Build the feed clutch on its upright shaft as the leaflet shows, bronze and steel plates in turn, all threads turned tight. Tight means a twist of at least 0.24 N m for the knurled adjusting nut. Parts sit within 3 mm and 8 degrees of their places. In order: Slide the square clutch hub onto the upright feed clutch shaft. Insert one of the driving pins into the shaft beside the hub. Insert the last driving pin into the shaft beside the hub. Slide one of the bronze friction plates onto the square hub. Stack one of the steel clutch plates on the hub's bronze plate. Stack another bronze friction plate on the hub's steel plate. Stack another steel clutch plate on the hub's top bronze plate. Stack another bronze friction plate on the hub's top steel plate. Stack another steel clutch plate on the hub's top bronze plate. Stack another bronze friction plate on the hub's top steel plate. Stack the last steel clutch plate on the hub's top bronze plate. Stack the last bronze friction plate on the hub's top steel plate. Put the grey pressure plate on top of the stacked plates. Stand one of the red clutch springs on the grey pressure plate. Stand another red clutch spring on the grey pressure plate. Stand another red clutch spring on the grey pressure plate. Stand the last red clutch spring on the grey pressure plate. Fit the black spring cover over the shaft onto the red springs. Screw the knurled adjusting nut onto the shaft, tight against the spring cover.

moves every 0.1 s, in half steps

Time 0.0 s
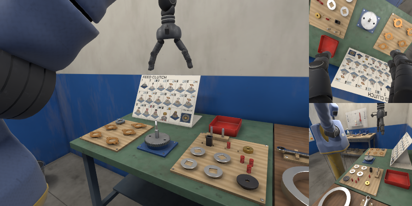C517 R513514457500600500402500519152t500408677i515590678m485590678e537410350

R497496497t500501500i500499500m500499500
R501500493t500509500i500491500m500491500
R508502488t500512500i500488500m500488500
R517506480t500511499i500489499m500489499
R523510472t500508499i500490499m500490499e513508475
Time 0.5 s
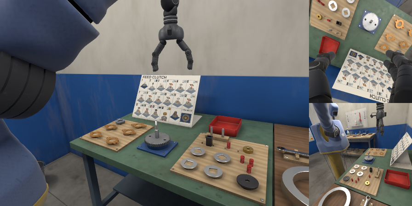C517 R516515454500600500402500519132t500421677i515576678m485576678e539411348

R522510471t500506500i500489500m500489500e506498474
R517504477t500506500i500488500m500488500e498492480
R509500486t500506500i500488500m500488500e498494490
Rt500507500i500488500m500488500
Rt500508500i500488500m500488500
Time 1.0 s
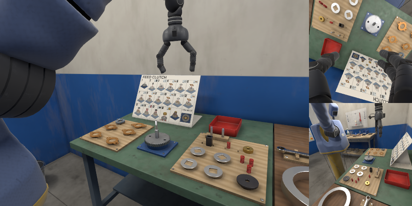C517 R520517450500600500402500519104t500432677i515558678m485558678e539409343

R497498497t500509500i500488500m500488500
Rt500509500i500488500m500488500
Rt500509500i500488500m500488500
Rt500510500i500488500m500488500
R495494496t500510500i500488500m500488500
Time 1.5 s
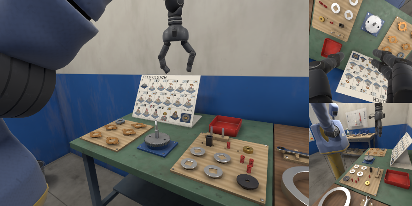C517 R520517450500600500402500519075t500444677i515542678m485542678e539409342

R494494495t500511500i500488500m500488500
Rt500512500i500488500m500488500
Rt500512500i500495500m500495500
R497496500t500512500i500495500m500495500
Rt500512500
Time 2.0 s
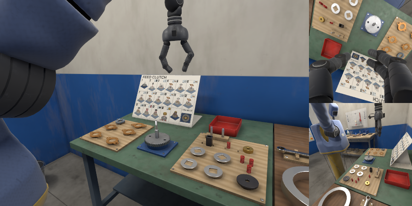C517 R519516450500600500402500519041t500464677i515528678m485528678e539409342

Rt500501500
R497498497t500506498i500493498m500493498
Rt500505500i500499500m500499500
Rt500507498i500497499m500497499e507498504
Rt500499501i500503501m500503501
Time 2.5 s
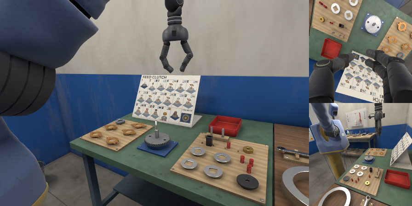C517 R519516449500600500402500519028t500473676i515523677m485523677e539408342

Rt500500501e509494505
Rt500500501e510494506
Re512492508
Re512492508
Re512490508
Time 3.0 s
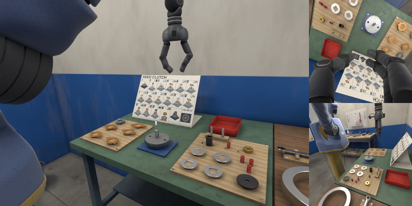C517 R519516450500600500402500519031t500472677i515526678m485526678e541405344

R497498497e514488509
Re514488509
Re515486510
Re515484510
Re515482510
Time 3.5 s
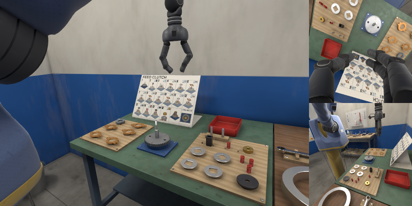C517 R519517449500600500402500519031t500472677i515526678m485526678e544400346

Re517482511
Re515484513
Re514482512
Re514482512
Re514482514
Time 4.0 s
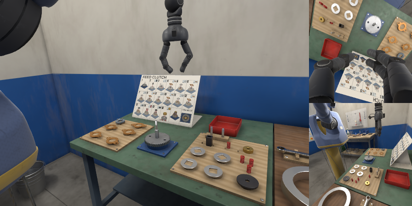C517 R519517449500600499402500519031t500472677i515526678m485526678e546394349

Re514482514
Re512482513
Re512482513
Re512482513
Re512482513
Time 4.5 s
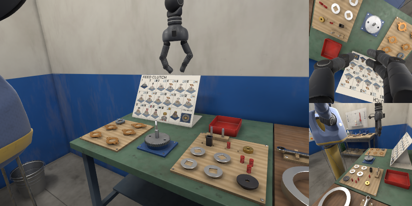C517 R519517449500600499402500519031t500472677i515526678m485526678e549387353

Re511482515
R498496499e511482515
Re511484515
Re511484515
Re510482516
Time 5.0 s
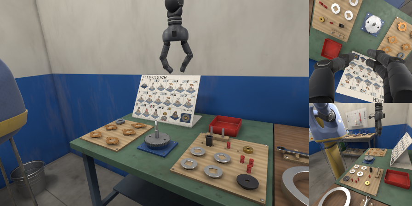C517 R519517449500600499402500519031t500472677i515526678m485526678e551381357

Re510482516
Re510484516
Re508482515
Re508484515
Re508486515
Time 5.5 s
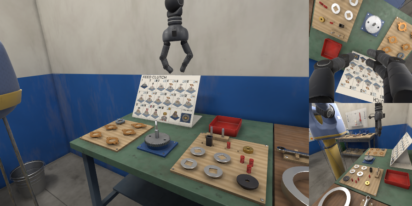C517 R519517449500600499402500519031t500472677i515526678m485526678e552374361

Re508488512
Re507492511
Re506494508
Re505494507
Re505496507
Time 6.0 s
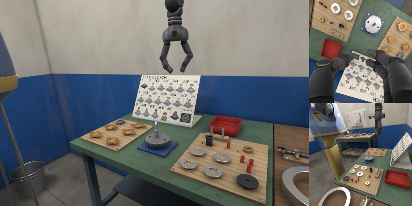C517 R519517449500600499402500519031t500472677i515526678m485526678e553370364

hold
R497494497e503498505
hold
hold
hold
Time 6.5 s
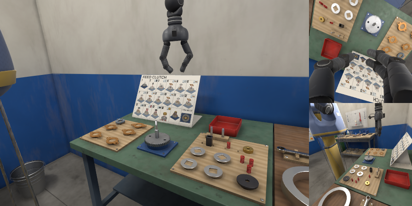C517 R519516449500600500402500519031t500472677i515526678m485526678e553369365

hold
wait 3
R500496497
R503494497
R507494495501502498500
R511492493
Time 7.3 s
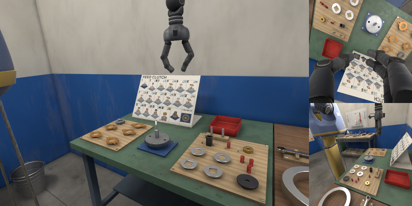C517 R521516449500600500402500520031t500472677i515526678m485526678e554369364

R514492493501502498500e505498491
R516490493501504498500e503496490
R519490490501504498500e504498485
R520490488501504498500e508498478
R523488488503504497500e508498478
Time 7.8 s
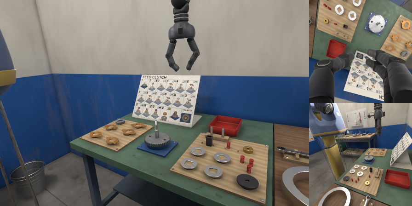C517 R527514447501600501403500523031t500472677i515526678m485526678e555367359

R527488486503504497500e508500478
R531488485503506497500e508500475
R533488483503506497500e508500472
R533488483503506497500e509500471
R534488482501506498500e510502469
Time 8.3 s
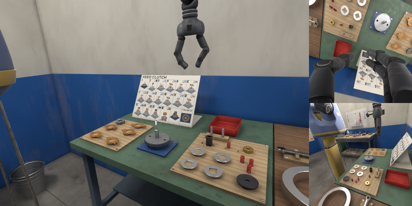C517 R536512443503600504404502529031t500472677i515526678m485526678e557366351

R537488478503506500500e510502467
R538488477504508498500e510502464
R538488474503508497500e510502464
R536490473503508497500e510504464
R538490474504508498500e511506462
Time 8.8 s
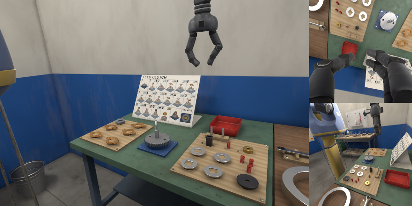C517 R546510438504600506406501535031t500472677i515526678m485526678e559366340

R539492473504508498500e511508459
R539494470503508500500e511510459
R538496467503508500500e511510457
R536496467504508498500e512514458
R534500466503508500500e512518458
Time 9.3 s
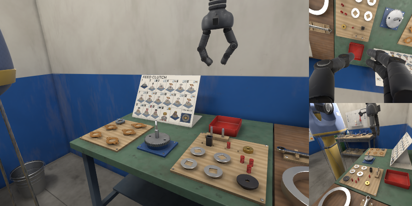C517 R558510429504599510409500542031t500472677i515526678m485526678e562368327

R534502466503508500500e511518459
R533504467503508500500e511520459
R528506466503508500500e512522458
R527508465504510501500e511526459
R526510467503508503500e512526458
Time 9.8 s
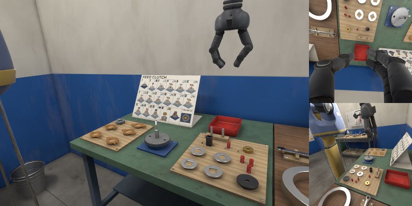C517 R567512421504599513413497549031t500472677i515526678m485526678e564372314

R523514467503508503500e512532461
R519516469503508503500e511532462
R515518470503506503500e511536462
R513518472503506503500e511538465
R510522472503506503500e511540465
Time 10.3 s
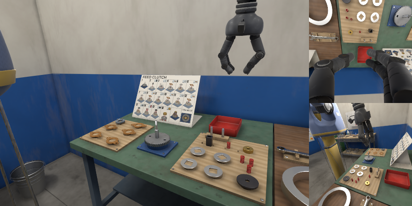C517 R572518413501599516416492554031t500472677i515526678m485526678e567380303

R508530465500504500500e514550468
R508540457496504499500e517562470
R505544460494504500500e518568476
R505542470496506502500e515566479
R501540477497506500500e514564483
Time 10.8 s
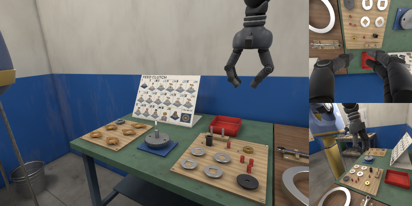C517 R575529404500599514419492558031t500472677i515526678m485526678e570394295

R497542482497506500500e513564488
R493542486497504503500e512562492
R489542488497502503500e511566496
R488540492497502500500e511564496
R484540497499502502500e510562498
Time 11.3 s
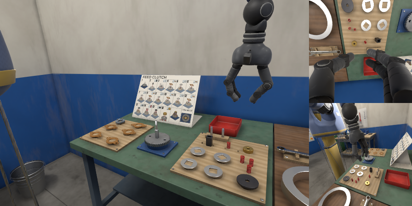C517 R573542402499599512421492561031t500472677i515526678m485526678e573409292

R483538499497502503500e509560502
R480536502e507558511
R478536505496500502500e507556516
R476536506496498502500e507556516
R478532508e504548517
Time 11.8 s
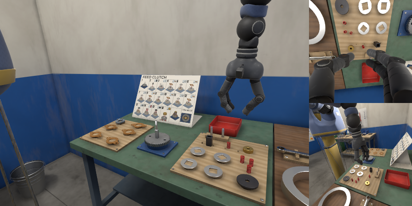C517 R568552403496600509421491561031t500472677i515526678m485526678e575424294

R475532511497498500500
R474528512497496500500
R474526512497496500500
R474524515497496500500
R476522516497496500500
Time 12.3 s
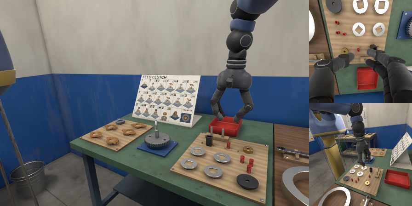C517 R563560406495600507419492558031t500472677i515526678m485526678e576435300

R476520516497496500500e502530525
R476518516498496499500e502522525
R476516519498494499500
R473518519498494499500
R477512518498496499500
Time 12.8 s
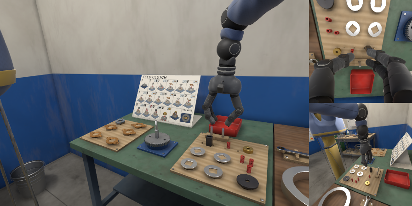C517 R556566412495600504416494555031t500472677i515526678m485526678e576443306

R480510514498496499500e499520526
R480508514498496499500e500514528
R483506514498496499500
R483506511498496499500
R484504510498496499500
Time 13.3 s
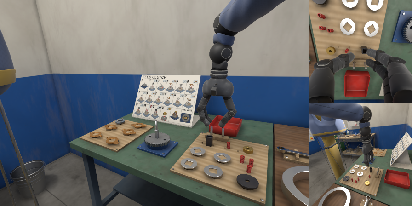C517 R552569416496600503414495551031t500472677i515526678m485526678e576448313

R488502511498496499500
R488502511
R489502509500498500500e500504516
R491500508501498498500
R493498505500498497500
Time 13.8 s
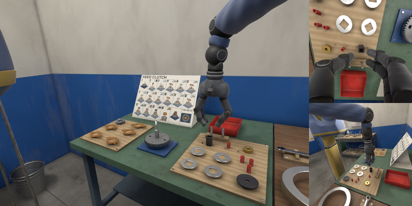C517 R550570419497600502413496549031t500472677i515526678m485526678e576450317

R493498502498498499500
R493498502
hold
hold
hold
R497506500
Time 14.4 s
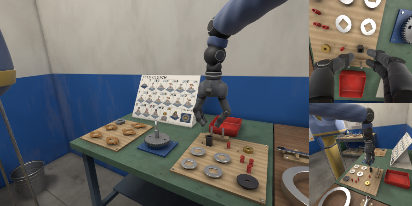C517 R549570419497600502413497549031t500472677i515526678m485526678e576451318

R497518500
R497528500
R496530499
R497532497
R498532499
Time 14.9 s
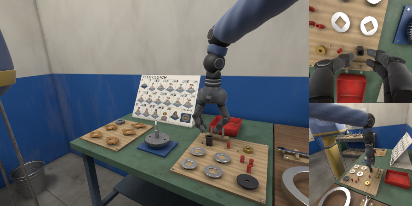C517 R549577420497600501413496549031t500472677i515526678m485526678e575454320

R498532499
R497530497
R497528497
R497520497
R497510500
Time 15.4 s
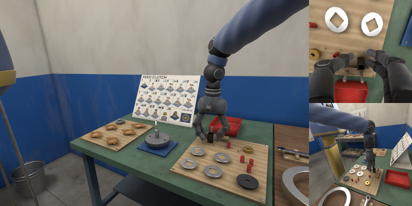C517 R549587419497600501413496549031t500472677i515526678m485526678e574458321

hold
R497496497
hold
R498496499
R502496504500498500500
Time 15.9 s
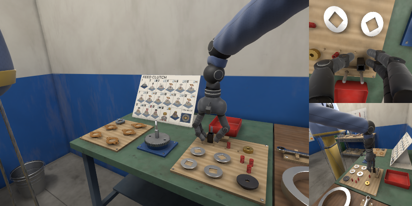C517 R549587420497600502413496549031t500472677i515526678m485526678e574458321

R505496512500496500500
R509496521501496498500
R509496523501496498500
R508496522500496500500
R504496517500496500500
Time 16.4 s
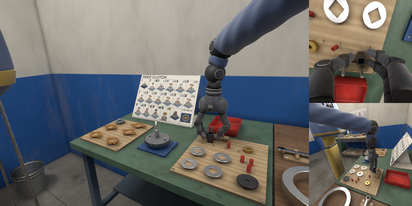C517 R552587425497600502411496545031t500472677i515526678m485526678e574460325

R502496507
hold
hold
Rt500504500i500496500m500496500
Rt500505500i500495500m500495500
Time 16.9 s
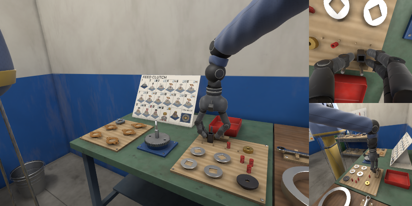C517 R552587426497600502411496544029t500473677i515525678m485525678e574460326

Rt500505500i500495500m500495500
Rt500505500i500495500m500495500
Rt500505500i500495500m500495500
Rt500501500i500499500m500498500
Rt500503499i500498499m500498499
Rt500506497i500495498m500496498
Rt500508497i500493498m500494498
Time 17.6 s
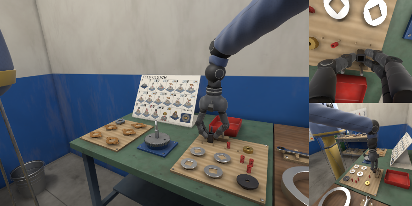C517 R552587426497600502411496544018t500479677i515520678m485520678e574460326

R497496500i500494498
Ri500493498m500494498
Rt500508497
hold
R498494499
R498480499
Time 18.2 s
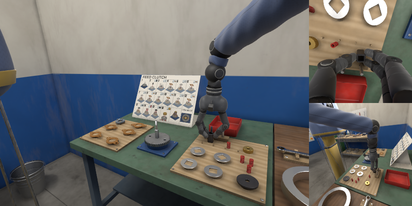C517 R552587426497600502411497544017t500480676i515519678m485519678e574460326

R497462497e504480495
R497436497
R496410499500502500500
R486398498500504500500
R472396500500506500500
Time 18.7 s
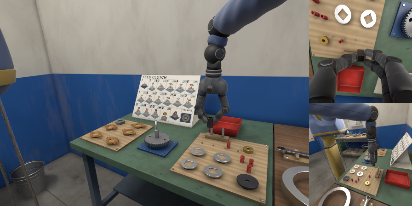C517 R551566426497600503411497546017t500480676i515519678m485519678e575452322

R440416499499506502500
R413440500499504502500
R398458500499504502500
R391466499497504500500
R392474498497504500500e496510541
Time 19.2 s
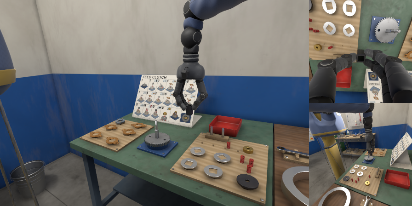C517 R527553426497600502414497550017t500480676i515519678m485519678e575453327

R400476497500504500500e497492544
R396478499500504500500e497484553
R392482498499504502500e493488564
R396494499499504502500e492492562
R408506498499504502500e491488560
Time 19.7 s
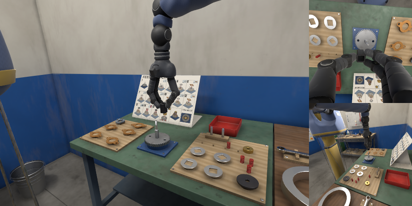C517 R500550425498600503416497554017t500480676i515519678m485519678e573450343

R434518497e494484545
R469524497e498484521
R488518498e502492501
R497506497e504496493
hold
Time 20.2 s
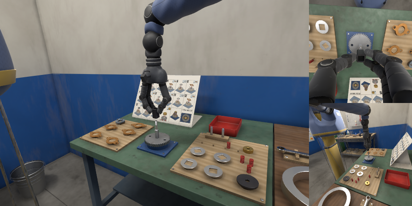C517 R494555425497600502416497554017t500480676i515519678m485519678e572448351

hold
hold
R496498499
hold
R497500500
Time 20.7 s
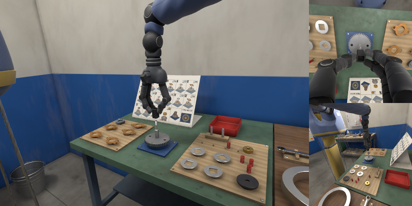C517 R494555425497600502416497554017t500480676i515519678m485519678e572448351

hold
hold
hold
R497508495502500501500e502496488
R497522495500502503500e505490488
R497534495500502503500e501500493
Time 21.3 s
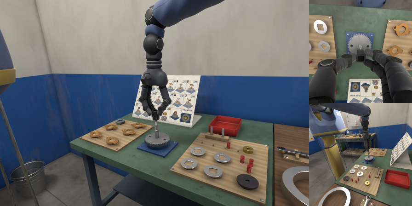C517 R494558425496600502416496555017t500480676i515519678m485519678e572447351

R497540497e500508497
R498538499e498516496
R498530499e500514494
R497514497
R496500499
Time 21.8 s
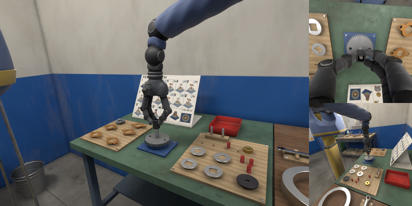C517 R494567425496600502417495555017t500480676i515519678m485519678e571450352

R497496497
hold
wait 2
R498496499
R498494499
hold
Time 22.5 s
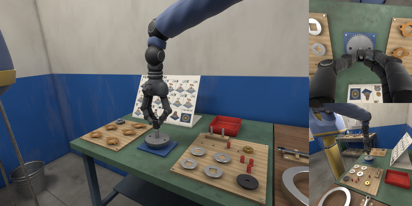C517 R494567425496600502417495555017t500480676i515519678m485519678e571450352

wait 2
R497498497
R497500497
R497502500
R497504500
R497506497
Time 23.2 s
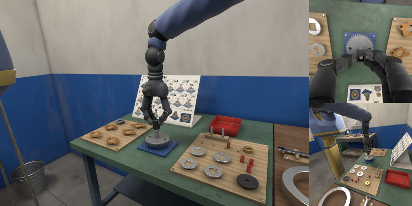C517 R494568425496600502417495555017t500480676i515519678m485519678e571450352

R497508497
R498508499
R498506499
R497506497
R497506497
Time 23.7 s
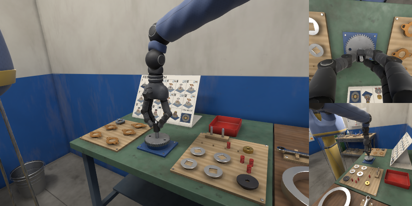C517 R494571425496600502417495555017t500480676i515519678m485519678e571451352

R497506497
R496506499
R496508499
R498506499
R498506499
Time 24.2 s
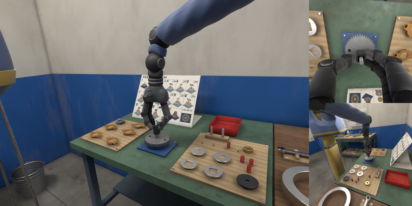C517 R494574425496600502417495555017t500480676i515519678m485519678e571453352

R497506497
R497508497
R498506499
R498506499t500507498i500493497
R498506499
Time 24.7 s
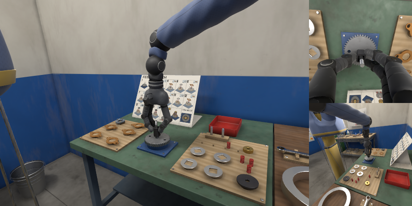C517 R494576425496600502417495555017t500480676i515519678m485519678e570454353

R497508497
R497506497
R498504499
hold
hold
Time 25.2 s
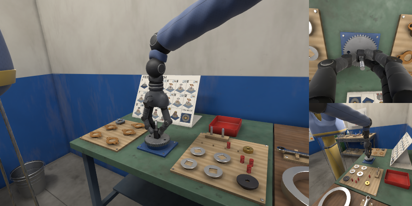C517 R494578425496600502417495555017t500480676i515519678m485519678e570455353

R497498497t500505498i500495498m500496498
Rt500502500i500498500m500499500
R497498497500498500500t500499500i500501500m500501500
Rt500498500i500502500m500502500
R498498499t500497500i500503500m500503500
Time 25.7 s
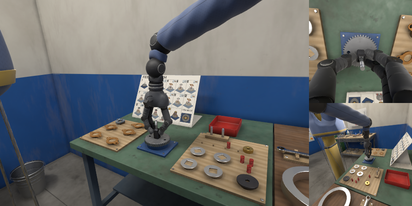C517 R494578425496600502416495554019t500479677i515521678m485520678e570455353

Rt500496500i500503500m500503500
Ri500503500m500503500
Ri500501500
hold
hold
R496482499
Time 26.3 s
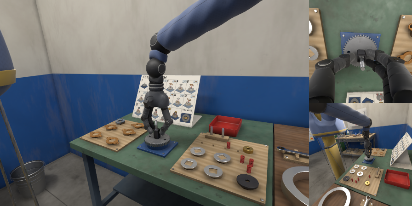C517 R494579425496600502416495554027t500474677i515524678m485524678e570455353

R496464499
R498438499
R501420498500502500500t500505500i500496500m500496500e509462486
R513426500498506499500t500503499i500498499m500498499
R533442504498512499500t500506498i500496499m500496499
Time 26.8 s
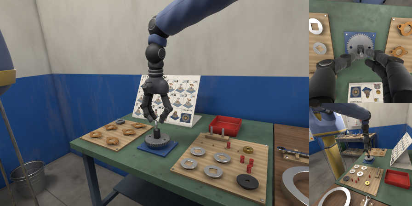C517 R495563425496600503417495556022t500477677i515522678m485522678e572448350

R555472507500522500500t500501500i500499500m500499500
R573492509500532500500t500503500i500498500m500498500
R585504511500536500500t500504499i500496499m500496499
R586508513500536500500t500499500i500500501m500500501
R588510511501536498500t500498501i500500501m500500501
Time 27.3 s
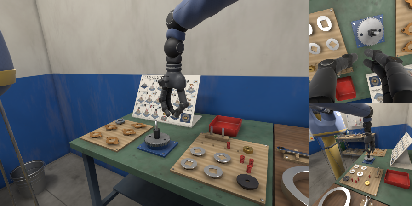C517 R515561428496600503436495576015t500482675i515519677m485519677e575445339

R588510511503536500500e505490463
R588510511503536500500e505486470
R589508512501536498500e504496474
R588510511501536498500e502500479
R585510511501536498500
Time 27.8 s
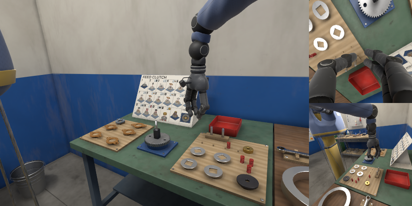C517 R540565432497600505465495594018t500479677i515519678m485520678e576443331

R586514513503534497500
R580520510501534498500
R555524507503532500500
R524528502504526498500
R507530498501516498500
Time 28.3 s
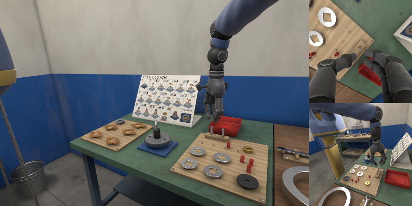C517 R557571435499600506493494600018t500479677i515519678m485520678e576444330

R498526499501508498500
R496514499
R496504499
hold
R497496497
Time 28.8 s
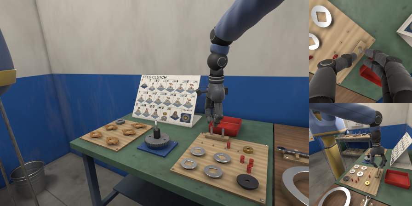C517 R558576435500600507498493600018t500479677i515519678m485520678e575446331

hold
hold
R498504499
R500512497
R500520497
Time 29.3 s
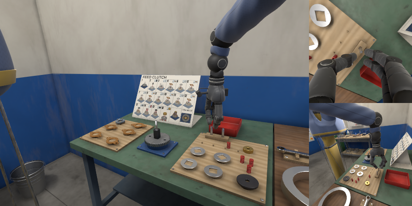C517 R558578435500600507498493600018t500479677i515519678m485520678e575446331

R498524499
R497522497
R497516497
hold
R498498499
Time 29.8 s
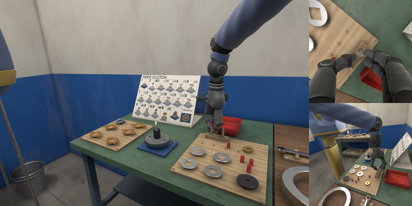C517 R558583434500600507498493600018t500479677i515519678m485520678e575448333

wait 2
Rt500504500i500495500m500495500
Rt500505500i500494500
Rt500505500i500494500m500494500
Rt500505500i500494500m500494500
Rt500505500i500494500m500494500
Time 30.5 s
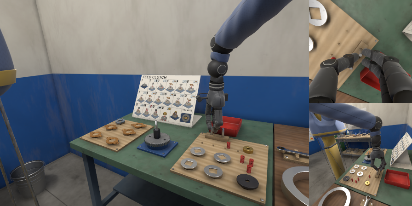C517 R558583435500600507498493600006t500485677i515513679m485513678e575448332

Rt500505500i500494500m500494500
Rt500501499i500498499m500499499
Rt500504497i500496497m500498498
Rt500505497i500494497m500498498
hold
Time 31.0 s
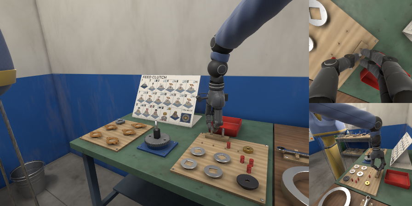C517 R558583435500600507498493600000t500487676i515511678m485508677e575448332

hold
R497484497m500499500
R497466497
R498442499500504500500e504476493
R496422499500508500500t500502499i500495498m500501500
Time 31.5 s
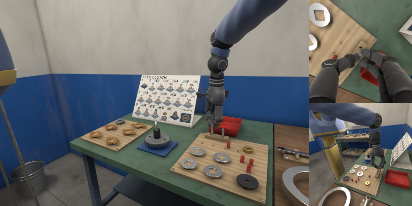C517 R558577434500600507499493600000t500488676i515511679m485507676e576445331

R483410496500510500500t500501500
R468410491500514500500t500502499
R442428485499514502500t500503499
R417450477497514500500t500504499m500499500
R406466475498512499500t500504499i500494498
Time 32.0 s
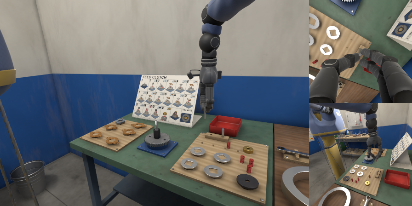C517 R547557431501600508511492599000t500488676i515511678m485508676e576440326

R400470476500512500500
R400474473499512502500m500499500
R398476472499512502500t500504498i500493497e499498520
R398482472499512502500
R401486474499512502500
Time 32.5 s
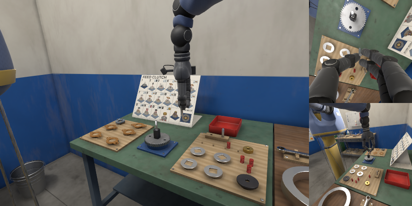C517 R520551424502600508523492597000t500488676i515511679m485506676e576441331

R408500475499512502500
R423512480499510502500
R449540486499506502500
R475566492t500502500i500494498m500501501
R491580495i500495498e494524510
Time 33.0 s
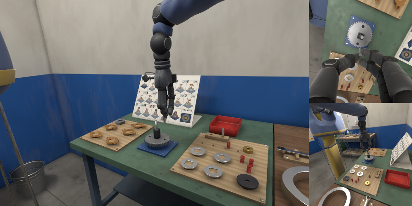C517 R504557420503600507530492595000t500488676i515511678m485506677e574447340

R497576497500500500500i500494498m500501500
R498556499t500504499
R498536496t500504498m500499499
R497514497t500505498i500493497
Rt500503498
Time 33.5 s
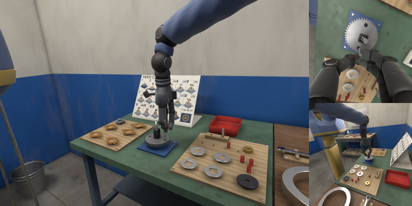C517 R504573420503600507530493595000t500488676i515511679m485507676e573451342

Rt500501500i500495498m500501501
hold
hold
R498500499496500505500
R500502497492500509500
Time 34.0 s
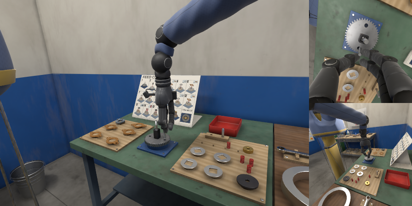C517 R504573420501600506530494595000t500487677i515511679m485508677e573451342

R500504497494500508500
R497504497
R497506497
R498506499
R498506499
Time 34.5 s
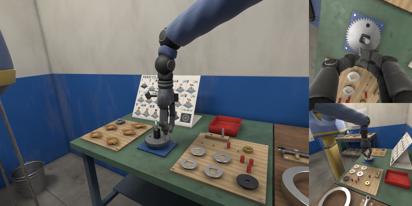C517 R504575419498600503530498595000t500487677i515511679m485508677e573452342

R498506499
R497508497
R497506497
R496502499
hold
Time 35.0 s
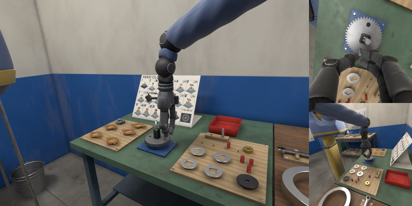C517 R504578419498600503530498595000t500487677i515511679m485508677e573453342

hold
hold
Rt500501499i500498499
Rt500501500i500499500
Rt500498500i500502500m500502500
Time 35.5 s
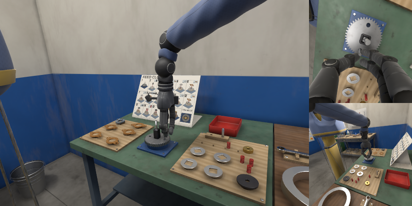C517 R504578419498600503530498595001t500487677i515512679m485508677e573453342

Rt500497500i500503500m500503500
Rt500496500i500504500m500505500
Rt500495500i500505500m500507500
Rt500497500
Rm500504501
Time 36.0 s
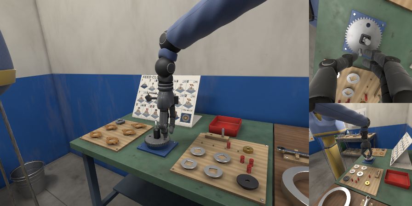C517 R504578419498600503530498595013t500481677i515517679m485515677e573453342

hold
Ri500500499
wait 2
R498484499
R498466499
R498440499
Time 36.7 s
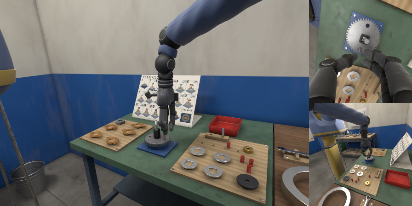C517 R504573419498600503530498595013t500481677i515517678m485517678e573452341

R501422498t500498500i500502501m500503500
R513426500500494500500
R529446503500488500500i500502500
R549470507500478500500
R563490509501468498500e506482465
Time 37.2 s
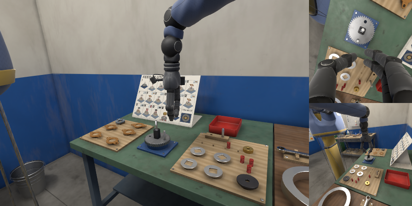C517 R512560421497600504517497598018t500479677i515519678m485519678e575445335

R573504509501464498500e506482465
R575508511501466498500
R578508510501464498500
R576506509503464500500
R576506509504466498500
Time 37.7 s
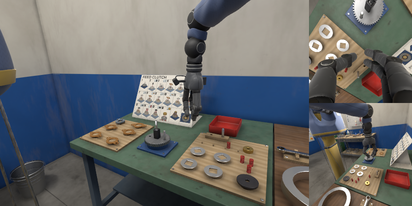C517 R532562424496600504487496599018t500479677i515519678m485520678e576442327

R576508509503464497500
R576508509503464497500
R576508512503464500500
R579508512503466500500
R580510510503466497500
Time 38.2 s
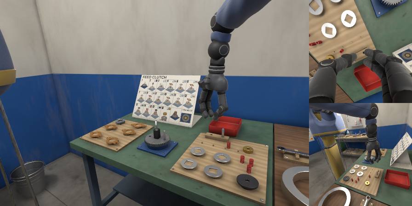C517 R556566427495600504452494588018t500479677i515519678m485520678e576442324

R576514509503466497500
R566518509504466498500e500500513
R542524506503468497500
R519526503503474497500
R501530498503484497500
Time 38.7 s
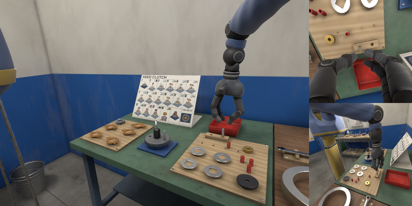C517 R568572430494600505431493572018t500479677i515519678m485520678e576442326

R498526496501492498500
R497514497
hold
hold
hold
R497502500
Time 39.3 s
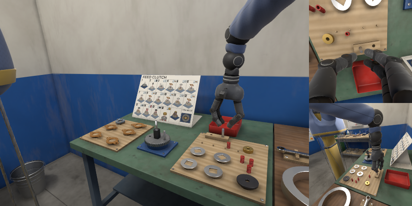C517 R568576429495600505428493569018t500479677i515519678m485520678e576443327

R499512502
R497520500
R497522500501498498500
R497520500
R497514497
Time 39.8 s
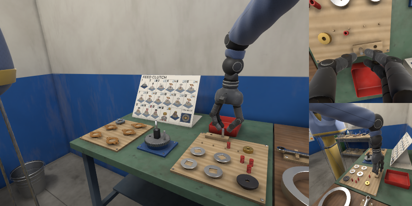C517 R568582430495600505428493569018t500479677i515519678m485520678e576445329

R497506497
hold
hold
hold
Rt500506500i500495500m500494500
hold
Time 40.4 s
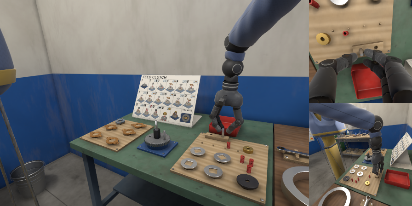C517 R568583430495600505428493569013t500482677i515517678m485517678e576446329

Rt500506500i500495500m500494500
Rt500506500i500495500m500494500
Rt500506500i500495500m500494500
Rt500506500i500495500m500494500
Rt500502499i500498499m500499499
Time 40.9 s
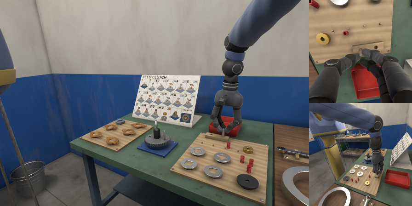C517 R568583430495600505428493569000t500489678i515513679m485508679e576446329

Rt500504497i500495497m500498498
Rt500505496
Rt500507497i500493498m500497499
Rt500506498
R497488497i500493498
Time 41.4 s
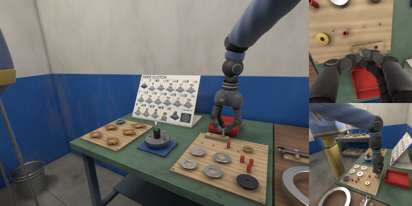C517 R568583430495600505428493569000t500490676i515513679m485506677e576446329

R497474497
R498454499500496500500
R496434499500486500500
R482430500500476500500
R459438499497470500500
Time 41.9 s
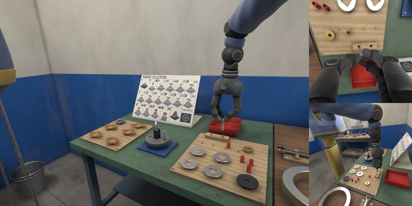C517 R567571430495600505421493561000t500491676i515513679m485506677e576442325

R433450501497468500500
R411462503500466500500e500492516
R397468502500464500500
R397470502497464500500
R395472500497464500500
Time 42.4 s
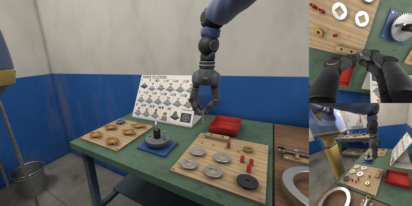C517 R542560430494600503405494530000t500491676i515513679m485506677e576440329

R392472503499464502500
R394472502499464502500
R397472502499464502500e494498547
R394472502499464502500t500504499i500492497
R394472505499466502500
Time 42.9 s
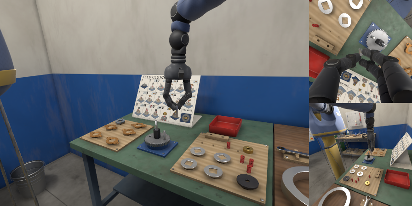C517 R516554431493600501400493500000t500490676i515513679m485506677e575441341

R394478502499466502500
R394482502499464502500e486484569
R402490501499464502500e482466577
R409498502500466500500e478468578
R429520500500474500500e480480564
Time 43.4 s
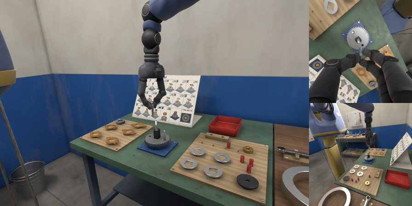C517 R488552432494600498407494465000t500490677i515513679m485506677e570437362

R459546499e485504540
R481570497499496502500e492528519
R495584496e494538510
R500574497
R500550497
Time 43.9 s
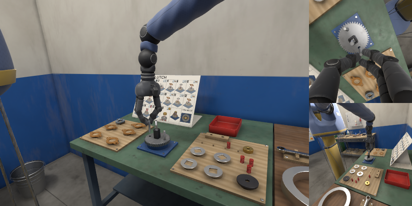C517 R485571432493600496408493461000t500490677i515513679m485506677e566442371

R497526497
R496508499
hold
hold
hold
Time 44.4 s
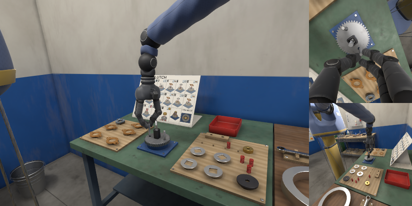C517 R484573432493600497408493462000t500490677i515513679m485506677e566444371

R499498502500500497500
R496500505500500494500
R496502505498500493500
R496506502
R497508500
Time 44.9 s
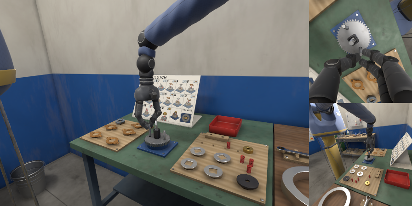C517 R484574433497600496408496462000t500490677i515513679m485506677e564445375

R498508496
R498506496
R497508497
R497508500
R498508499
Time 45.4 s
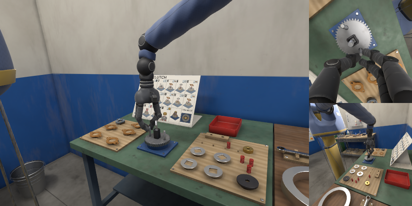C517 R484577433497600496408496462000t500490677i515513679m485506677e563446375

R497504497
R497500497
hold
hold
Rt500502499i500496498
Rt500499500i500499500
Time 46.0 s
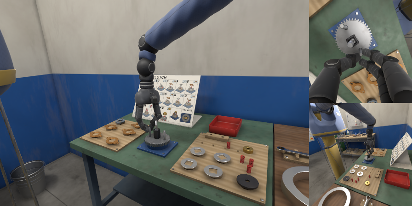C517 R484578433497600496408496462000t500490677i515513679m485506677e563447375

Rt500498500i500502500m500502500
Rt500497500i500503500m500503500
Rt500496500i500504500m500505500
Rt500493500i500506500m500508501
Ri500502500m500507501
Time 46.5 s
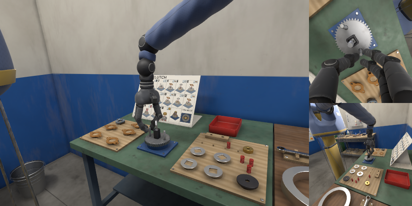C517 R484578433497600496408496462005t500486677i515517679m485509677e563447375

Rm500506501
Ri500498500
Ri500499499
hold
R498498499
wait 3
R497484497
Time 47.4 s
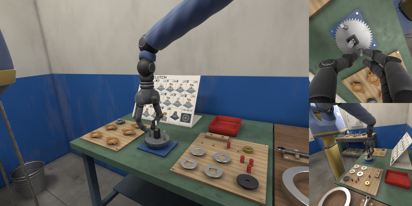C517 R484578433497600496408496462013t500481677i515517678m485517678e563447375

R497468497
R496446499e508472491
R493430499t500496499i500504500m500505500e508466491
R484430500500498500500t500488499i500512500m500513500e504466498
R469446500500496500500t500480500i500520500m500521500e494480513
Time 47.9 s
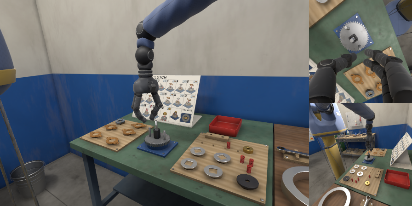C517 R484566433497600497408496462018t500479676i515519678m485519678e565440374

R448480503498488499500t500481500i500519500m500520500e483500538
R425510505500482500500i500513500m500513500e471514559
R412532505501480498500
R407534505501480498500
R404538502503480500500
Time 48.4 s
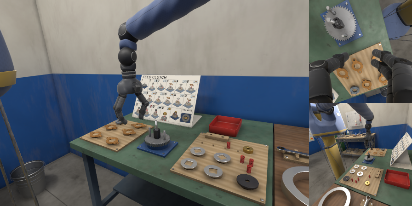C517 R464567434498600497415497448060t500458676i515541678m485541678e555444391

R404540502503480500500e447536573
R409540502502482501500e443536567
R417542503502482501500e445538559
R440548499503484500500
R464546499503484500500
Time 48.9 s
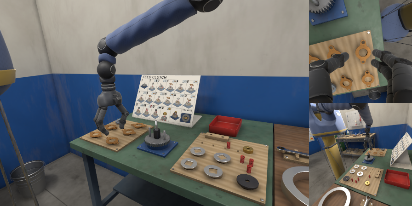C517 R442580435499600498425498434061t500458676i515541678m485541678e539454410

R486538498
R494528498502496501500
R498514499
hold
hold
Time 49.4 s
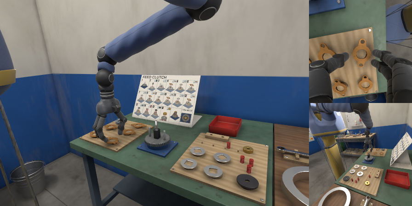C517 R440587435498600499428498430061t500458676i515541678m485541678e537459411

hold
R497500497
R497504497501498498500
R496506499
R496506499
R496508499
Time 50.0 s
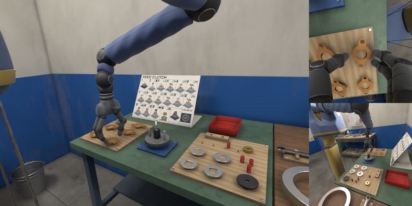C517 R440588435499600499429499430061t500458676i515541678m485541678e537460411

R497508500
R498508499
R498508499
R497508497
R497508497
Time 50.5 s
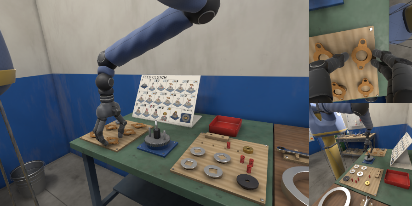C517 R440591435499600499429499430061t500458676i515541678m485541678e536462411

R497508497
R498508499
R498498499
hold
R497498497
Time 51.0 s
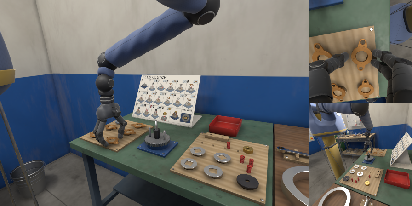C517 R440592435499600499429499430061t500458676i515541678m485541678e536463411

hold
hold
hold
Rt500504500i500495500m500495500
hold
Rt500505500m500495500
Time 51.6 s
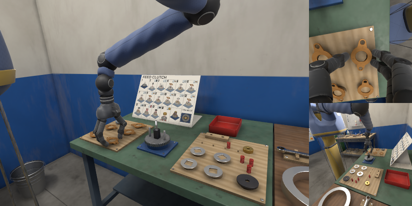C517 R440592435499600499429499430056t500459676i515538678m485538678e536463411

Rt500505500i500495500m500495500
Rm500495500
Rt500501500i500499500m500499500
Rt500505499i500498499m500498499
Rt500509498i500495499m500495499
Rt500510498i500493499m500493499
hold
Rt500510498i500492499m500492499
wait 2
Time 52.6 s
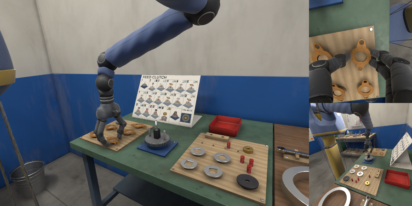C517 R440592435499600499429499430050t500462676i515535678m485534678e536463411

R498484499
R498466499
R497440500500496500500
R498418499500494500500
R511404496500492500500e525436489
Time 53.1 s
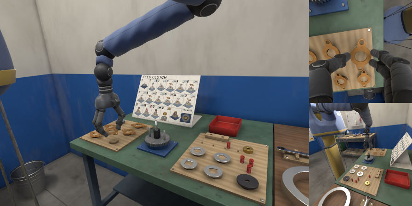C517 R440580435499600500431499428050t500463676i515535678m485534678e538456411

R528406492498490499500e535432477
R557422488498490499500e554442449
R581444485498490499500e567458423
R595464481498490499500e572468409
R598470480500492500500e570472399
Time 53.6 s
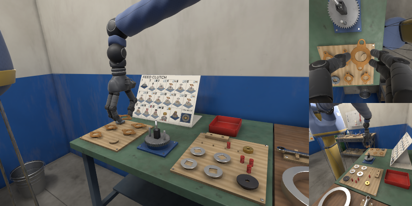C517 R458562432499600499438499422050t500463676i515535678m485534678e553442395

R598474480500492500500e564472397
R599476479498492499500
R599482479498492499500
R598490480498492499500
R582508483500494500500
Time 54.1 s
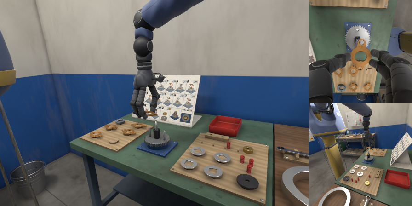C517 R487558427498600499445498417050t500463676i515535678m485534678e567437368

R560526488501494498500e519506443
R531550492e504512483
R507566498e496524505
R498558499e495528506
R497538497e498520499
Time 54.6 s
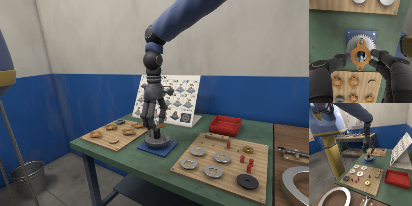C517 R494572426499600498446498416050t500463676i515535678m485534678e569441363

R497516497e498516496
R498502496e502506491
hold
hold
hold
hold
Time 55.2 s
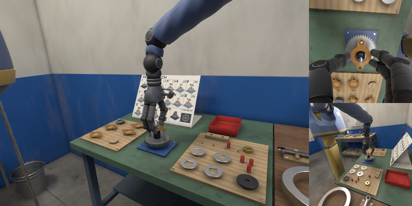C517 R494574425499600499446499416050t500463676i515535678m485534678e569442363

hold
R496498499500500503500
R494502500
R496506499
R496506499
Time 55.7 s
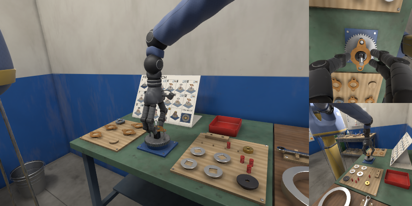C517 R493575425498600499446498416050t500463676i515535678m485534678e569443363

R498506499
R498506499
R497506497
R497506497
R498506499
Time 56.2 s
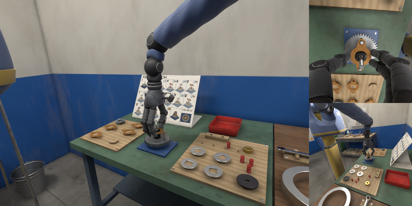C517 R493578425498600499446498416050t500463676i515535678m485534678e569444363

R498508499
R497508497
R497506497
R497506500
R497506500
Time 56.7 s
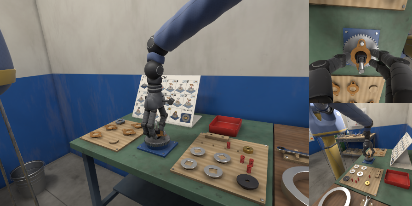C517 R493581426498600499446498416050t500463676i515535678m485534678e568446364

R498506499
R498506499
R497506497
R497504497
hold
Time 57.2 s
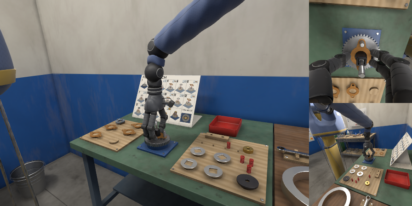C517 R493583426498600499446498416050t500463676i515535678m485534678e568447364

hold
hold
Rt500505499i500496499m500496499
Rt500501500i500499500m500499500
Rt500498500i500502500m500502500
Rt500497500i500503500m500503500
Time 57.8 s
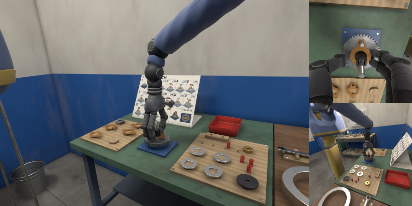C517 R493583426498600499446498416053t500461676i515537678m485536678e568447364

Rt500497500i500504500m500504500
Ri500504500m500505500
hold
Rt500499500
hold
hold
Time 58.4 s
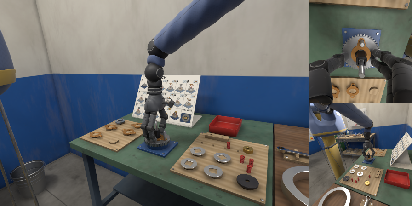C517 R493583426498600499446498416060t500458676i515541678m485541678e568447364

R498484499
R498464499
R497438497e508468488
R498416499
R504414495
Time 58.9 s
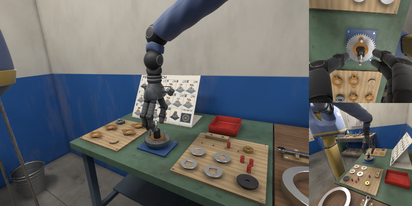C517 R493571425498600500446498416060t500458676i515541678m485541678e570441361

R513428490498498499500
R534462482498486499500
R553494471498476499500
R573522460498470499500
R584536453500466500500e517500415
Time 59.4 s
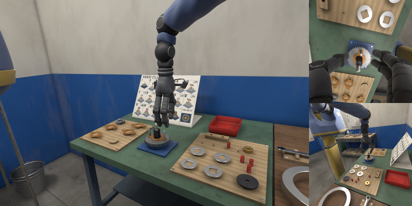C517 R508566418498600498463498407061t500458676i515541678m485541678e574437347

R587540453500466500500
R587540453501468498500
R585544452500470497500
R579544456500470497500
R560546467501472498500
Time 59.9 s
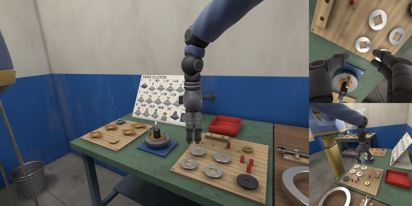C517 R530578407499600498492498400061t500458676i515541678m485541678e576438327

R535544480501474498500
R513540490501482498500
R501532498501492498500
R497516497
hold
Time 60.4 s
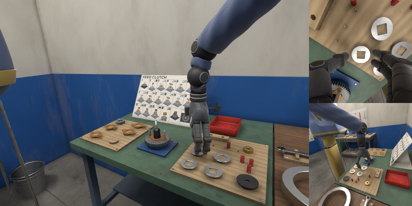C517 R534587405500600498503498400061t500458676i515541678m485541678e576441326

R497496497
hold
R498498499
R496508502500498500500
R492516501e497504519
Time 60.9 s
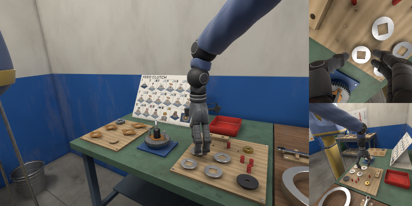C517 R533588405500600498504498400061t500458676i515541678m485541678e576441327

R493520499
R496518499
R497510497
R497502497
hold
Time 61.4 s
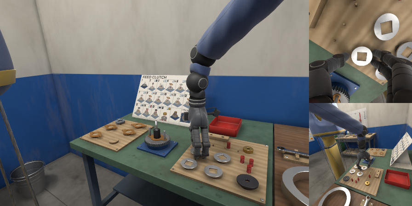C517 R533592405500600499504499400061t500458676i515541678m485541678e576442329

hold
Rt500505500i500495500m500495500
hold
Ri500495500m500495500
Rt500505500i500495500m500494500
Ri500499500m500494500
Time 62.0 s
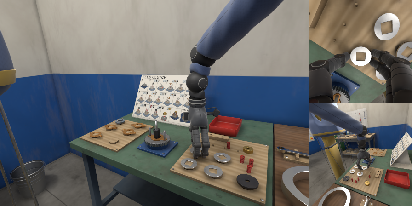C517 R533592405500600499504499400052t500461677i515536678m485535678e576442329

Rt500501500i500499500m500499500
Rt500504499i500497499m500497499
Rt500508498i500493498m500495498
Rt500511498i500492498m500493498
hold
Rm500493499
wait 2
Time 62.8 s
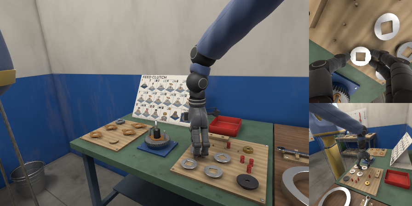C517 R533592405500600499504499400050t500462676i515535678m485534678e576442329

R498484496498502499500
R497464497498504499500
R497434500500512500500
R494412500500520500500
R487400502500526500500
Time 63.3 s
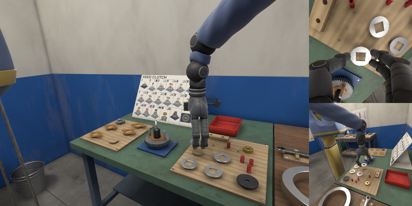C517 R533580405500600499495499400050t500462676i515535678m485534678e577439323

R474396512500530500500
R448414524499530502500e499482523
R422438539499530502500e495486564
R406458549497528500500
R401470549497526500500
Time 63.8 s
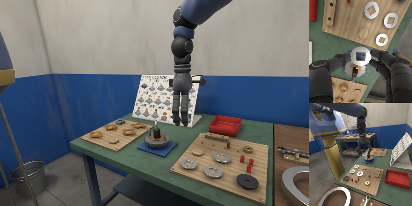C517 R518560413499600499468499405050t500462676i515535678m485534678e576435332

R398480550500528500500
R400488547502528501500e481502597
R415504538500524500500
R436520530500518500500
R462550515
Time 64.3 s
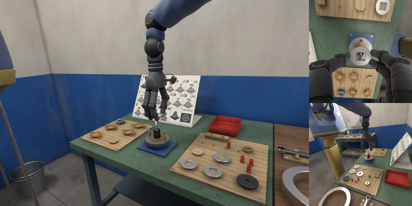C517 R496560424500600499449499414050t500462676i515535678m485534678e571437359

R486568504
R497560497
R500540497502500501500e500516497
R498518499e501506496
Re504500493
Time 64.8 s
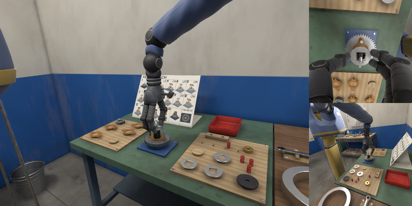C517 R493574425499600499447499415050t500462676i515535678m485534678e569442363

hold
hold
hold
R498498496503502500500
R498500496
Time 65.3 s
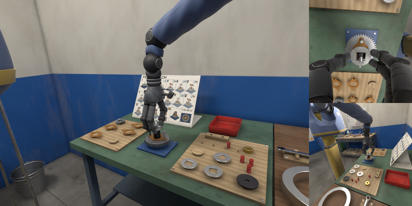C517 R493574425499600500446499416050t500462676i515535678m485534678e569442362

R498504496
R497506497
R496506499
R497506500
R498506499
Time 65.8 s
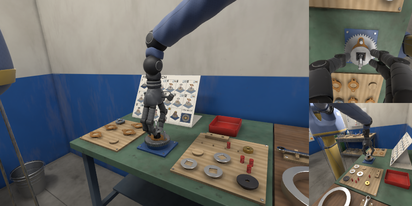C517 R493576425499600501446500416050t500462676i515535678m485534678e569444362

R497506497
R497506497
R497508497
R497508497
R498506499
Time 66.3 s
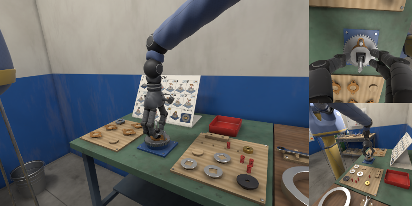C517 R493579425499600501446500416050t500462676i515535678m485534678e569445363

R498506499
R498506499
R497506497
R498506499
R498508499
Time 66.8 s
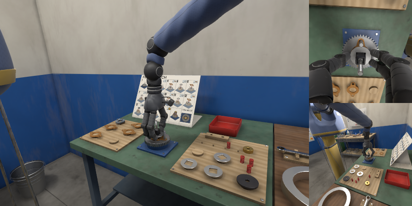C517 R493582425499600501446500416050t500462676i515535678m485534678e568446363

R498508499
hold
hold
hold
Rt500505499i500497500m500496499
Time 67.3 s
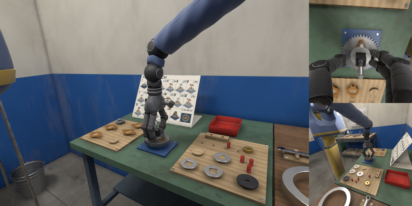C517 R493583425499600501446500416050t500462676i515535678m485534678e568447363

Rt500501500i500499500m500499500
Rt500498500i500501500m500502500
Rt500497500i500503500m500503500
Rt500496500i500504500m500504500
Rt500498500i500504500m500505500
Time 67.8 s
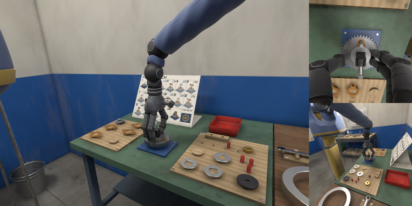C517 R493583425499600501446500416056t500459677i515538678m485537678e568447363

R496498499t500499500
Ri500502500
hold
hold
R498482499
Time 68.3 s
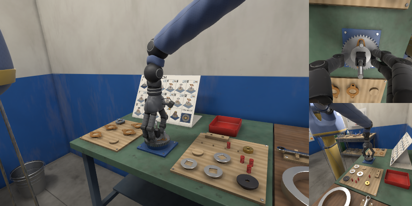C517 R493583425499600501446500416060t500458677i515540678m485541678e568447363

R498462499
R497436497e510472482
R494416498e510458485
R487410502
R474422509
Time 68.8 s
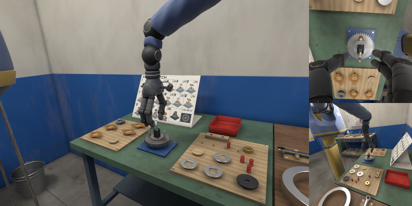C517 R492564425498600501446500416060t500458677i515541678m485541678e570439360

R445452519497502500500
R421488528
R406512533498502499500e459514599
R398520537500504500500e448518605
R394522536500504500500
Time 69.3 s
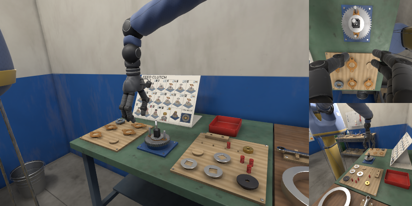C517 R472563433499600500444500417060t500458677i515541678m485541678e560440383

R398520534500504500500
R398520534
R396522533500502500500e431524591
R398522534500504500500
R398520537
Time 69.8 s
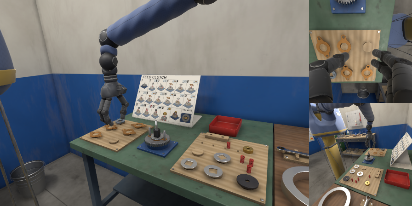C517 R442571444499600500441499419060t500458677i515541678m485541678e541447410

R397522536500502500500
R398522534500504500500e416506578
R401524534e410486579
R408524532502502501500e416502562
R429532522
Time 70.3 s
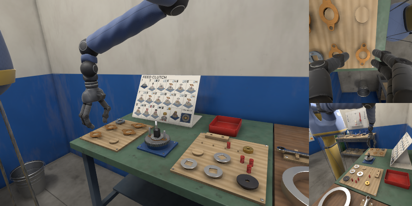C517 R418577453499600499439499421060t500458677i515541678m485541678e516450432

R458538512500502500500
R485536506
R496532499502502501500
R500518497
R498504499
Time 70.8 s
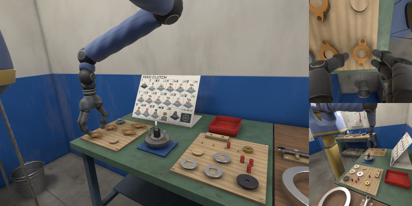C517 R413586455499600499438498422060t500458677i515541678m485541678e510457434

hold
hold
R495508496
R497520495
R498526496
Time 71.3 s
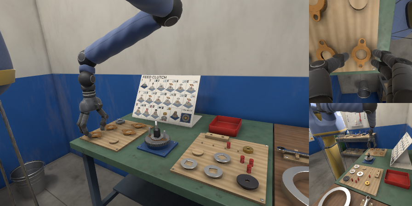C517 R413589454499600499438498422060t500458677i515541678m485541678e510458434

R498524499
R497512497500498500500
R496502499
hold
hold
Rt500504500i500496500m500496500
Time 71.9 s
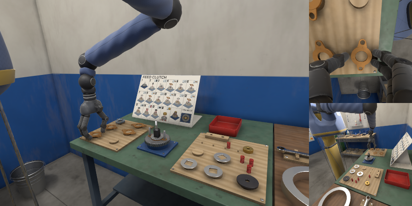C517 R413592454499600499438499421060t500458676i515541678m485541678e509461434

Rt500505500i500495500m500495500
R497500497i500495500m500495500
Rt500505500i500495500m500495500
Rt500505500i500495500m500495500
Rt500501500i500501500m500495500
Rt500502500i500499500m500499500
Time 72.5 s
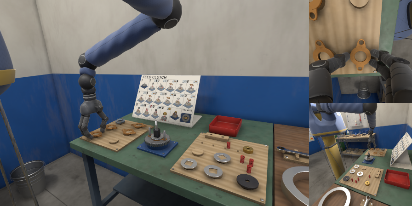C517 R413592454499600499439499421052t500460677i515536678m485534678e509461434

Rt500507499i500496499m500497499
Rt500511497i500492498m500494498
Rt500511497m500493498
R497500497t500511498i500492499
Rm500493499
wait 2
R497486497
R497468497e506476502
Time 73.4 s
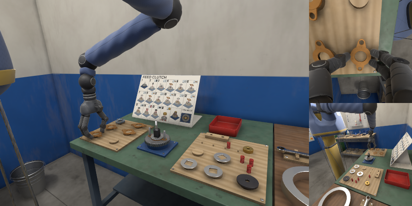C517 R413591454499600499439499421050t500462676i515535678m485534678e509460434

R498440499
R507420495500498500500
R533420486500496500500
R560436475
R584450469498498499500e582458446
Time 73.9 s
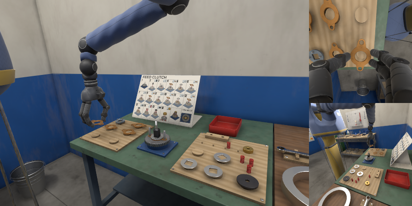C517 R420574452499600500440499420050t500462676i515535678m485534678e519448430

R593466464498496499500e585468436
R596470463e592470426
R595472462500498500500e587474419
R595470462500496500500e584472413
R596472461e580476408
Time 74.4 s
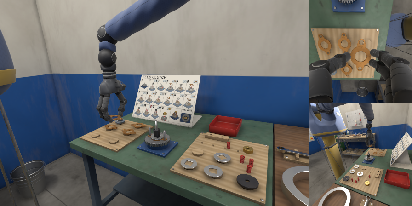C517 R446565442498600500443499418050t500462676i515535678m485534678e542439410

R598472462498498499500e576478404
R596472464498498499500e570478402
R595474462498496499500e569478396
R596476464e562484393
R596480463500498500500e556488387
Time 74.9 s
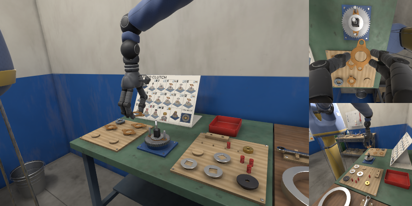C517 R471560433498600500445499417050t500462676i515535678m485534678e561433382

R595488462500496500500e549488389
R581508466
R560524475
R532548487
R511566496500498497500
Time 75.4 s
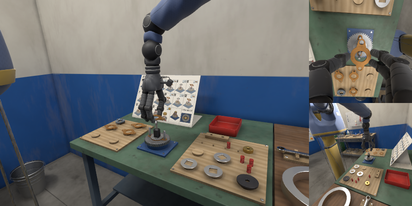C517 R493564425498600499446498416050t500462676i515535678m485534678e569434362

R498562499
R498540499
R497516497
hold
hold
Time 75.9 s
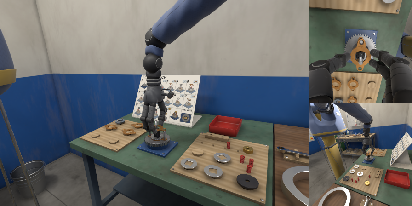C517 R493574425499600499447499415050t500462676i515535678m485534678e569439364

hold
hold
hold
hold
hold
hold
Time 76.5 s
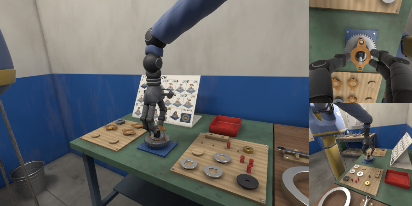C517 R493574425499600499447499415050t500462676i515535678m485534678e569439364

R497498500e500498500
R497500500498502499500e500494506
R497502500
R498506499
R498506499
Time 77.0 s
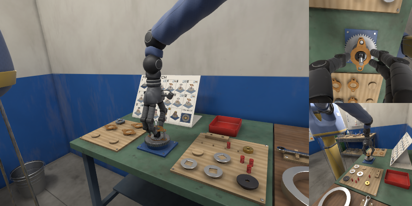C517 R493575425499600499446498416050t500462676i515535678m485534678e568439366

R497506497
R497506497
R497508497
R497508497
R497506497
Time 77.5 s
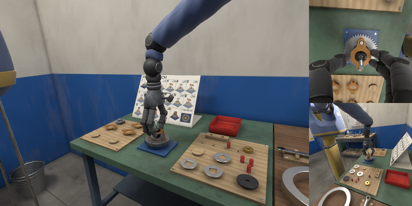C517 R493578425499600498446498416050t500462676i515535678m485534678e568440367

R498506499
R498506499
R498506499
R496506499
R496506499
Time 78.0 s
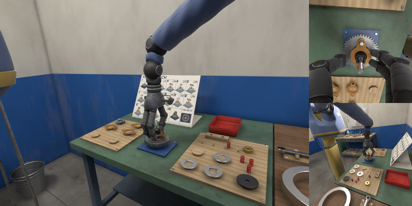C517 R493580425499600498446498416050t500462676i515535678m485534678e567442367

R498508499
R498508499
R497506497
R497504497
R498500499
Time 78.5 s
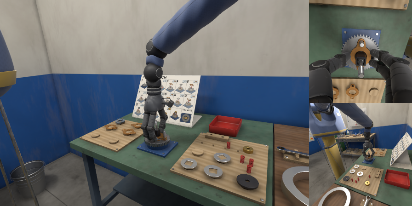C517 R493583425499600499446498416050t500462676i515535678m485534678e567443368

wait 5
R497496497
hold
hold
hold
Rt500505499i500496499m500496499
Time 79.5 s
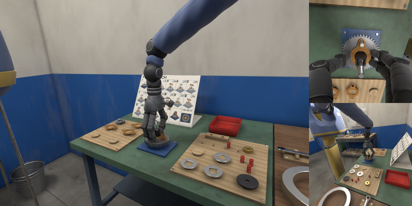C517 R493583425499600499446498416050t500462676i515535678m485534678e567443368

Rt500499500i500499500m500499500
Rt500499500i500502500m500502500
Rt500498500i500503500m500503500
Rt500497500i500504500m500504500
Rt500496500i500504500m500504500
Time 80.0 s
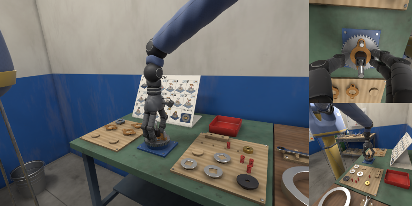C517 R493583425499600499446498416056t500459677i515538678m485537678e567443368

Rt500498500i500504500m500504500
Ri500502500
hold
hold
R498484499
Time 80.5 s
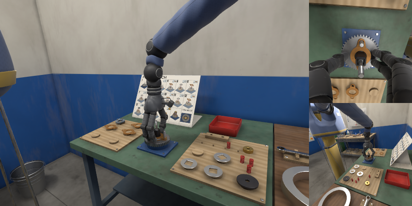C517 R493583425499600499446498416061t500457677i515541678m485541678e567443368

R498466499
R497440497
R498420496e511460478
R504414495
R513422490500502500500
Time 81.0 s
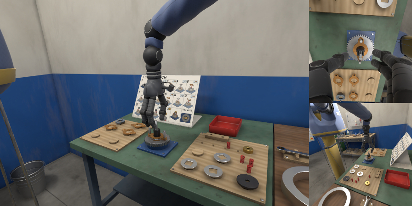C517 R494567425499600499446499416061t500457677i515541678m485541678e569435363

R535452477499510502500
R558486465497520500500
R577512455498526499500
R587522450500528500500
R588526449500528500500e517502399
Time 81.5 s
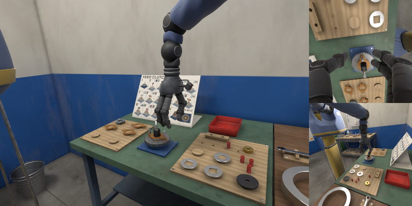C517 R513565414498600499430498429061t500457677i515541678m485541678e575435341

R587526450500528500500
R585526449500528497500
R585526449500526497500
R587526450500526500500
R587526450500526500500
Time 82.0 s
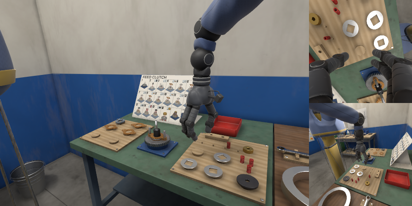C517 R537573401497600499414497449061t500457677i515541678m485541678e577435317

R585528449501526498500
R581532453501524498500
R558536465501522498500
R530538480501520498500
R511536491500514497500
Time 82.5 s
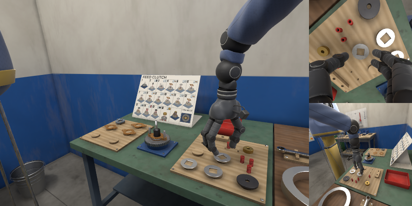C517 R553583392498600500405498468061t500457677i515541678m485541678e576436305

R501528498500506497500
R498516499
hold
hold
hold
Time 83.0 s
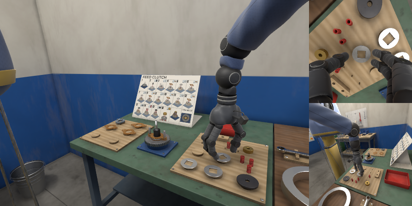C517 R554587392499600499405498469061t500457677i515541678m485541678e576437306

R494506500
R495518503
R496522502502498501500
R497520500
R497510497500500500500
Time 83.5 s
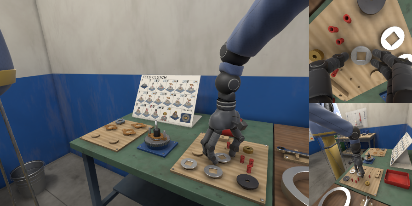C517 R553592393498600500405498468061t500457676i515541678m485541678e577438309

hold
hold
Rt500504500i500495500m500495500
R498498499t500505500
Ri500494500m500495500
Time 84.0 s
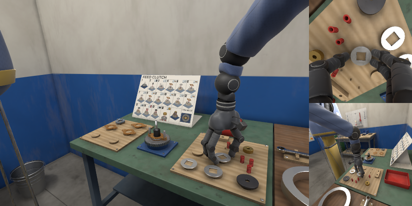C517 R553592393498600500405498468055t500460677i515537678m485537678e577438310

Rt500505500i500494500m500495500
Rt500505500i500499500m500494500
Rt500501500
Rt500504499i500496499m500498499
Rt500508498i500492498m500496498
Rt500511498i500491498m500493498
Rt500511498
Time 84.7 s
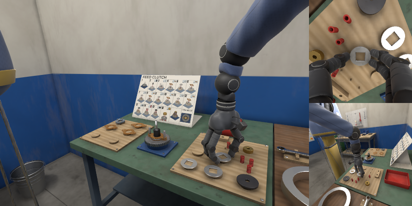C517 R553592393498600500405498468050t500461676i515534678m485533678e577438310

hold
hold
R496484499
R496466499500498500500
R498440499500490500500
R494418500500482500500
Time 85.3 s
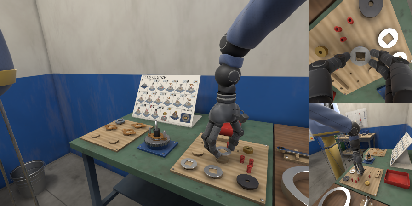C517 R553583393498600500407498464050t500461676i515534678m485534678e576437306

R477410509500478500500
R456416521499476502500
R433436535499474502500
R416456547499474502500e507494563
R406468552498476499500e506494583
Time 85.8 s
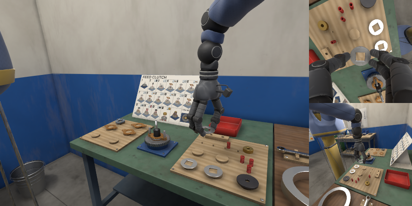C517 R538566401498600500418498443050t500461676i515534678m485534678e577435309

R406470552500478500500e501494585
R406470546499478502500e499496585
R406470543499476502500e496494588
R406474546500478500500e492496593
R408478548500478500500e488494597
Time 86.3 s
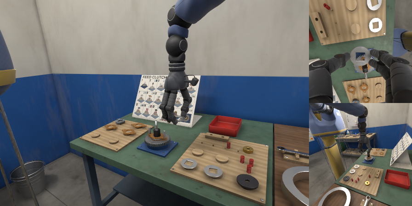C517 R513559414499600499431498427050t500462676i515534678m485534678e576433334

R406484549499478502500e485494602
R408490548502478501500
R424506538502480501500
R444524526500486500500
R468552513
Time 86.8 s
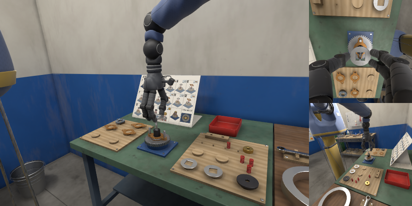C517 R493562425499600499445498417050t500462676i515534678m485534678e570434360

R489566504502498501500
R498558496e496524505
R500538497
R497514497
R497502497
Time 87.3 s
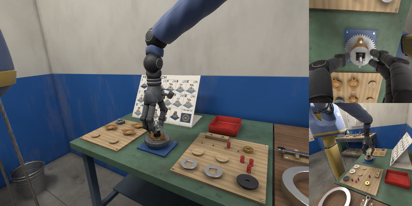C517 R493574425498600499445498416050t500462676i515534678m485534678e569439365

R498496499500500500500
R498496499
hold
R498500499501500498500
R498502499
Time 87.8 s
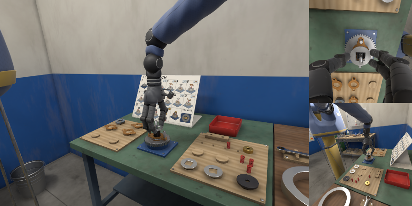C517 R493574425498600499445498416050t500462676i515534678m485534678e569439364

R497504497
R497506497
R497506497
R498506499
R498508499
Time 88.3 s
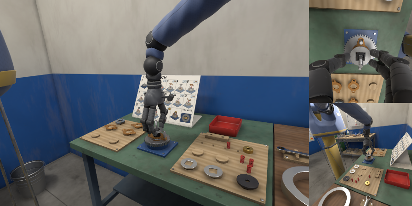C517 R493577425498600499445498416050t500462676i515534678m485534678e568440365

R497508497
R496506499501500498500
R498506499
R498508499
R497508497
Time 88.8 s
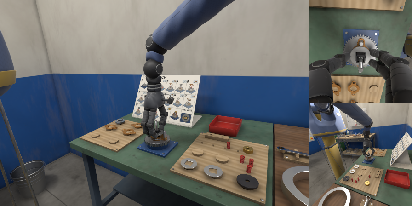C517 R493580425499600500445499416050t500462676i515534678m485534678e568442366

R497508497
R498508499
R497508500
R497506500
R497502497
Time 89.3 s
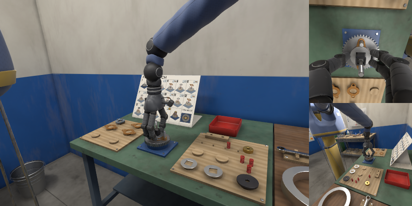C517 R493583425499600500445499416050t500462676i515534678m485534678e568443366

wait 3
Rt500507499i500494499m500495499
Rt500502500i500498500m500499500
Rt500499500i500501500m500501500
Rt500498500i500502500m500502500
Rt500497500i500504500m500504500
Rt500497500i500504500m500504500
hold
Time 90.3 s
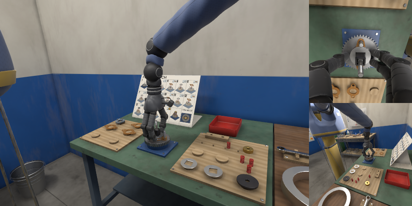C517 R493583425499600500445499416056t500458677i515537678m485537678e568443366

Rt500500499i500503500m500503500
Rt500501500
Rm500502500
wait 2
R498484499
R498466499t500499500
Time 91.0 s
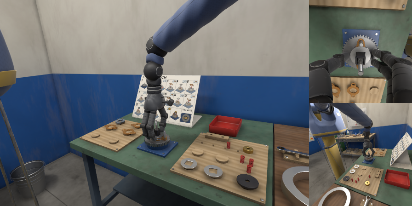C517 R493581425499600500445499416060t500458677i515541678m485540678e568443366

R497438500e506470487
R494416500e509460484
R492414506e505460491
R487426518e496472507
R475460545497496500500e485484542
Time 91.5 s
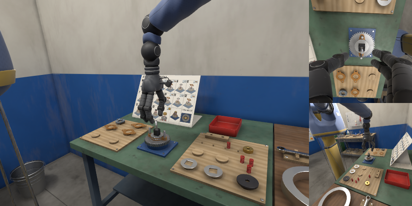C517 R492561428499600500445500416061t500457677i515541678m485541678e569434364

R462494567497492500500
R456518583498490499500
R452526588498490499500
R451532586498490499500
R452532588501488498500
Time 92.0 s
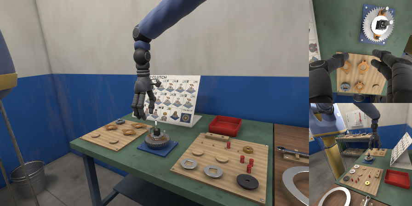C517 R481567449499600498452498412061t500457677i515541678m485541678e557436389

R453532586503488500500e446520580
R452530588502490501500e441520579
R452532588502492501500e438524576
R457538579503492500500e442530566
R467540558503492500500e453530549
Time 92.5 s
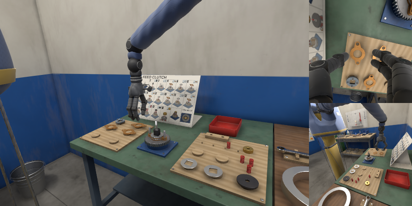C517 R468578474499600497462497408061t500457677i515541678m485541678e541442410

R480540533503492500500e471528528
R493538512503494500500e483528514
R500530500
R500518497
hold
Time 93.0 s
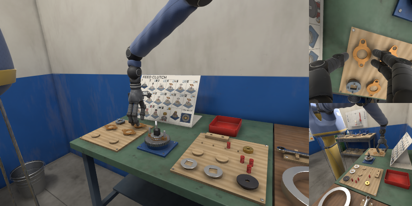C517 R467587477499600498465498406061t500457677i515541678m485541678e536447415

hold
hold
R495506496
R492516494503498500500
R494522495
R497522497
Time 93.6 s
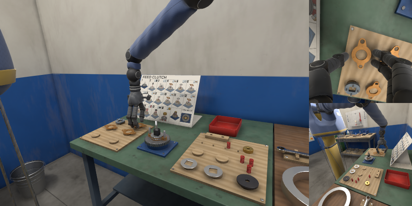C517 R466589477499600499466499406061t500457677i515541678m485541678e536449415

hold
R498502499
hold
hold
Rt500505500i500495500m500495500
hold
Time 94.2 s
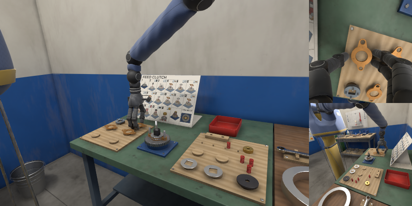C517 R466592477499600499466499406060t500458677i515540678m485540678e536451415

Rt500505500i500495500m500495500
R497498497t500505500i500495500m500495500
Rt500505500i500495500m500495500
Rt500502500i500499500m500499500
Rt500505499i500496499m500497499
Rt500509497i500494498m500494498
Rt500511497i500493498m500493498
Ri500492498m500492498
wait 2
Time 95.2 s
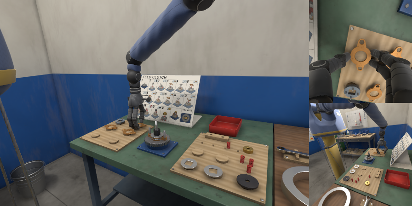C517 R466592477499600499466499406050t500463676i515535678m485534678e536451415

R498484499m500493499
R498464499
R497436500500504500500
R498414496500506500500e515456492
R505402481498508499500e524448481
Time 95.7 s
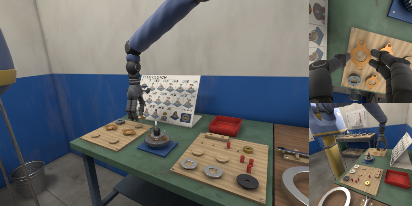C517 R466580476499600499463499407050t500463676i515535678m485534678e539444413

R515406463497510500500e537450466
R529426438499510502500e551460443
R543452415499508502500
R549462408500508500500
R547474404497508500500
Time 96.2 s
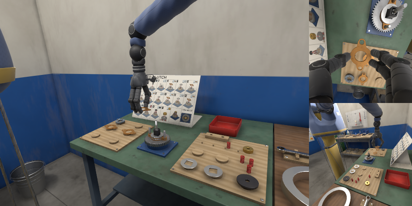C517 R477562457499600500455499411050t500463676i515535678m485534678e553434396

R546472405497508500500
R544476404498508499500e553488409
R546482405498508499500e550488404
R546490405497508500500e547500398
R540504419497506500500e535502415
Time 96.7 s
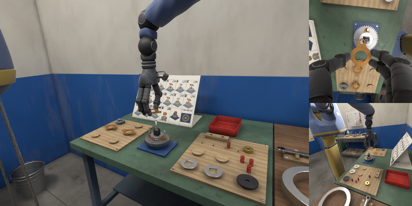C517 R490558431498600500449499414050t500463676i515535678m485534678e567432370

R527528437497504500500
R514548468
R505566488498502499500
R500560497
R498538499
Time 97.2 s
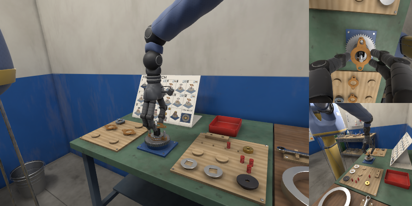C517 R493571425499600498447498415050t500463676i515535678m485534678e568438365

R497516497
R498502496
hold
hold
R497498500
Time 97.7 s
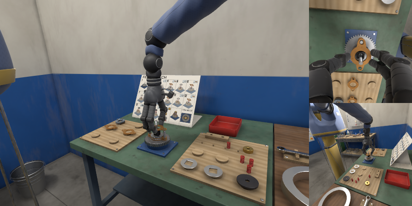C517 R493574425499600498447498415050t500463676i515535678m485534678e568440365

R497500500503500503500
R496500499505500504500
R497504497
R497506497
R497508497
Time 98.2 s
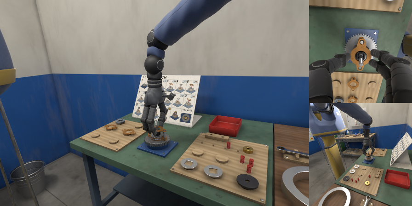C517 R493576425497600500447499415050t500463676i515535678m485534678e569440363

R496508499
R496508499
R498508499
R498506499
R497506497e501500498
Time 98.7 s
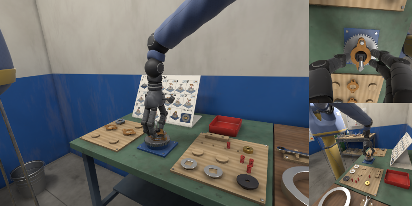C517 R493579425497600500447499415050t500463676i515535678m485534678e569442363

R497508497e500502500
R498508499e501502498
R498506499
R497506500
hold
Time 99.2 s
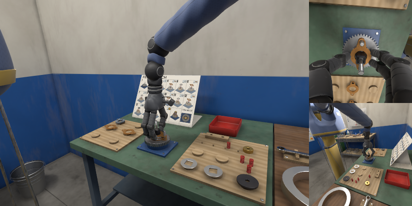C517 R493581425497600500447499415050t500463676i515535678m485534678e568443365

hold
hold
Rt500505499i500496499m500496499
Rt500501500i500499500m500499500
R498498499t500498500i500502500m500502500
Rt500497500i500503500m500503500
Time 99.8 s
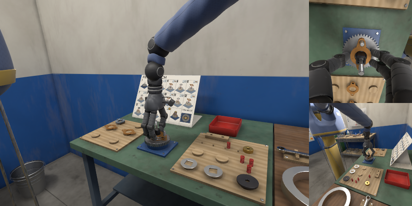C517 R493582425497600500447499415053t500461676i515537678m485536678e568443365

Rt500496500i500504500m500504500
hold
Rt500499500m500504500
hold
Ri500501500
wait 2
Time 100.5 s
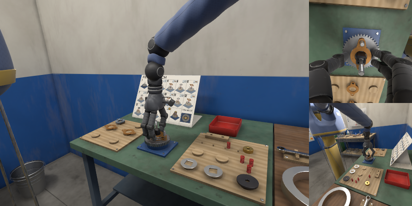C517 R493582425497600500447499415060t500458676i515541678m485541678e568443365

R497482497
R497464497
R497436500
R497416497
R503418487e511466468
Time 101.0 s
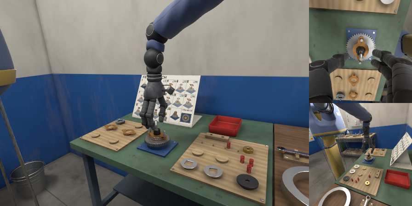C517 R493569425497600501447499415060t500458676i515541678m485541678e570438361

R513434475e513472456
R527470455e517488436
R544506435498498499500e520502417
R553528422e519510403
R558536416498500499500
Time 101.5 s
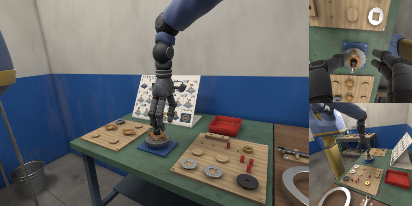C517 R503565412497600500448499415060t500458676i515541678m485541678e575435342

R557540414
R555540416498500499500
R554540417
R550540425500500497500
R539544441
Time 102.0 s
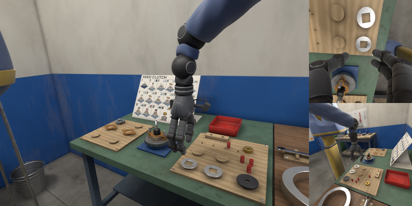C517 R518576390498600499448499415060t500458676i515541678m485541678e577437316

R523544464498502499500
R509540484
R501532496
R497516497
R497504497501500498500
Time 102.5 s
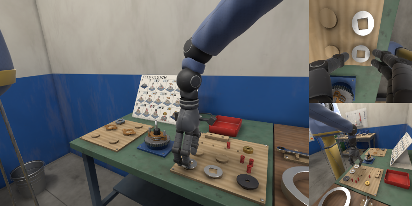C517 R522587386499600498447498415060t500458676i515541678m485541678e577439315

R497496497
hold
R497496500
hold
hold
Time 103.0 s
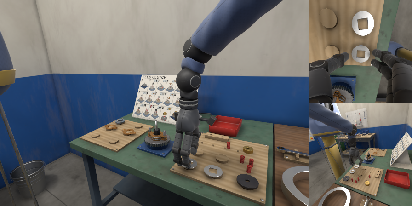C517 R522587386499600499447499415060t500458676i515541678m485541678e577439315

R499498502
hold
hold
hold
R496506499
R494518500
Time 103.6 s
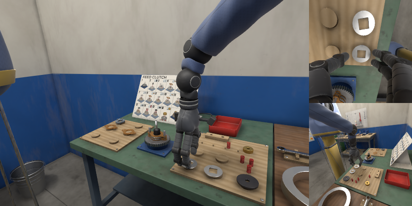C517 R522587386499600499447499415060t500458676i515541678m485541678e577440315

R496522499e498502521
R497520497e498502514
R497510497500500500500
R497502497
Rt500499500
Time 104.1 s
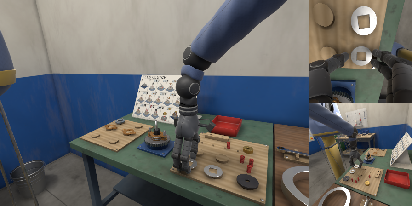C517 R521592386499600499447498415060t500458676i515541678m485541678e577440319

hold
hold
Rt500499501
Rt500504500i500495500m500495500
hold
Rt500505500m500495500
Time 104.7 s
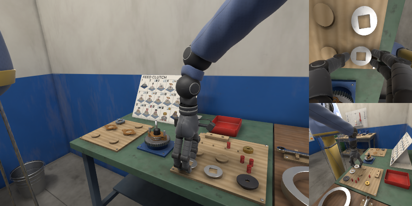C517 R521592386499600499447499415055t500460676i515538678m485538678e577440319

Rt500505500i500495500m500495500
Ri500500501m500495500
Rt500501500i500499500m500499500
Rt500504499i500497499m500497499
Rt500508498i500493498m500495498
Rt500511497i500493498m500493498
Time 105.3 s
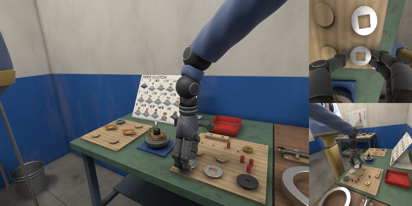C517 R521592386499600499447499415050t500462676i515535678m485534678e577440319

Rt500510498
R497498497t500510498i500493499m500493499
hold
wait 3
R498484499
R498468499
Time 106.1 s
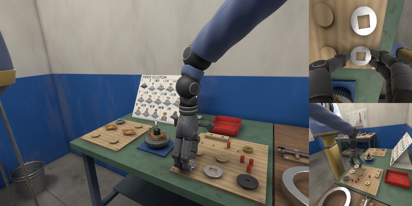C517 R521591386499600499447498415050t500463676i515535678m485534678e577440318

R496444499
R496424499
R493408505
R487404512
R472416536
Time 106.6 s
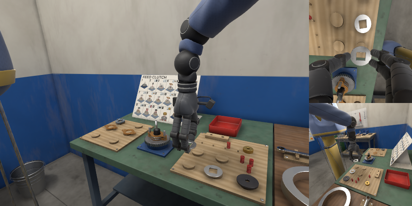C517 R520571387499600499447499415050t500463676i515536678m485534678e577436309

R457434558
R444454576e503486599
R440466583
R439474582
R440480577
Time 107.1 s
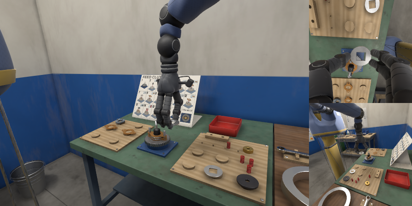C517 R507559407499600498447498415050t500463676i515536678m485534678e576433335

R440484577
R442492574502500501500e480494595
R451512561
R467530543
R482552521
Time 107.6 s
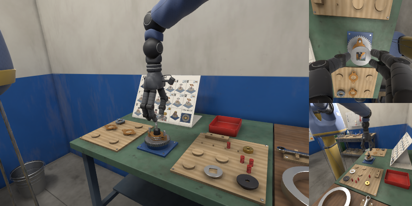C517 R494561424499600498447498415050t500463676i515536678m485534678e570434361

R493564505
R498554496
R498534496
R498516496
hold
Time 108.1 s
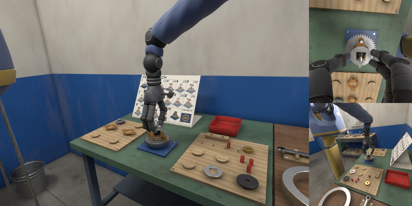C517 R493574425499600498447498415050t500463676i515536678m485534678e568440365

hold
hold
hold
hold
R498496496
hold
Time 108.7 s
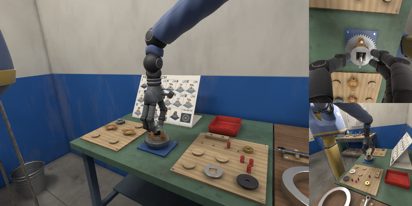C517 R493574425499600499447498415050t500463676i515536678m485534678e569440364

hold
hold
R496498499
R496500502500502500500
R496502502
R496504499
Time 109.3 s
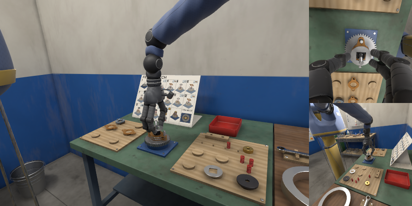C517 R493575425498600499446498416050t500463676i515536678m485534678e568440364

R497506497
R500506497
R498506499
R497508497
R496506499e496502505
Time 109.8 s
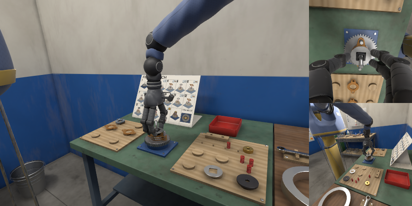C517 R493577425498600499446498416050t500463676i515536678m485534678e568442365

R496506499e499496504
R498506499e497504500
R498506496e498510496
R497506497e500506497
R498506499
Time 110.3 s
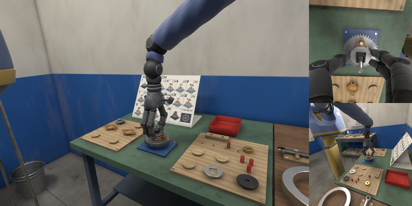C517 R493580425498600499446498416050t500463676i515535678m485534678e568442366

R498504499
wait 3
Rt500505499i500496499m500496499
Rt500500499i500499500m500499500
Rt500498500i500502500m500502500
Rt500498500i500503500m500503500
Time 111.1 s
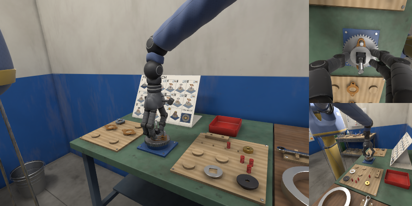C517 R493581425498600499446498416053t500460676i515537678m485536678e568443366

Rt500497500i500504500m500504500
hold
Rt500499500i500503500m500504500
hold
Rt500500501i500501500
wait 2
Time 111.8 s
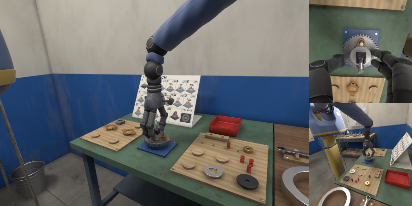C517 R493581425498600499446498416060t500458677i515541678m485541678e568443366

R498482499
R498464499
R496438499t500499500
R494420498498500499500
R486422507e500468503
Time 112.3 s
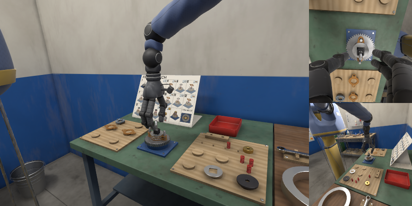C517 R493567425499600499446499416061t500457677i515541678m485541678e569438363

R473438519e493472523
R452476538e479488558
R436510554498502499500
R424530562
R422536565
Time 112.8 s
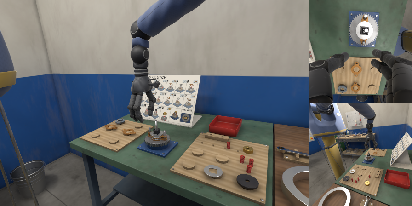C517 R478566438499600498445498416061t500457677i515541678m485541678e561437381

R420538564
R423536560e443526586
R424536559503502500500
R428540557
R445544543
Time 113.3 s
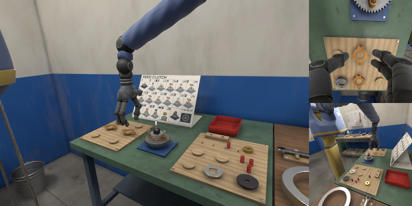C517 R458578455499600498445498417061t500457677i515541678m485541678e545445406

R467546524500502500500
R487540510
R497532500
R498516499
hold
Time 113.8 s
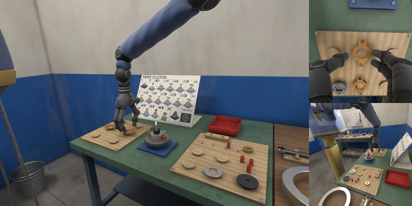C517 R456587457499600498444498417061t500457677i515541678m485541678e539452411

hold
hold
R498508496e501502498
R497520495502498501500
R495524496
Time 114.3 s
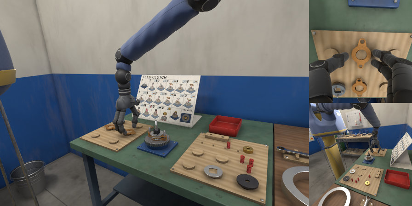C517 R456590457499600498444498417061t500457677i515541678m485541678e539452411

R497520497
R498510499
R498502499
hold
hold
Rt500505500i500495500m500495500
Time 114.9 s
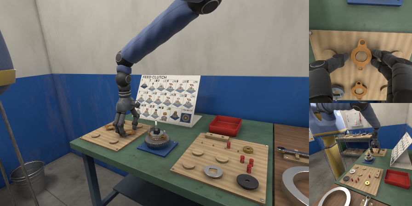C517 R456592457499600499444499417061t500458677i515541678m485541678e539454410

hold
R498500499500500500500t500505500i500495500m500495500
Rt500505500i500495500m500499500
Rt500505500i500499500
Rt500502500i500499500m500498500
Rt500506498i500496499m500495499
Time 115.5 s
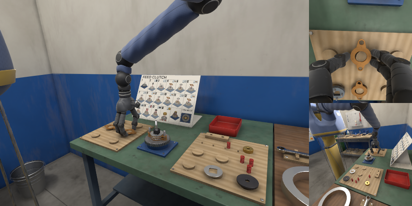C517 R456592457499600499444499417053t500461677i515536678m485538678e539454410

Rt500509497i500492498m500492498
Rt500510497m500492498
Ri500491499m500492499
Rt500509499
hold
Ri500491498
R498492499
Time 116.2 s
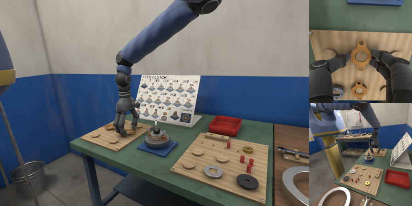C517 R456592457499600499445499417050t500463676i515536678m485536678e539454410

R498480499
R498456499
R497430497
R498410496e519448490
R506404490e520444486
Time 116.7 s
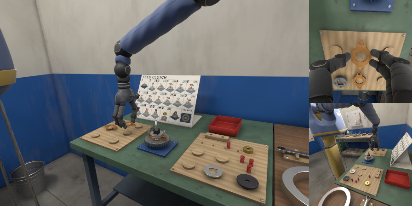C517 R456578457499600499445499417050t500463677i515535678m485535678e542447409

R522410480e537446466
R544428461e549456445
R562446445e563468422
R571460437e565474411
R575474433e563482404
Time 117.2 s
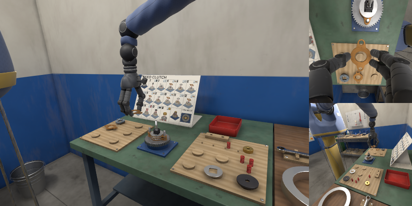C517 R469561446499600500445499417050t500463677i515535678m485535678e555436393

R574476434500500500500e557488399
R572484433e556490393
R574488434
R565502442
R549520455
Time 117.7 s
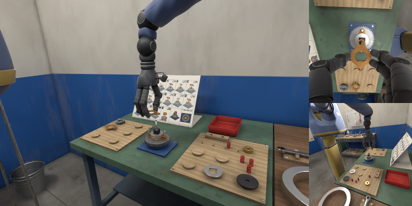C517 R489558429498600500445499417050t500463677i515535678m485535678e568433365

R528542474
R512564489
R503562497e496528505
R497546497e498516506
R497524497
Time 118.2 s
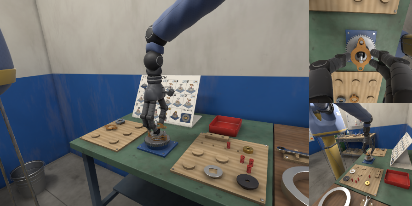C517 R494572425498600499445498417050t500463677i515535678m485535678e569439363

hold
hold
R497496497
hold
hold
hold
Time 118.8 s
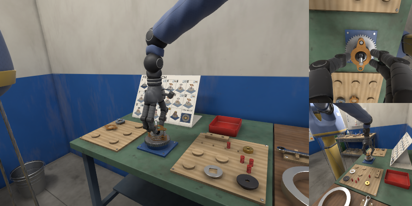C517 R494574425498600500445499417050t500463677i515535678m485535678e569440363

R496498499
hold
R497496500
hold
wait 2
R497498497
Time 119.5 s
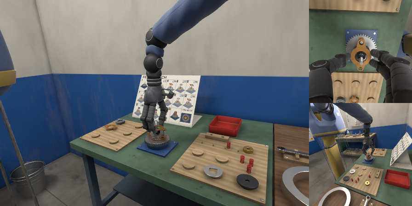C517 R494574425498600500445499417050t500463677i515535678m485535678e569440364

R495500496502502501500
R497504497
R497506497
R497506497
R498506499
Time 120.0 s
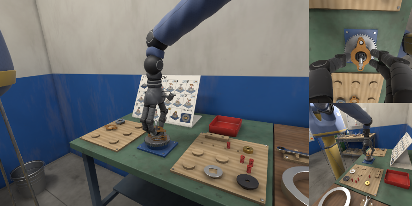C517 R493576425498600500444499417050t500463677i515535678m485535678e569441363

R498506499
R497506497
R497506497
R497506497
R498506499
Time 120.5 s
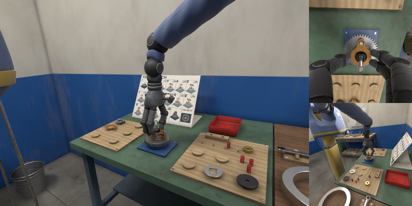C517 R493578425498600500444499417050t500463677i515535678m485535678e569442364

R498504499
hold
hold
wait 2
R497498497t500507498i500494499m500495499
Rt500502500i500498500m500498500
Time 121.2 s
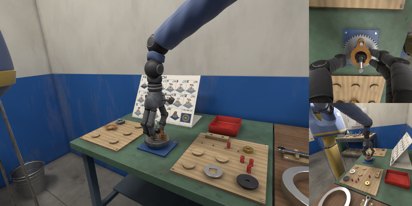C517 R493579425498600500444499417050t500463677i515535678m485535678e569443364

Rt500499500i500501500m500501500
Rt500498500i500502500m500502500
Rt500497500i500503500m500504500
R497498500t500497500i500504500m500504500
hold
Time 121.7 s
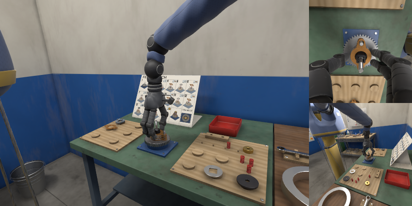C517 R493580425498600500444499417058t500459677i515539678m485539678e569443364

Rm500502500
hold
Ri500501500
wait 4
R498496496
hold
hold
hold
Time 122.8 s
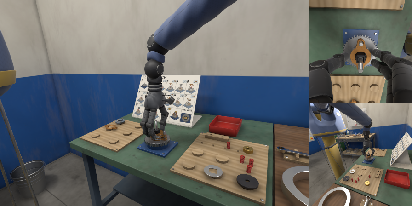C517 R493579425498600500444499417060t500458677i515541678m485540678e569443364

R497484500
R497468500
R498442499
R500424494e508468478
R505424488500498500500e510466469
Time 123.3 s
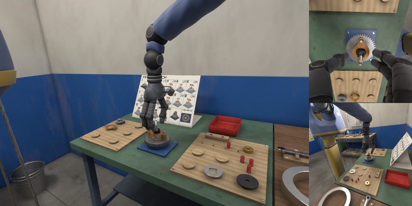C517 R494568425498600501444499417060t500458677i515541678m485540678e570438360

R517438477e515470455
R535470456498496499500
R552498442498492499500
R562518429498492499500
R563526425498492499500
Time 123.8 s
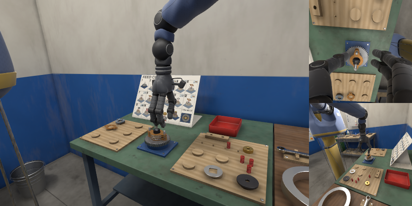C517 R505563413498600500448499414060t500458677i515541678m485540678e575435341

R563526425498492499500e512504395
R562526427498492499500e510500396
R565526426498492499500
R563526425498492499500
R563526425500492500500
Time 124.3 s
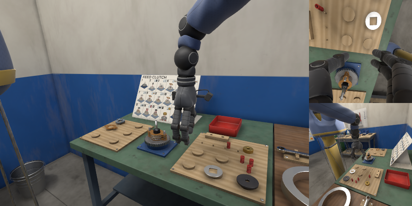C517 R523571393498600499455498411060t500458677i515541678m485540678e577436313

R562526427501492498500
R562528429500492497500
R554530436498492499500
R537534453498494499500
R522538474501494498500
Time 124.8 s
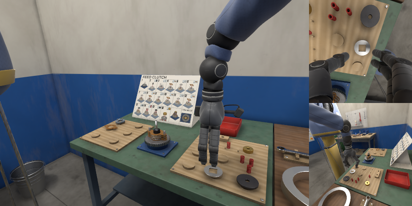C517 R537579377499600498461498408060t500458677i515541678m485540678e575435294

R508536491
R500528497
R497514497
hold
hold
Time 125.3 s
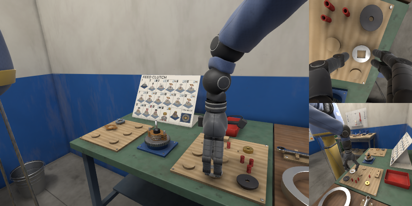C517 R540587375499600499463498407060t500458677i515541678m485540678e575436295

hold
R496508499498498499500
R494518500
R494524500
R497520500
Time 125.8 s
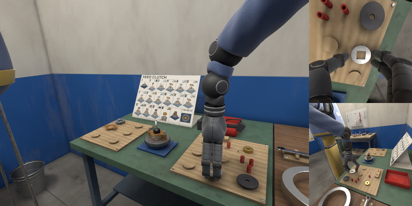C517 R539590375500600498464498407060t500458677i515541678m485540678e576437299

R497510500
R497500497
Rt500499500
hold
Rt500504500i500496500m500496500
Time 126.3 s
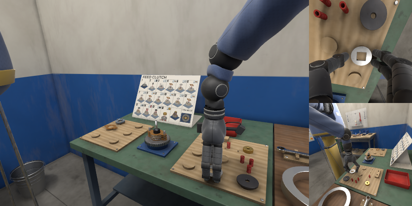C517 R539592375500600498464498407061t500457677i515541678m485540678e576437299

Rt500505500i500495500m500495500
Rt500505500i500495500m500495500
Rt500505500i500495500m500495500
Rt500505500i500495500m500495500
Rt500501500i500499500m500499500
Rt500505499i500497499m500498499
Rt500509498i500495499m500495499
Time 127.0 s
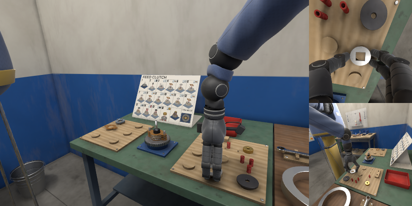C517 R539592375500600499464499407052t500461677i515535678m485534678e576437299

Rt500511497i500493498m500493498
hold
Rt500511498i500492498m500493498
hold
Rm500493499
R497496497
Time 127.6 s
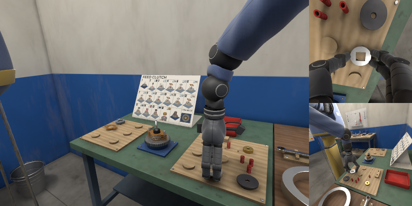C517 R539592375500600498464498407050t500462676i515535678m485534678e576437299

R497484497
R497468500
R497440500500502500500
R496420502500506500500
R481410516500508500500
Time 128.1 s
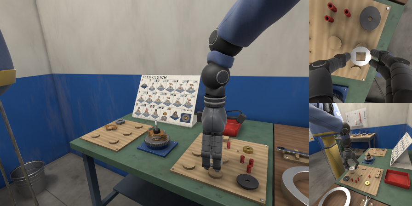C517 R539583375500600499463499407050t500462676i515535678m485534678e575435292

R466416534499508502500
R449434557499508502500
R436458569497508500500
R428470576498506499500e513504605
R427472577500506500500e508496609
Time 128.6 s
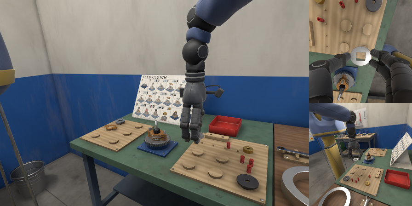C517 R525565390499600498456498410050t500462676i515535678m485534678e577435307

R428470576500508500500
R428470573500508500500
R427472574499506502500
R426476576499506502500
R428484576500506500500e484496609
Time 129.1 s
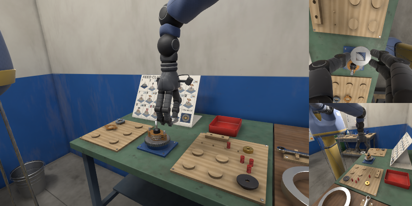C517 R506559411499600498450498414050t500462676i515535678m485534678e575434339

R430492574502506501500e476498606
R441506560502506501500e477502586
R457526542
R475552521502502501500
R490566505
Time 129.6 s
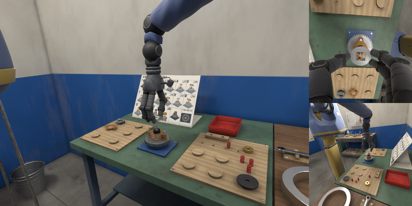C517 R493565425498600498446497416050t500462676i515535678m485534678e569436362

R500556497
R500536497
R497516497
R497504497
hold
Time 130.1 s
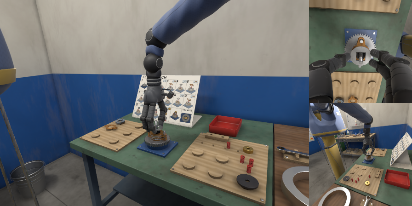C517 R493574425498600498446498416050t500462676i515535678m485534678e569441364

hold
hold
hold
R498498499501500498500
R498500499
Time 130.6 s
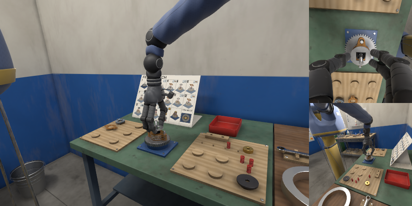C517 R493574425498600499446498416050t500462676i515535678m485534678e569441363

R498502499501502498500
R498506499
R497506497
R497506497
R497506497
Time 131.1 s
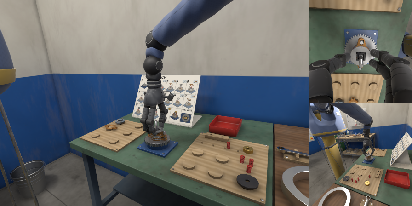C517 R493576425499600499445499416050t500462676i515535678m485534678e568442364

R498508499
R498506499
R497506497
hold
hold
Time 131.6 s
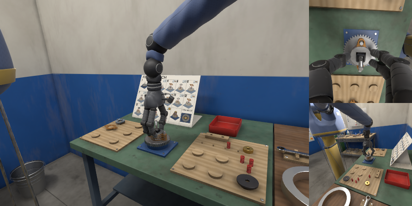C517 R493579425499600499445499416050t500462676i515535678m485534678e568443364

hold
Rt500505499i500496499m500496499
Rt500499500i500499500m500499500
Rt500498500i500501500m500502500
Rt500498500i500503500m500503500
Rt500497500i500504500m500504500
hold
Ri500503500m500504500
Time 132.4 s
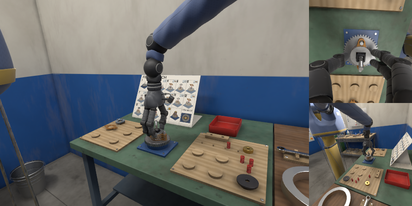C517 R493578425499600499445499416058t500458676i515539678m485538678e568443364

hold
hold
hold
R498484499e501488498
R498466499
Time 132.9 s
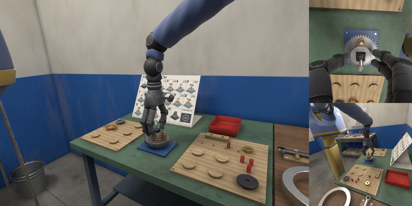C517 R494577425499600500445499416061t500458677i515541678m485541678e568442364

R496442499
R493424499
R481426510
R468444523498504499500
R445472540497508500500e476488566
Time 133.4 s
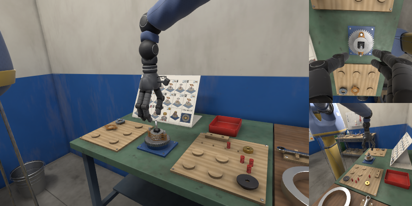C517 R489560429499600500444499417061t500458677i515541678m485541678e568436365

R428502554497512500500
R419518562498512499500
R417522561500512500500
R416520560500512500500e445522593
R417520558500512500500e442516590
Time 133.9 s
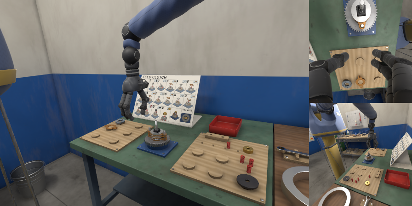C517 R468566445499600498434498424061t500458677i515541678m485541678e555439392

R417520558501514498500
R416520560503514500500
R417520561502512501500
R417522561502512501500
R418522559502512501500e432524565
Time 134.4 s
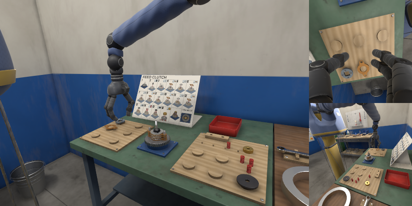C517 R448572461499600498426498432061t500458677i515541678m485541678e536446415

R418522559500512500500e426520566
R420522558501512498500
R426526553503510500500
R448532537502510501500
R470536520502510501500
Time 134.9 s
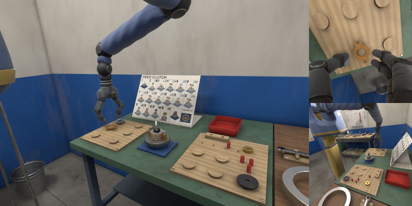C517 R428580475499600498420498441061t500458677i515541678m485541678e517452430

R488536505
R496530499503502500500
R498516499
hold
hold
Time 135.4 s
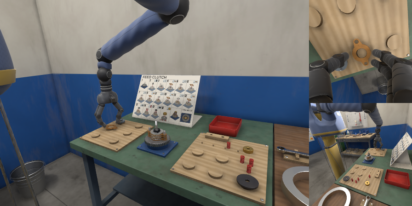C517 R427587476498600499418498443061t500458677i515541678m485541678e515457430

R497496497
R497498497
R498508496500502500500
R498518496
R498522496e498510499
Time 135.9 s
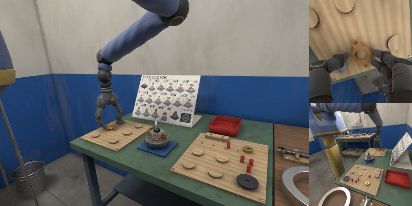C517 R427590476498600499417498444061t500458677i515541678m485541678e515459430

R498520499
R498512499
hold
hold
Rt500505500i500495500m500495500
hold
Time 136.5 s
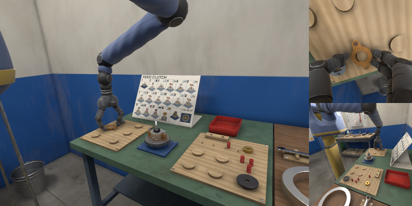C517 R427592476499600499417498444061t500458676i515541678m485541678e514460430

Ri500500501m500495500
Rt500505500i500501500m500495500
Rt500505500m500495500
Rt500505500m500500499
Rt500502499i500497499m500498499
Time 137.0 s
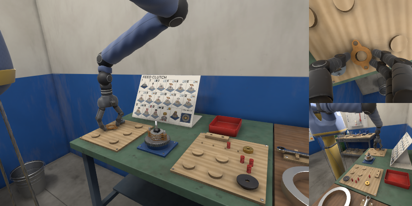C517 R427592476499600499417498444054t500462677i515541678m485536678e514460431

Rt500506499i500493499m500494499
Rt500509498i500491499m500491499
hold
Rt500510498i500492499m500491498
Rt500509498m500490498
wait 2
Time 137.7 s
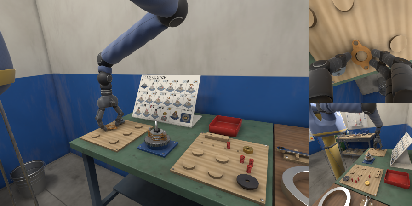C517 R427592476499600499418498443050t500464676i515538678m485535678e514460430

R498484499
R498466499
R498440499
R504420493
R524420478500502500500
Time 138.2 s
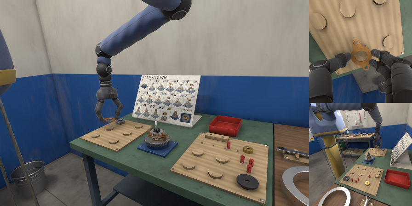C517 R428581475498600499417498444049t500464676i515537678m485535678e517454430

R548432462e555456466
R566450446e568464450
R577464440e577474437
R581472435e579480428
R581472435e573480426
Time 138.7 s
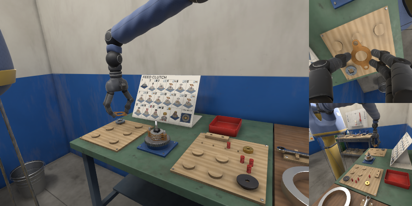C517 R448567460498600500417498444049t500464676i515537678m485535678e537444415

R578472435e571482422
R578472435e572482414
R580472437498502499500e571478410
R583470436
R581474435
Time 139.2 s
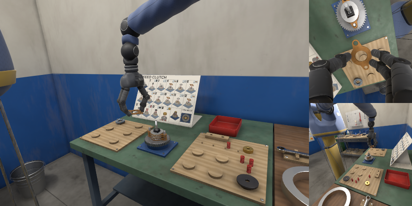C517 R471560443498600500416498445049t500464676i515537678m485535678e556438391

R580476437
R581482435e556488390
R577492437e549492392
R566508446e538496409
R548524459500502500500
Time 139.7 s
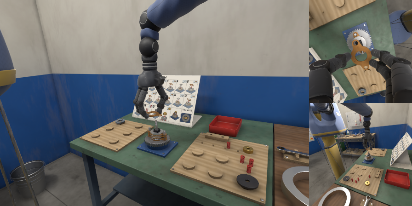C517 R491559427498600500416498445049t500464676i515537678m485535678e569436364

R525550479498502499500
R506568492
R498558499
R498536499
R497514497
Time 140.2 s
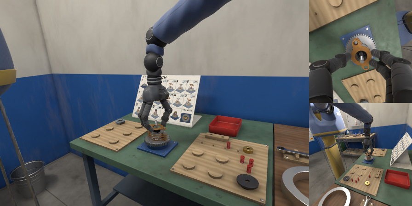C517 R494574426498600498416498446049t500464676i515537678m485535678e569442363

R497502495
hold
hold
hold
hold
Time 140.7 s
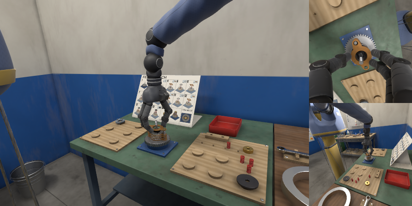C517 R493574425498600499416498446049t500464676i515537678m485535678e569443362

R497496500
R497496500
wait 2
R498498499
R498500499
R498502499499500502500
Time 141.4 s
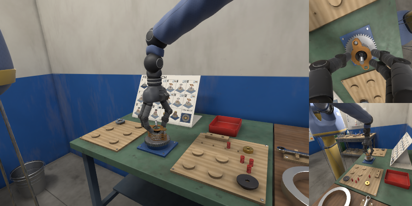C517 R494574426498600499416498446049t500464676i515537678m485535678e569443363

R496504499
R496506499
R497508497
R498508499
R498506499
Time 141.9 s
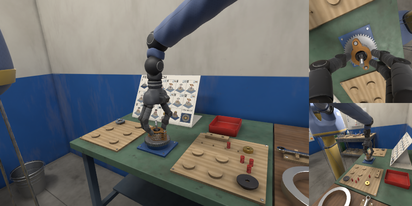C517 R494577426498600498416497446049t500464676i515537678m485535678e569444363

R498504499
hold
hold
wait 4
R497498497
hold
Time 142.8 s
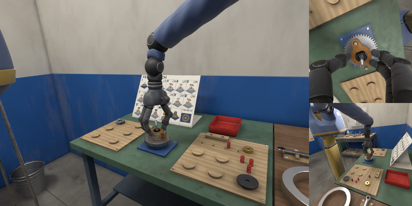C517 R494578426498600498416497446049t500464676i515537678m485535678e569444363

R497496497
hold
Rt500507498i500496499m500493498
R497498497t500502500i500499500m500497500
Rt500499500i500501500m500501500
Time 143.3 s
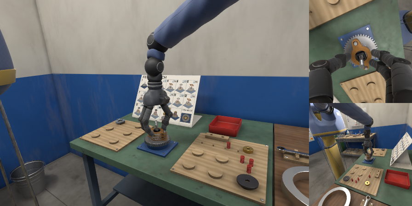C517 R494578426498600498416497446050t500463676i515537678m485535678e569444363

Rt500498500i500502500m500502500
Rt500497500i500504500m500504500
Rt500497500i500504500m500504500
Ri500502500
Rt500498500m500503500
hold
Rm500501500
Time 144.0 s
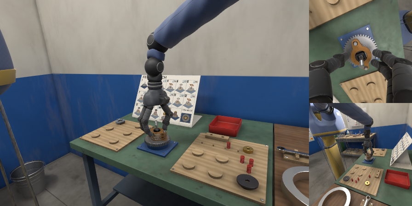C517 R493578425497600498416497446060t500458676i515541678m485541678e569444363

Rt500499500
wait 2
R498482499e503486497
R498464499
R496440499
R492422504
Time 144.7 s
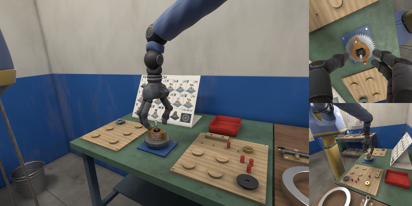C517 R493569426498600499416497446061t500458676i515541678m485541678e569441362

R482428519500496500500
R466448537500492500500
R447480560498488499500e470494579
R435506576498486499500e459500601
R430516582501484498500
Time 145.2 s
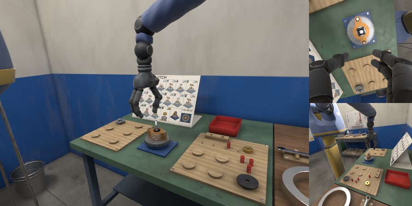C517 R483561438498600498421497439061t500458676i515541678m485541678e563437377

R430516580501484498500
R430512580501484498500
R431516578500484500500
R430516580502484501500
R431518578503484500500e436514579
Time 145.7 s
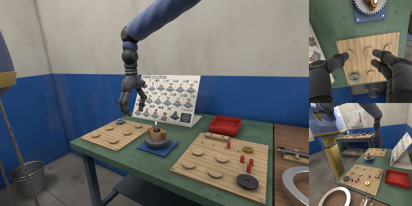C517 R463567462498600498432497427061t500458676i515541678m485541678e547441403

R431518578503484500500e431510578
R429516581503484500500
R430516580503484500500
R430516580503484500500
R431518578503486500500
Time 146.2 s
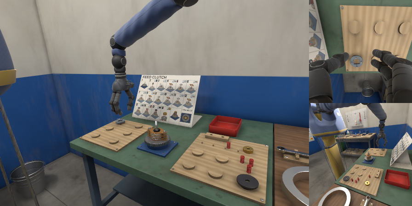C517 R445573485499600498444497417061t500458676i515541678m485541678e527444424

R437522572503486500500e427512556
R455528551503486500500e442516540
R474534528503488500500e462524523
R489536509503492500500
R499530502
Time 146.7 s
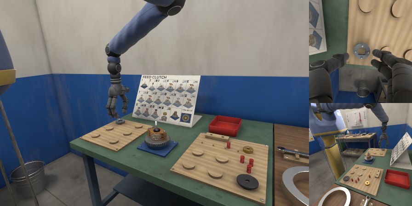C517 R437582495499600498453498412061t500458676i515541678m485541678e513449433

R500518497
hold
hold
hold
R495506496
R494516495500502500500
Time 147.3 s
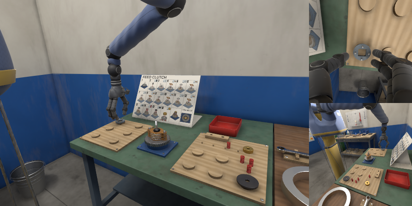C517 R437583495499600499453499412061t500458676i515541678m485541678e513451433

R495524496
R496526499
R497524497
R497520497
R498510499
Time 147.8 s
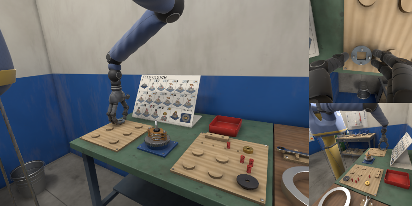C517 R436591494499600499452498412061t500458676i515541678m485541678e511455434

hold
hold
hold
Rt500505500i500495500m500495500
hold
Rt500505500i500495500m500495500
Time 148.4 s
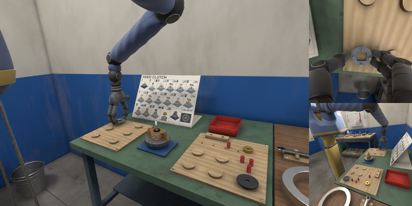C517 R436591494499600499452498412054t500461676i515538678m485538678e511456433

Rt500505500i500501500m500495500
Rt500499500m500495500
Rt500502500i500497500m500498500
Rt500506499i500494499m500495499
Rt500511498i500491499m500493498
hold
Rt500511497i500492498m500492498
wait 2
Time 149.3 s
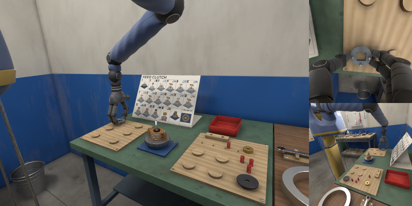C517 R436592494499600499452498412049t500464676i515537678m485535678e511456433

R498482499
R500464497
R501440496
R506422487500502500500e519456496
R524426465e541454480
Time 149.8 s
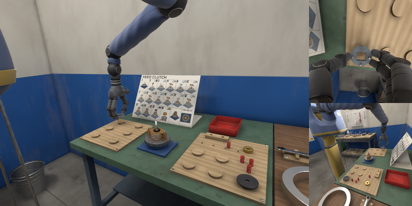C517 R437580493499600499451499413049t500464676i515537678m485535678e515449432

R545440441498502499500
R559456424
R567464418499502502500
R568470416
R565470416e573480428
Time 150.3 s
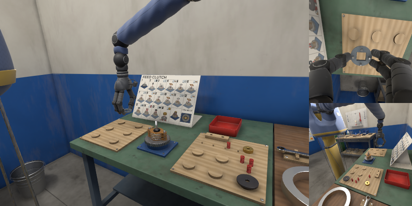C517 R451570476499600500450499413049t500464676i515537678m485535678e535441416

R563472417498502499500e570478426
R565472416e566484422
R567470415e567484415
R565470416497502500500e565480411
R567474415
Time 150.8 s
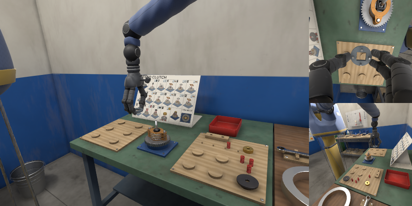C517 R472562451499600500449499414049t500464676i515537678m485535678e554436394

R567474418
R568478416498502499500
R565488416
R556504427500502500500
R543520442e526508425
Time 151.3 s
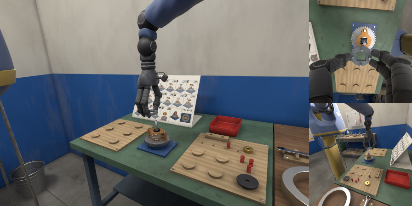C517 R490559430499600500447499415049t500464676i515537678m485535678e568434366

R523546467e510518467
R508566488e500524497
R500562497498500499500e496528507
R498538499
R498516496
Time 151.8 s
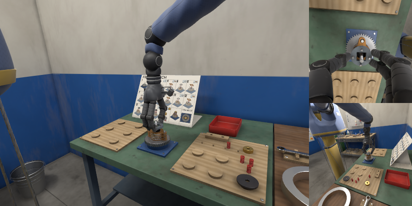C517 R493573426499600498447498415049t500464676i515537678m485535678e568440364

hold
hold
hold
hold
hold
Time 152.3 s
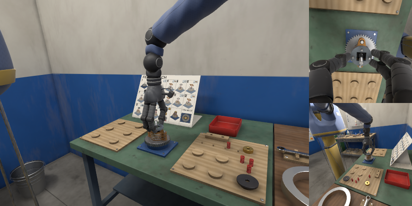C517 R494573425499600499447499415049t500464676i515537678m485535678e569440364

R496496502
hold
hold
hold
R497498497
R497500497499500502500
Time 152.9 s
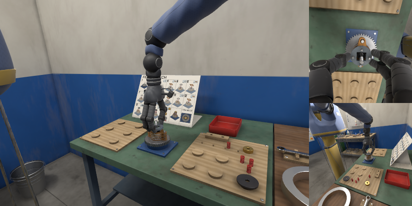C517 R493574426499600499447498415049t500464676i515537678m485535678e568440364

R497502497
R497504497
R497506497
R497506497
R497504497
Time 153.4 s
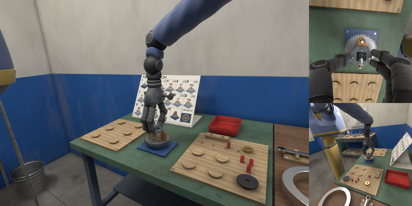C517 R493576426498600498447498415049t500464676i515537678m485535678e568441365

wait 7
Rt500505499i500496499m500496499
Rt500499500i500499500m500499500
Rt500499500i500501500m500502500
Rt500498500i500503500m500503500
Rt500497500i500504500m500504500
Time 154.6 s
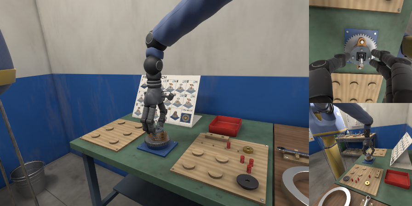C517 R493576425498600498447498415054t500461676i515538678m485537678e568441365

Rt500497500i500504500
Rt500497500i500501500m500503500
hold
hold
Rm500501500
hold
R497498497
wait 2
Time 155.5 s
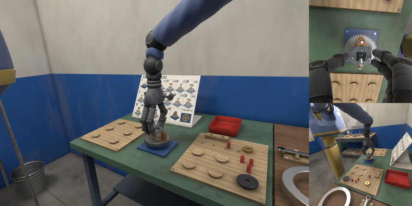C517 R493576425498600498447498415060t500458676i515541678m485541678e568442365

R498482499
R498464499
R500440497
R504426495t500504500i500496500m500496500e511468475
R518436494500492500500t500512500i500488500m500488500e513468466
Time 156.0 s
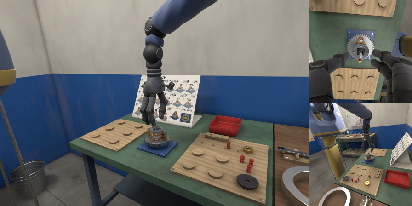C517 R494565425498600499447498415059t500459676i515540678m485540678e570437361

R535460493500484500500t500512500i500488500m500488500
R556486487497474500500t500512500i500488500m500488500
R574506484497466500500
R581514482498464499500t500503499i500498499m500497499
R581516482498464499500t500503500i500497500m500497500e512496445
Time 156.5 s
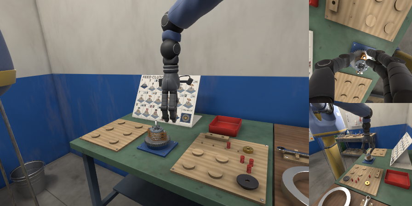C517 R513563422498600497473497404029t500474676i515525677m485525678e574434347

R582518483498464499500t500504500i500496500m500495500
R582518483498464499500
R581516482497464497500t500501500i500499500m500499500
R582516480500464497500t500505499i500497499m500497499
R582516480500464497500t500501500i500499500m500499500
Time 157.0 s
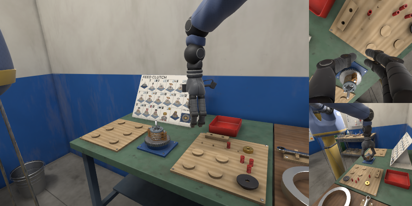C517 R533568418500600495504495400021t500478676i515522678m485521678e576434334

R583516479498464499500t500504499i500497499m500496499
R582516483498464499500t500498501i500500501m500500501e503498471
R582518483498466499500e502498476
R582520483500466497500t500498501e501502480
R578526482500466497500m500501500
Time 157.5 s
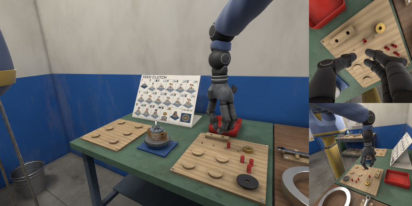C517 R557574413502600494537494407020t500478677i515521678m485520679e577434326

R553530487498468499500
R522534492498472499500
R504532498500482497500
R498526499501492498500
R497514497
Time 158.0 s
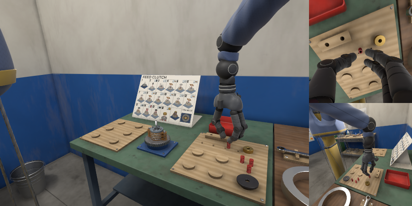C517 R565583411503600493555493417020t500478677i515521678m485521678e576436328

hold
hold
hold
R493508499500498497500
R491520498
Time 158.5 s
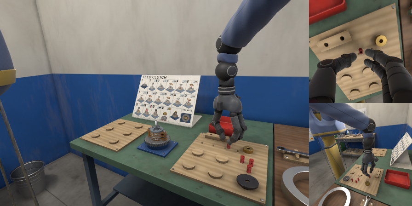C517 R564585412504600493556492417020t500478677i515521678m485521678e576437329

R493526499
R496524499
R497512497
hold
hold
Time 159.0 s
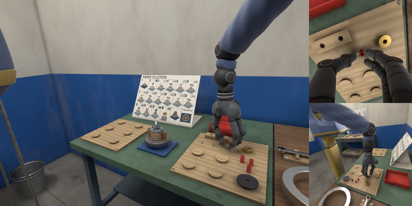C517 R564590411505600493556492417020t500478677i515521678m485521678e576439331

R498496499
hold
hold
Rt500505500i500495500m500494500
hold
Rt500505500i500494500m500494500
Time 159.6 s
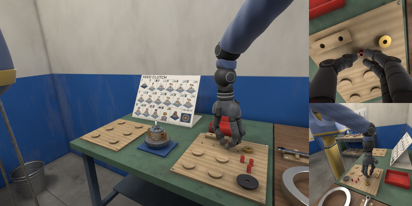C517 R564590412505600493556492417012t500482677i515517678m485516678e576439331

Rt500505500i500494500m500494500
Rt500505500i500494500m500494500
Rt500503500i500499500m500494500
Rt500502499i500498499m500499499
Rt500504498i500495498m500498499
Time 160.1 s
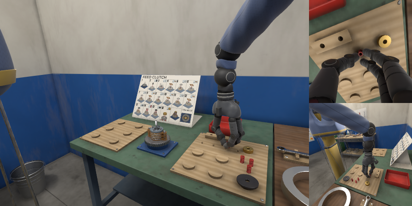C517 R564590412505600493556492417003t500486677i515515679m485509678e576439331

Rt500505497i500494497m500498498
Rt500505498i500493498
Rm500498499
hold
hold
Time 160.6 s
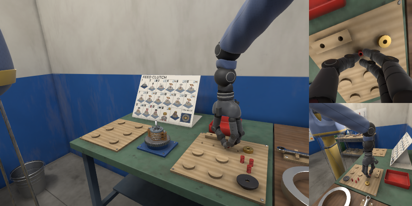C517 R564590412505600493556492417001t500487676i515514679m485507676e576439331

R497484497500498500500i500493497
R497468497500496500500
R497448497500486500500
R496432499500474500500e502482479
R487428500500468500500e503476481
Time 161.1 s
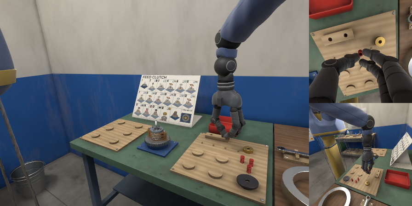C517 R564580411505600494565492424000t500487676i515514679m485507676e577436326

R476432501500466500500e500484487
R456444505498464499500
R438454508498464499500
R424466509499464502500
R417472511499464502500
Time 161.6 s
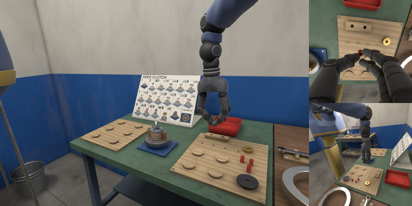C517 R551566413507600497586492449000t500487676i515514679m485507676e577432324

R413476510500464500500
R413478510500466500500
R414478509499466502500e498492540
R413476510499464502500e495490546
R413476510500464500500e494492547
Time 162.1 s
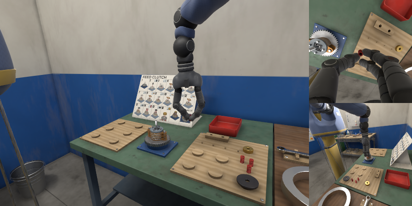C517 R528561416508600499598492480000t500487676i515514679m485507676e576431335

R410478510500464500500e493496552
R411482509499466502500e492498556
R414488509499466502500e489498559
R419496510500464500500e487502559
R425504508500468500500e486502554
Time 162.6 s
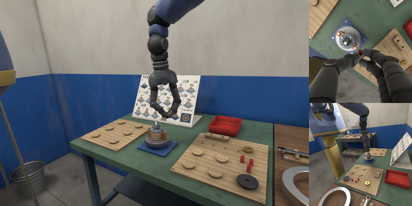C517 R504558419508600502598492517000t500487676i515514679m485507676e572430353

R444522505500478503500e489508541
R465536502500488503500e492516525
R486542498
R494528500502498501500
R497518497
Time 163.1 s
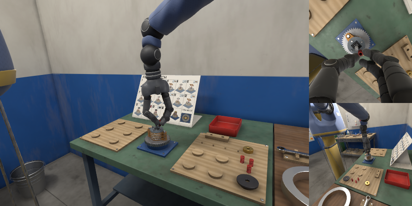C517 R497566420507600502596493525000t500487676i515514679m485507676e570433362

hold
hold
hold
R498496499
R503500497505500504500
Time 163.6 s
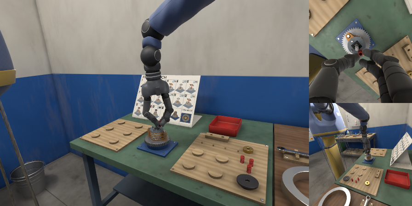C517 R497567420507600503596493525000t500487676i515514679m485507676e570434361

R507502495508500509500
R506502492506500508500
R502504494t500503499i500493497
R497506500
R497508500
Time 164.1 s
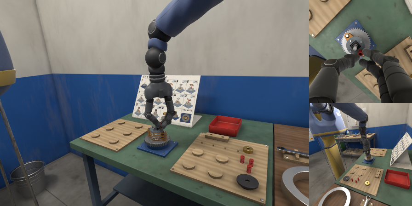C517 R499569420502600506597497525001t500487676i515513678m485507676e572435354

R496506499
R497506497
hold
hold
hold
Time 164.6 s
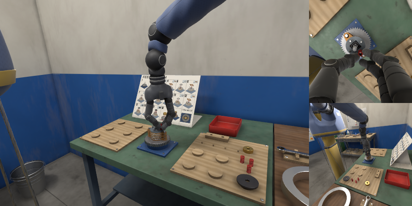C517 R499570420502600506597496525001t500487676i515513678m485507676e572436354

Rt500503499i500495498
Rt500501500i500498499
Rt500499500i500501500m500501500
Rt500498500i500502500m500502500
Rt500497500i500503500m500504500
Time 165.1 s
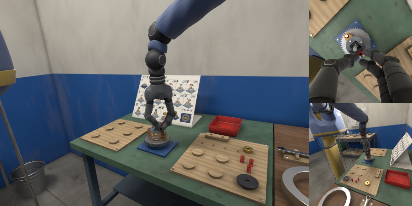C517 R499570420502600506597497525004t500485677i515515679m485508676e572436354

Rt500496500i500503500m500505500
Rt500497500m500506501
Ri500501500m500505501
Ri500500499m500504501
Rm500503501
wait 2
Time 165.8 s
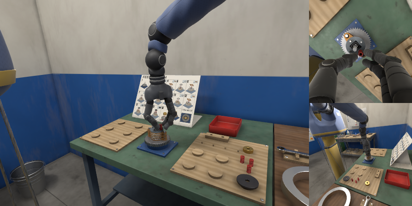C517 R499570420502600506597497525012t500482677i515517678m485516678e572436354

R497484497m500501500
R500468497t500496500i500503500m500505500
R508452491501502498500
R520448483500506500500
R541464467498514499500t500499500
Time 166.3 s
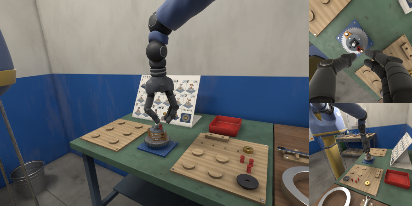C517 R501562418502600507597496523020t500478677i515520678m485520678e574433347

R563492454498522499500e514492415
R576510444498526499500e513498401
R583516442497528497500e513506398
R582518441497528497500
R582518441497528497500
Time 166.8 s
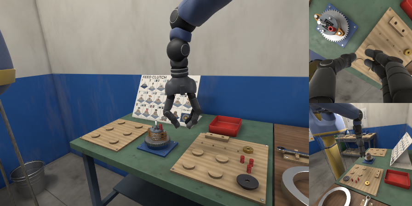C517 R519563405504600504600496503020t500478677i515520678m485521678e577433322

R582518441498526499500
R580518439498526499500
R581518438497528497500
R580518442497526497500
R582518441497526497500
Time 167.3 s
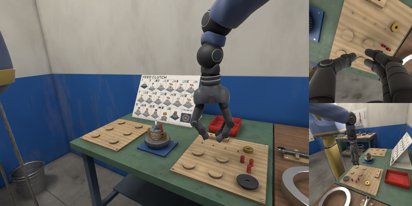C517 R545570388505600501597495475020t500478677i515520678m485521678e576435298

R582518441497526497500
R582520441500526497500e486504433
R575524445500524497500e487508442
R552530460500522497500
R528534479497520497500
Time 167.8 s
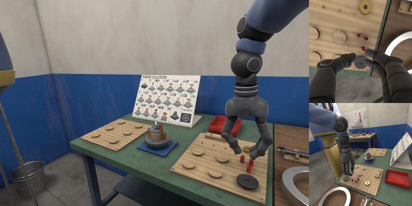C517 R565577374506600498588493454020t500478677i515520678m485521678e573436284

R509534492497514497500
R498528499
R497516497
hold
hold
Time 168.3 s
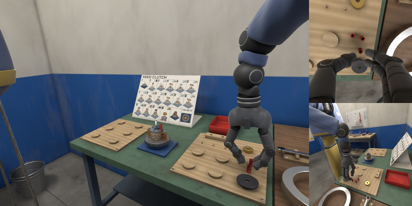C517 R567584373507600496585492448020t500478677i515520678m485521678e574436288

hold
R497508500
R494520500
R496524499
R497522497
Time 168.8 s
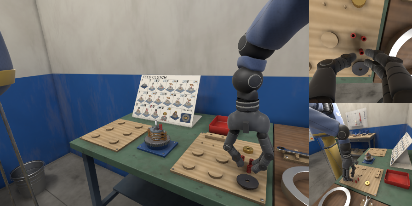C517 R566588373507600496585492448020t500478677i515520678m485521678e574436291

R498512499
hold
R497496497
hold
Rt500505500i500496500m500496500
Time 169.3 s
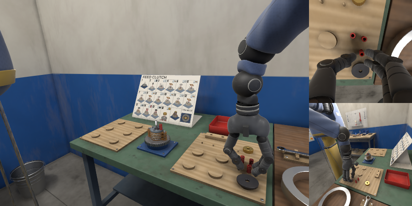C517 R566590373507600496585492448020t500478677i515520678m485521678e575436292

hold
Rt500506500i500496500m500496500
Rt500506500i500495500m500495500
Rt500505500
Rt500506500i500495500m500495500
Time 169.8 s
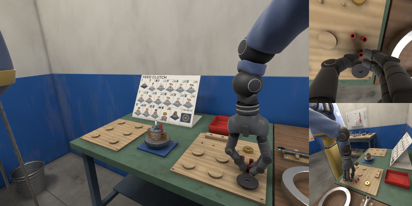C517 R566590373507600496585492448007t500485677i515515678m485515678e575436292

Rt500500499i500501500m500495500
Rt500499499i500500499m500495500
Ri500500499m500495500
Rt500504499i500497499m500500499
Rt500507498i500495499m500499499
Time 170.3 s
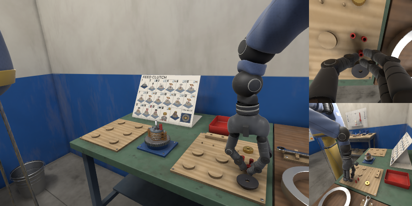C517 R566590373507600496585492448003t500486676i515515678m485508678e575436292

hold
Ri500494498
Rt500503499
hold
hold
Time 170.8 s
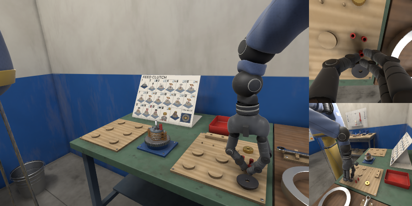C517 R566590373507600496585492448001t500489676i515515678m485508677e575436292

R498484499500502500500
R497466500
R493446499500506500500
R486434504500510500500
R462436520500512500500
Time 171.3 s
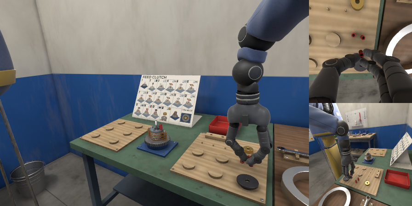C517 R566581373507600496583492445001t500489676i515515678m485508677e573435286

R438448536500512500500
R419460549499512502500
R412470551497514500500
R411472553497514500500
R408472553500512500500
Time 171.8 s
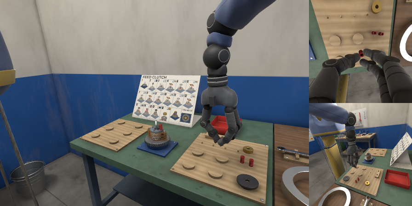C517 R547570384506600495576492436001t500489676i515515678m485508677e576435301

R409470552500512500500
R411472550499514502500
R409472552499514502500e502494596
R408472553499512502500e497492602
R410470554500512500500e493494601
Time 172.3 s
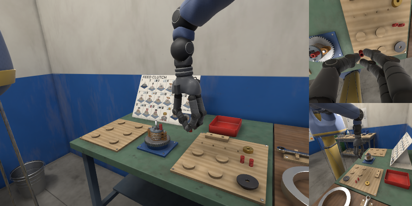C517 R521562400506600494567492426001t500489676i515515678m485508677e577434327

R408474550500514500500e489498600
R412478549499514502500e484496599
R409480552499512502500e479496605
R409488552500512500500e474494609
R416498547500512500500
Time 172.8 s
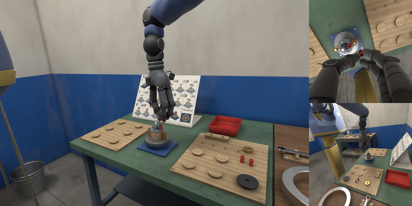C517 R497558414505600493557492418001t500489676i515515678m485508677e571433358

R440520533500510500500
R463538519
R483540504e491498526
R494532500
R498514499502500501500
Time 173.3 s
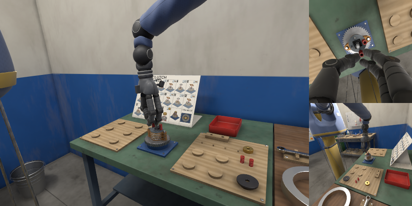C517 R489566420505600493554491416001t500489676i515515678m485508677e565434373

hold
hold
hold
R496498499501500498500
R494500500501500496500
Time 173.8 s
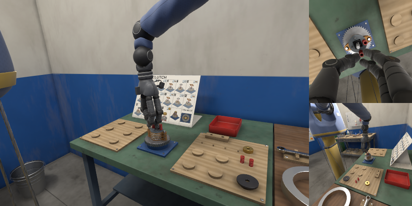C517 R488567420505600493553492416001t500489676i515515678m485508677e565435373

R494504500
R497506500500500497500
R498506499
R497506497
R497508497
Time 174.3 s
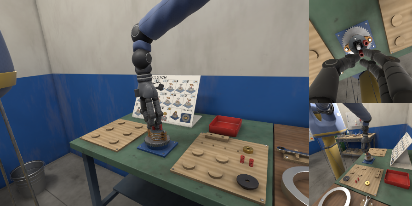C517 R488569420507600493553491416001t500489676i515515678m485508677e564436375

R497508497
R498504499
R498500499
hold
hold
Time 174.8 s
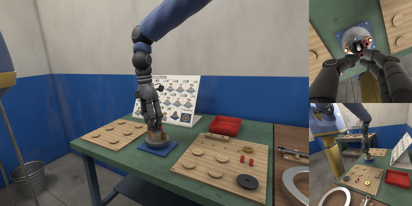C517 R488570420507600493553491416001t500489676i515515678m485508677e564437376

Rt500501500i500497499
Rt500501500i500499500
Rt500499500i500502500m500502500
Rt500497500i500503500m500503500
Rt500496500i500504500m500505500
Rt500496500
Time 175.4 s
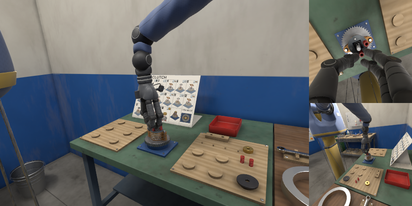C517 R488571420507600493553491416008t500485677i515519679m485512677e564437376

Rt500497500i500501500m500505501
Rt500498500i500498500m500504501
Rt500498500
Rm500502500
hold
Rm500501500
hold
R497490497
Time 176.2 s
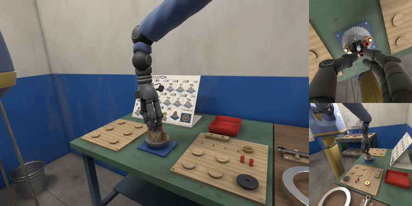C517 R488571420507600493553491416013t500482677i515518679m485517678e564437376

R497474497
R503458497t500496500i500503499m500504500
R514448493500504500500
R535456483500512500500
R562478473500524500500i500501500e531488416
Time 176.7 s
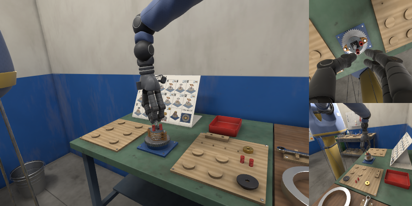C517 R492561418506600493550491414020t500478677i515520678m485520678e568432368

R582502465500534500500e534500398
R592512462500536500500e534506388
R596518461500538500500e530510384
R596518461500538500500e522510390
R595518459500536500500e516506398
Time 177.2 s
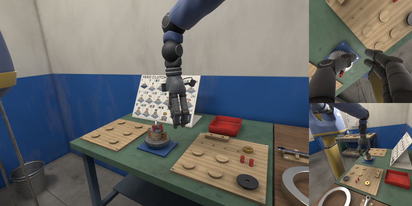C517 R517565409503600492519491402020t500478677i515520678m485520678e575433340

R596518458501536498500
R597518459501538498500
R597518459501538498500
R595516459501536498500
R596518458500536500500
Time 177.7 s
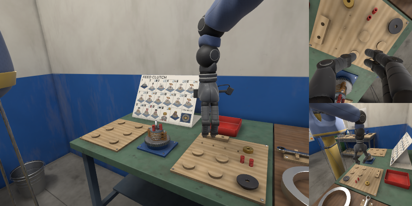C517 R544570398500600492484492402020t500478677i515520678m485520678e577435315

R596520461502536501500
R596522461501534498500
R575526467501530498500
R546530479501528498500
R522534490501522498500
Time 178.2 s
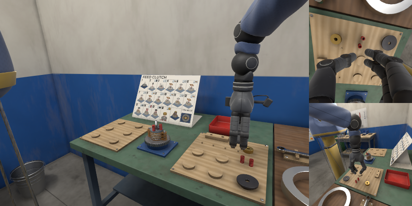C517 R566578389496600493455492411020t500478677i515520678m485521678e576436303

R505534497501514498500
R498524499
R496508499501502498500
R497498497
hold
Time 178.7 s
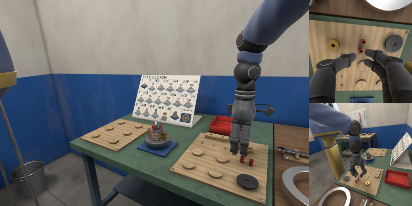C517 R567584389496600493449492414020t500478677i515520678m485521678e576437304

R497496497500500500500
R497502500
R499514502
R500522500
R498524499
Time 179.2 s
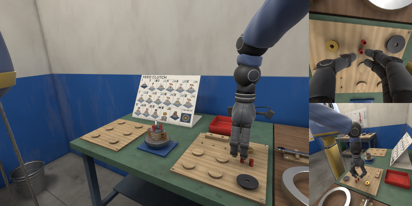C517 R567587389496600493449492414020t500478677i515520678m485521678e576438307

R498518499
hold
hold
hold
Rt500505500i500496500m500496500
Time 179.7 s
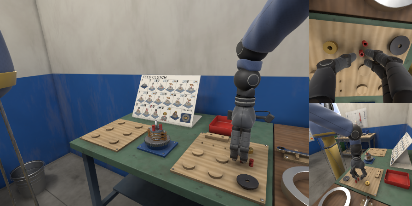C517 R567590389496600493449492414020t500478677i515520678m485521678e577438308

hold
Rt500505500i500496500m500496500
Rt500505500i500496500m500496500
Rt500505500i500496500m500496500
Rt500505500i500496500m500496500
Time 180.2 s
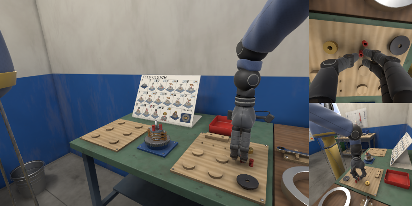C517 R567590389496600493449492414008t500485677i515515678m485515678e577438308

Rt500500499i500501500m500496500
Rt500499500m500496500
Rm500495500
Rm500495500
Rt500503499i500497499m500499499
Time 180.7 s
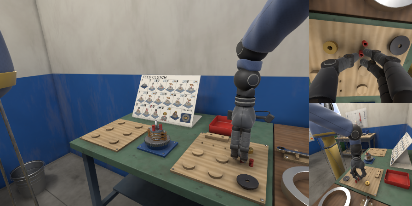C517 R567590389496600493449492414005t500485677i515516678m485509678e577438308

Rt500506498i500495499m500499499
Rt500505500i500495500m500499500
Rt500501499i500499499m500499500
Rt500503498i500496498m500497499
hold
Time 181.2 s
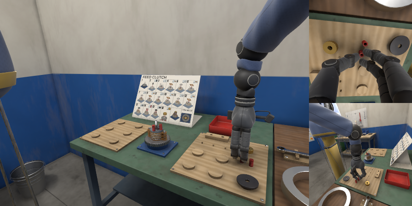C517 R567590389496600493449492414001t500487676i515515678m485507677e577438308

Rt500504499m500497500
R496490499i500495499m500498500
R496476499500502500500
R496458499500504500500
R494438500500508500500
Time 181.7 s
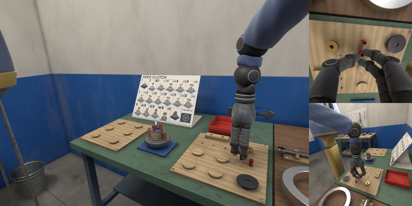C517 R567587389496600493448492415000t500488676i515515678m485504677e576437305

R477432509500510500500
R449438523499512502500
R428452536499514502500
R414464545500514500500
R409472546498514499500
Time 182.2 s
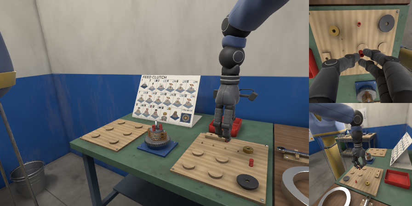C517 R553571397495600495438493422000t500488676i515515678m485504677e577436307

R407472545499514502500
R409472543499512502500
R407472542499512502500
R407472542499512502500
R409472543500514500500
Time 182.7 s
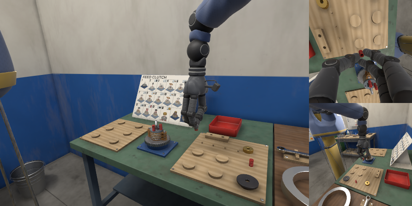C517 R529564409494600494429492430000t500488676i515515678m485504677e577437324

R407472545502514501500i500494498e495466587
R407472545500512503500e491460592
R398470550500514503500e486468601
R399474548500514500500e482488595
R409486543500514500500e480498585
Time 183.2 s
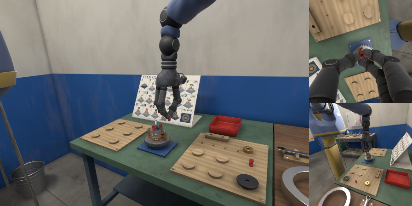C517 R504558421494600495421492440000t500488676i515515678m485504677e573431349

R411494540499514502500e476502587
R428510533500510503500e478510573
R454532521502506501500
R475540511
R489538501
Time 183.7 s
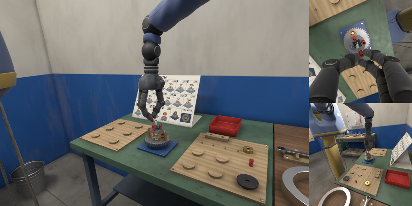C517 R488563429493600495416492446000t500488676i515515678m485504677e568434367

R497524497
hold
hold
hold
R497498500
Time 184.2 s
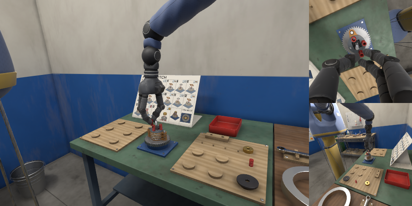C517 R488567429493600496416492446000t500488676i515515678m485504677e567436368

R500500503499500504500
R500502503500500506500
R500504500
R498506499
R498506499
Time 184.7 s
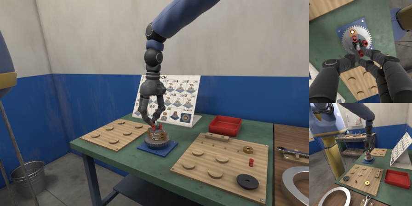C517 R488568430490599496416489446000t500488676i515515678m485504677e568437367

R496506499
R497506497
R497504497
hold
hold
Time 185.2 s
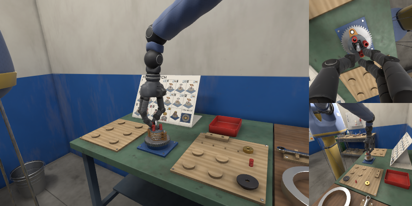C517 R488570430490599496416489446000t500488676i515515678m485504677e568438367

R498498499
hold
hold
Rt500502499i500495498
Rt500501500i500498499
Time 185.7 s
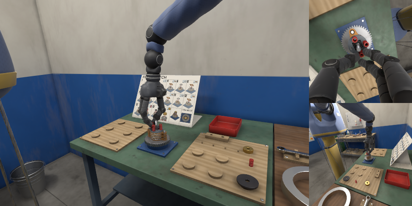C517 R488570430490599496416489446000t500488676i515515678m485504677e568438367

Rt500499500i500501500m500501500
Rt500498500i500502500m500503500
Rt500497500i500504500m500504500
Rt500496500i500504500m500505500
Rt500496500m500510501
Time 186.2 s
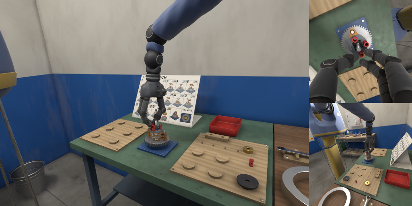C517 R488570430490599496416489446008t500484677i515519678m485508677e568438367

Ri500499500
hold
Rm500503501
hold
Ri500499500m500501500
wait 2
R496484499
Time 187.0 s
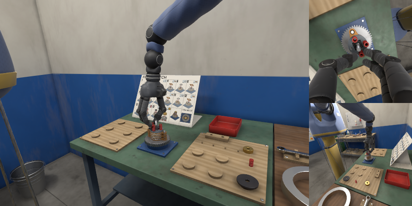C517 R488570430490599496416489446013t500482677i515517678m485517678e568438367

R500466497t500496500i500503500m500504500
R509450492500502500500
R525446482497506500500i500503500e516474456
R551466470498512499500t500499500e521480434
R575492458498518499500e526492410
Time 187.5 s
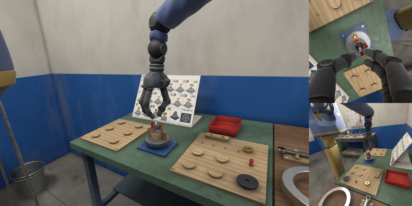C517 R495560426490599496414489450020t500478677i515520678m485520678e571433357

R587510450500520500500
R591512448498522499500
R591514448498522499500
R589516450500520497500
R588516449500520497500e508502407
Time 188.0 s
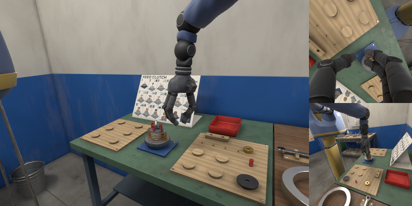C517 R517564415489599497406489467020t500478677i515520678m485520678e576435329

R591516448500522497500e504500412
R592514450500522497500
R591514448500520497500
R591514448498520499500
R591516448498522499500
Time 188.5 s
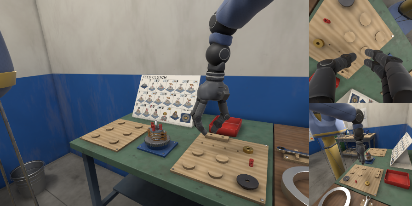C517 R545569400490599499401490488020t500478677i515520678m485520678e577435307

R591516448500522497500
R591514448500520497500
R587516450500518497500
R580520455500518497500
R560528467500518497500
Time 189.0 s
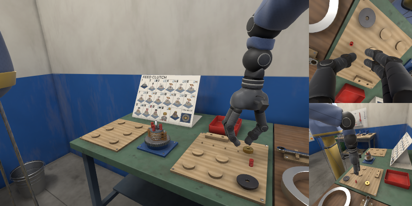C517 R569575387491600500401491506020t500478677i515520678m485520678e575435292

R535536480501516498500
R513534490501510498500
R501528496500506497500
R496514499
hold
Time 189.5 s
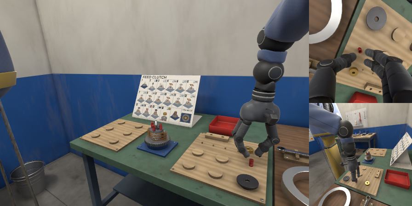C517 R575583384491600500402491515020t500478677i515520678m485520678e575436294

R497498497
hold
hold
R500508500501500498500
R502520501
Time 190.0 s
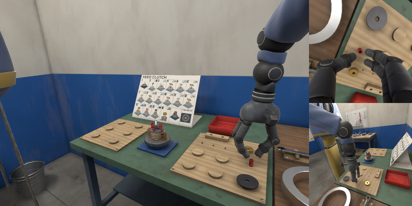C517 R575584384492600501401492515020t500478677i515520678m485520678e575436294

R500526500
R500524500
R498514499
hold
hold
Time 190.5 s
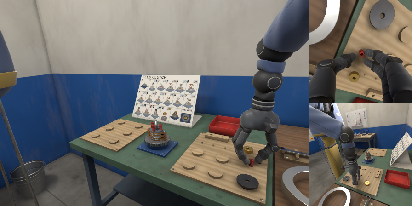C517 R575590385492600501401492515020t500478677i515520678m485520678e576437297

hold
Rt500504500i500495500m500496500
Rt500505500i500494500m500495500
Rt500505500i500494500m500495500
Rt500505500i500494500m500495500
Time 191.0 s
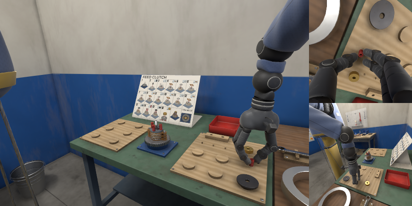C517 R575590385492600501401492515011t500482677i515515678m485516678e575437297

Rt500505500i500494500m500495500
Rt500505500i500494499m500495500
Rt500499500i500499499m500495500
Rm500495500
Rt500504498i500495498m500499499
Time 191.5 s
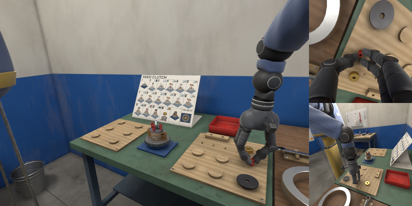C517 R575590385492600501401492515005t500484677i515513679m485509678e576437297

Rt500508497i500494498m500499498
Rm500499499
Rt500506498i500493498
hold
hold
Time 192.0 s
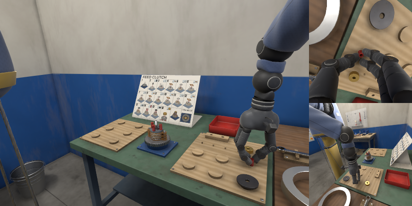C517 R575590385492600501401492515001t500487676i515513679m485508677e575437297

R497482497
R496466499501502498500
R494446500501508498500
R487434502500514500500
R463436519499516502500
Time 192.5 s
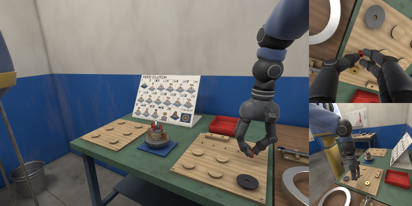C517 R575582385493600502402493519001t500487676i515513679m485507677e575435291

R439448535499518502500
R420460548500520500500
R412468551500520500500
R411472550499518502500
R409472552499520502500
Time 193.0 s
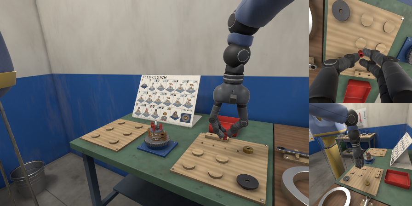C517 R554570397493600503408492537001t500487676i515513679m485507677e576435299

R411472550500520500500
R409472549502518501500
R411472550502518501500
R409472552499520502500
R409472552499520502500
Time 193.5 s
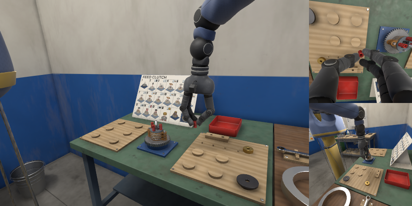C517 R533563410494600505415492552001t500487676i515513679m485507677e577437316

R408472553502518501500e499472591
R409476552502518501500e494466597
R400476557502522501500e488470613
R397484557500522500500
R415496548500518500500
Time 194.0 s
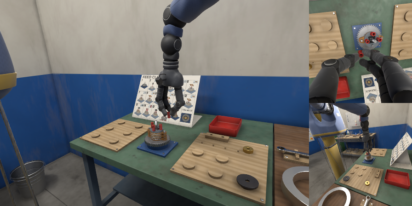C517 R509558424495600506426492567001t500487676i515513679m485507677e575432343

R439522532499512502500
R465540517502508501500t500504499i500491497
R484540507502504501500
R496530499
R497516497
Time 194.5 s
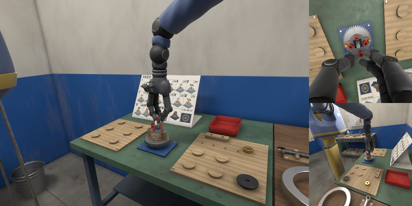C517 R498566431495600506432492573001t500486677i515513679m485507677e572437356

hold
hold
hold
R498498499
R500500497499500502500
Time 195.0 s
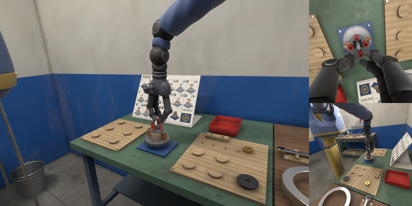C517 R497567431495600506432492573001t500486677i515513679m485507677e572437356

R501502496499500504500
R500504497
R498506499
R498506499
R498506499
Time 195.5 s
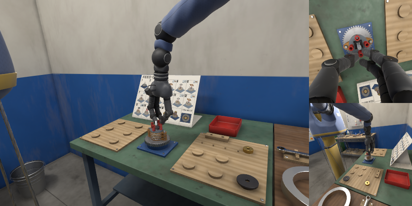C517 R498569431493600506432491573001t500486677i515513679m485507677e572438355

R497506497
R497506497
hold
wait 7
Rt500502499i500495498
Rt500501500i500499500
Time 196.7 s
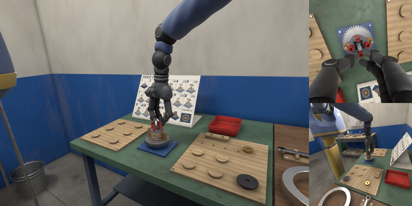C517 R498571430493600506432491573001t500486677i515513679m485507677e572439355

Rt500499500i500501500m500502500
Rt500497500i500503500m500503500
Rt500496500i500504500m500505500
Rt500495499i500505499m500506500
Rt500498500i500503499m500506501
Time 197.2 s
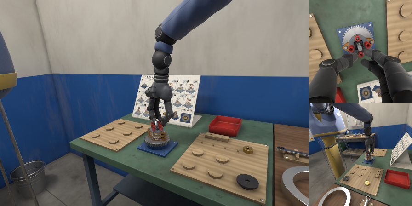C517 R498571430493600506432491573012t500481676i515518679m485513677e572439355

Ri500500499
Rm500503501
hold
hold
R497482500e498490499
R498466499t500496500i500503500m500504500e502482491
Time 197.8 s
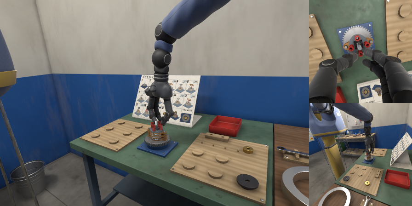C517 R498570431493600506432491573013t500481677i515518678m485516678e572438355

R503450490t500488500i500512500m500513500e505476478
R513448475498496499500t500480500i500520500m500520500
R534460460498486499500t500481500i500520500m500520500
R549488442500476497500
R561508428500470497500
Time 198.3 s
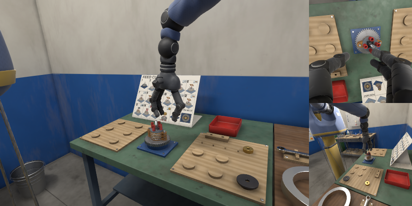C517 R505561423493600505425491566057t500460677i515539678m485539678e575434342

R564516424500468497500
R566518422500470497500
R566518422498470496500
R566518422498470496500
R565518424500470497500
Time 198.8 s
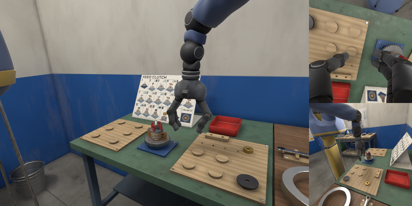C517 R526566400494600503408494539060t500458677i515541678m485541678e577435314

R566518422500470497500
R567518421498470496500
R567518421498470496500
R567520421500470497500
R566518422500470497500e480498412
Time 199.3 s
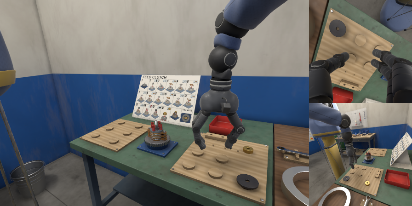C517 R544572379496600501401496511060t500458677i515541678m485541678e574434289

R567518421500470497500e480498415
R565520424501472496500e478498424
R560526425498474496500e482498440
R543532450500476497500
R522536474500478497500
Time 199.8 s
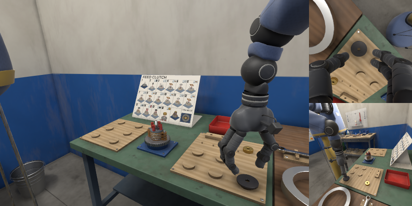C517 R560580362497600500401497486061t500458677i515541678m485541678e569434272

R508534491500486497500
R500528497500492497500
R497514497
R497502497
hold
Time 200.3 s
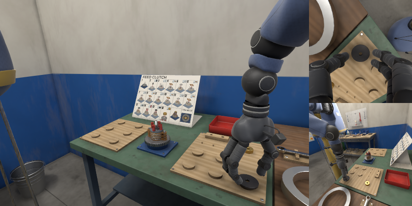C517 R560586361498600500402498480061t500458677i515541678m485541678e570434275

hold
R500508500
R503520503
R500524503
R497522500
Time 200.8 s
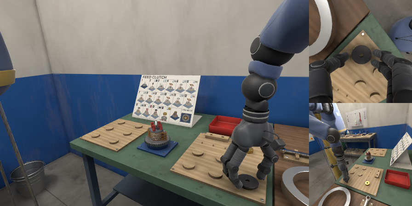C517 R561590362498600500402498480061t500458677i515541678m485541678e571434278

R497512497
hold
hold
hold
Rt500505500i500495500m500496500
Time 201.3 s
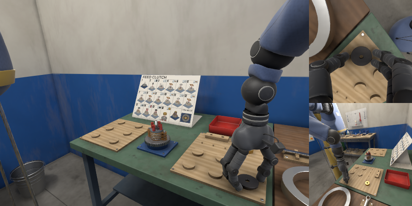C517 R561592361499600500402499480060t500458677i515541678m485541678e572434279

Rt500506500m500495500
Rt500506500i500494500m500495500
Rt500506500i500499500m500495500
Rt500502499i500498499m500499500
Rt500506498i500495498m500497499
Rt500509497i500492498m500494498
Rt500511497i500491498m500492498
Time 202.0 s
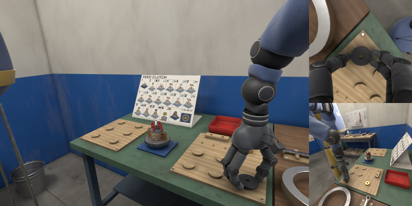C517 R561592362499600500402499480050t500464677i515537678m485536678e572434279

hold
Rt500510498m500493499
hold
hold
R498480499500498500500
R497462500500496500500
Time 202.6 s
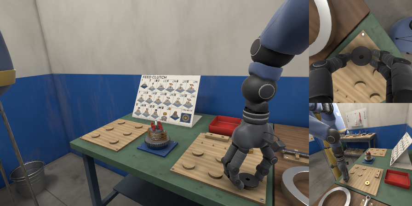C517 R561589362499600500402499479050t500464676i515537678m485536678e572434278

R493440502500486500500
R486428507500476500500
R466430528500472500500
R442442553500468500500
R425458570497468500500
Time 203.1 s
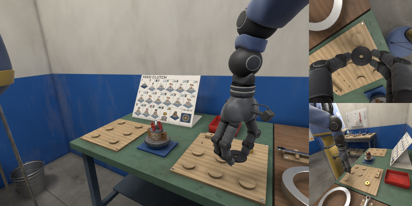C517 R552573370499600500410499457050t500464676i515537678m485536678e571433276

R420468576497468500500
R417470579499468502500
R417470577500468500500
R418470572500468500500
R417468574500468500500
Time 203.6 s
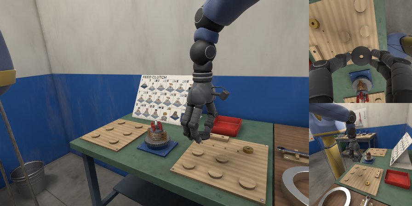C517 R531566390499600499427499432050t500464676i515537678m485536678e576435301

R417470574500468500500e508500611
R418470575500468500500e503494615
R416468578500468500500
R416472575499468502500
R418478575499468502500
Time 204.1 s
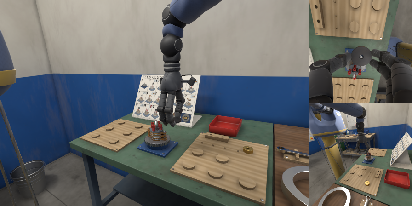C517 R511559409499600499448499415050t500464676i515537678m485536678e576435333

R418484575500468500500
R426496566500470500500e477500608
R439510553502474501500e476504584
R460520532502486501500e484512550
R483526511502496501500e492516519
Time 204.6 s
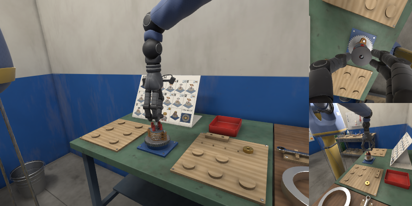C517 R494562425500600498470498405050t500464676i515537678m485536678e570436361

R496516499e498512499
R500502497e501504493
Re501502493
hold
hold
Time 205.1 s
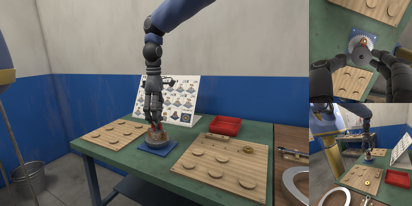C517 R494563425499600499470498405050t500464676i515537678m485536678e570437362

R494498500
R493500502
R494504500
R496506499
R497506497
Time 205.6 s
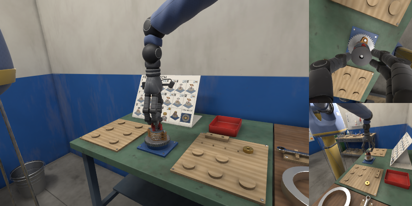C517 R493565426499600499470499405050t500464676i515537678m485536678e569438362

R497506497
R497506497
R497506497
R498506499
R498506499
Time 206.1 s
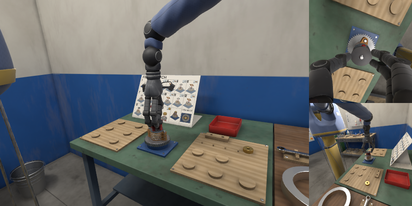C517 R493568426499600499470499405050t500464676i515537678m485536678e569439363

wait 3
Rt500505499i500496499m500496499
Rt500501500i500499500m500499500
Rt500499500i500502500m500502500
Rt500497500i500503500m500503500
Ri500503500m500503500
Rt500498500
Rt500498500i500499500
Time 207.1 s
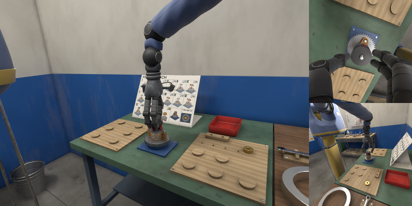C517 R493568426499600499470499405057t500460677i515540678m485540678e569439363

Rt500498500i500499500
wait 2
R498482499
R503468497t500504500i500496500m500496500
R518458494500494500500t500505500i500495500m500495500
R539460488500486500500t500505500i500495500
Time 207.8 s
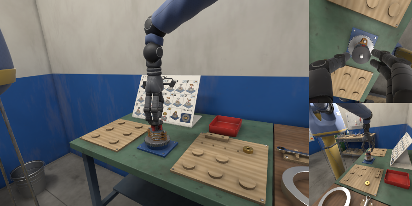C517 R495563425499600499472499404053t500462677i515537678m485537678e570437359

R568482481498478499500t500505500i500495500m500495500e521482434
R592506475498470499500t500501500i500499500m500499500e521494419
R601518473498468499500t500504499i500498500m500498500e520502415
R604520473498468499500t500502500i500497500m500497500e516500419
R601522473500468500500t500503500i500498500m500498500e512500424
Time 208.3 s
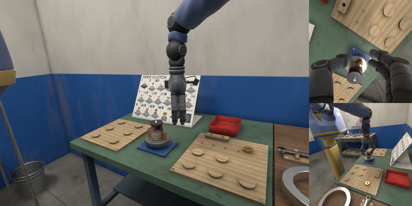C517 R517564420499600498495498400044t500467676i515533678m485533678e575435340

R603518474500468500500t500506499i500495499m500495499
R601518473500468497500t500499500i500499500m500499500
R601520473500466497500t500498500
R601520473501468498500
R601520473501468498500
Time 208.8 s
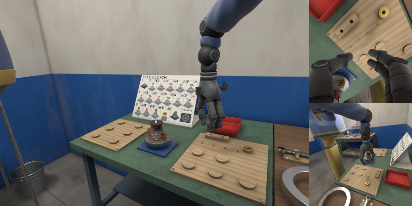C517 R545570414500600497526497403040t500468676i515530678m485530678e577435323

R604520473501468498500
R603520474500468497500
R599520473500470497500
R593522477501472498500e502496488
R568530481501472498500
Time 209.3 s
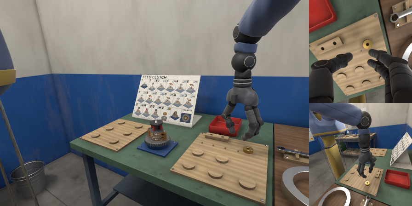C517 R576578406500600497555497417040t500468676i515530678m485530678e577435315

R537534490501476498500
R514536493500484497500
R503530497500492497500
R496516499501496498500
hold
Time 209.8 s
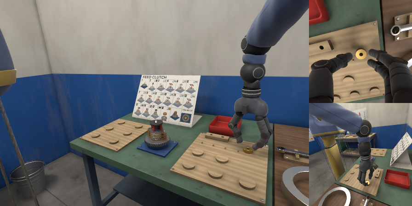C517 R582586405501600497566497425040t500468676i515530678m485530678e577437318

hold
R498496499
R498498499
R494508498
R491518495501500498500
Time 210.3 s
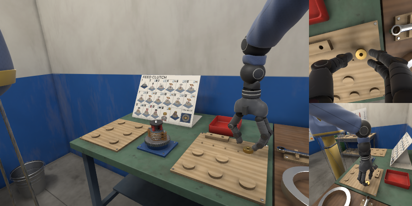C517 R581587405501600498566497425040t500468676i515530678m485530678e577437318

R493524496
R497522497
R497512497
hold
Rt500499501
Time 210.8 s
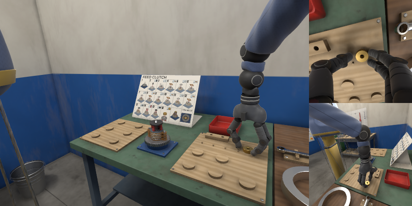C517 R581592405502600499566498425040t500468676i515530678m485530678e577438319

hold
Rt500502501i500496500m500496500
Rt500504500
Rt500504500i500496500m500496500
Rt500504500i500501500m500496500
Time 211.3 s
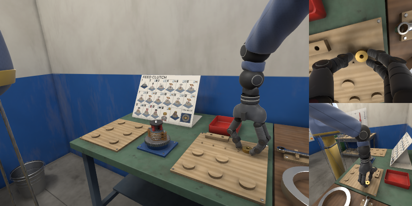C517 R581592405502600499566498425035t500469676i515527678m485527678e577438319

Rt500504500m500496500
Rt500504500m500496500
Rt500505500m500496500
Rm500501500
Rt500505500
R500502497t500501500m500499500
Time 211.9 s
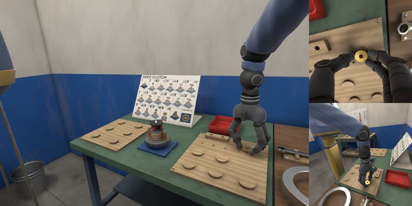C517 R581592405501600499566498425031t500473677i515529678m485524678e577438319

Rt500504498i500497499m500496499
Rt500507498i500494499m500493499
Rt500509497i500493498m500493498
Ri500496499
Ri500496499m500494498
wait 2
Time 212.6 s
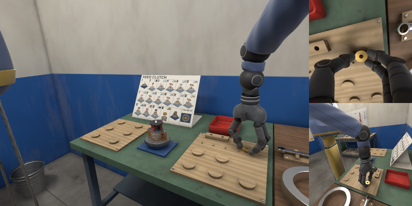C517 R581592405501600499566498425027t500474676i515526677m485522678e577438319

R498484496
R498466496498496499500
R496436499500486500500t500506499i500497500m500495499
R486412501500478500500t500505499i500498500m500496499
R459412508500472500500m500495499
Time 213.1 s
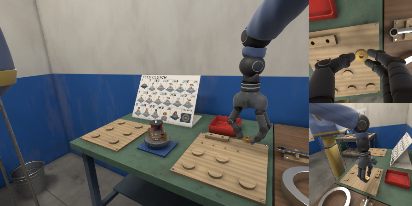C517 R579578405502600499575498433027t500475676i515526678m485522678e577436313

R430428514498470499500t500506498i500496499m500494498
R408448522498470499500t500507498m500493498
R394464526499470502500
R393470527499470502500t500508498i500495498m500492498e502494541
R391472523499470502500i500494498e500492550
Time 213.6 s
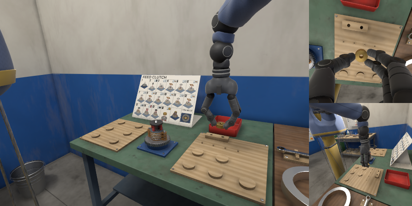C517 R554567411503600500590497457026t500475676i515526677m485522678e577434316

R394470523499472502500
R390470522499472502500
R391470523500472503500
R390470525500470503500
R390470525499470502500e495492571
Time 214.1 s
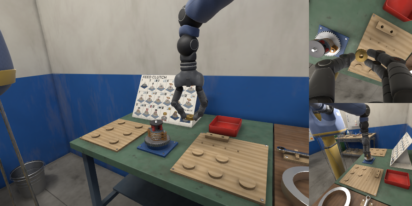C517 R525559418502600501599498483026t500475676i515526677m485522678e576433331

R390472525499472502500e490490580
R390478525499472502500e486494585
R390484525502470501500e483494585
R403496522502472501500
R419508518499478502500
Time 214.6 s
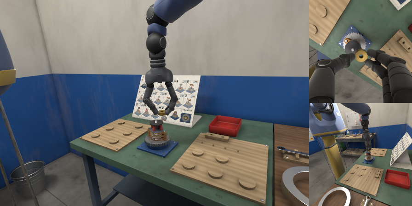C517 R500556424502600501600498507026t500475676i515526677m485522678e572431355

R448520509499486502500
R476524503
R493516499
R497502497
hold
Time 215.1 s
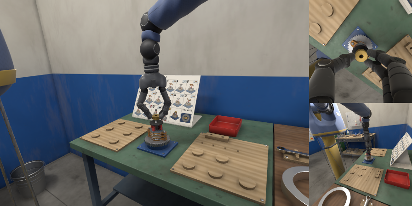C517 R493561425501600501599499513026t500475676i515526677m485522678e569433363

hold
hold
R495500496498500499500
R495502493497500497500
R495502493
R495504496
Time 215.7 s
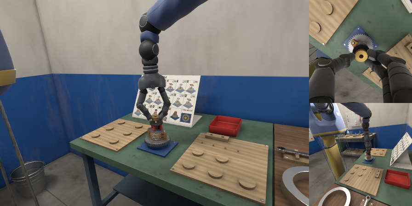C517 R493562425502600499599498513026t500475676i515526677m485522678e569434365

R497504497
R498504499
hold
hold
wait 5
Rt500507498i500495499m500491497
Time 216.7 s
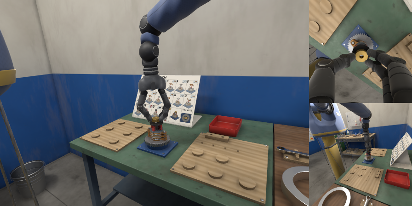C517 R493563424502600499599498513026t500475676i515525677m485523679e569434365

R497496500500514500500t500509497i500493498m500489496
R497496500500536500500t500510497m500488496
R497496500500560500500
R497496500500582500500
R497498500500594500500e502502494
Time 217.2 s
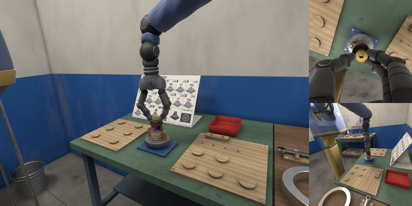C517 R493563425501600498596498472026t500475676i515525677m485522678e569436364

R497498500500598500500
R498496499498598499500
R498496499498598499500
R498498499500598500500e503506487
R500498497500598500500
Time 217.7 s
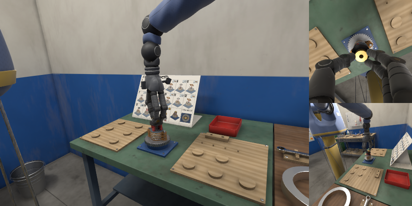C517 R493563425499600497544498410026t500475676i515525677m485522678e569437363

R498496496500598500500
R498498496500598500500e503504487
R498498496500596500500
R498496496498598499500
R498498493498596499500
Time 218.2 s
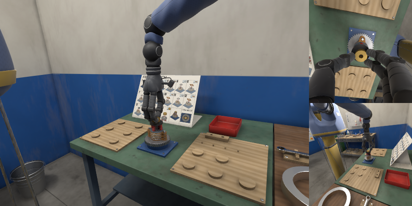C517 R493563425498600499447498415026t500474677i515524677m485521678e570439360

R497498495500598500500e504504485
R498498493500596500500
R498498493499594502500
R495498493499592502500
R495498493500592500500e503504490
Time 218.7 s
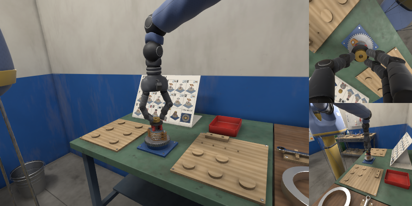C517 R494563425498600501402498480026t500474677i515524677m485521678e571440358

R495498493500592500500e504498493
R495498493500594500500
R495498493500594500500
R492498494500592503500
R492498494500592503500e502502491
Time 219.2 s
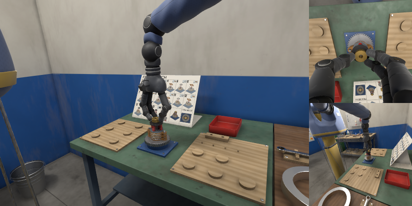C517 R494563425500600502428498569026t500474677i515524677m485521678e571442357

R492498494500592500500
R491498495500594500500
R491498495500594500500
R493498496502594501500e500504497
R491498498502584501500
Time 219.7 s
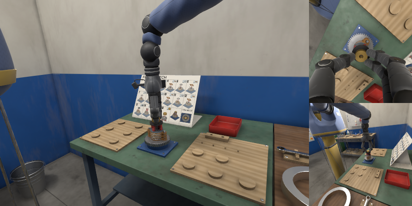C517 R494563424502600502508498600026t500475676i515525677m485522678e570443358

R491498498500568500500
R493498499500546500500t500505498i500497499m500494498
R493498499500522500500t500499500i500499500m500499500
Rt500498500i500501500m500501500
Rt500497500i500503500m500502500
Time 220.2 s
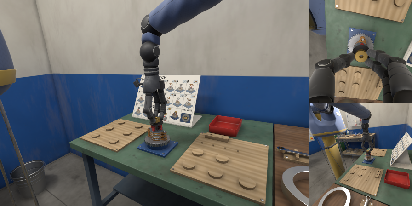C517 R493563424502600501543498590029t500474677i515526677m485523679e570443359

Rt500496500i500504500m500503500
Rt500496500i500505500m500507499
Ri500503500
Ri500500501
Rm500501500
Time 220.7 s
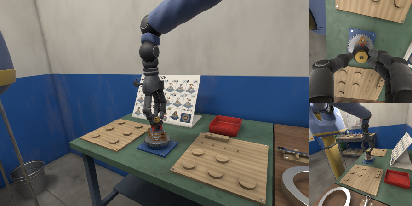C517 R493563424502600501543498590039t500469677i515531677m485530678e570444359

R499498502497500503500
R499498502497486503500m500499500
R498498499499464502500e502494494
R497498497500442500500
R496496499500422500500i500501500
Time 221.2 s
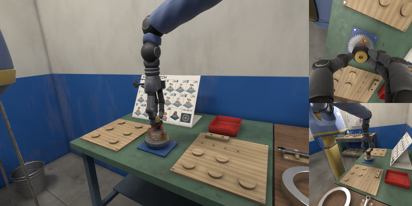C517 R493563425500600500519500598039t500469677i515529678m485530678e570443359

R496498499500408500500e502498494
R498498499500404500500
R498498499500404500500e501490498
R497498497500406500500
R497494500500406500500
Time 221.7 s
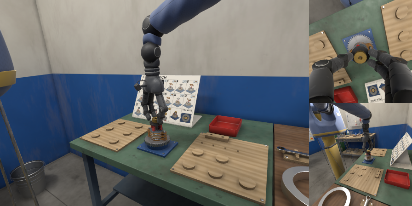C517 R493564425500600500443500582039t500469677i515530678m485530678e570441360

R498496499500406500500
R497498497500406500500e501496496
R497498497501406498500
R498496499501406498500
R498496499500406500500e500496497
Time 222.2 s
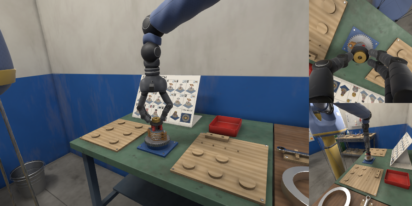C517 R493564425500600500400500508039t500469677i515530678m485530678e570441360

R497496500500404500500
R496496499500406500500
R497498497500406500500e500496497
R497498497500406500500
R497498497501406498500e501492498
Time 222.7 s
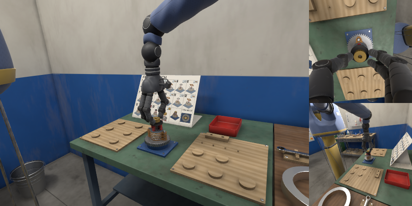C517 R493563425499600500438500422039t500469677i515530678m485530678e570439360

R497498497501406498500
R498496499500404500500
R498496499500406500500e501494496
R497498497500404500500
R496496499500406500500
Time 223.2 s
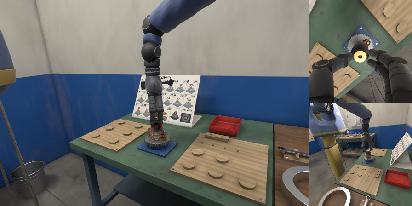C517 R493563425500600500522500402039t500469677i515530678m485530678e570437361

R497498497500404500500e500498497
R498496499500406500500
R498496499500406500500
R497498497500406500500e501496498
R497498497500406500500
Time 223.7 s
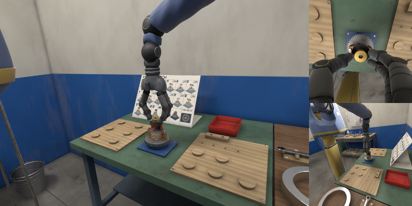C517 R493564425500600499590500457039t500469677i515530678m485530678e570436362

R496496499500408500500e500494500
R496496499500408500500
R498498499500406500500
R500498497500414500500e500496497
R497496497500432500500
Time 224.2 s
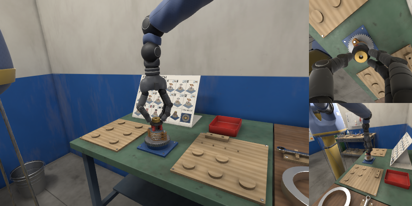C517 R493564425500600499592500540039t500469677i515530678m485530678e569435363

R496496499500458500500
R498496499500482500500
R498498499
hold
Rt500501500i500499500
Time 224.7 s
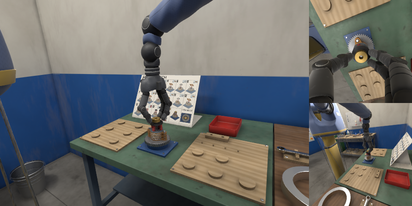C517 R493564425500600499582500558039t500469677i515530678m485530678e569434363

Rt500505500i500494500m500495500
hold
Rt500505500i500494500m500495500
Rt500501500i500494500m500495500
Ri500498500m500495500
Rt500502499i500498499m500499499
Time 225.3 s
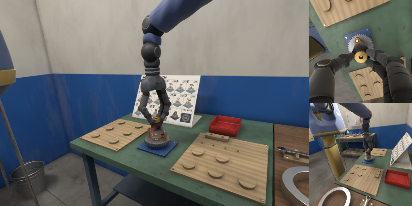C517 R493564425500600499582500557029t500473677i515524679m485524678e569434363

Rt500507498i500496498m500497499
Rt500511497i500492498m500494498
R497496497501514498500t500509497i500493498m500495498
R498496499501538498500m500494498
R498496499500562500500t500509497e502498494
R498496499500582500500i500493498
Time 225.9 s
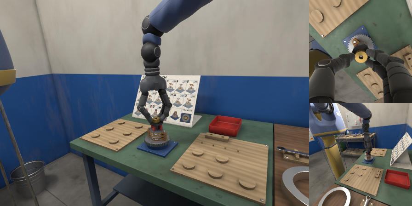C517 R493564425500600500596500527027t500474676i515523678m485524678e569435363

R498496499500594500500t500511497i500491497m500493498
R500496497500596500500t500512496m500492498
R500496497500594500500e505504488
R500496497500596500500m500493498
R498496496501596498500
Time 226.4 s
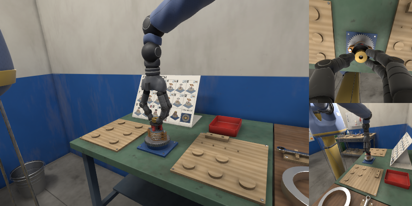C517 R493564425499600500586500449026t500474676i515523678m485523678e570436362

R500496494501596498500e503504490
R500496494500596500500
R500496494500594500500
R500496494500596500500e503504490
R498496493500596500500
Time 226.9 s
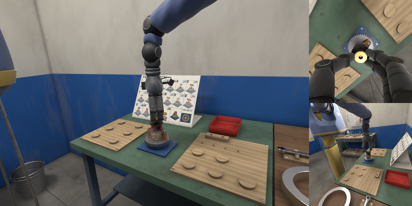C517 R493564425499600500504500400026t500474676i515522678m485522677e570438360

R498496493500594500500
R498496493500594500500
R498496493498596499500e503500497
R496496492498596499500
R495496493500594500500
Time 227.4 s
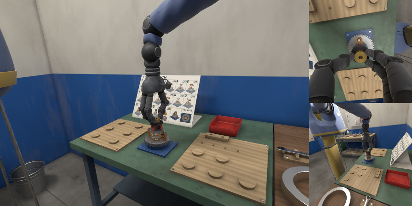C517 R493564425500600501431500428026t500473677i515522678m485522677e570439360

R496496492500596500500
R496496492499596502500e500504494
R495496493499594502500e501498496
R494496495500596500500
R494496495500596500500
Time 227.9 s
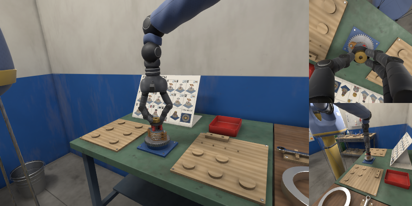C517 R493564425500600501400500509026t500474676i515521678m485523678e570440359

R494496495500596500500
R494496495500594500500e501504496
R494496495500594500500e501502496
R493496496499594502500e500504497
R494496498499596502500e501504496
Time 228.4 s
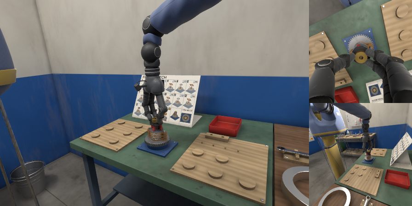C517 R493564424500600500445500583026t500475676i515522678m485524678e570442359

R494496498500596500500
R494496498500596500500
R496496499500594500500e501502496
R496496499500584500500
R496496499500566500500t500510497i500493498
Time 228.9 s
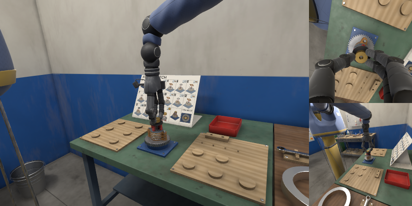C517 R493564425500600500534500594026t500475676i515522678m485524678e570443359

R497496497500542500500t500505499i500497499m500496499
Rt500499500i500501500m500501500
Rt500498500i500502500m500502500
Rt500497500i500503500m500503500
Rt500496500i500503500m500503500
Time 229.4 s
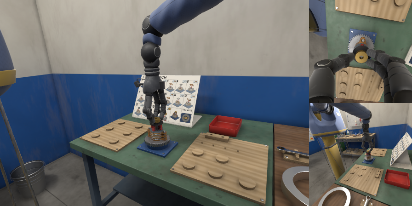C517 R493564424500600500545500589032t500472677i515526678m485527678e570443359

Ri500503500m500503500
R497498500
Ri500502500
Rt500499500i500502500
hold
R497496497500484500500
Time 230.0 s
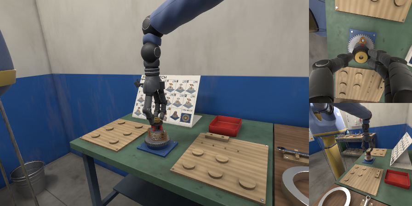C517 R493564425500600500545500589038t500469677i515529678m485530678e570443359

R497496497500460500500
R497498497500436500500e504496493
R497498497500418500500
R497496497501408498500e503490497
R497498497501406498500
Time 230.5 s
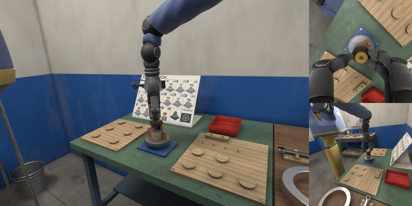C517 R493564424500600500484500599038t500469677i515530678m485530678e570442360

R498496499500406500500
R500496497500406500500
R500498497500408500500e501492496
R497498497498408499500
R497496497498406499500
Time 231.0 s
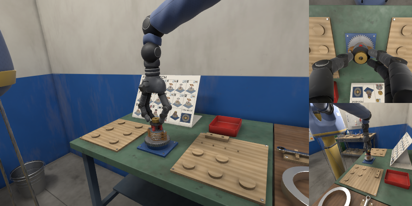C517 R493564424500600500418500558038t500469677i515530678m485530678e570441360

R498496499500404500500
R498496499500406500500e502494494
R498498499500406500500
R498496499500406500500
R498498499500406500500e502496494
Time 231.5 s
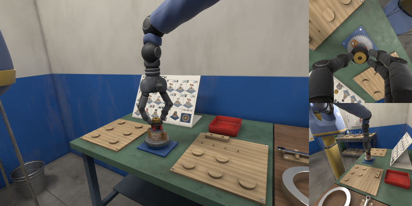C517 R493564424500600500404500472038t500469677i515530678m485530678e570440360

R498498499500406500500
R497498500500406500500
R497496500500406500500e501494498
R498496499501404498500
R498496499501406498500
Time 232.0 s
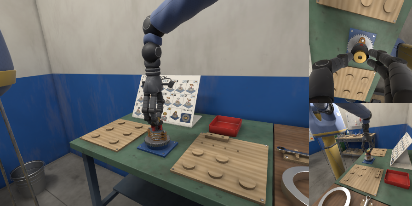C517 R493564425500600500461500408039t500469677i515530678m485530678e570439360

R497498497500406500500e502496494
R496498499500406500500
R497496500500404500500e501492498
R497496500500406500500
R497496500500406500500
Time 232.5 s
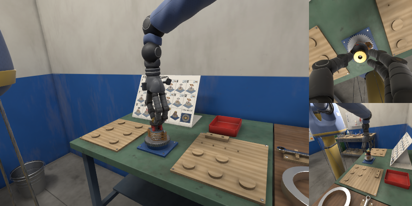C517 R493564425500600500555500417039t500469677i515530678m485530678e570437361

R496498499500406500500e501494498
R497498497500406500500
R496496499500406500500
R497498497500406500500e503492497
R496498499500406500500
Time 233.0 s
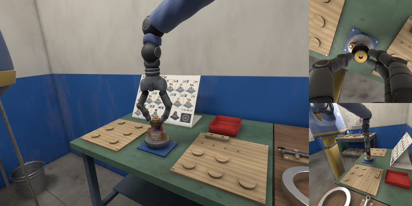C517 R493564425500600500600500491039t500469677i515530678m485530678e569435362

R496496499500406500500
R497496497500420500500
R497498497500436500500
R497498497500462500500
hold
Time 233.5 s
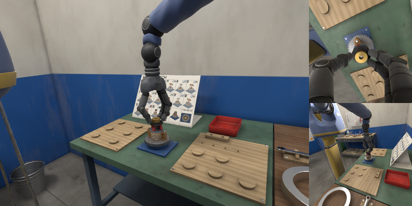C517 R493564425500600500584500554039t500469677i515530678m485530678e569435363

hold
R500496497
Rt500504500i500496500m500496500
Rt500505500i500495500m500495500
Rt500505500i500495500m500495500
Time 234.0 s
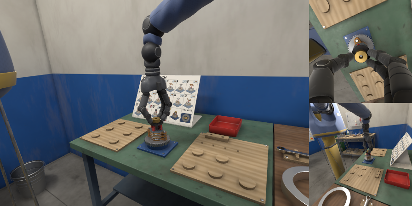C517 R493564425500600500584500554033t500472677i515527678m485527678e570435362

Rt500505500i500495500m500495500
Rt500500499i500495500m500495500
Rt500499500i500499500m500499500
Rt500506499i500496499m500497499
Rt500511497i500494498m500494498
R497496497500502500500t500514496i500491497m500492497
R497496497500522500500m500492497
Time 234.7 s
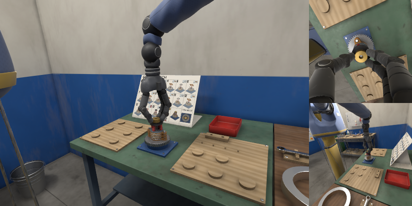C517 R493564425500600500584500554027t500474677i515524678m485523678e570435362

R498496499500546500500t500513496i500490497m500491497
R498496499500570500500
R498496499501586498500e502502494
R498496499500594497500
R500496497500594500500
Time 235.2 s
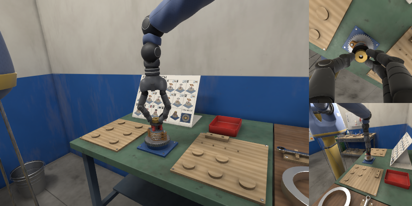C517 R493564425500600500600500491026t500474677i515523678m485522678e570436362

R500496497500596500500
R500496497500596500500e503504490
R500496497500596500500
R500498497500594500500
R500496494500596500500e501502493
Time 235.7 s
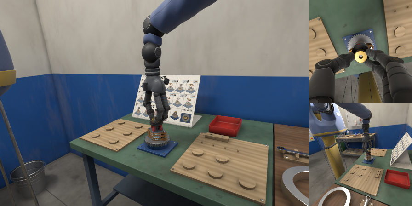C517 R493564425499600500562500422026t500474677i515523678m485522678e570438360

R500496494498596499500
R498498496498596499500
R500496494500596500500i500492497m500494498
R500496494500594500500e503504490
R500498494498596499500
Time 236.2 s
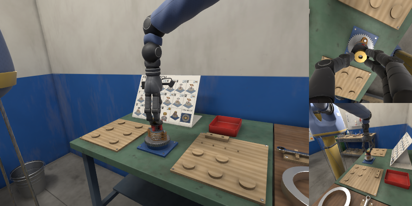C517 R493564425499600501478500402026t500473677i515522678m485521678e570439360

R498496493498596499500
R498496493500594500500e500504494
R498498493500594500500
R498496493500596500500
R498496493500596500500e500506494
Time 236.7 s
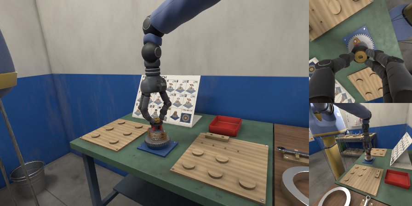C517 R493564425500600501407500464026t500474677i515522678m485522678e570441359

R495498493499596502500
R495498493499594502500
R495496493500592500500e501504496
R495496493500594500500e500502497
R494498495499596502500e500504497
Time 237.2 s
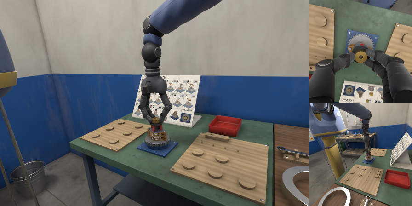C517 R494564425500600501413500550026t500474677i515523678m485523678e570442359

R494498495499596502500e502502494
R495496496500594500500
R495496496500596500500
R494496498500596500500
R496498499500594500500m500491497e500506497
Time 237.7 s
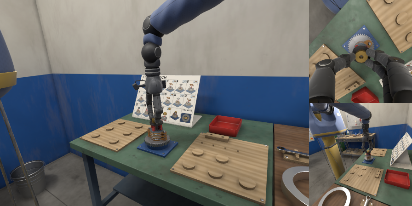C517 R493564424500600500484500599026t500475677i515524678m485523678e570443358

R496496499500592500500
R496496499500576500500
R496496499500558500500t500509497i500493498m500493498e502502494
R498496499500532500500t500502499i500498499m500498499
Rt500499500i500501500m500501500
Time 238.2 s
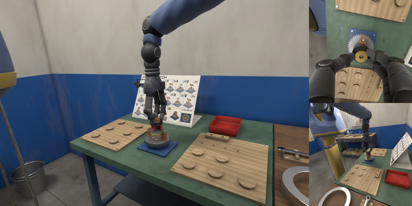C517 R493564424500600500545500589027t500474677i515524678m485523678e570444359

Rt500498500i500502500m500502500
Rt500497500i500503500m500504500
Rt500496500i500504500m500505500
Rt500496500i500505500
R496498499i500503500m500503500
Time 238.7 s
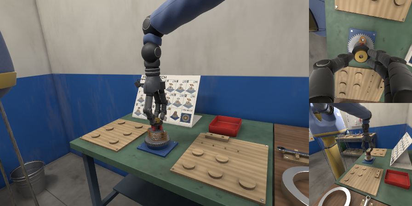C517 R493564424500600500545500589036t500470677i515528678m485528678e570444359

hold
hold
R497496497500494500500
R497496497500474500500
R498498499500452500500
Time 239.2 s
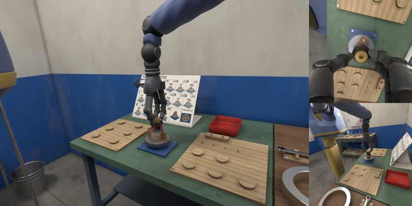C517 R493564424500600500537500593039t500468677i515530678m485530678e570444359

R498498499500428500500e502496494
R497496497500412500500
R497496497500406500500e501494496
R497498497500406500500
R497498500500406500500
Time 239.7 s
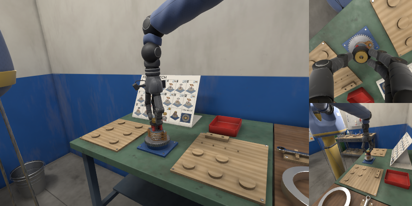C517 R493564424500600500468500595040t500468677i515530678m485530678e570443359

R498498499500406500500e501492498
R497496497500406500500
R496494499501406498500
R498496499501408498500
R498498499500406500500e501494496
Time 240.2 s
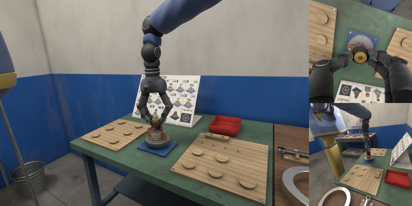C517 R493564424500600500404500526040t500468677i515530678m485530678e570442359

R498498499500406500500
R497496500500404500500
R497498497500406500500e501498496
R498496499500406500500
R498496499500406500500
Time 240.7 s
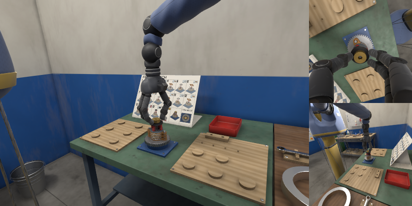C517 R493564424500600500414500449040t500468677i515530678m485530678e570440359

R496496499500406500500e503492497
R497498497501404498500
R497498500501406498500
R497498497500406500500e500498497
R497496497500406500500
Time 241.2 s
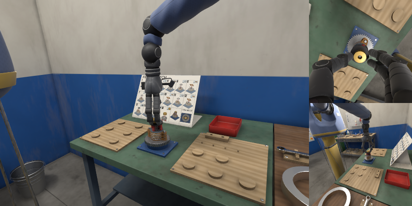C517 R493564425500600500486500401040t500468677i515530678m485530678e570439360

R498496499500406500500
R497498497500404500500e500492500
R497498497500404500500
R497496500500406500500
R497496500500408500500
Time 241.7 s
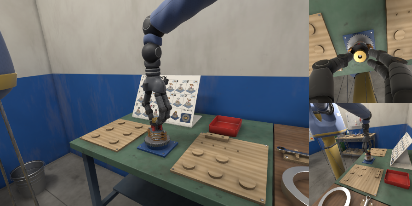C517 R493564424500600500569500427040t500468677i515530678m485530678e570438361

R497498497500406500500e503492497
R497498497500406500500
R496496499501406498500
R497496497501406498500
R497496497500410500500e500496497
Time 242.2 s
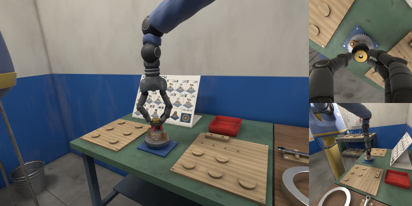C517 R493564425500600500599500516040t500468677i515530678m485530678e570436362

R498498499500424500500
R497498500500446500500
R497496497500472500500
R497496497500492500500
hold
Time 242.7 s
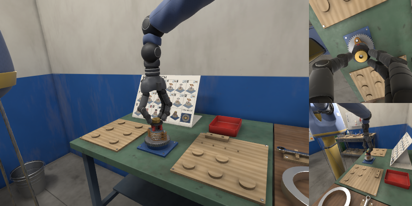C517 R493564424500600500583500555040t500468677i515530678m485530678e570436362

hold
Rt500506500i500494500m500495500
hold
Rt500506500m500495500
Rt500506500i500494500m500495500
Rt500501499i500499499m500495500
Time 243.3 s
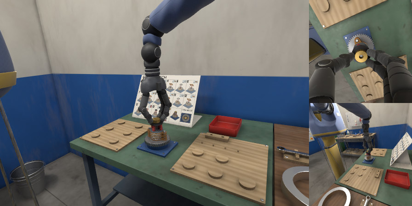C517 R493564424500600500584500555029t500473677i515526679m485525678e570436362

Rm500499500
Rt500507498i500495499m500498499
Rt500512497i500492498m500495498
R498496499500506500500
R498496499500528500500i500492498m500494498
R498496499500552500500t500511496e502498494
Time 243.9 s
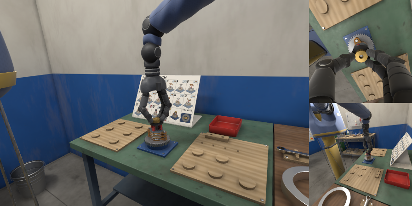C517 R493564424500600500586500551027t500475677i515524678m485523678e570436362

R498496499500574500500t500512496i500491497m500493498
R498496499500590500500t500513496i500490497m500492498
R498496499500596500500t500514495e502506491
R498496499500594500500
R498496499500596500500
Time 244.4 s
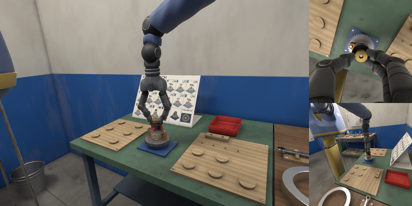C517 R493564425499600500596501471026t500475677i515524678m485522678e570437362

R500496497501598498500e502506491
R500496497500596497500
R500496497500594500500
R501496496500594500500e503502490
R501496496500596500500
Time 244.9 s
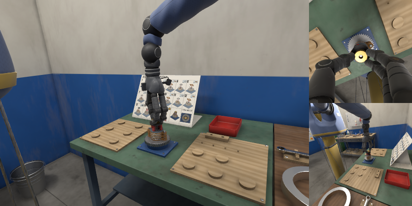C517 R493564425500600500536500407026t500474677i515523678m485522678e570438361

R500496494500596500500
R500496494500596500500
R500498494498596499500e503500497
R500496494498596499500
R498496493500596500500
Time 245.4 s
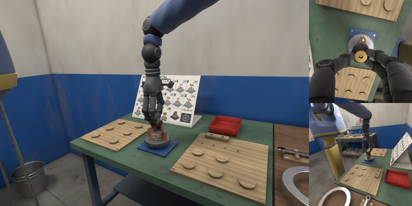C517 R493564425500600500450500413026t500474677i515523678m485522678e570439360

R498498493500596500500
R498496493500596500500e501506493
R498496493500594500500
R496498492500596500500
R495496493497596500500e503500497
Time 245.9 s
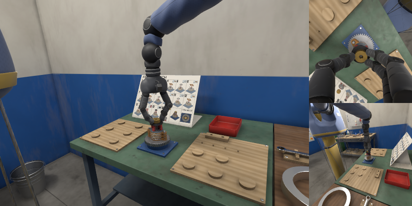C517 R494564425500600501401500485026t500474677i515523678m485522678e570442359

R495496493499594502500
R495496493500596500500
R495496493500596500500
R494496495500594500500e500504497
R494496495500594500500
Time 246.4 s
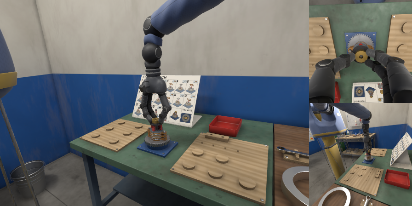C517 R494564425500600501426500567026t500475677i515524678m485522678e570442359

R494496495500596500500
R493496496499596502500e501504496
R494496498499596502500e500502497
R494496498500596500500
R494496498500590500500
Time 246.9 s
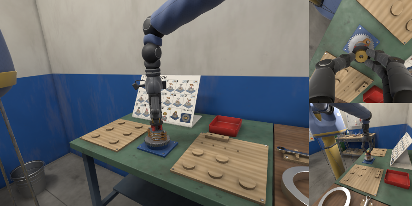C517 R494564424500600500506500600026t500475677i515524678m485523678e570444359

R496496499500574500500e501502496
R496496499500552500500t500508497i500494498m500495498
R496496499500526500500t500501500i500499500m500499500
Rt500499500i500501500m500501500
Rt500498500i500502500m500502500
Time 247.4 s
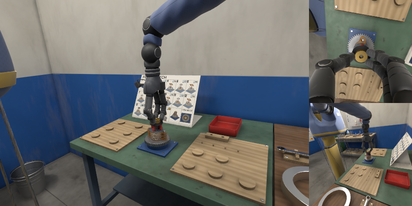C517 R493564424500600500545500589028t500474677i515525678m485524678e570444359

Rt500497500i500504500m500504500
Rt500495500i500505500m500506500
hold
Ri500502500
Rm500501500
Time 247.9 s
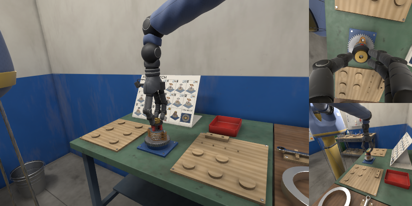C517 R493564424500600500545500589040t500468677i515530679m485530678e570444359

hold
R498498499500492500500
R498498499500470500500
R497496497500446500500
R497496497500424500500e500492500
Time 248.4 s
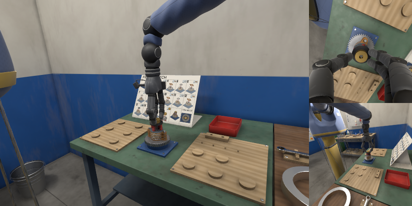C517 R493564424500600500518500598040t500468677i515530678m485530678e570444358

R497498500500410500500
R497496500500406500500
R497496497500406500500
R497498497501404498500e502496494
R498498499501404498500
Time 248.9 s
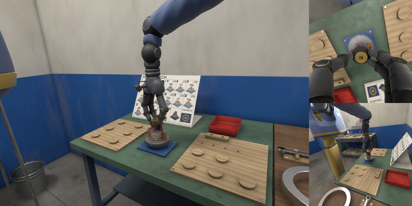C517 R493564424500600500442500581040t500468677i515530678m485530678e570443359

R497496500500406500500
R497498497500406500500e500494497
R498496499500406500500
R498496499500406500500
R497498500500406500500
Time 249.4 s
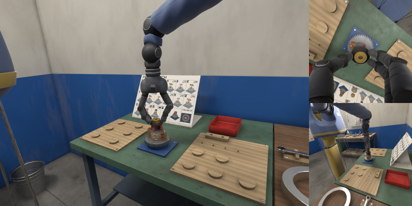C517 R493564425499600500400499506040t500468677i515530678m485530678e570442359

R497498497501406498500e499492502
R497496497501406498500
R497496500500404500500
R497496500500404500500
R496498499500406500500e501492498
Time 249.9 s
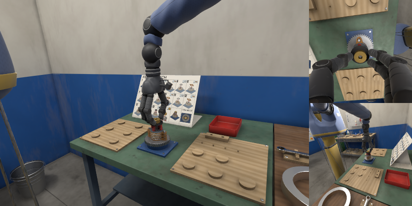C517 R493564425499600500440500420040t500468677i515530678m485530678e570440360

R497496497500406500500
R498496499501406498500
R497498497501406498500
R497498497500404500500e501492498
R497498497498406499500
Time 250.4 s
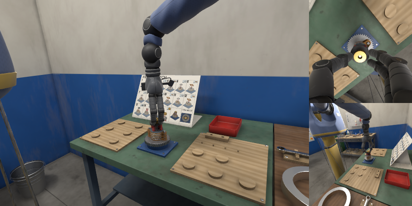C517 R493564425499600500516500401040t500468677i515530678m485530678e570439361

R497496497500406500500
R497496497500404500500
R498498499500406500500e503492497
R497498500500404500500
R496496499500406500500
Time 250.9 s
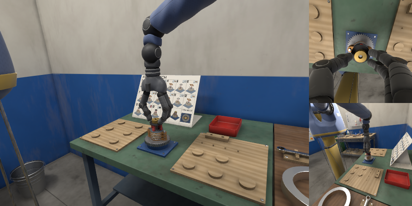C517 R493564425500600500587500451040t500468677i515530678m485530678e570437362

R497496497500408500500
R497496497500404500500e503492497
R497498497500406500500
R498496499500412500500
R498496499500428500500
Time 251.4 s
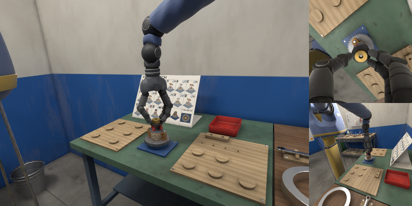C517 R493564424500600499594500534040t500468677i515530678m485530678e570436362

R498498499500450500500
R497498497501476498500
hold
hold
Rt500505500i500496500m500496500
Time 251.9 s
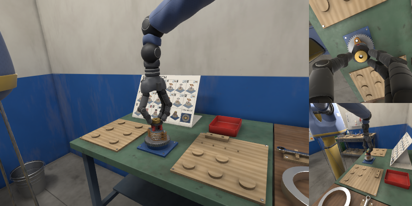C517 R493564424500600500583500555039t500468677i515530678m485530678e570436362

Rt500507500i500494500m500495500
Rm500495500
Rt500507500i500494500m500495500
Rt500501499i500494500m500495500
Ri500499499m500494500
R498498499t500509497i500494498m500495498
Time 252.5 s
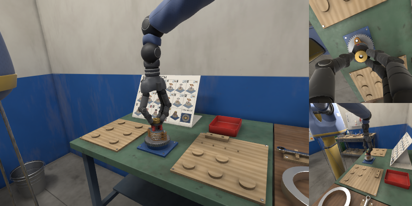C517 R493564424500600500584500555028t500473678i515524679m485524679e570436362

Rt500518494i500489496m500491496
R497498497500504500500t500520493i500488496m500490496
R498496499500522500500t500518494i500488496
R498496499500544500500t500518494i500487496
R498496499500568500500t500520493i500485495m500488496
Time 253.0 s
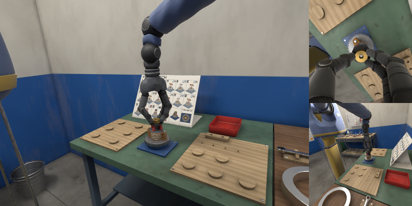C517 R493564424500600500591500541025t500475677i515524678m485522678e570437362

R498496499500588500500t500522491i500484494m500486495e501506493
R501496498500596500500
R500496497500598500500e505504488
R500496497500598500500t500522492
R500496497500596500500e503506490
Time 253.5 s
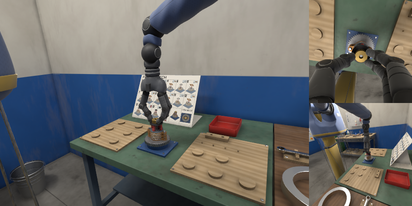C517 R493565425499600500590500457025t500475677i515523678m485522678e570438361

R501496496500598500500
R501496496501596498500e502504491
R500496494498596499500
R500496494498590499500
R501496493498578499500e502500494
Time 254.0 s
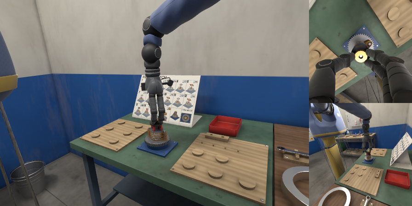C517 R493565425499600500524500403025t500475677i515523678m485521677e570440360

R501496493500572500500
R499496492500570500500
R499496492498570499500
R499496492498570499500
R498496493498572499500e503500497
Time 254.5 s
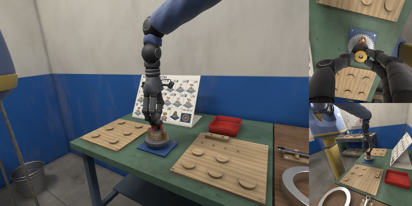C517 R493565425500600501454501411025t500474677i515522678m485521677e570441359

R499496492497572500500
R498496490497570500500
R496498492500570500500
R496498492500572500500t500523491i500486496m500488496e501500496
R496496492497572500500
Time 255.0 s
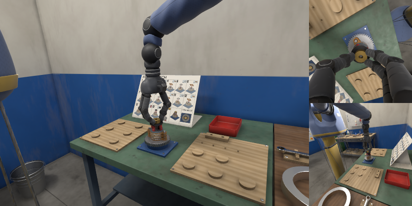C517 R494565425500600501409500459025t500475677i515522678m485521678e570441359

R496496492497570500500
R494498492500570500500
R494498492500572500500
R495498493499570502500
R495498493499556502500e500498497
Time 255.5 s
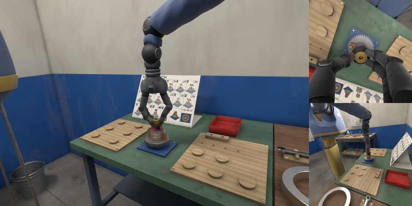C517 R494565424500600500402500521025t500475677i515521678m485523678e570443359

R495498496500538500500e500498497
R494496498500528500500i500488495m500485494
R494496498500526500500
R496498499500524500500
R494496500500526500500i500491496m500483494
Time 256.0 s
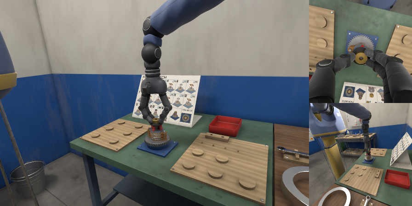C517 R493565424500600500410500544024t500476677i515520677m485525678e570443359

R496496502500526500500
R496496502500524500500
R496496502500524500500
R496496502500526500500
R497496503500526500500
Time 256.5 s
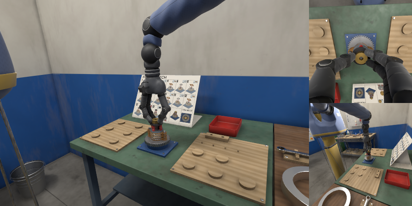C517 R493565424500600500422500563024t500476677i515520677m485525678e570444359

R497496503500524500500e501496498
R497496503501526498500
R497496503501526498500
R499496502500524500500
R499496502500526500500
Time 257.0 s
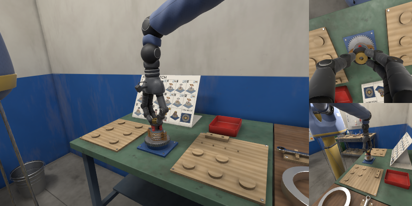C517 R493565424500600500437500578024t500476677i515520677m485526678e570443359

R498498499500494500500
Ri500491497m500480494
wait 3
Rt500513496i500494498m500488497
Rt500502500i500499500m500498500
R497496500t500499500i500501500m500501500
Rt500498500i500503500m500502500
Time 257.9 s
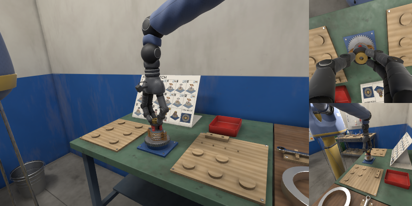C517 R493565424500600500433500575027t500475677i515522678m485527678e570444359

Rt500497500i500504500m500503500
Rt500494499i500507500m500506500
R497498497t500492499i500508500m500508500
Rt500495499m500508500
Rt500498500m500507500
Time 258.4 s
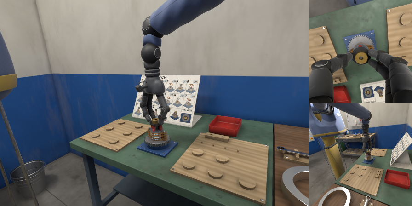C517 R493565424500600500433500574043t500467676i515530678m485535678e570444359

Rm500499500
Rm500496500
Rm500495500
hold
R497496497
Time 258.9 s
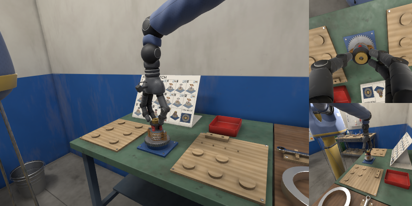C517 R493565424500600500433500574043t500466677i515532678m485532678e570444359

R497494497
hold
R497492500
R497482500
R497466497
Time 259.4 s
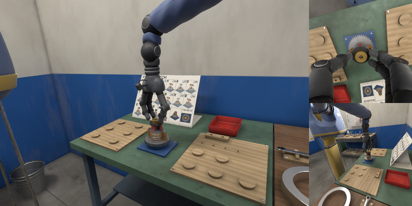C517 R493562424500600500433500574043t500466677i515532678m485532678e570443359

R497444497
R497426497e506466487
R498412499
R496406499
R496414499
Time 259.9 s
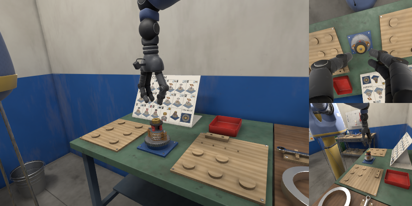C517 R493541424500600501433500574043t500467677i515532678m485532678e572435356

R497432497e503472490
R498448499e501472493
R496470499e500480497
R496486499e500492497
Re502498494
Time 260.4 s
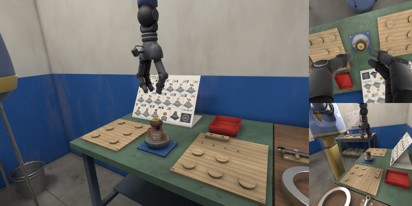C517 R493532424500600500433500574043t500467677i515532678m485532678e572429355

hold
hold
hold
hold
hold
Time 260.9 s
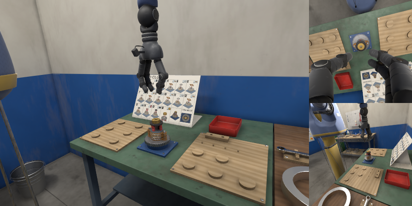C517 R493532424500600500433500574043t500467677i515532678m485532678e572428355

hold
hold
hold
hold
hold
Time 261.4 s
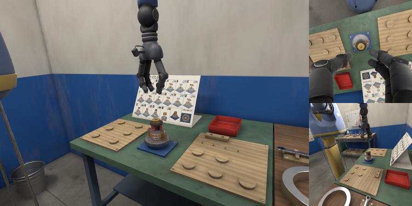C517 R493532424500600500433500574043t500467677i515532678m485532678e572428355

done
